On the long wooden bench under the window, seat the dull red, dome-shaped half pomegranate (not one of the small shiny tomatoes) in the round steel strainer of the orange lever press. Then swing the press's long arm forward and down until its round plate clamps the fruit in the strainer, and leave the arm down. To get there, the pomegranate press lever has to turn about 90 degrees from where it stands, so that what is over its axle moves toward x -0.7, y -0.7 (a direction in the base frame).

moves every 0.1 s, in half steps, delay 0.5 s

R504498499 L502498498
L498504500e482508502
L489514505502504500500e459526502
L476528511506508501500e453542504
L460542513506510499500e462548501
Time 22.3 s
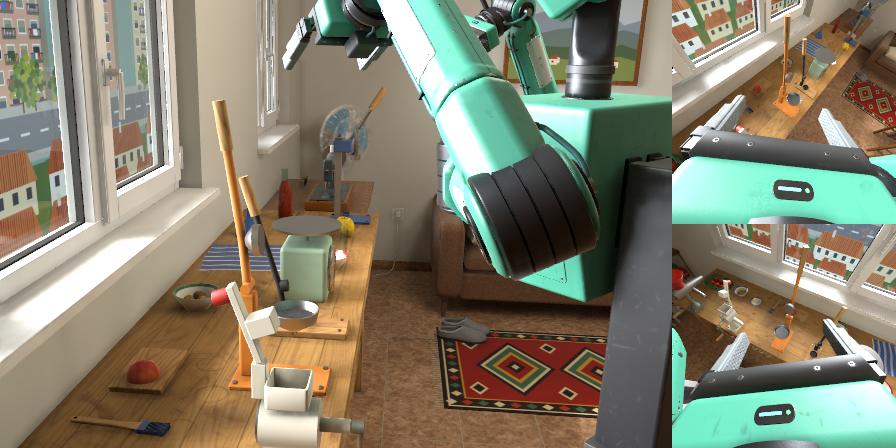C515 R555503627419551472456478587110e642551675 L496503508463555575590501544110e543530398

R500500498 L449554517508512499500
L442562522510516499500
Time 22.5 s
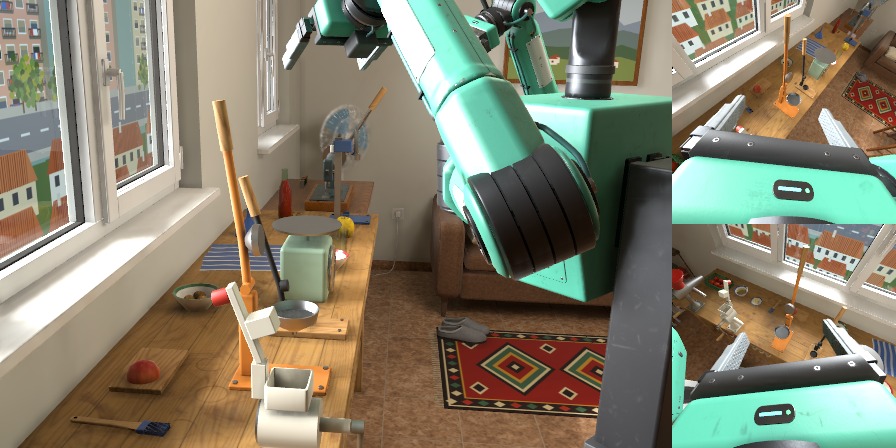C515 R555503627419551472456478587110e642551675 L496504508463555574590501544110e542531398

L438570524510516501500
R504498499 L434572523510516501500
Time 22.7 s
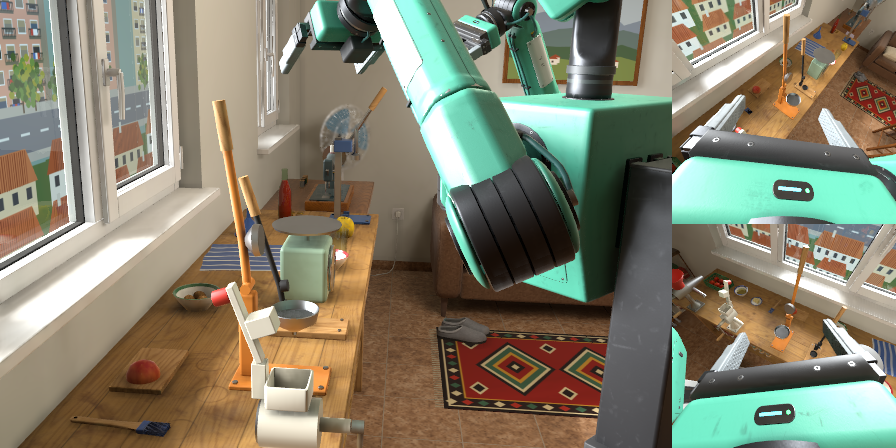C515 R555503627419551472456478587110e642551675 L493507509465554577591500542110e537536399

L432574525510518499500
L432574525510516499500e471516508
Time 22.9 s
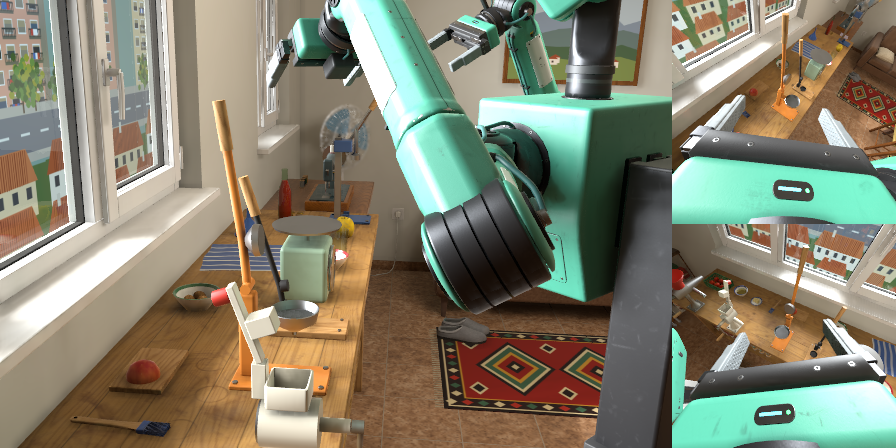C515 R554503627419551472456478587110e642551675 L487513511469551580593498537110e533541399

L432572523510516499500e466512510
L433572521510516499500
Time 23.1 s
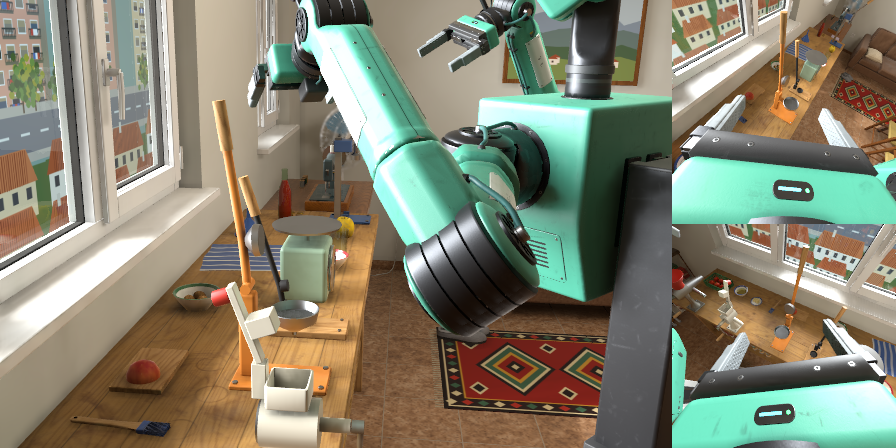C515 R554503627419551472456478587110e642551675 L480521514475548584595497531110e531546400

L432574525510516499500
L434574527508514499500
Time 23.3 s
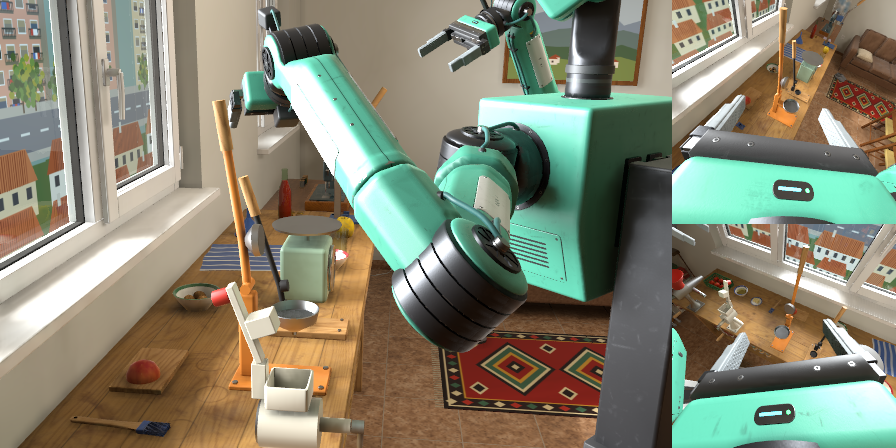C515 R555503627419551472456478587110e642551675 L472529517481544588597495523110e527550401

L437574532501508496500
L442574538495502491500
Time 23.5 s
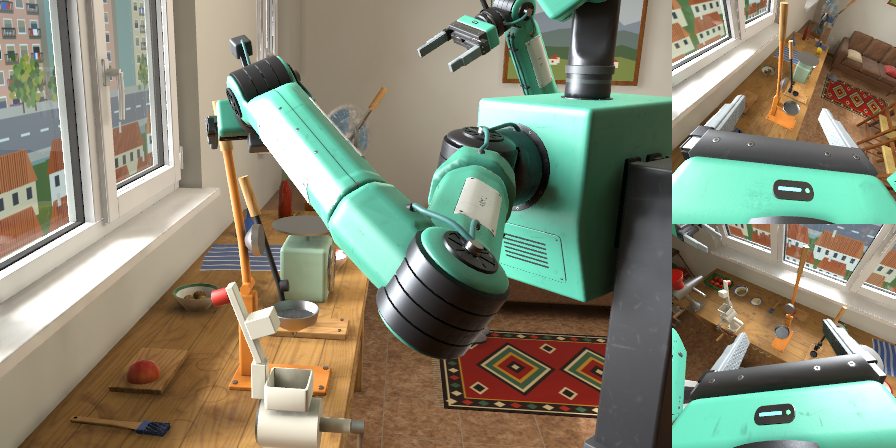C515 R554503627419551472456478587110e642551675 L465537520487541590598494517110e524551402

L449574548489496488500e429478535
L452576552482490485500e428470537
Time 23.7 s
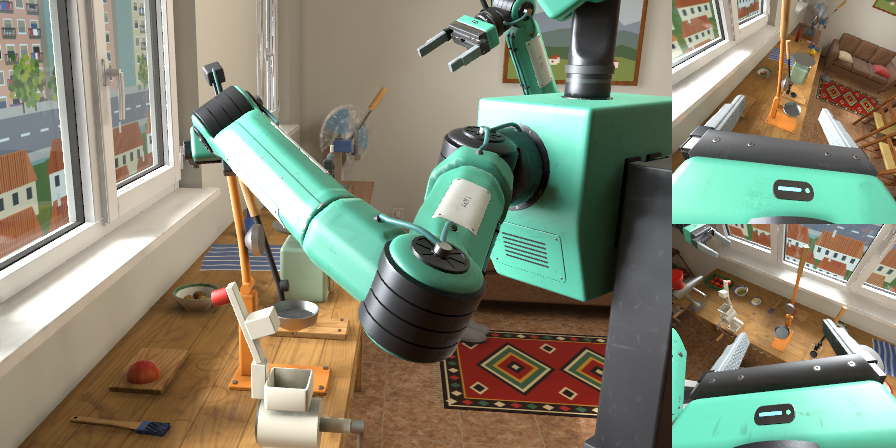C515 R554503627419551472456478587110e642551675 L457546523494537593599493510110e518554404

L454576556478486483500e421462548
L454576558476486481500
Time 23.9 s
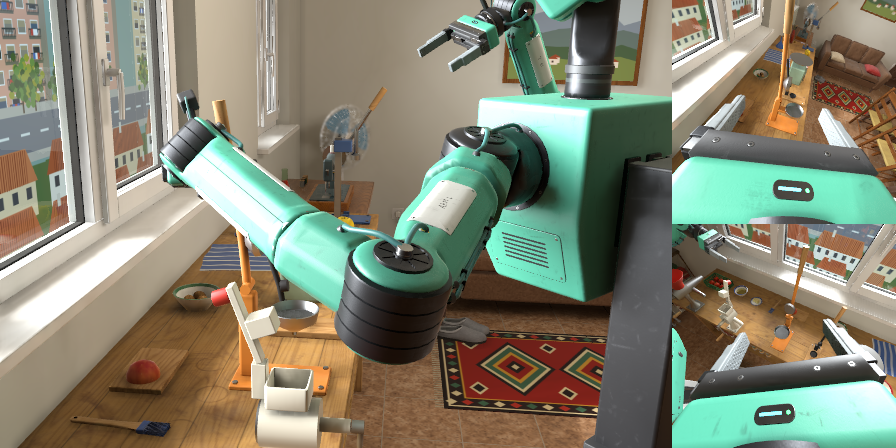C515 R554503627419551472456478587110e642551675 L449554527498536593599491505110e511554407

L454578558476486481500
L454576556476486483500
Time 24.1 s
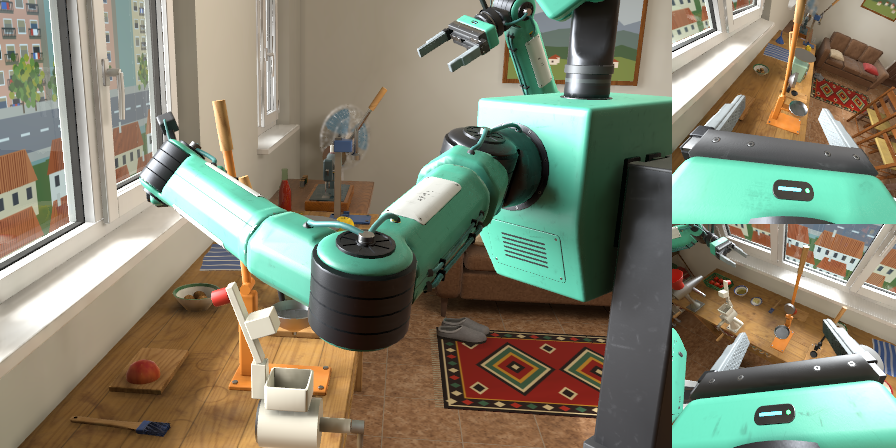C515 R554503627419551472456478587110e642551675 L443563532499539592599487506110e503551410

L454576558476484483500
L456576559476484483500
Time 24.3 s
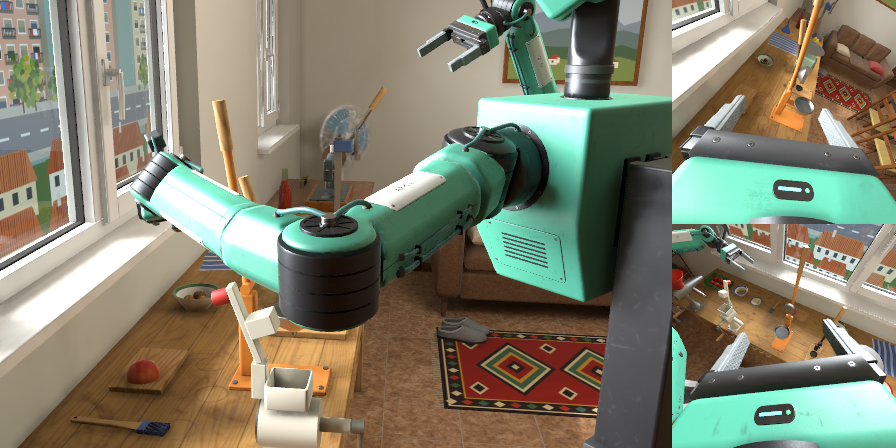C515 R554503627419551472456478587110e642551675 L437572538498547588597481512110e495547415

L458576559476486481500
L458576557476486483500
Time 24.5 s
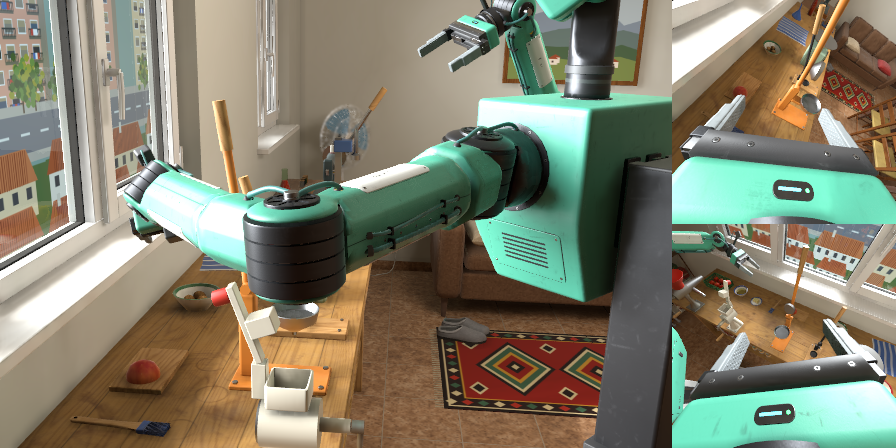C515 R554503627419551472456478587110e642551675 L432581545498555584595475519110e486544422

L458578557478482485500
L460578555479480489495e448502598
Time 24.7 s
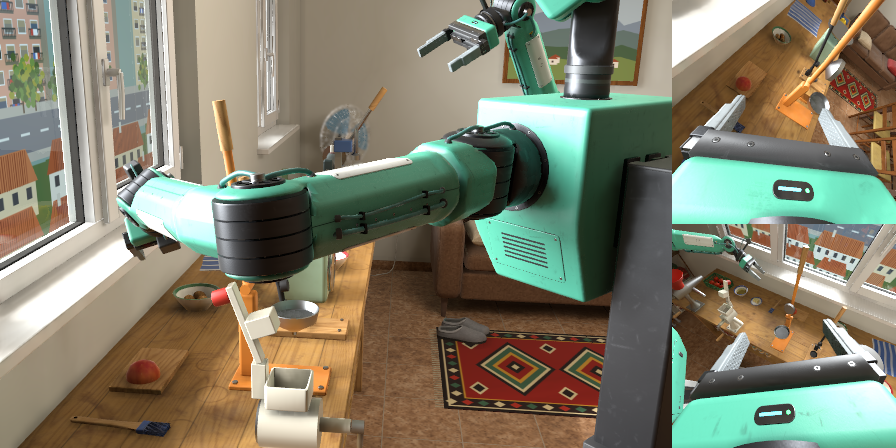C515 R554503627419551472456478587110e642551675 L426590551497562578592470527110e478542430

L466580554480478495500e454498599
L470582554481474503495e462506600
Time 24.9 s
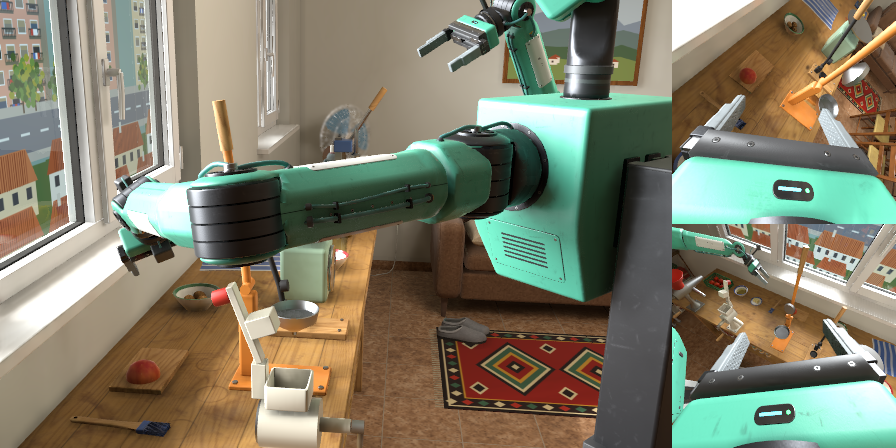C515 R554503627419551472456478587110e642551675 L421599558499569572588466534110e470542440

L473582553483472508500e468510599
L477586553483470510496
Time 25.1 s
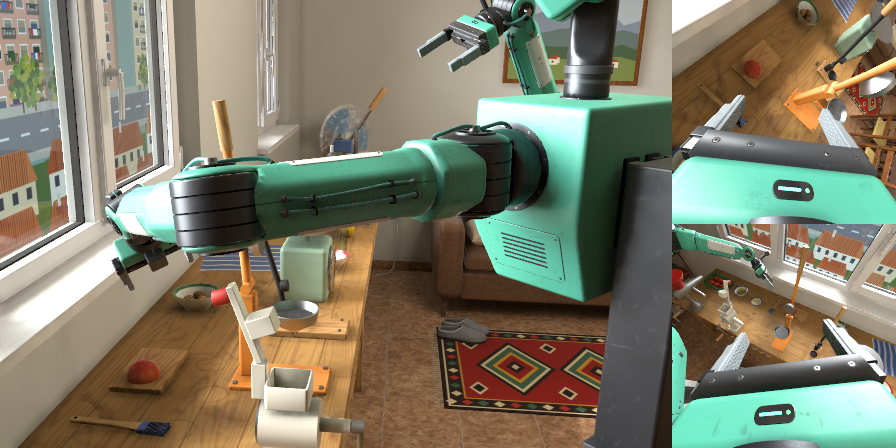C515 R554503627419551472456478587110e642551675 L416608564499575566583464542110e464542450

L477588553484468512500
L477586553484468512495
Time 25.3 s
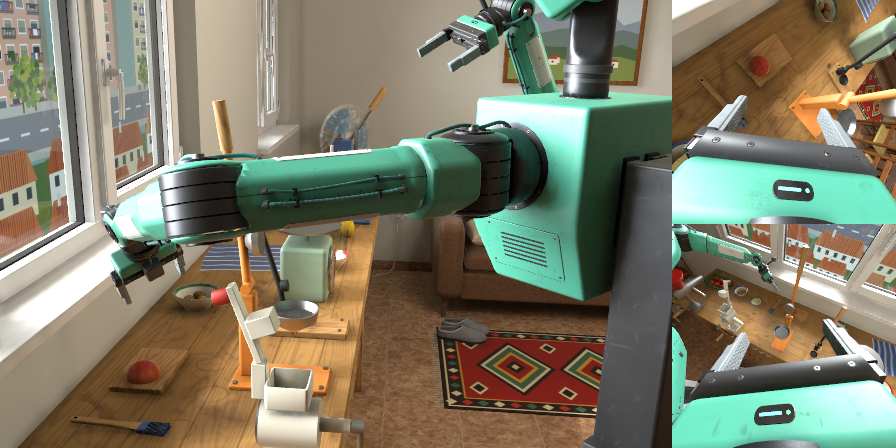C515 R554503627419551472456478587110e642551675 L412618570496580559578465552105e459542461

L479586552484470512500
L479584550484470514497
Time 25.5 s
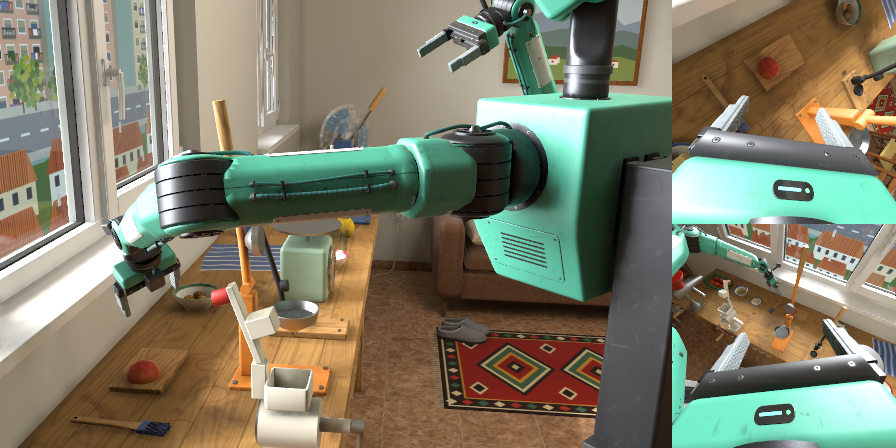C515 R554503627419551472456478587110e642551675 L409628576489584553573471562100e455543471

L482576544486472512500
L484566540488476511500
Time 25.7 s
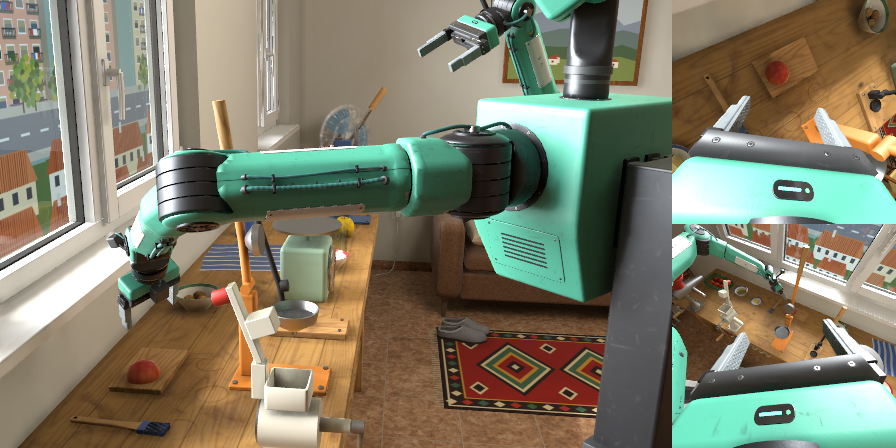C515 R554503627419551472456478587110e642551675 L406638582479587546566478572096e453545483

L488550529491482509500
L493532519493486505500
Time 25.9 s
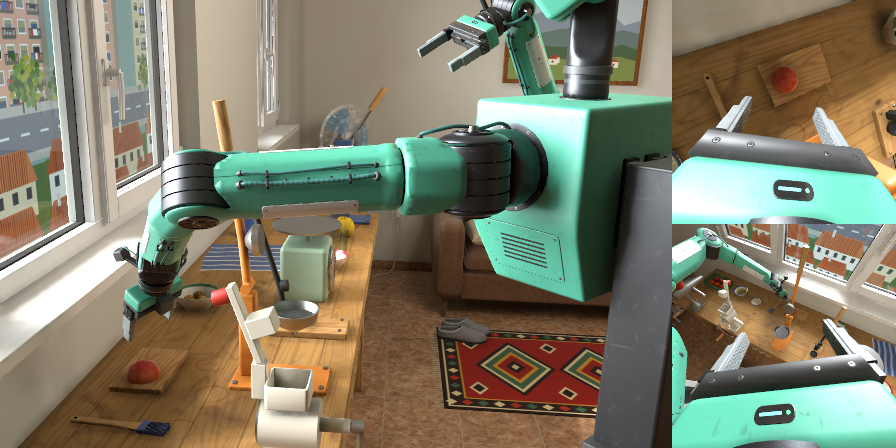C515 R554503627419551472456478587110e642551675 L403648588471588537559486580091e452548496

L497516508495492503500
hold
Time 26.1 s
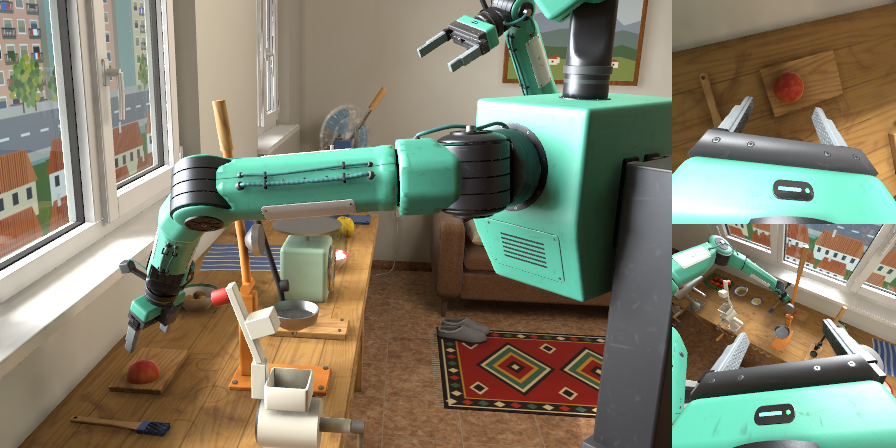C515 R554503627419551472456478587110e642551675 L401658594463589529550493586088e453553509

hold
L502496498
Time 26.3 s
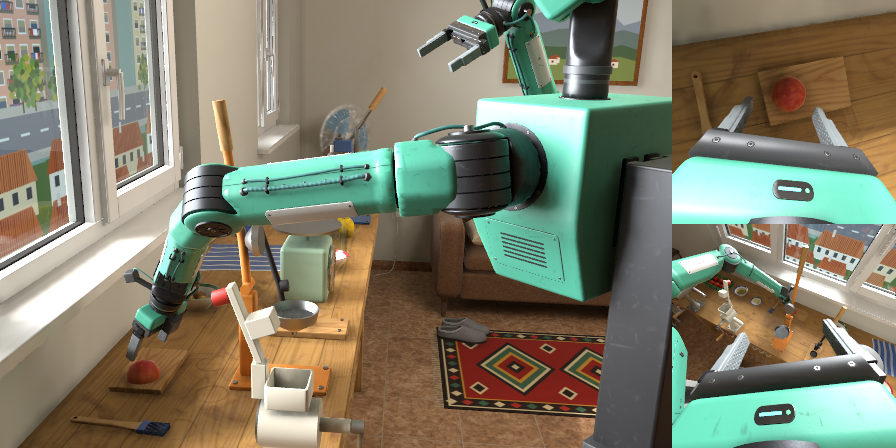C515 R554503627419551472456478587110e642551675 L399664597459588522544498590088e456558518

hold
hold
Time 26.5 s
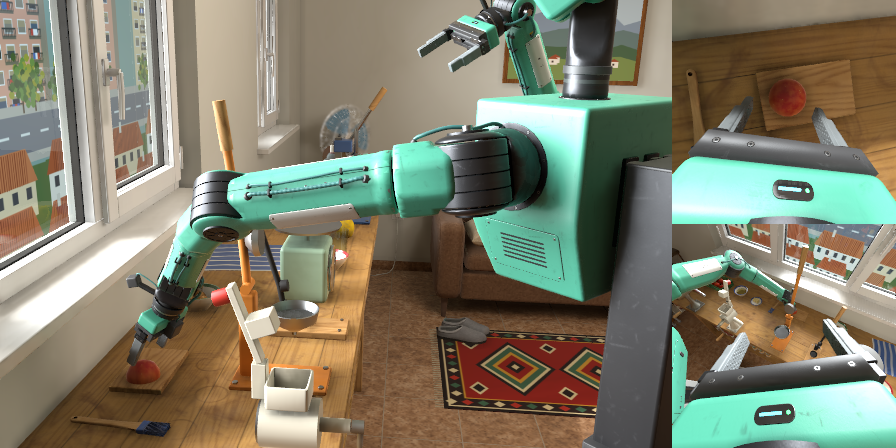C515 R555503627419551472456478587110e642551675 L398666599457588519541500591088e457560522

hold
L505496497
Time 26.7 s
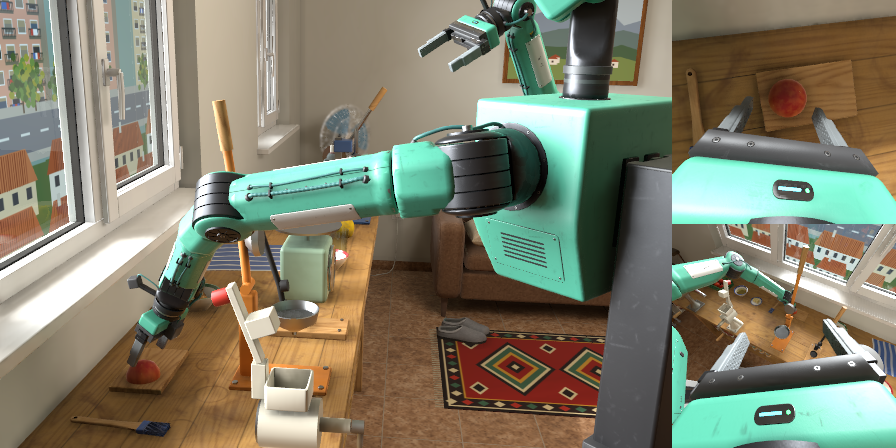C515 R555503627419551472456478587110e642551675 L398666598457588519541500591088e457561522

L505494497
hold
hold
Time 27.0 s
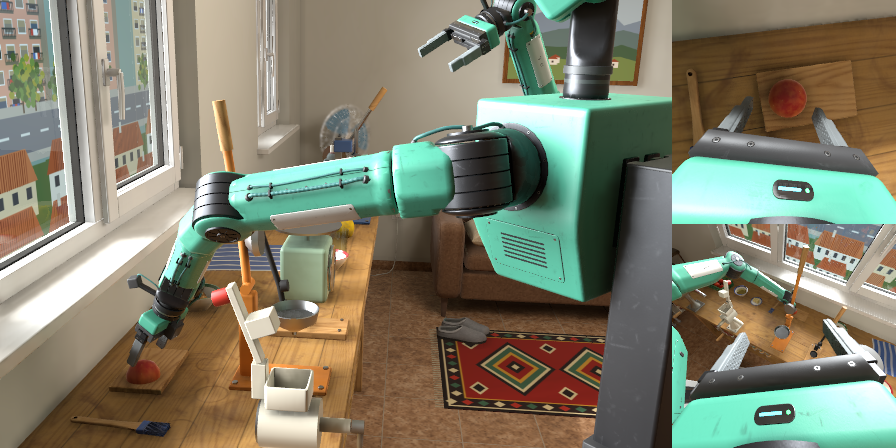C515 R555503627419551472456478587110e642551675 L398666599457588519541500591088e457561522

L504500501
L501508504500498498500
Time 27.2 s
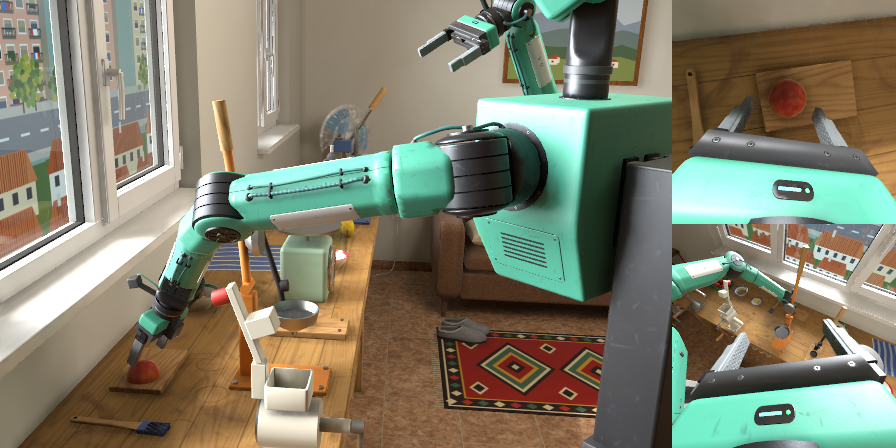C515 R554503627419551472456478587110e642551675 L398666599457588519541500591088e457560522

L497518508499498496497
L492532513
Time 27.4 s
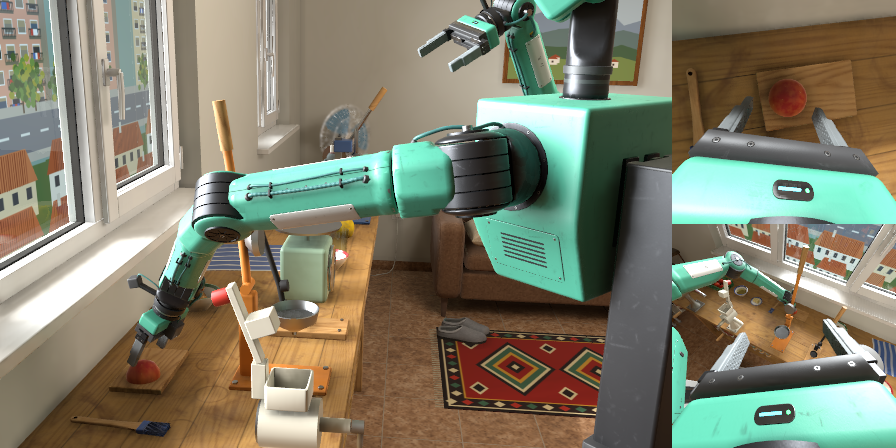C515 R554503627419551472456478587110e642551675 L398666598457588519541500591088e457560521

L488540516498500498497
L488540514
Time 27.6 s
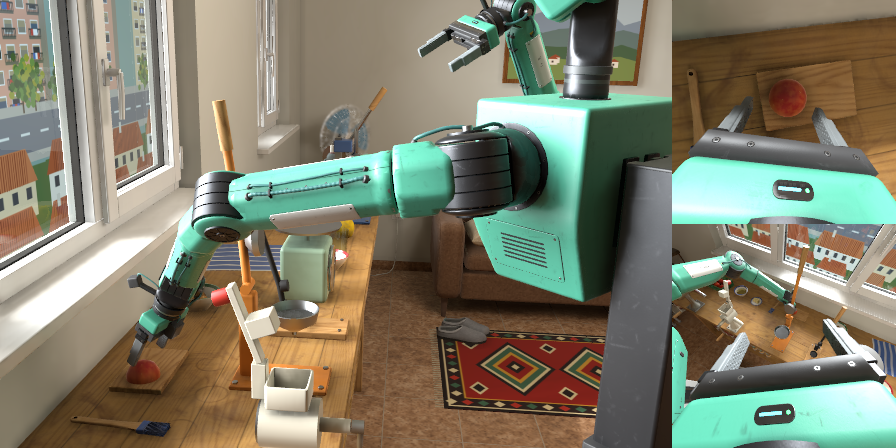C515 R554503627419551472456478587110e642551675 L398666598457588519541500591088e457560522

L489532509500500498497
L490524503500500500500
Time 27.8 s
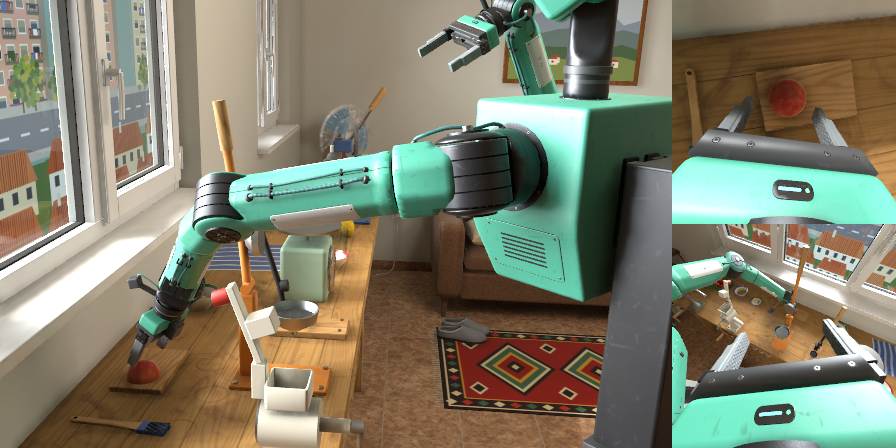C515 R555503627419551472456478587110e642551675 L398668599458589519540500591088e458563524

L494518501500500502497
L498512500
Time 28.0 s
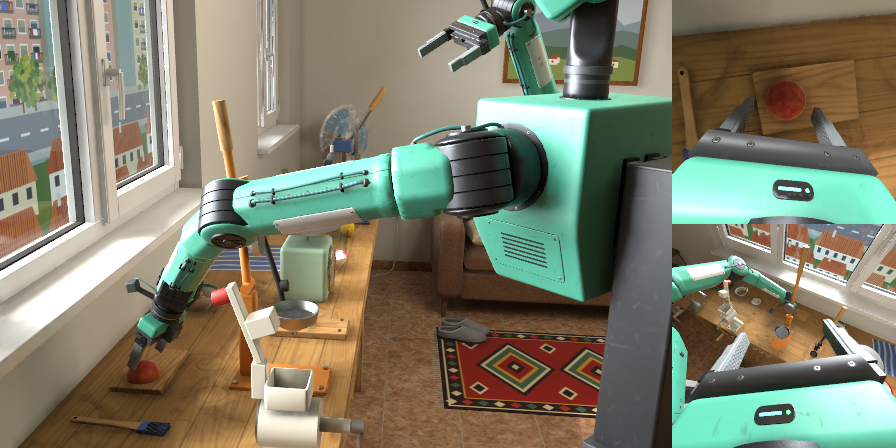C515 R554503627419551472456478587110e642551675 L397672601459589518540500591081e461569529

L498506498500500500497
L500504498
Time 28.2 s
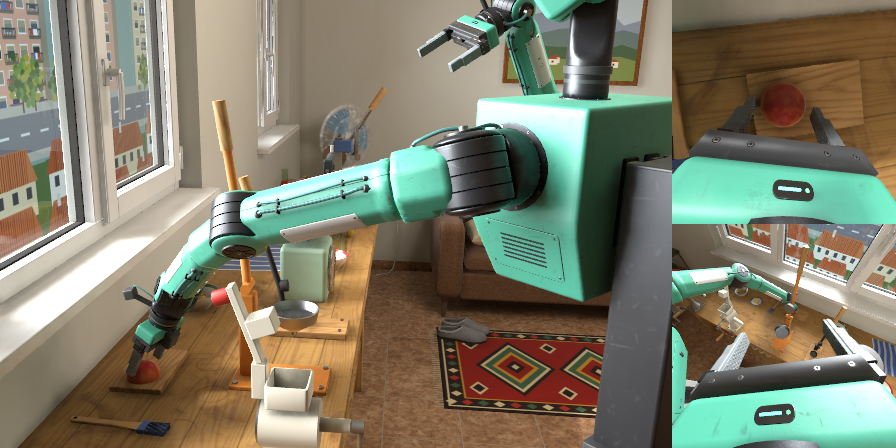C515 R554503627419551472456478587110e642551675 L395677603460590518540500591079e464574532

L503504496500500500497
L503504496
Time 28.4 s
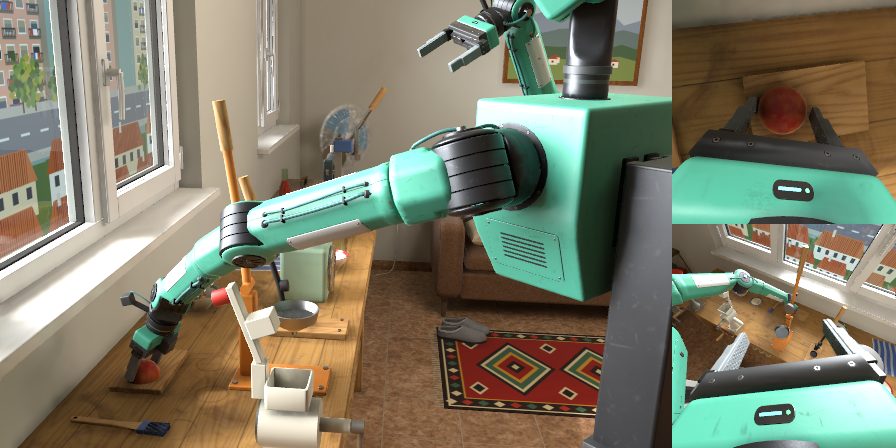C515 R554503627419551472456478587110e642551675 L393680603460590517540500591076e467578535

hold
L503504496500500500497
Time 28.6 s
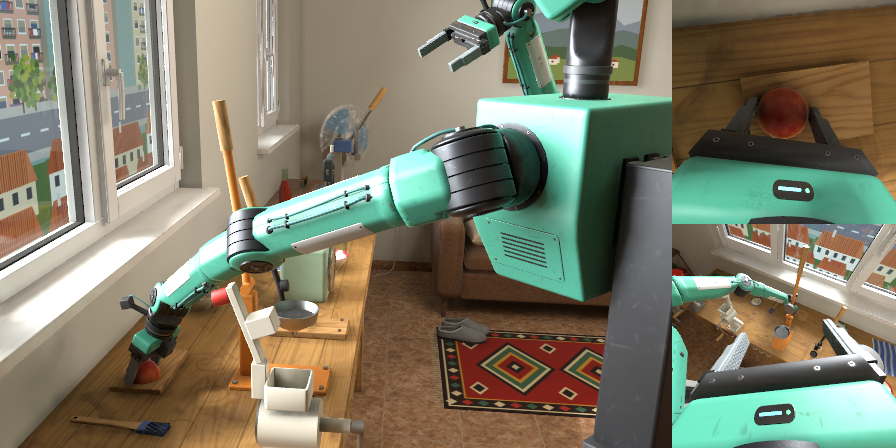C515 R555503627419551472456478587110e642551675 L393681603460590518540500591073e469580537

L505504497500500500497
L505502497500500500497
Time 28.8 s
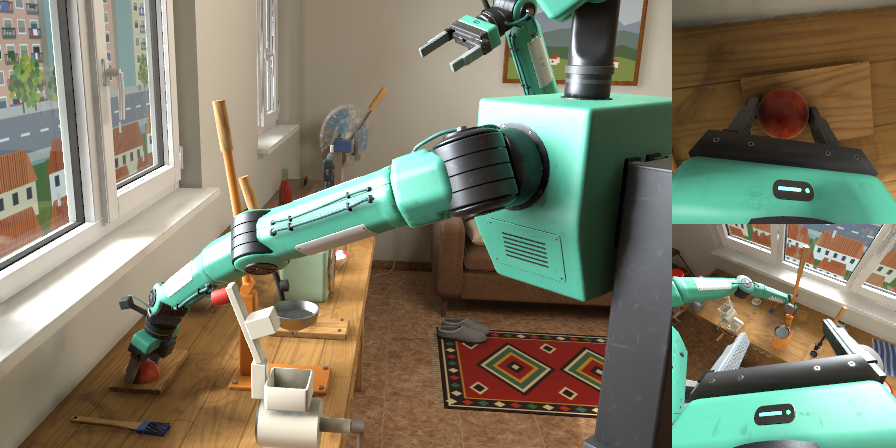C515 R555503627418551472456478587110e642551675 L393681604460590518540500591072e469580537

L505494497500500500497
L505484497500500500497
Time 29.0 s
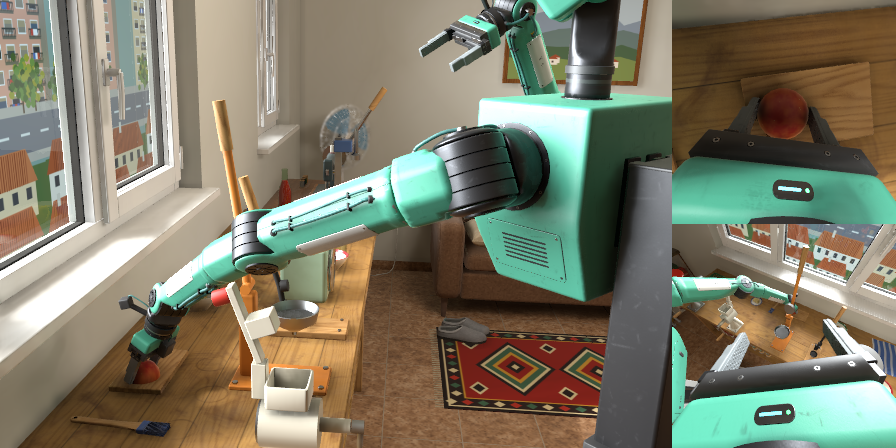C515 R555503627419551472456478587110e642551675 L393681604460590518540500591071e469580537

L507464495500500500497
L513444494502500500497
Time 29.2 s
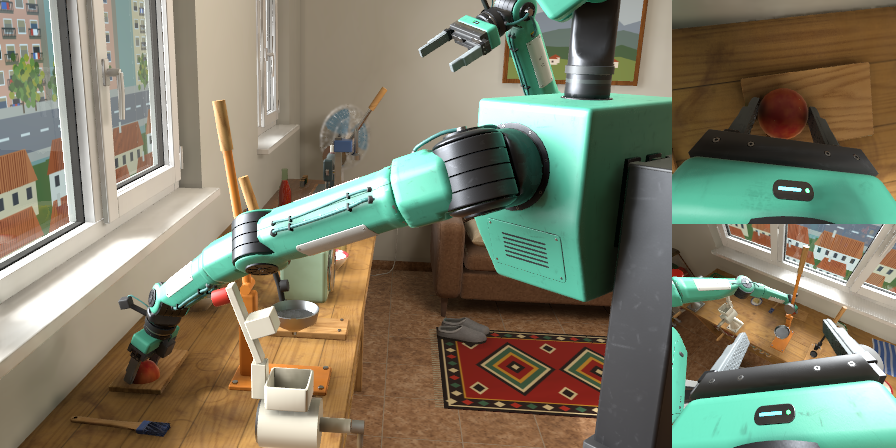C515 R555503627419551472456478587110e642551675 L393681604460590517540500591070e469580537

L522434485500502500497e463430463
L533432478500504500497
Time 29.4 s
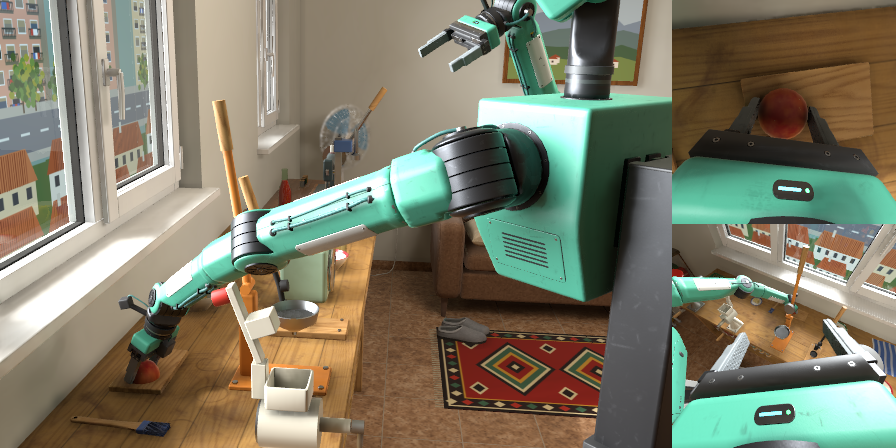C515 R555503627419551472456478587110e642551675 L393681604460590517540500591069e468580537

L549436468500506500497
L562438458500510500497
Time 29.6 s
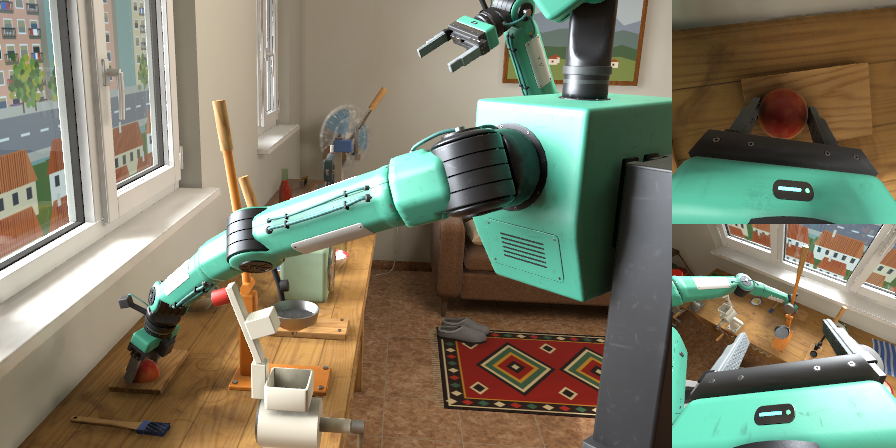C515 R554504628419551472456478587110e642551675 L393678604461590517540500591069e466576534

L569440453500510500497e476452414
L574440450500510498497e482466409
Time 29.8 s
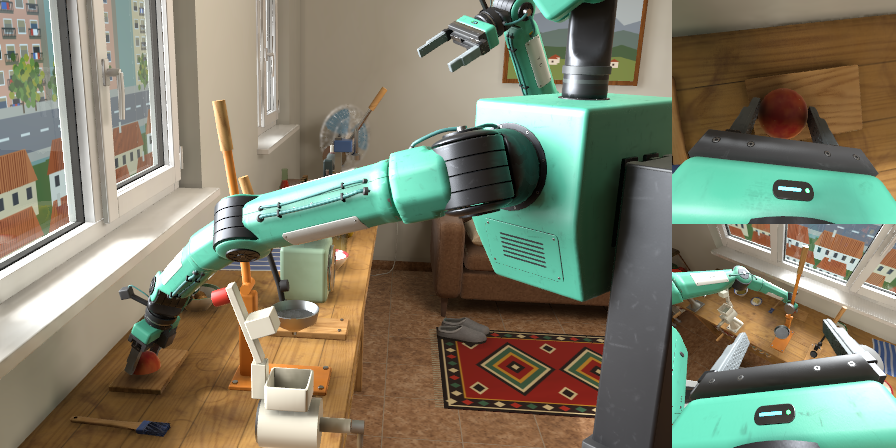C515 R554503627419551472456478587110e642551675 L395671602460590518541500591069e461567529

L574440450498512498497e489464418
L574440450498512500497e496462425
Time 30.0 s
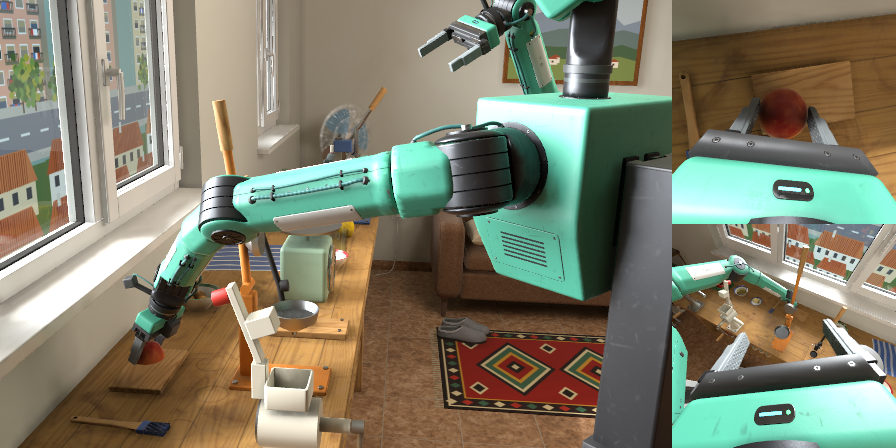C515 R555503627419551472456478587110e642551675 L400664599460590519543500590068e456558522

L575442452500512500497e498466427
L577442456500512498497
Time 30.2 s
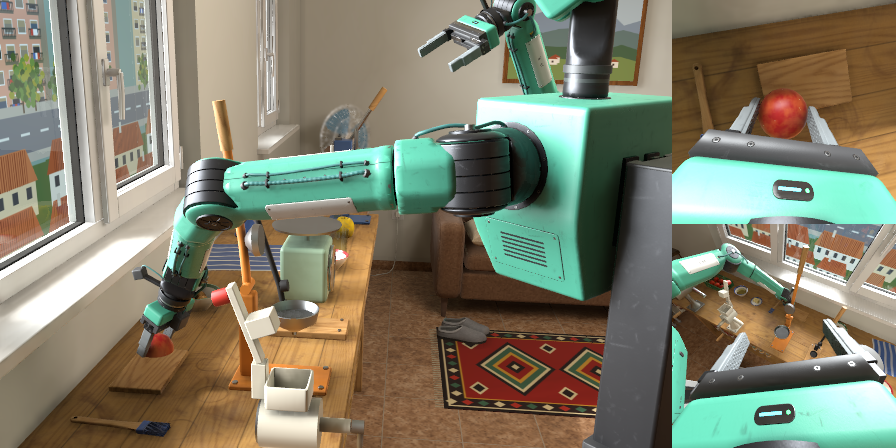C515 R554503627419551472456478587110e642551675 L407658594461590520546500589068e453552511

L581444467498512498497
L579438483498512500497
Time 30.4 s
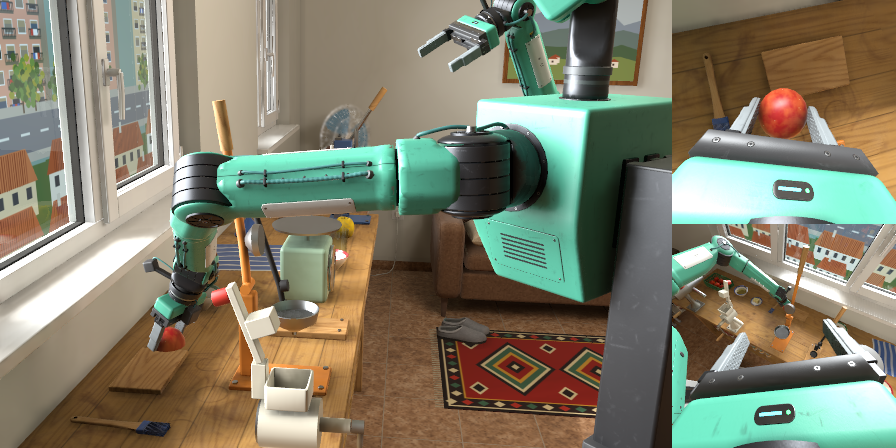C515 R554503627419551472456478587110e642551675 L415651588462590522550500586068e452548501

L583442495498512500497
L588440506500512500497e501476490
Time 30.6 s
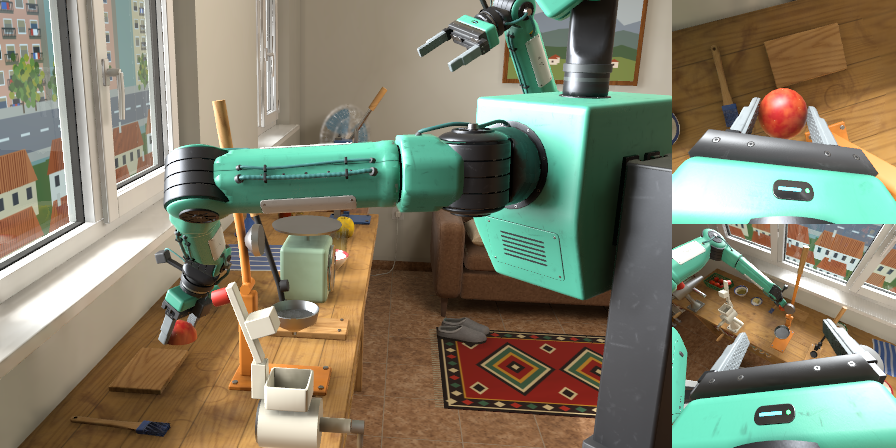C515 R554503627419551472456478587110e642551675 L423644583463590524554500584068e452543492

L589440512500512498497
L589440516498512498497
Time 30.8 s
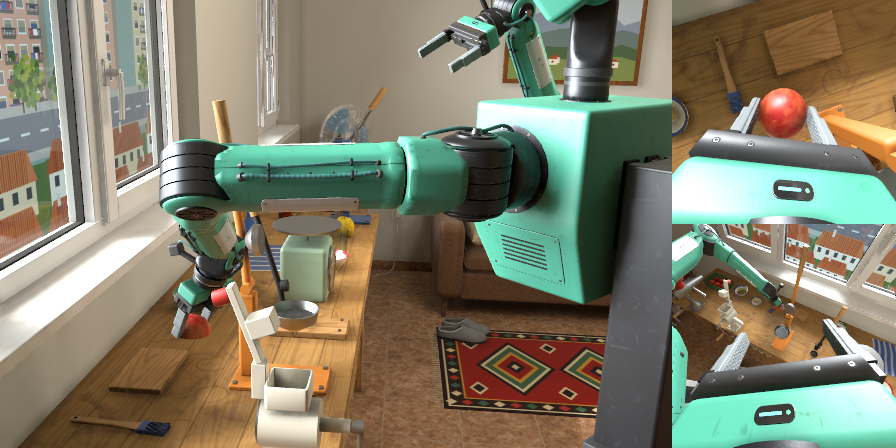C515 R554503627419551472456478587110e642551675 L431638579465590525558500582068e453541484

L591442516498512500497
L588444518500512500497e498476530
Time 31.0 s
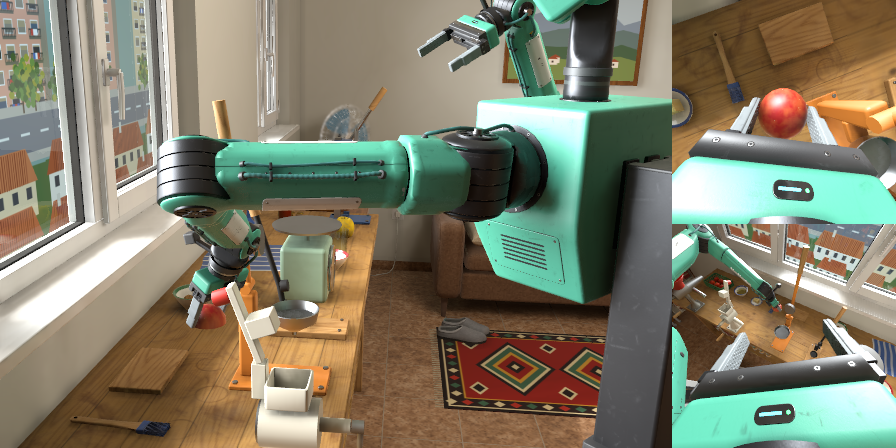C515 R554503627419551472456478587110e642551675 L440632578466590526561500579068e453539481

L584452522500512500497
L573468526500512500497
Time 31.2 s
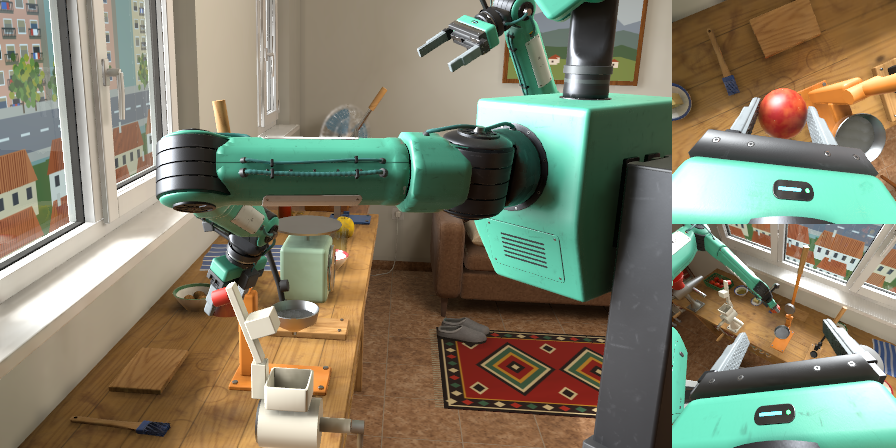C515 R554503627419551472456478587110e642551675 L450625579467590528565500576068e453536480

L558498536498514498497
L542526548498514498497
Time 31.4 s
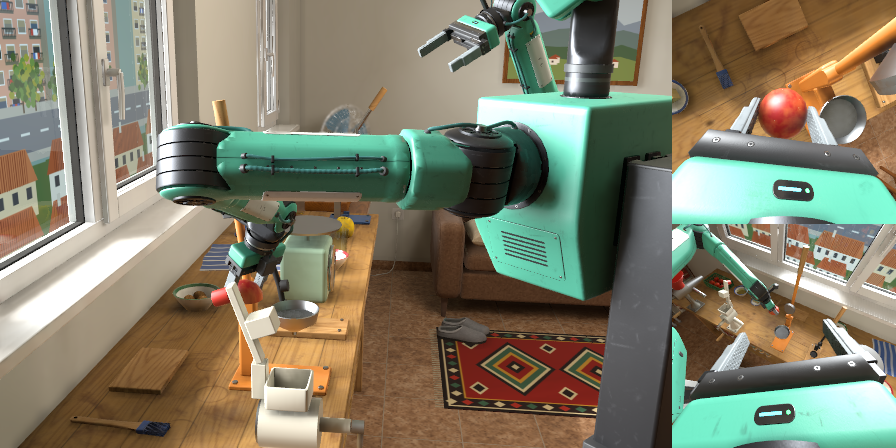C515 R554503627419551472456478587110e642551675 L459619581469591529568500573068e453535482

L526552558500514500497e497514580
L518566561500514500497
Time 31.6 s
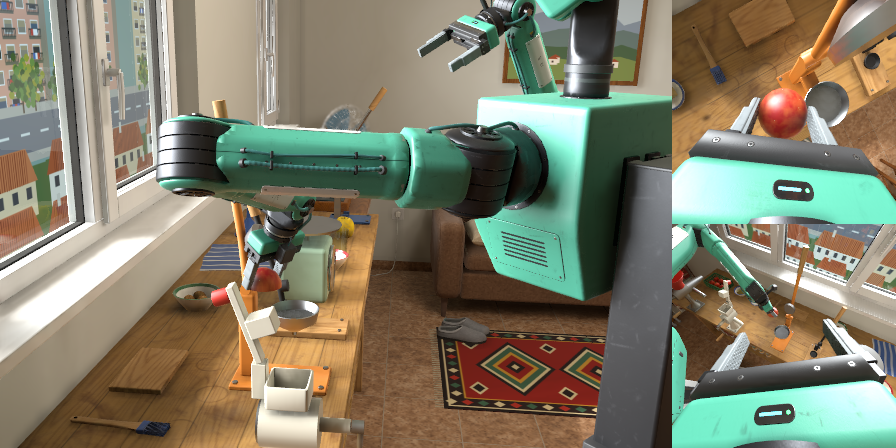C515 R554503627419551472456478587110e642551675 L468614584470590530572500570068e453532485

L514566556500514500497
L513560550502512500497
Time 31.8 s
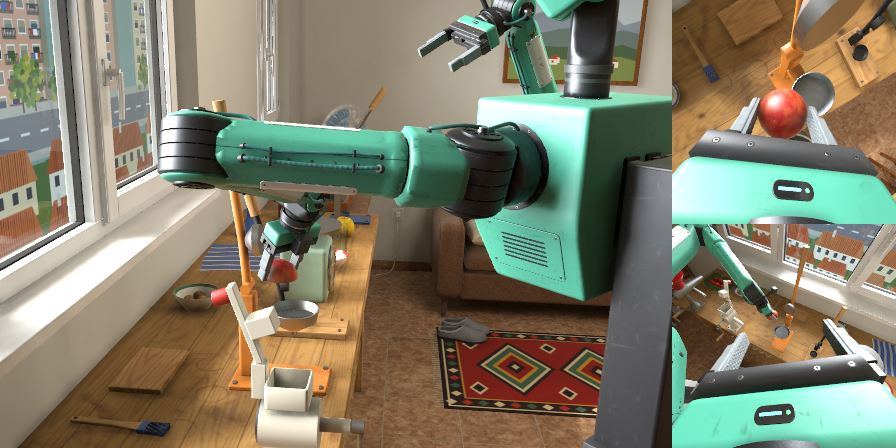C515 R555503627419551472456478587110e642551675 L475613587472591531575500566068e452532491

L507542537502508500500
L505526521500506500500
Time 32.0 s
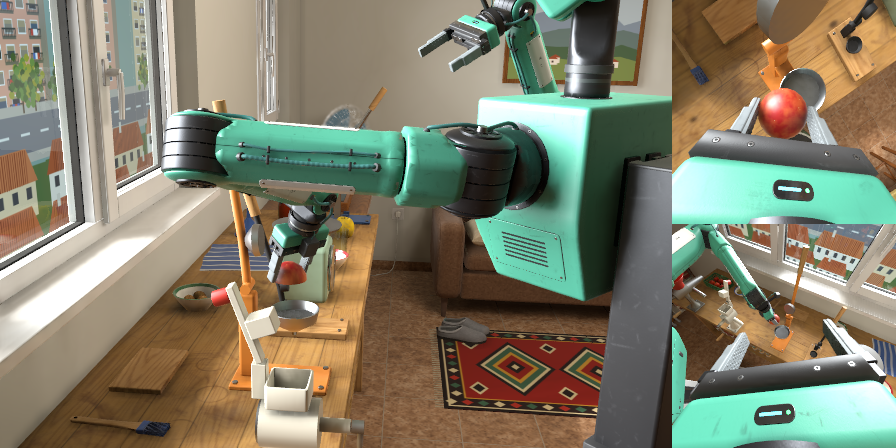C515 R555503627419551472456478587110e642551675 L478619594474591532579500562068e452533500

L503512508
hold
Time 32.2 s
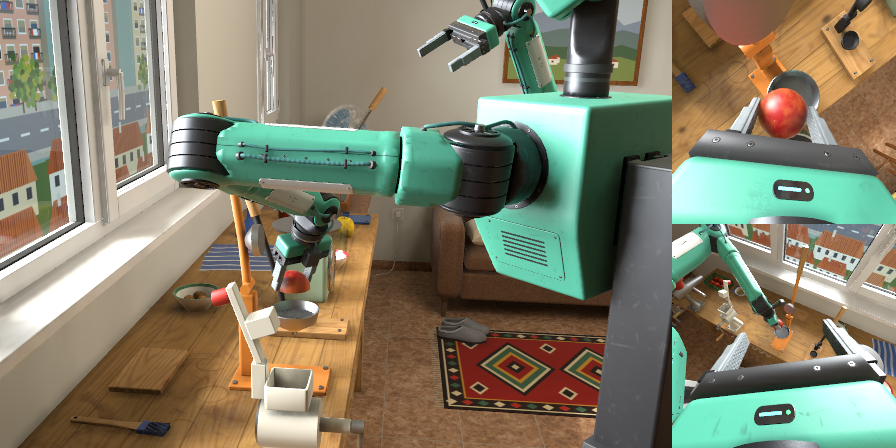C515 R554504627419551472456478587110e642551675 L480627601476591533582500558068e452537508

hold
hold
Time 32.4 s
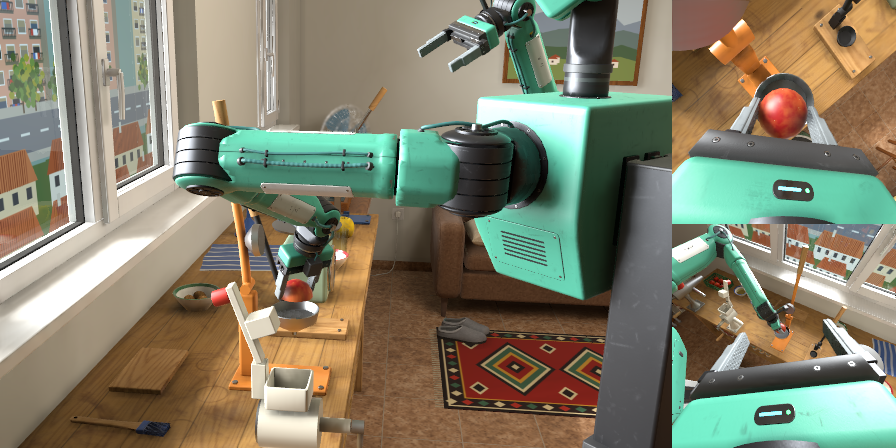C515 R555503627419551472456478587110e642551675 L480632605477591535584500555068e453540513

hold
hold
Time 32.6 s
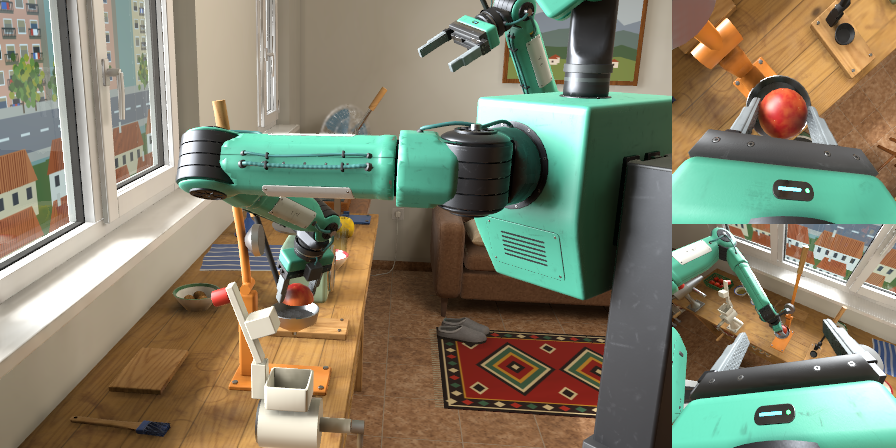C515 R555503627419551472456478587110e642551675 L481634607478591535584500554068e453541514

L500498498
hold
hold
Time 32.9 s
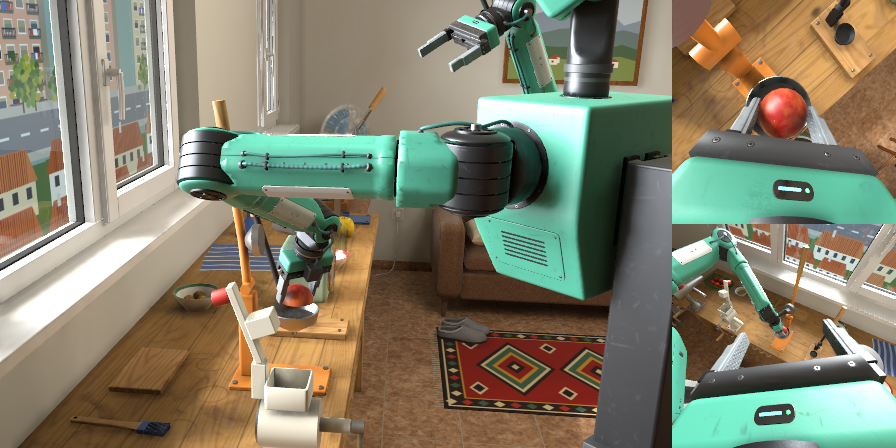C515 R555503627419551472456478587110e642551675 L480634607478591535584500554068e453541514

L502498498500500500497
L502496498500500500497e499494508
L502496498500500500497
L502496498500500500497
L502498498500500500497
L500498498502500500497
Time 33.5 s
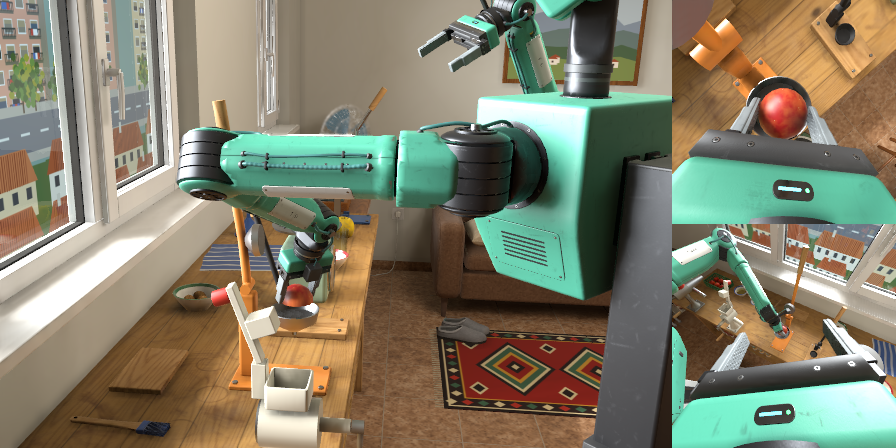C515 R555503627419551472456478587110e642551675 L480634607478591535584500554068e453541514

L500498498502500500497
L502498498500500500500
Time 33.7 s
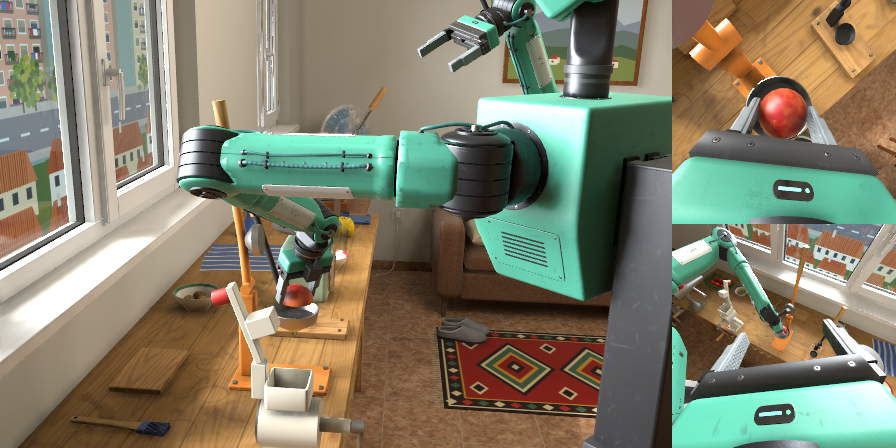C515 R555503627419551472456478587110e642551675 L480634607478591535584500554068e453541515

L500502498500500500497
L499510496500500500497
L497518494500498500497
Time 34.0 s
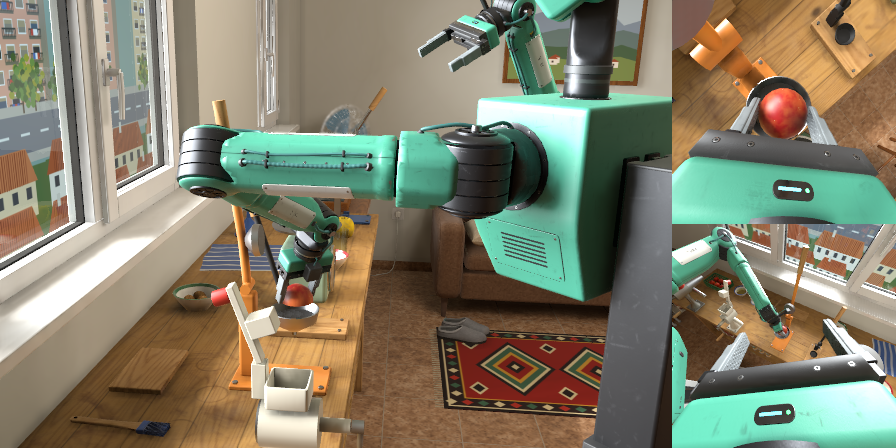C515 R555503627419551472456478587110e642551675 L480634607478591535584500554068e453541514

L497524494500498500497
L501524494500500500497
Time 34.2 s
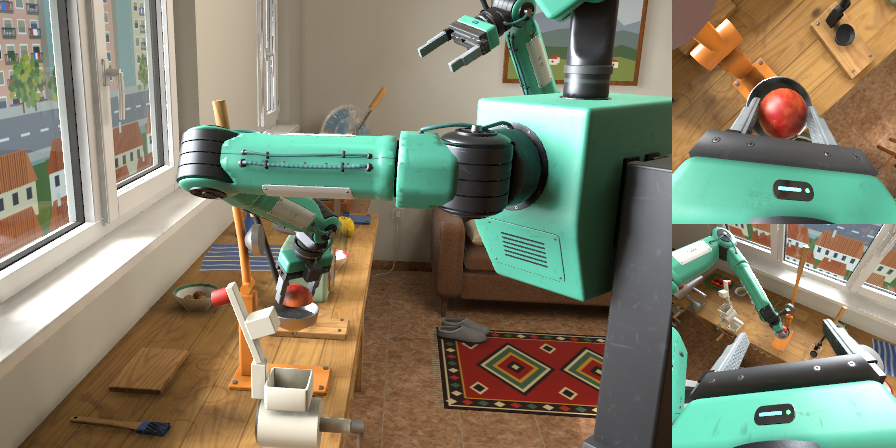C515 R555503627419551472456478587110e642551675 L480634607478591535584500554068e453541514

L503522496500500500497
L500516498
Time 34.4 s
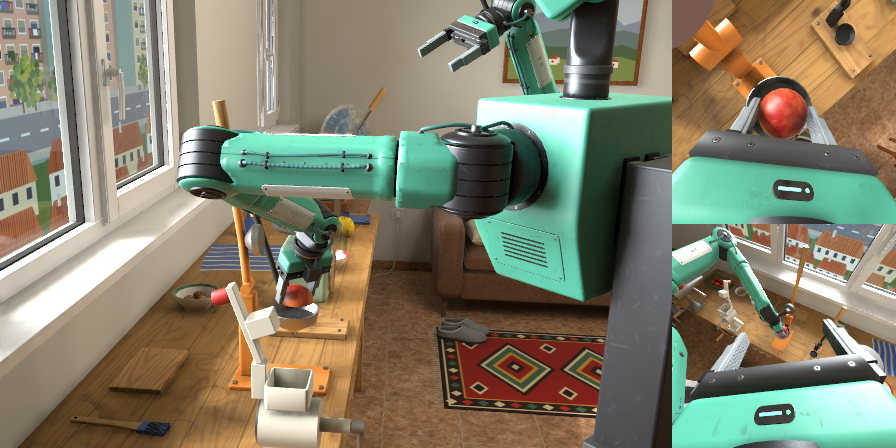C515 R555503627419551472456478587110e642551675 L480635607478591535584500554068e453542514

L502512498500500500497e503506510
L502506498e503502510
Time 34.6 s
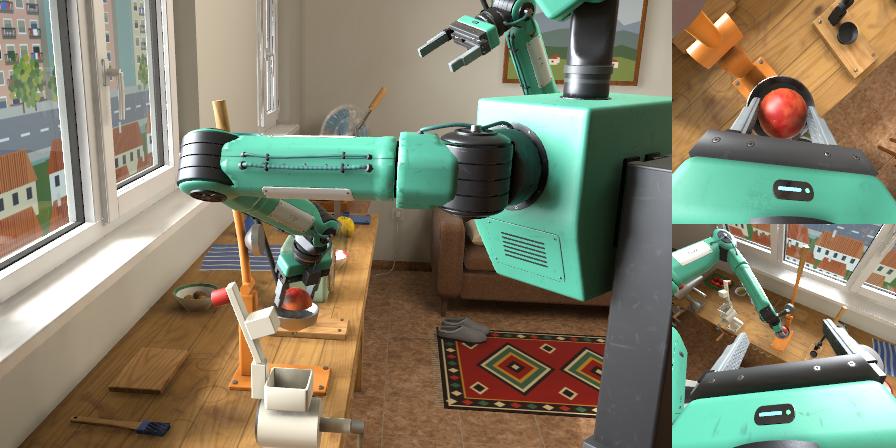C515 R555503627419551472456478587110e642551675 L479638606477591535584500555068e453543514

L502500498500500500497e501500506
Le501498506
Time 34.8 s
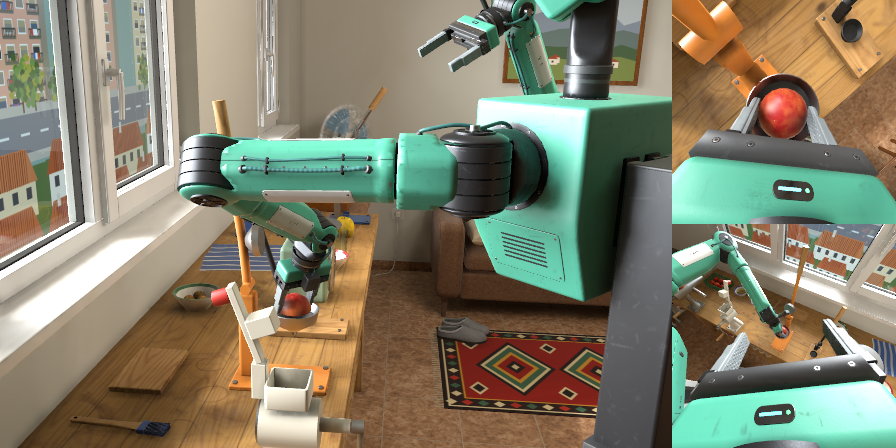C515 R555503627419551472456478587110e642551675 L479641606478591535584500554068e453545515

hold
hold
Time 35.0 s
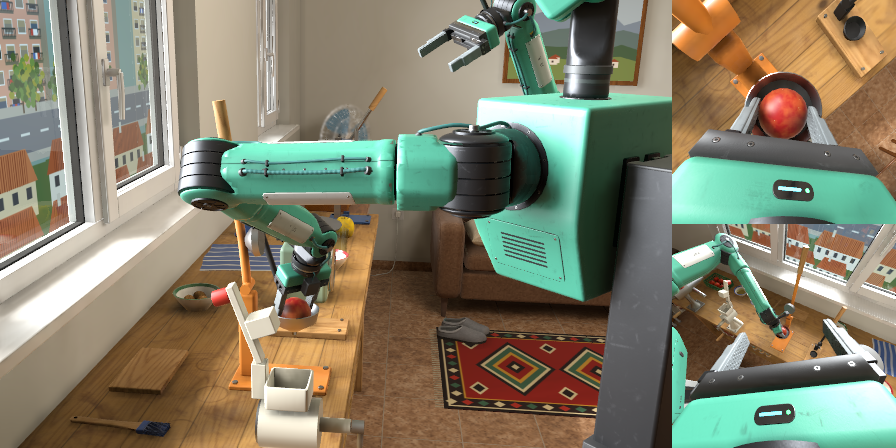C515 R555503627419551472456478587110e642551675 L479643606478591535584500555068e454546515

L502498498500500502510
L502498498502500502505
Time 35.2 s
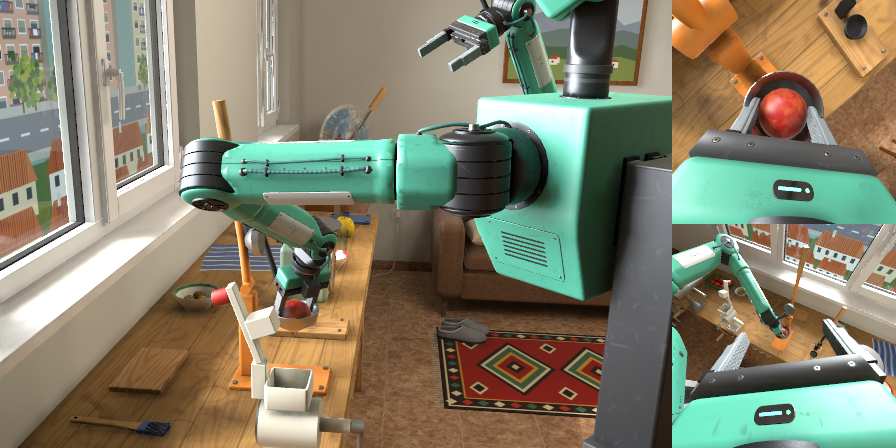C515 R555503627419551472456478587110e642551675 L479643606478591534584500555068e454546515

hold
L500500498500500500500
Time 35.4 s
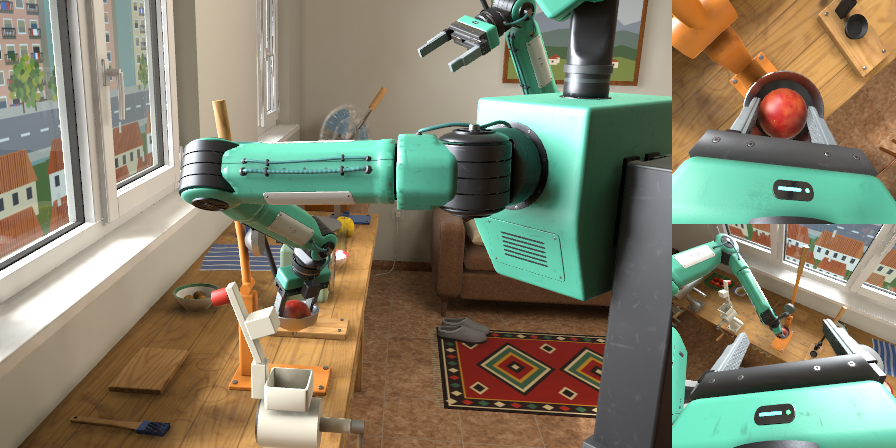C515 R555503627419551472456478587110e642551675 L479643606478591534584500555068e454545516

L500494498
L503484496
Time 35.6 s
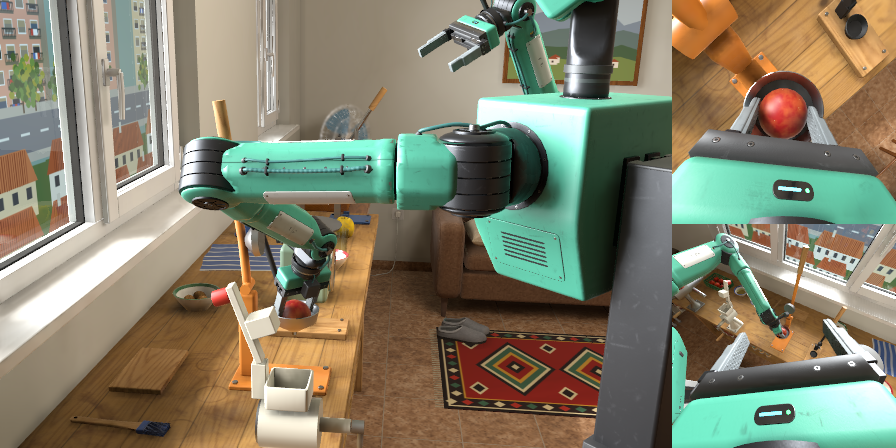C515 R555503627419551472456478587110e642551675 L479643606478591534584500555068e454545516

L503466494
L505448495
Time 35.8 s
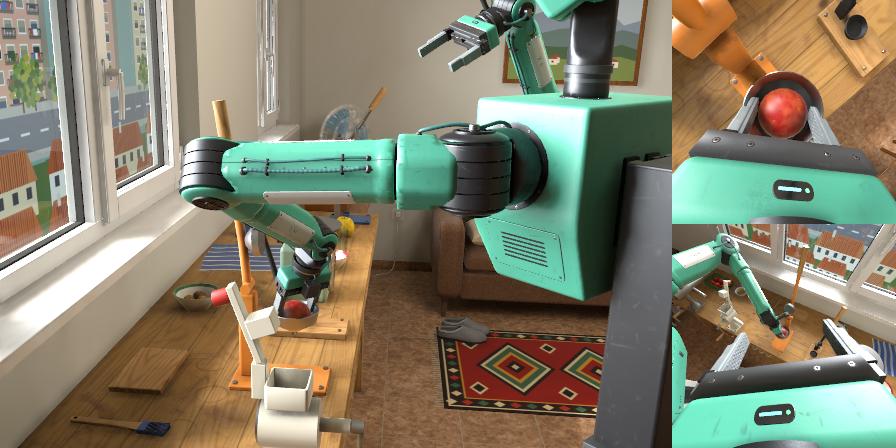C515 R555503627419551472456478587110e642551675 L480643606477591535584500555073e454546516

Re498504500 L505432493498494500492e499462492
L507418491496488497500e501454496
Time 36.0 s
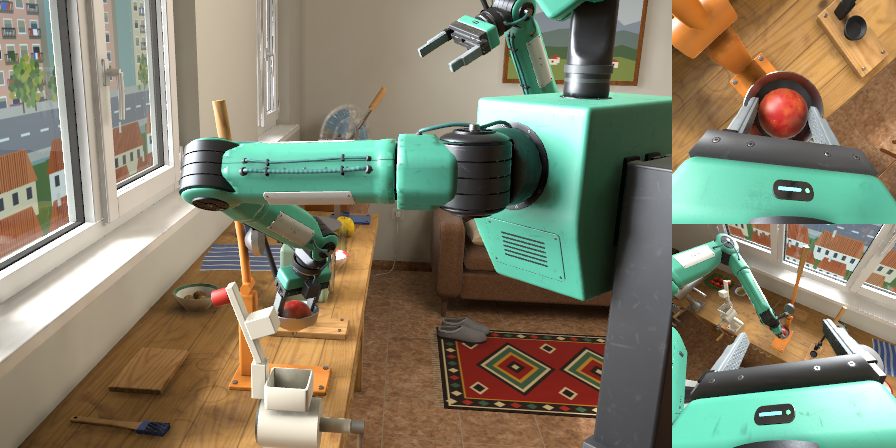C515 R555503627419551472456478587110e642551675 L480643606477591535584500555073e454546516

L509410491496482497485e502452498
L512402489494472497500e504452503
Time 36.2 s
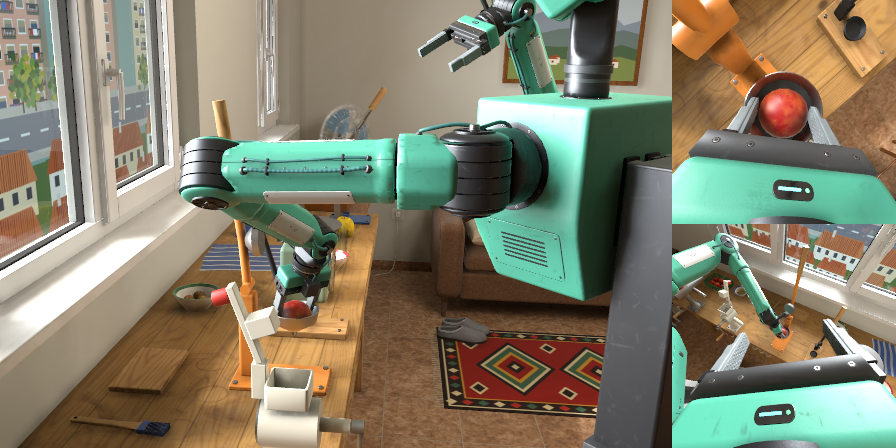C515 R555503627419551472456478587110e642551675 L480641606477591535584500555073e453544514

L512396487492468497483e507448509
L512394487490466497500e507446509
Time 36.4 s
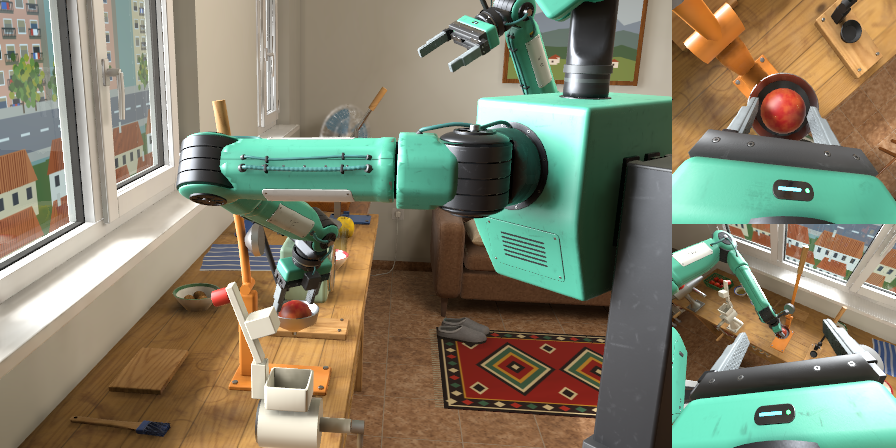C515 R554503627419551472456478587110e642551675 L480635605477591535583500555072e453540513

L512392487491464495485e511446512
L512392487493464495500e513446512
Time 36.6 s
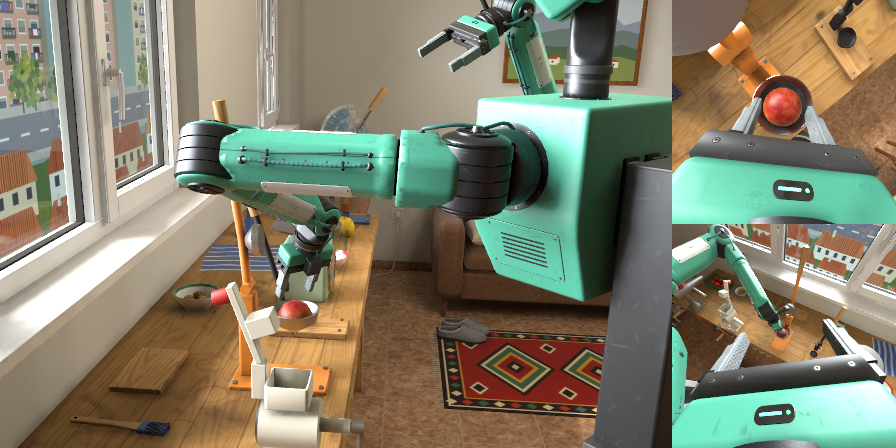C515 R555503627419551472456478587110e642551675 L480625604476592532580500560055e453534512

L501394490494468497492e513448508
L487398494494472499500
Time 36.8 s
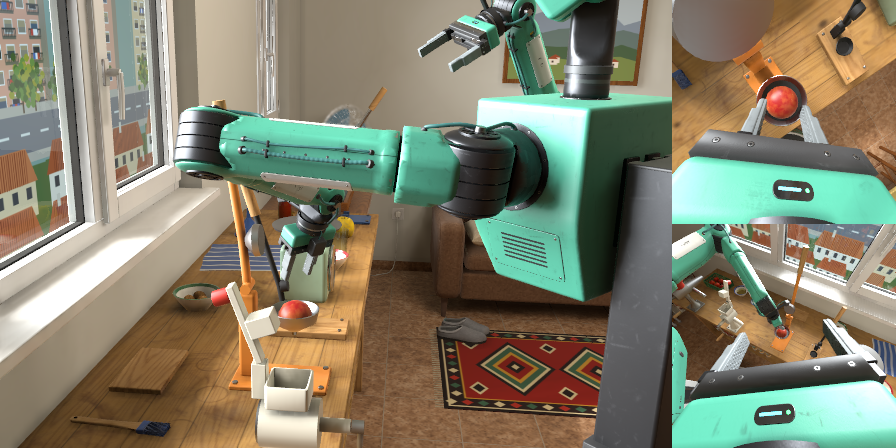C515 R555503627419551472456478587110e642551675 L482614603473593527573501569040e454528512

L472402500498476500500
L457406506500480502500
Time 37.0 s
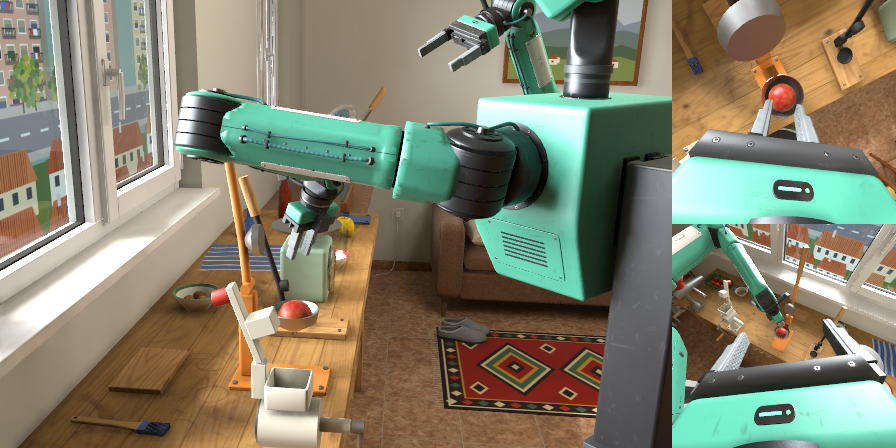C515 R555503627419551472456478587110e642551675 L483602602472594520563502578022e455522513

L444410508502484502500
L440408512503486505500e511466493
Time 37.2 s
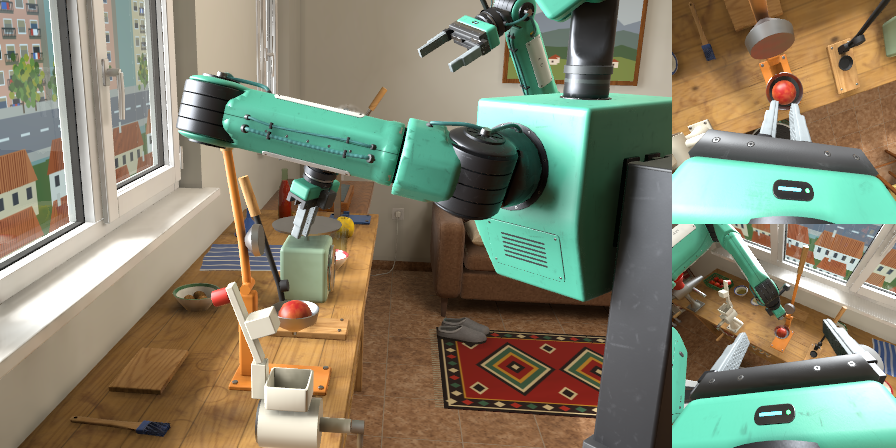C515 R555503627419551472456478587110e642551675 L483590601471595514552503585009e456516513

L440408512503486505500
L442408510503486505500
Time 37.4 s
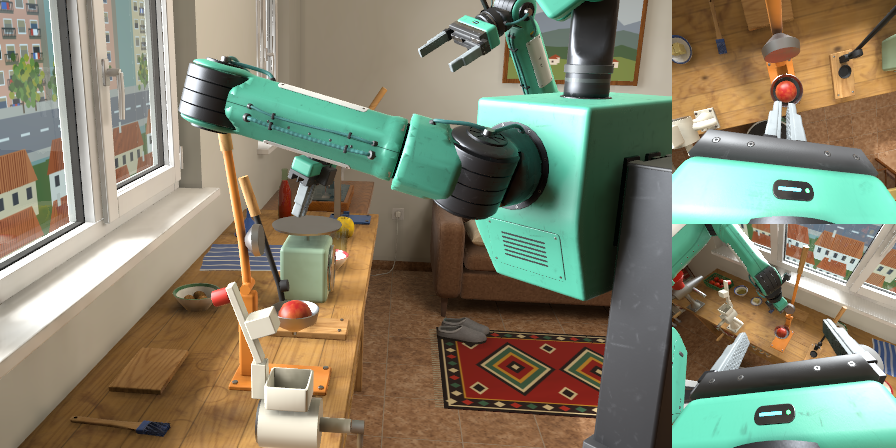C515 R555503627419551472456478587110e642551675 L481579600470595509543505590008e457512512

L440408510503486505500
L440410512503486505500
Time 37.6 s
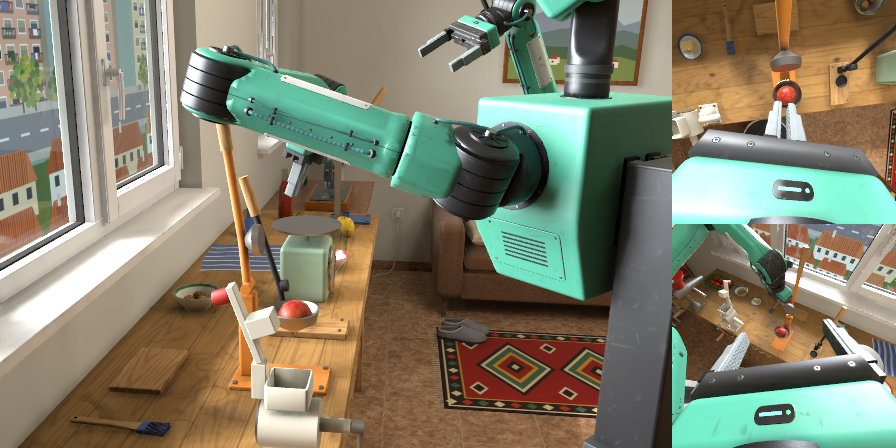C515 R555503627419551472456478587110e642551675 L476569601469595507537505593008e458509511

L442412512503486505500
L440412512503488505500e519468523
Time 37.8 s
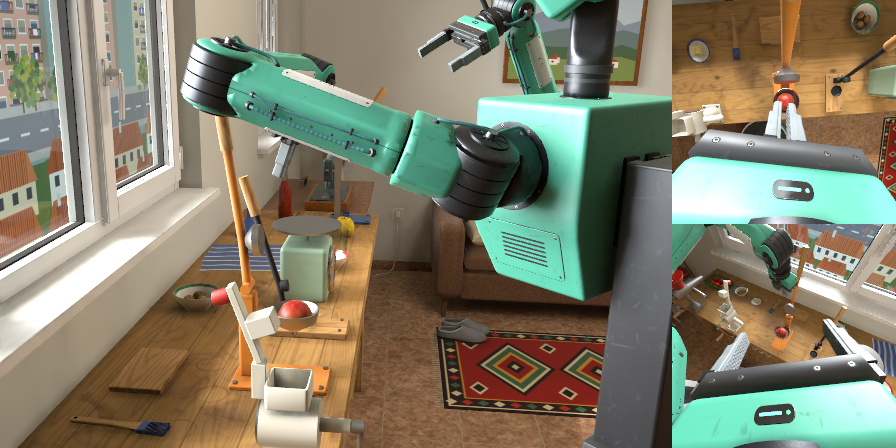C515 R554503627419551472456478587110e642551675 L469559603467594507532504595008e459505510

L438422510503488505500
L436440507503490505500
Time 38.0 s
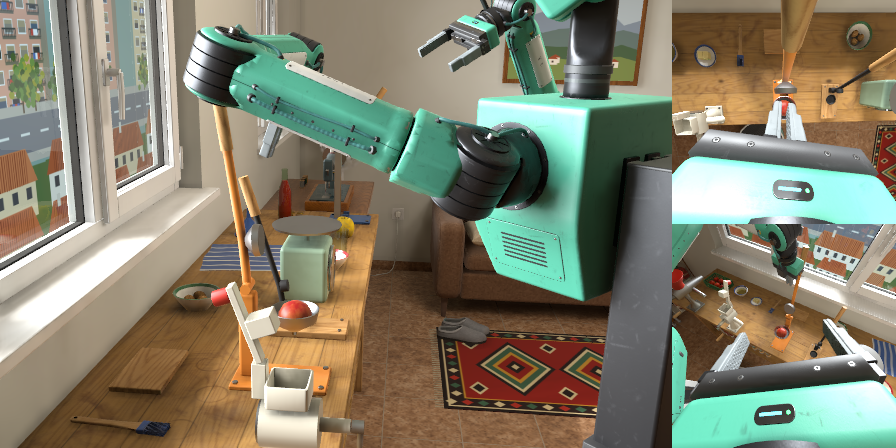C515 R555503627419551472456478587110e642551675 L462549604466594506526503596008e460502510

L434470507502494502500
L412494506503494506500
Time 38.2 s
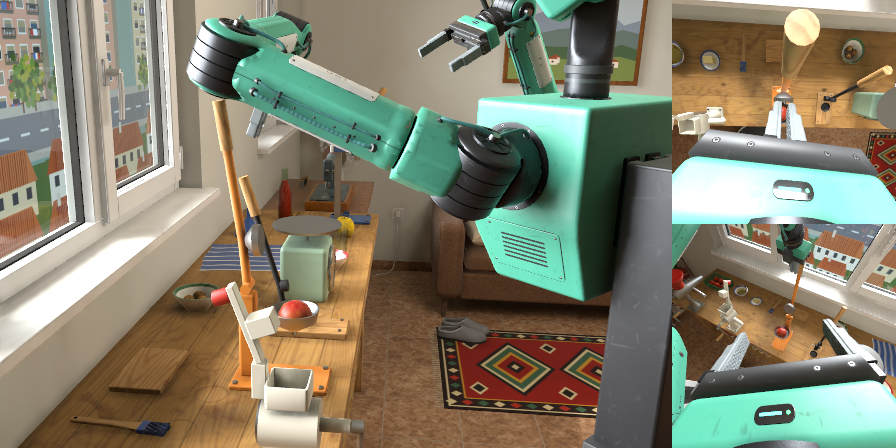C515 R555503627419551472456478587110e642551675 L455539606464593505521502598008e462499512

R484502498 L429540504
L435566501
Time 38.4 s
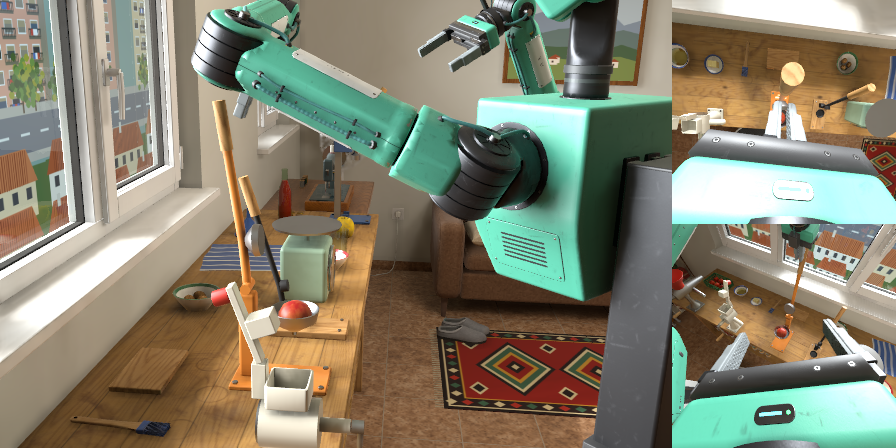C515 R554503627419551472456478587110e642551675 L448530608463593505516502599008e464495513

L441582500
L494504501500500500500
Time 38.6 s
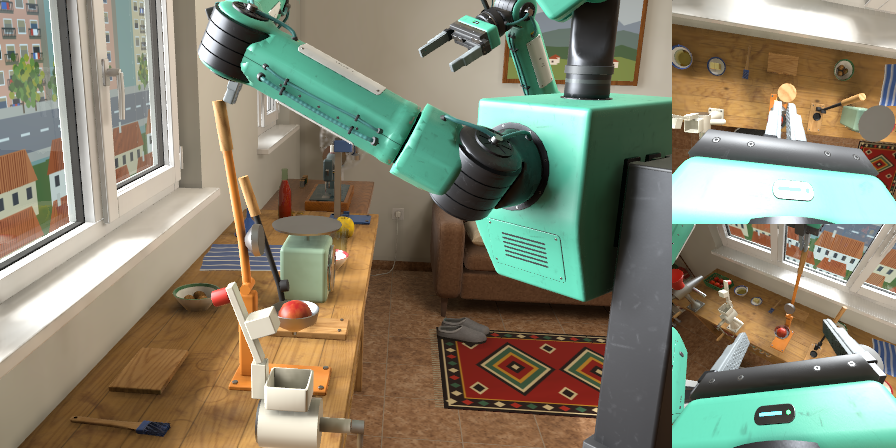C515 R557503627418550472457478587110e642551675 L444524609464593504514501599008e465495516

R501496494 L512478498
hold
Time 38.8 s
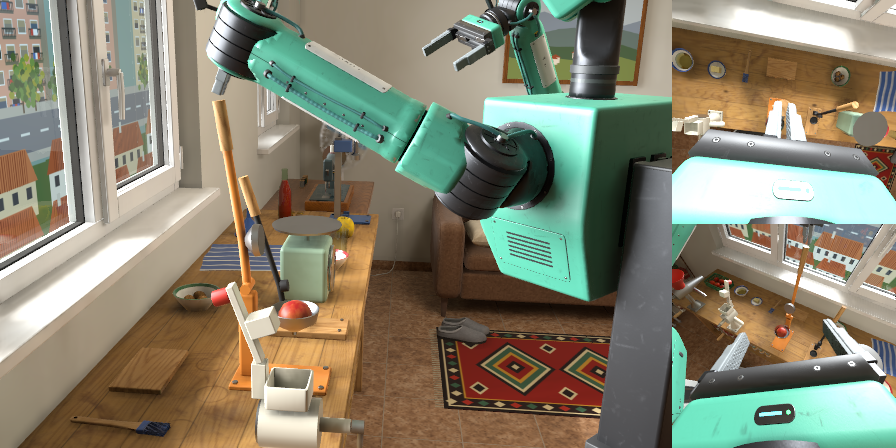C515 R557503627418550472456478587110e642551675 L439522610463593504513501599009e465495517

L517490492
L510496497
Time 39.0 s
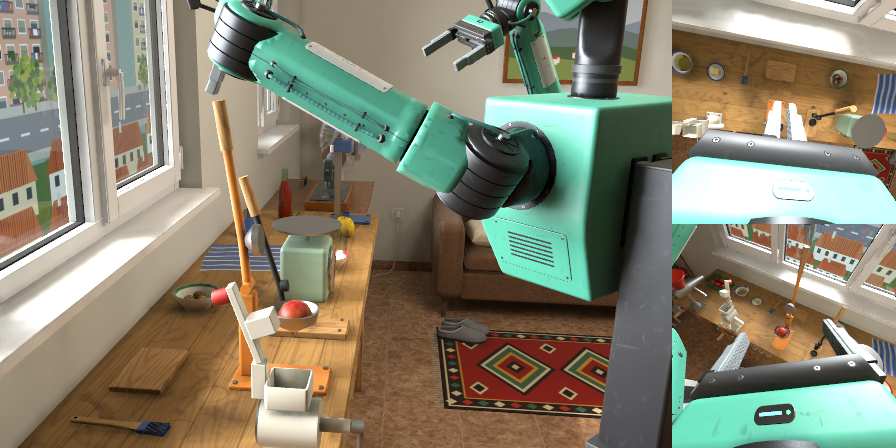C515 R556503627418551472456478587110e642551675 L435524610463593504512501599008e464497517

L498506502
R492502501 L486518502
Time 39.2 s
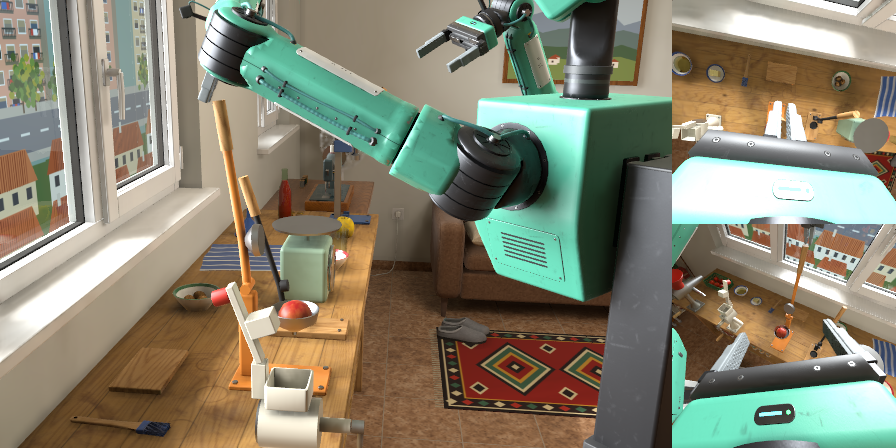C515 R552504628419551472456479587110e642551675 L433525611464593504512500599008e465496517

L482528500
L482538496500500502500
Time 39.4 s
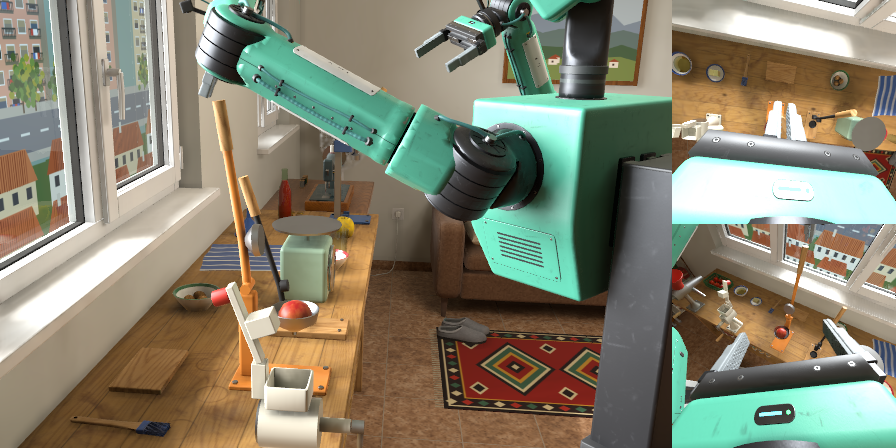C515 R554503627419551472456478587110e642551675 L435524610463593505513500599008e465495517

L487540494
L497532495
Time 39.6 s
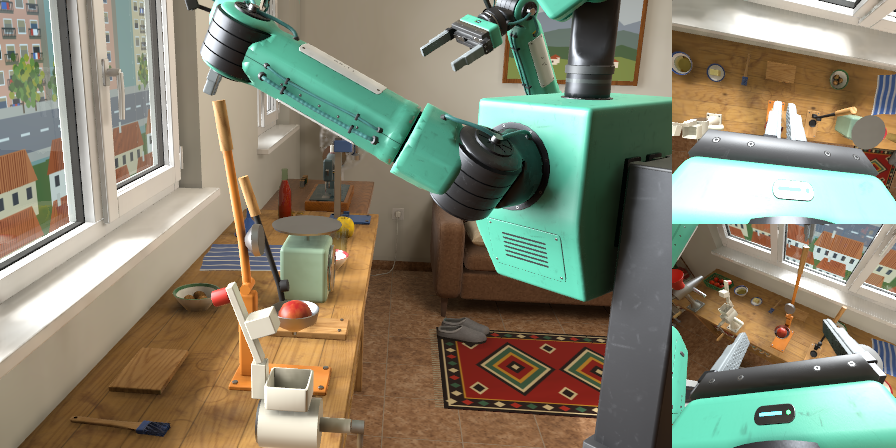C515 R556503627418551472457478587110e642551675 L436523610463593505513500599008e465496517

L517522496
L541510496
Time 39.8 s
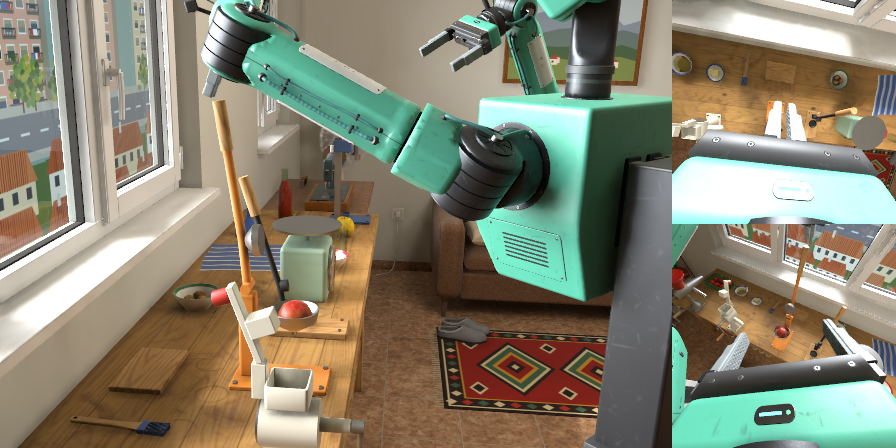C515 R555503627419551472456478587110e642551675 L434526610463593504513500599008e464497517

L574504492
L603506488
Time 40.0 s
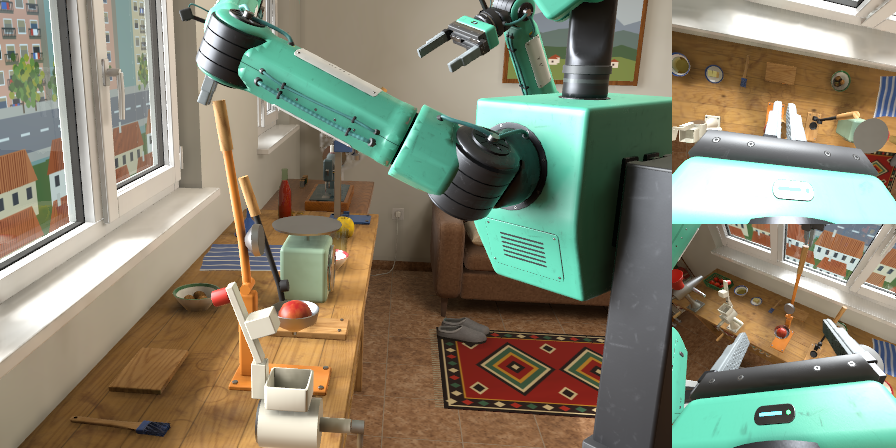C515 R554503627419551472456478587110e642551675 L432531610462593504513501599008e463499516

R512496498 L619508488498502500500e504490499
L619514488e505488505
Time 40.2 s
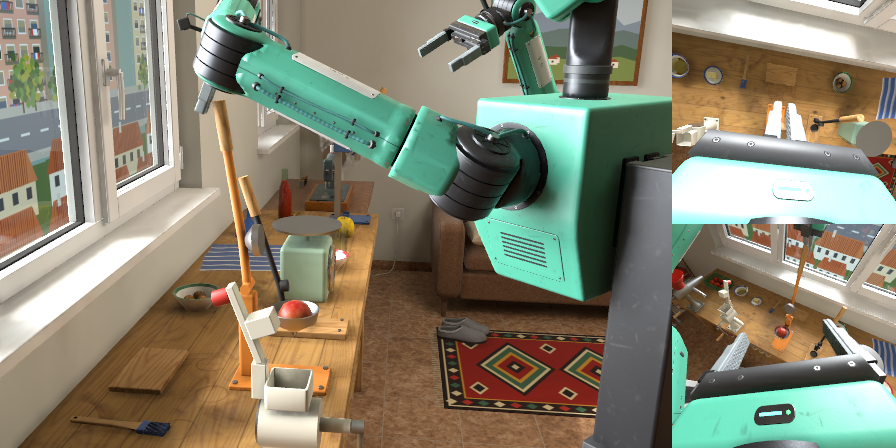C515 R555503627419551472456478587110e642551675 L431534610462592504513500599008e462500515

L615520488498502500500e507490509
L611524489498502498500
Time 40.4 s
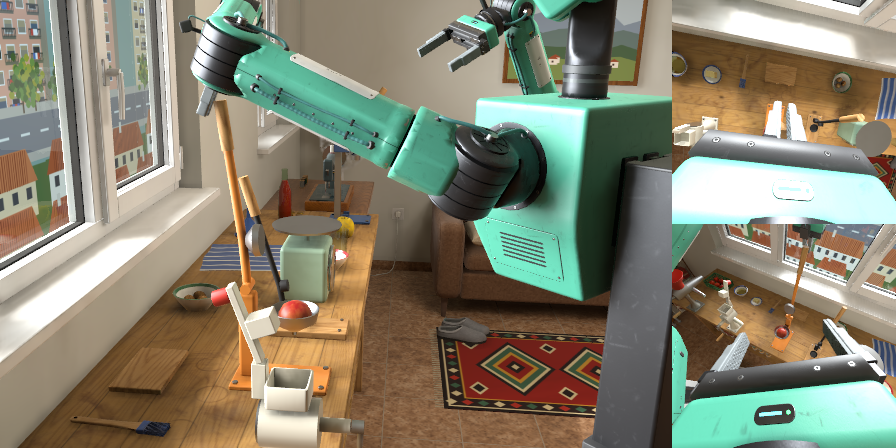C515 R553504627419551472456478587110e642551675 L435534609462593505512500599009e462499514

L611530489
R504498501 L609534489
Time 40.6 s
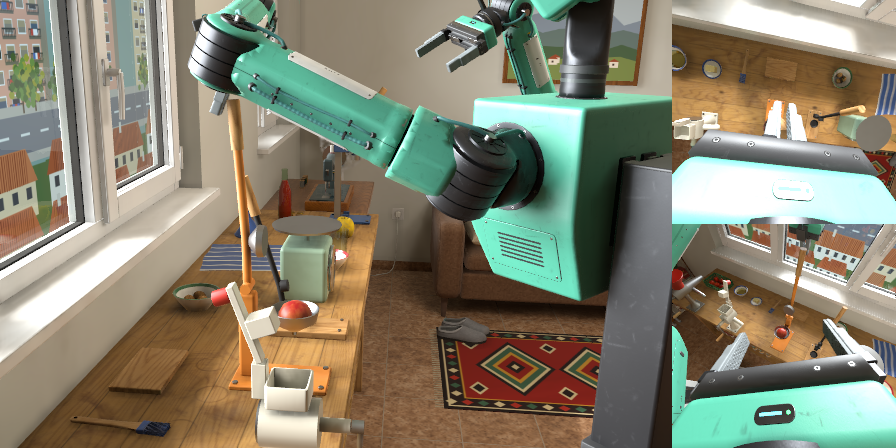C515 R554503627419551472456478587110e642551675 L445533608463593505512499599009e463498513

L609540489496500497500
L609544489
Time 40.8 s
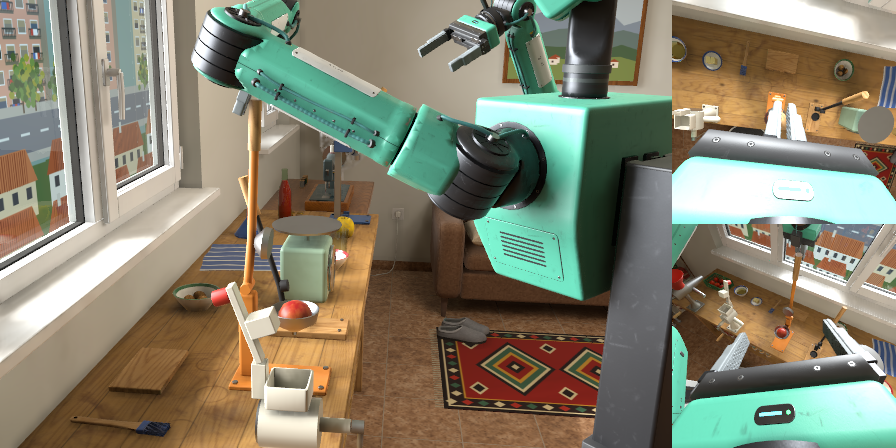C515 R555503627419551472456478587110e642551675 L457533607463593505512499599008e464496513

L606548490
L602554490498502498500e512496542
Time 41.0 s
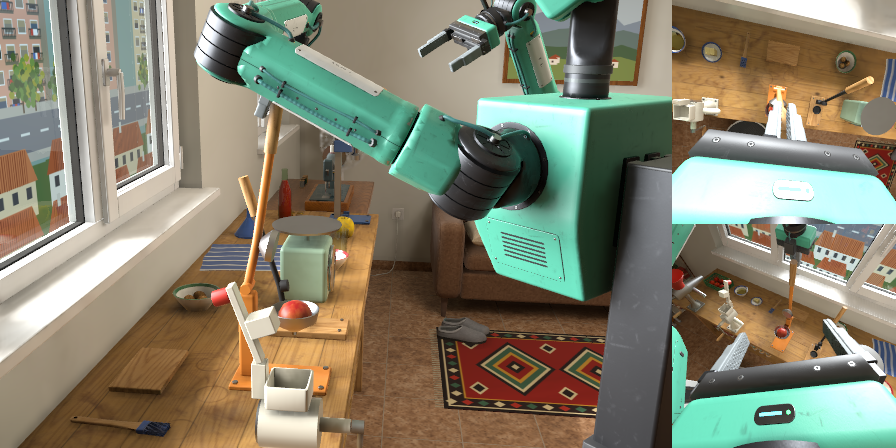C515 R554503627419551472456478587110e642551675 L468535606464593505512499599008e464495514

L600560490
L596564491
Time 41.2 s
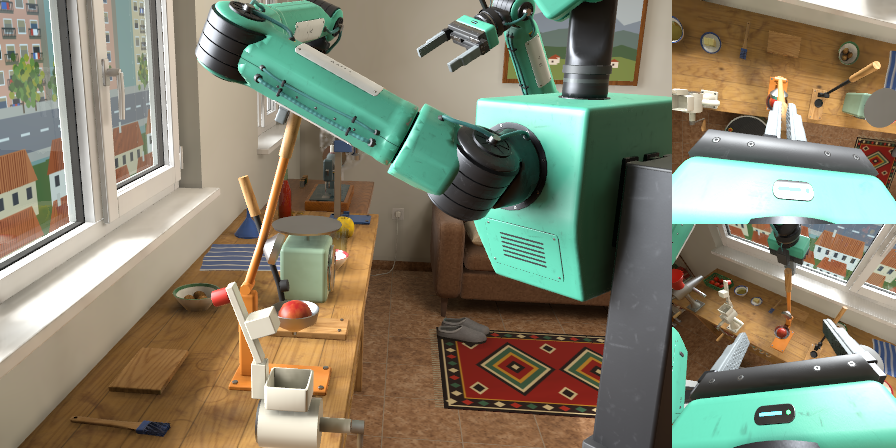C515 R554503627419551472456478587110e642551675 L478538605464593505512499599008e465495516

L592570490497502495500
L588574492
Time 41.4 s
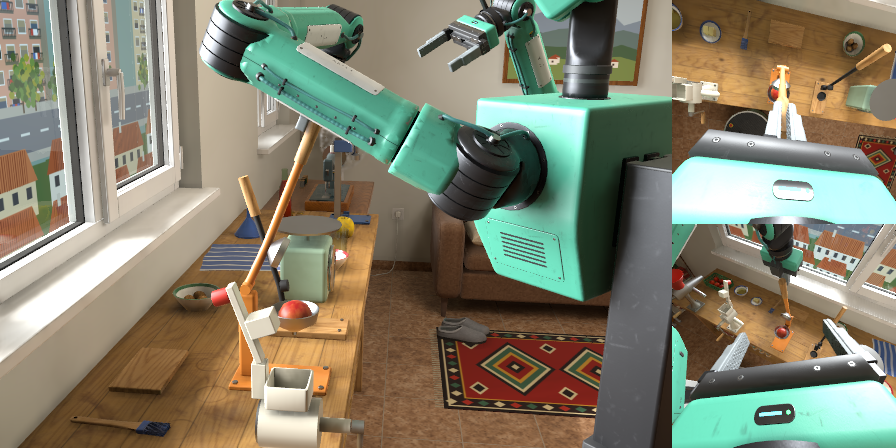C515 R554503627419551472456478587110e642551675 L488542604464593505512500599008e466494519

L584580491499502494500
L578584493
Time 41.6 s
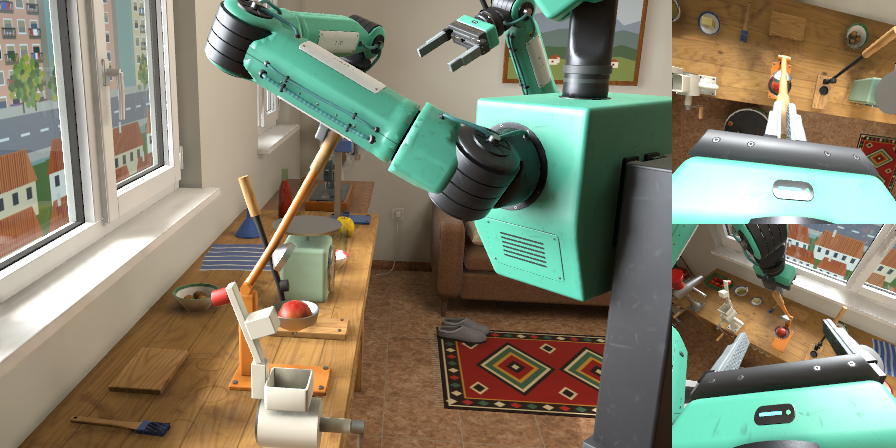C515 R554503627419551472456478587110e642551675 L498547602464593505512499599008e468493523

L574588492
L568592493499500496500e519534565
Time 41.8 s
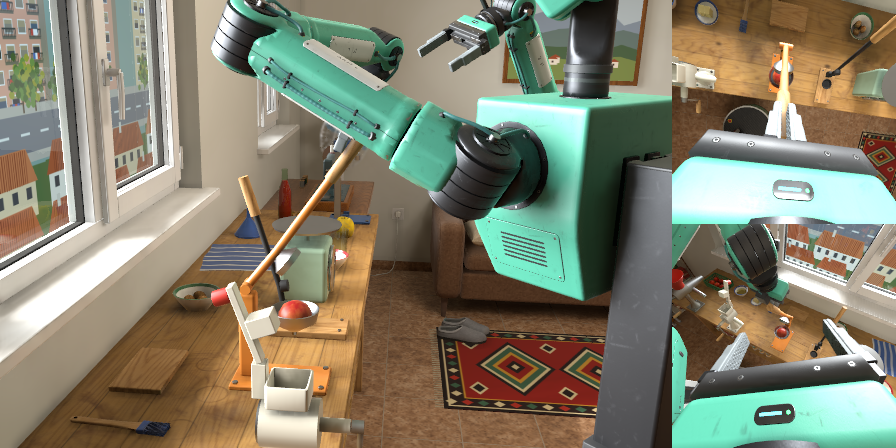C515 R554503627419551472456478587110e642551675 L507554601464593505512500599008e469494529

L561596494e521540566
L555596495499500496500e518548563
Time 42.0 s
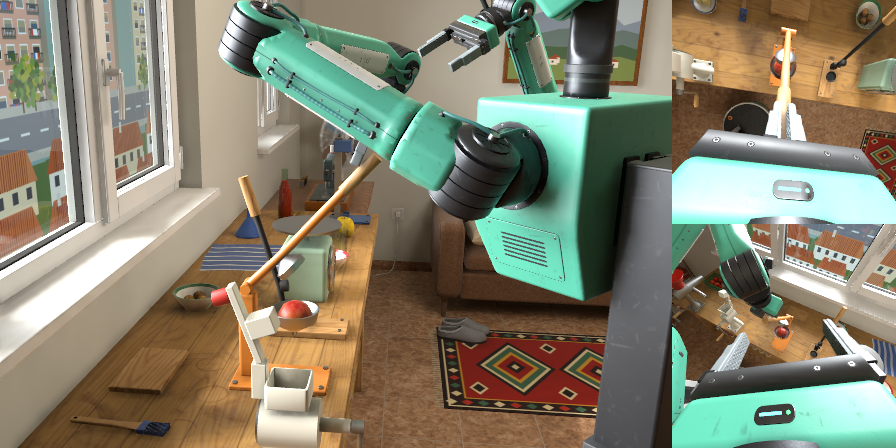C515 R554503627419551472456478587110e642551675 L516561601464593504512500599007e471495535

L549596495e514554558
L541592494e515554553
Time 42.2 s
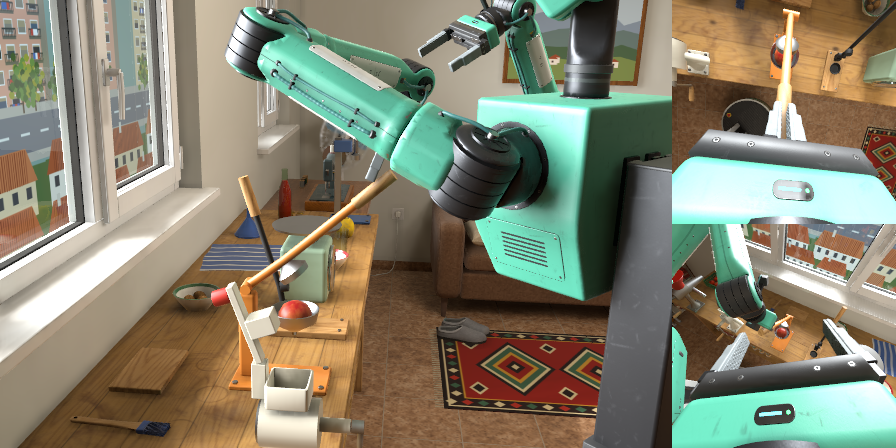C515 R555503627419551472456478587110e642551675 L523569600465594505513500599008e473498542

L533582494499500496500e512554542
L525566495e510546532
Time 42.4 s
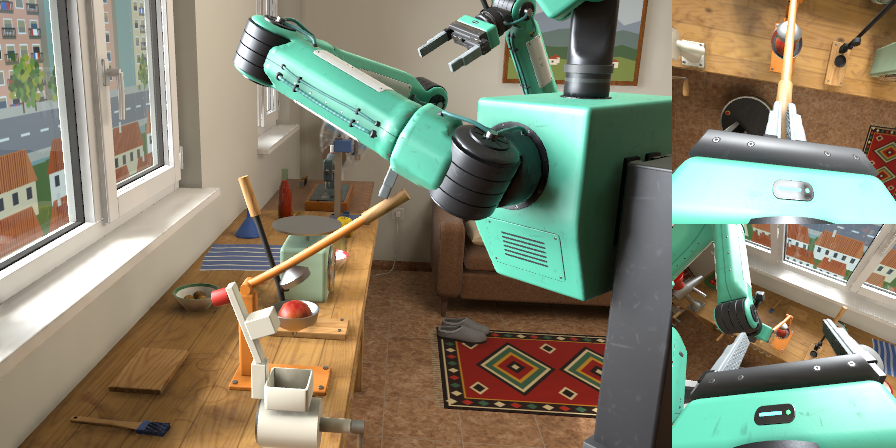C515 R555503627419551472456478587110e642551675 L530579599465594504512500599008e476501549

L519554497
L515542496
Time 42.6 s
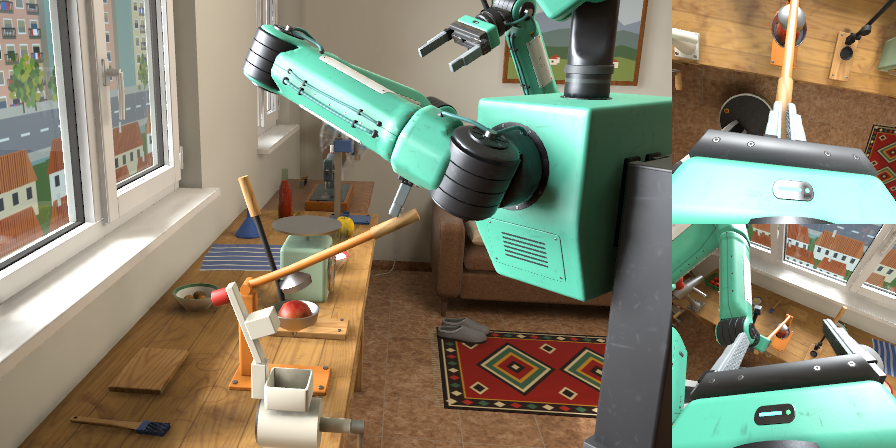C515 R555503627419551472456478587110e642551675 L535588599466594504512500599009e478506556

L513536496501500496500
L510532497
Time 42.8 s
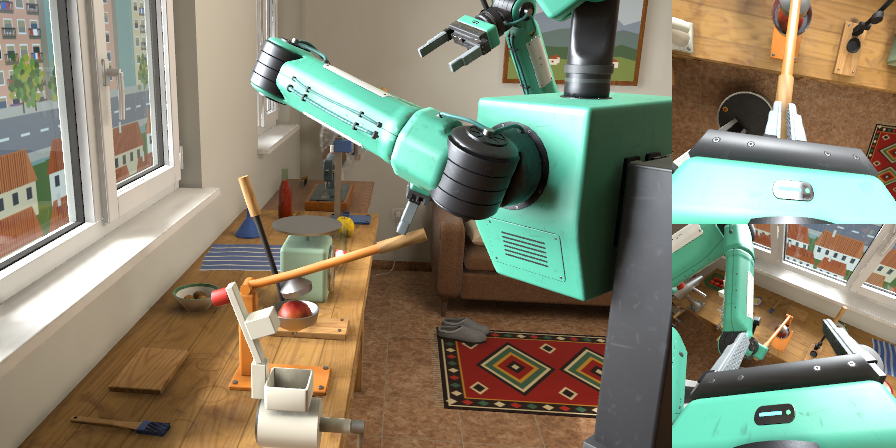C515 R555503627419551472456478587110e642551675 L539597598466594504512500599008e480511560

L510532497
L508532497
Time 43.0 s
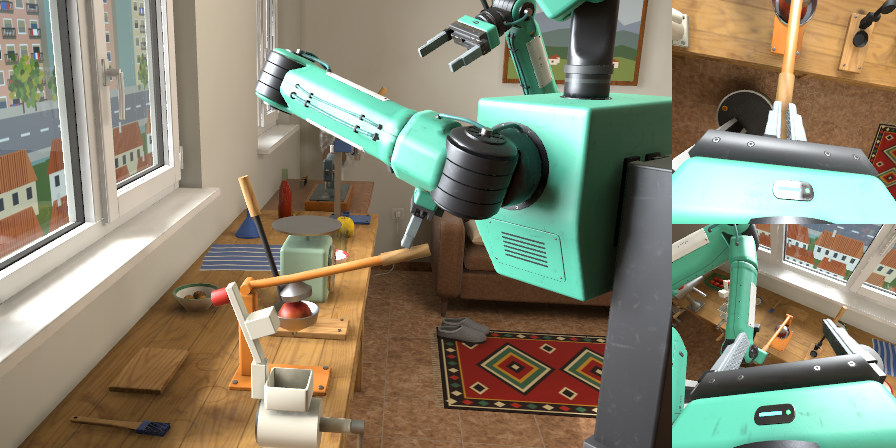C515 R555503627419551472456478587110e642551675 L540603598467594503512501599008e481514563

L508534497
L508532497
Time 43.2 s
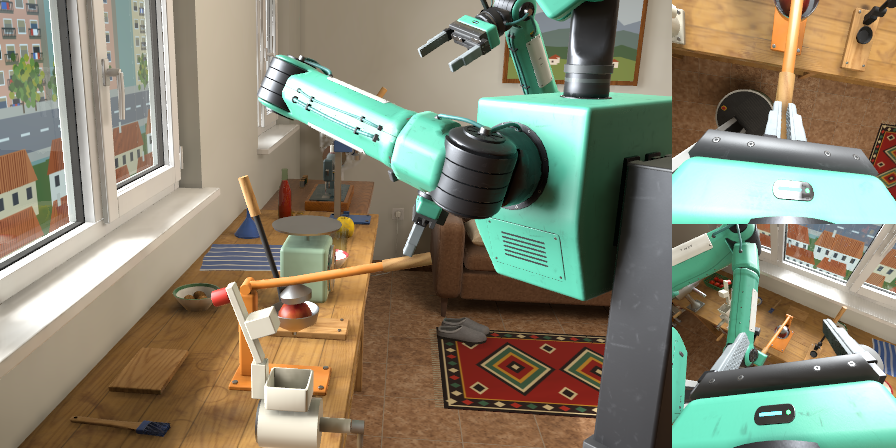C515 R555503627419551472456478587110e642551675 L541607598467594503512501599008e481517564

L508532497
L508532497
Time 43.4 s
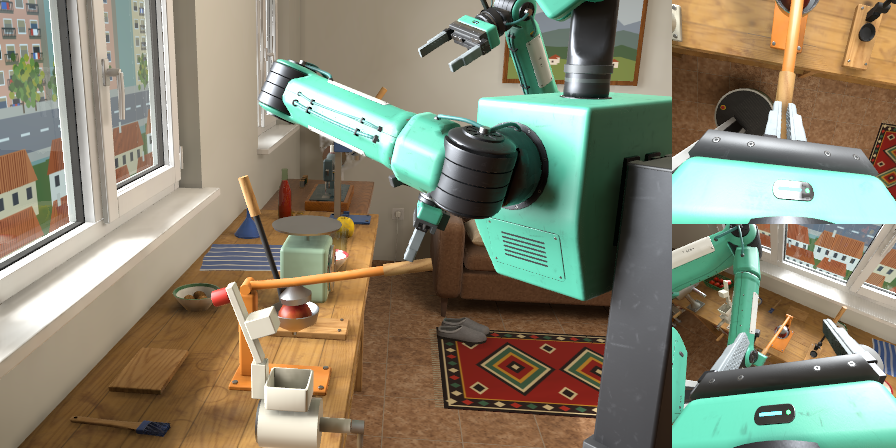C515 R555503627419551472456478587110e642551675 L542609598467594504512501599008e482518565

L506528497
hold
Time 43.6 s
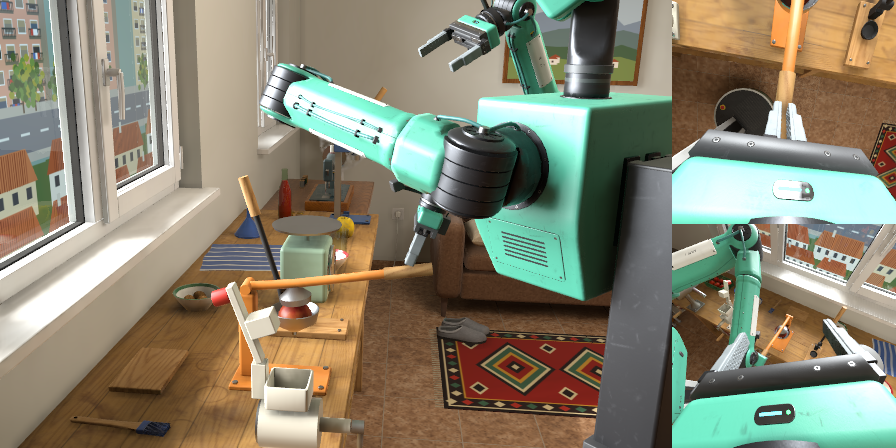C515 R555503627419551472456478587110e642551675 L542611598467594504512500599008e482520566

hold
hold
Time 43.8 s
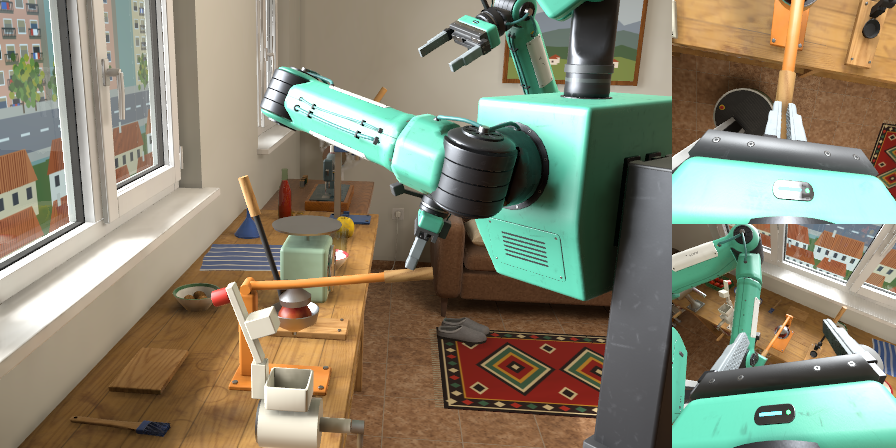C515 R555503627419551472456478587110e642551675 L542613598467594504512500599008e482521567

L508502497
L512482498501500496540e499486496
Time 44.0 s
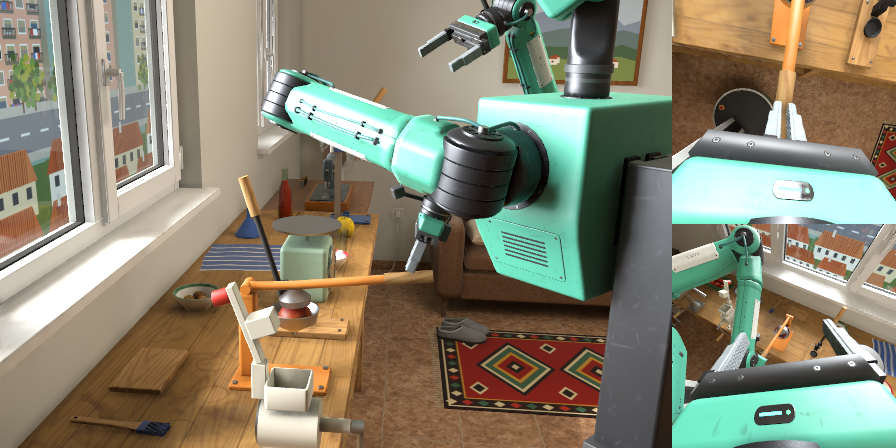C515 R555503627419551472456478587110e642551675 L543615598467594504512500599008e483522567

L519452497501500496540
L521426495500500500540
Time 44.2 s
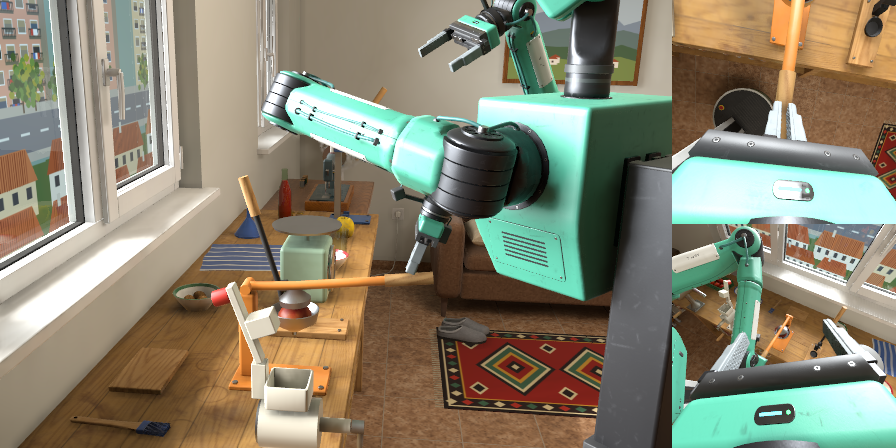C515 R555503627419551472456478587110e642551675 L543615598467594504512500599008e483522567

L519416495500500500540
L517420494500500500540
L511436495500500500540
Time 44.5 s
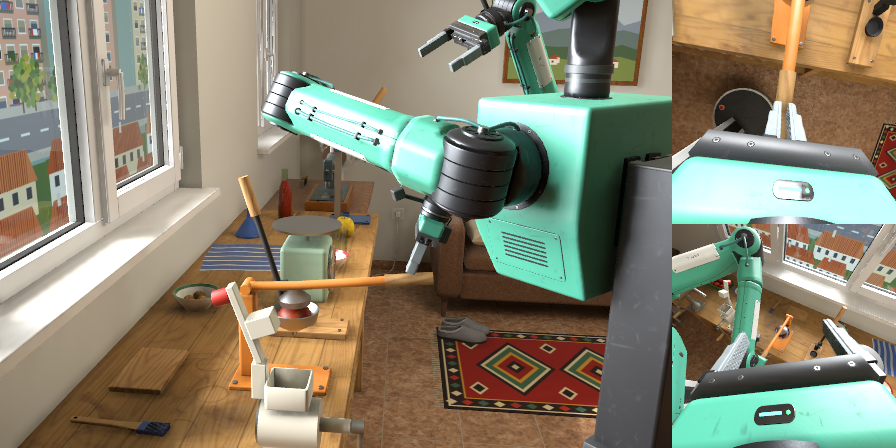C515 R555503627419551472456478587110e642551675 L543614598468595503512501599008e483521567

L506458497500500500540
L505478497500500500540
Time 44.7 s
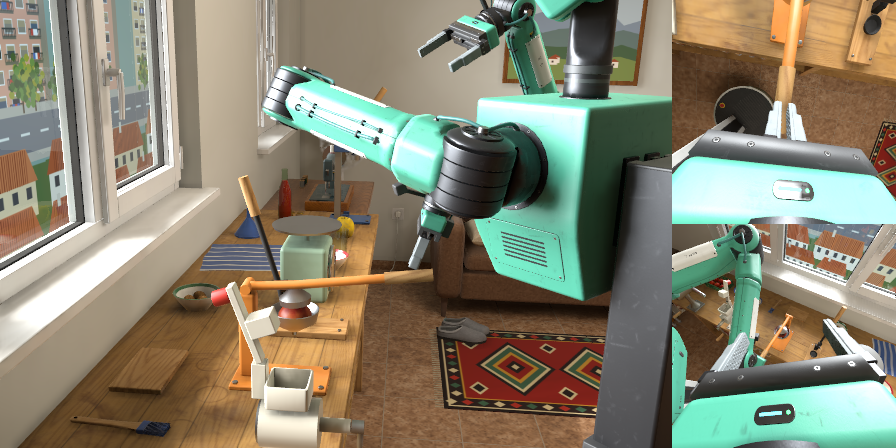C515 R555503628419551472456478587110e642551675 L545608598469595503512500599008e484516566

L503494496500500500540
L500498498500500500537
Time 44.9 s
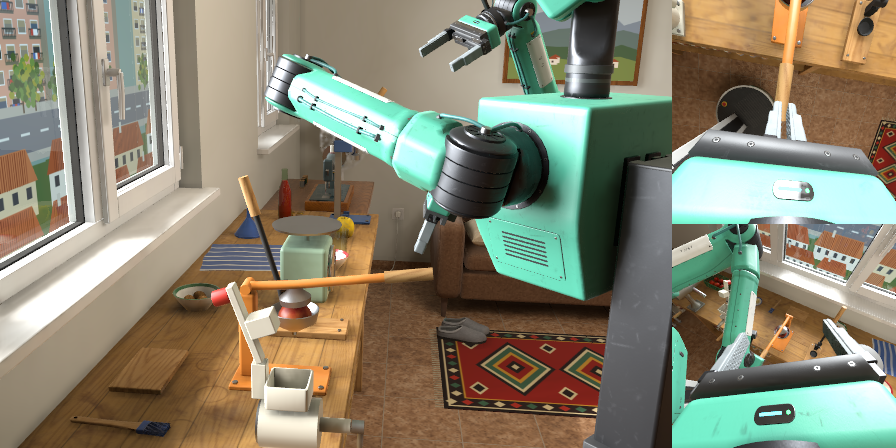C515 R555503627418551472456478587110e642551675 L548598598468595504513500599010e484511565

hold
L501500496
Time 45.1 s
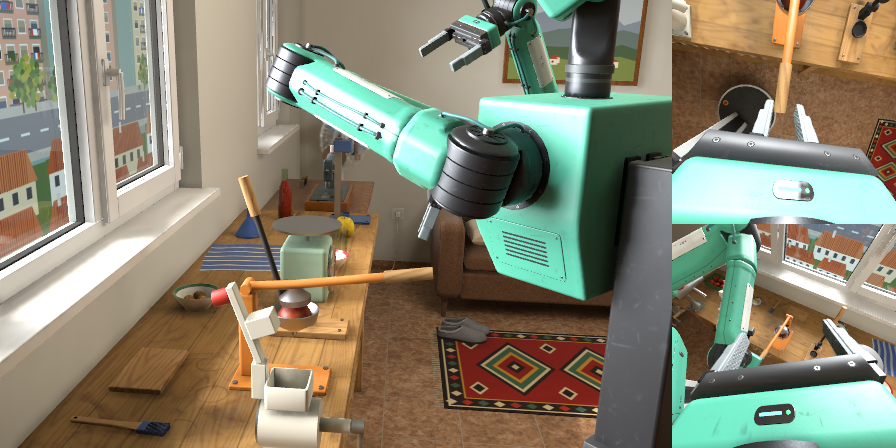C515 R555503627418551472456478587110e642551675 L549592597468595504513500599048e485508564

hold
hold
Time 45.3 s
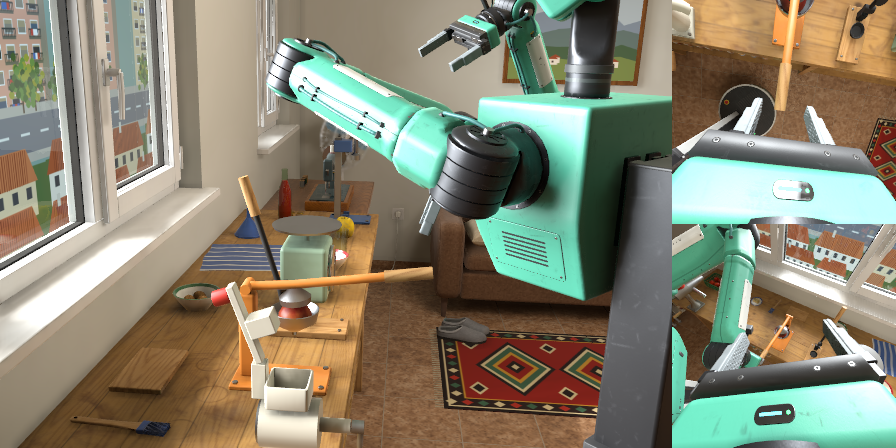C515 R555503627419551472456478587110e642551675 L549591597468595503513501599084e485508564

hold
hold
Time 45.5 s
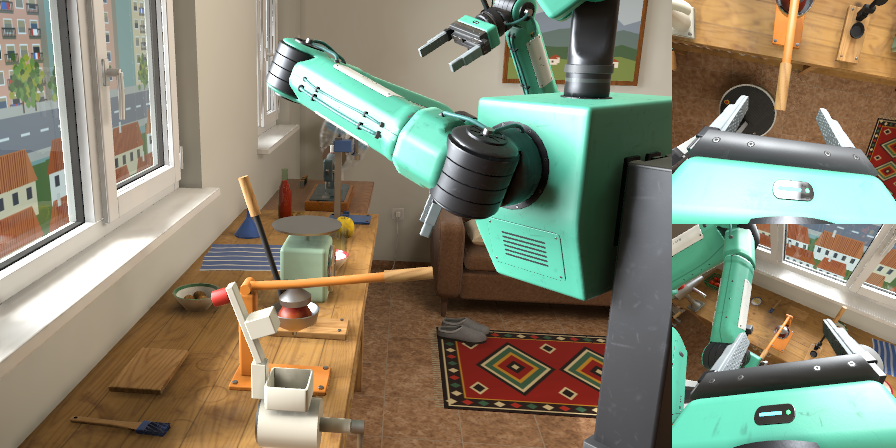C515 R555503628419551472456478587110e642551675 L549590598468595503513501599110e485508564

hold
L499500496
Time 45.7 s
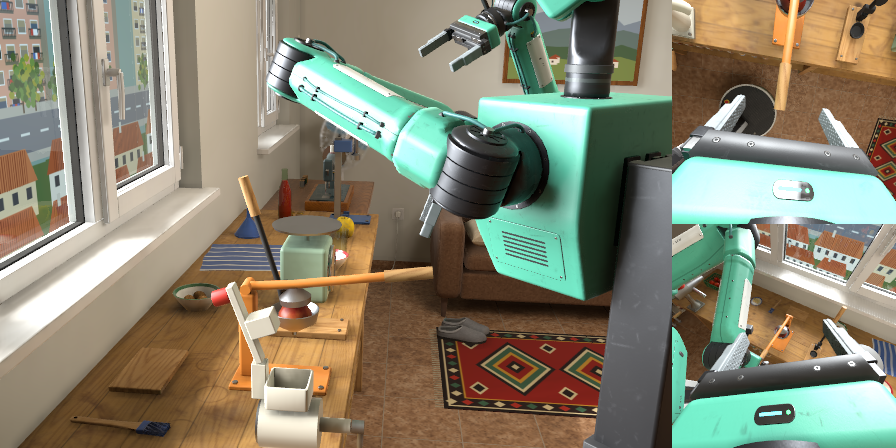C515 R555503627419551472456478587110e642551675 L549591597468595503512501599110e485508564

hold
hold
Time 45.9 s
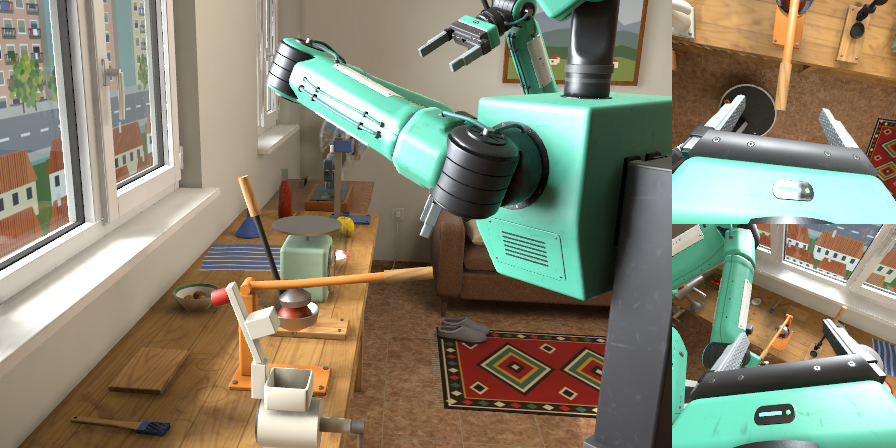C515 R555503627419551472456478587110e642551675 L549591597468595503513501599110e485508564

hold
hold
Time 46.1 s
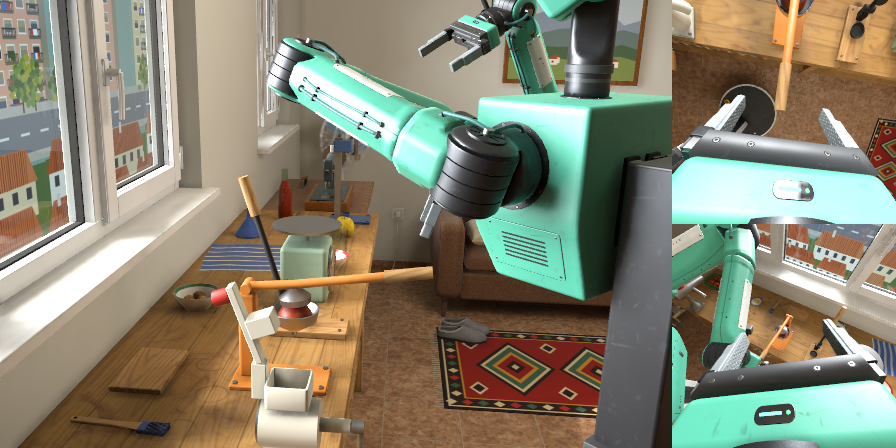C515 R555503627419551472456478587110e642551675 L549591597468595503513501599110e485508564

hold
hold
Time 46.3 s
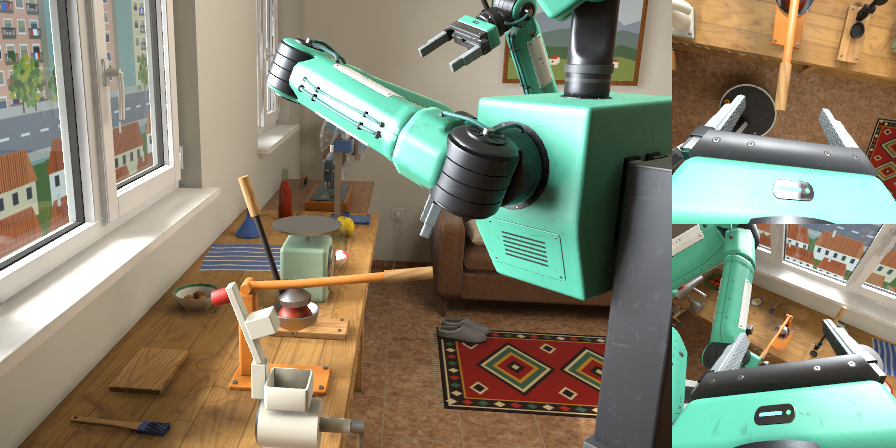C515 R555503627419551472456478587110e642551675 L549591597468595503513501599110e485508564

done
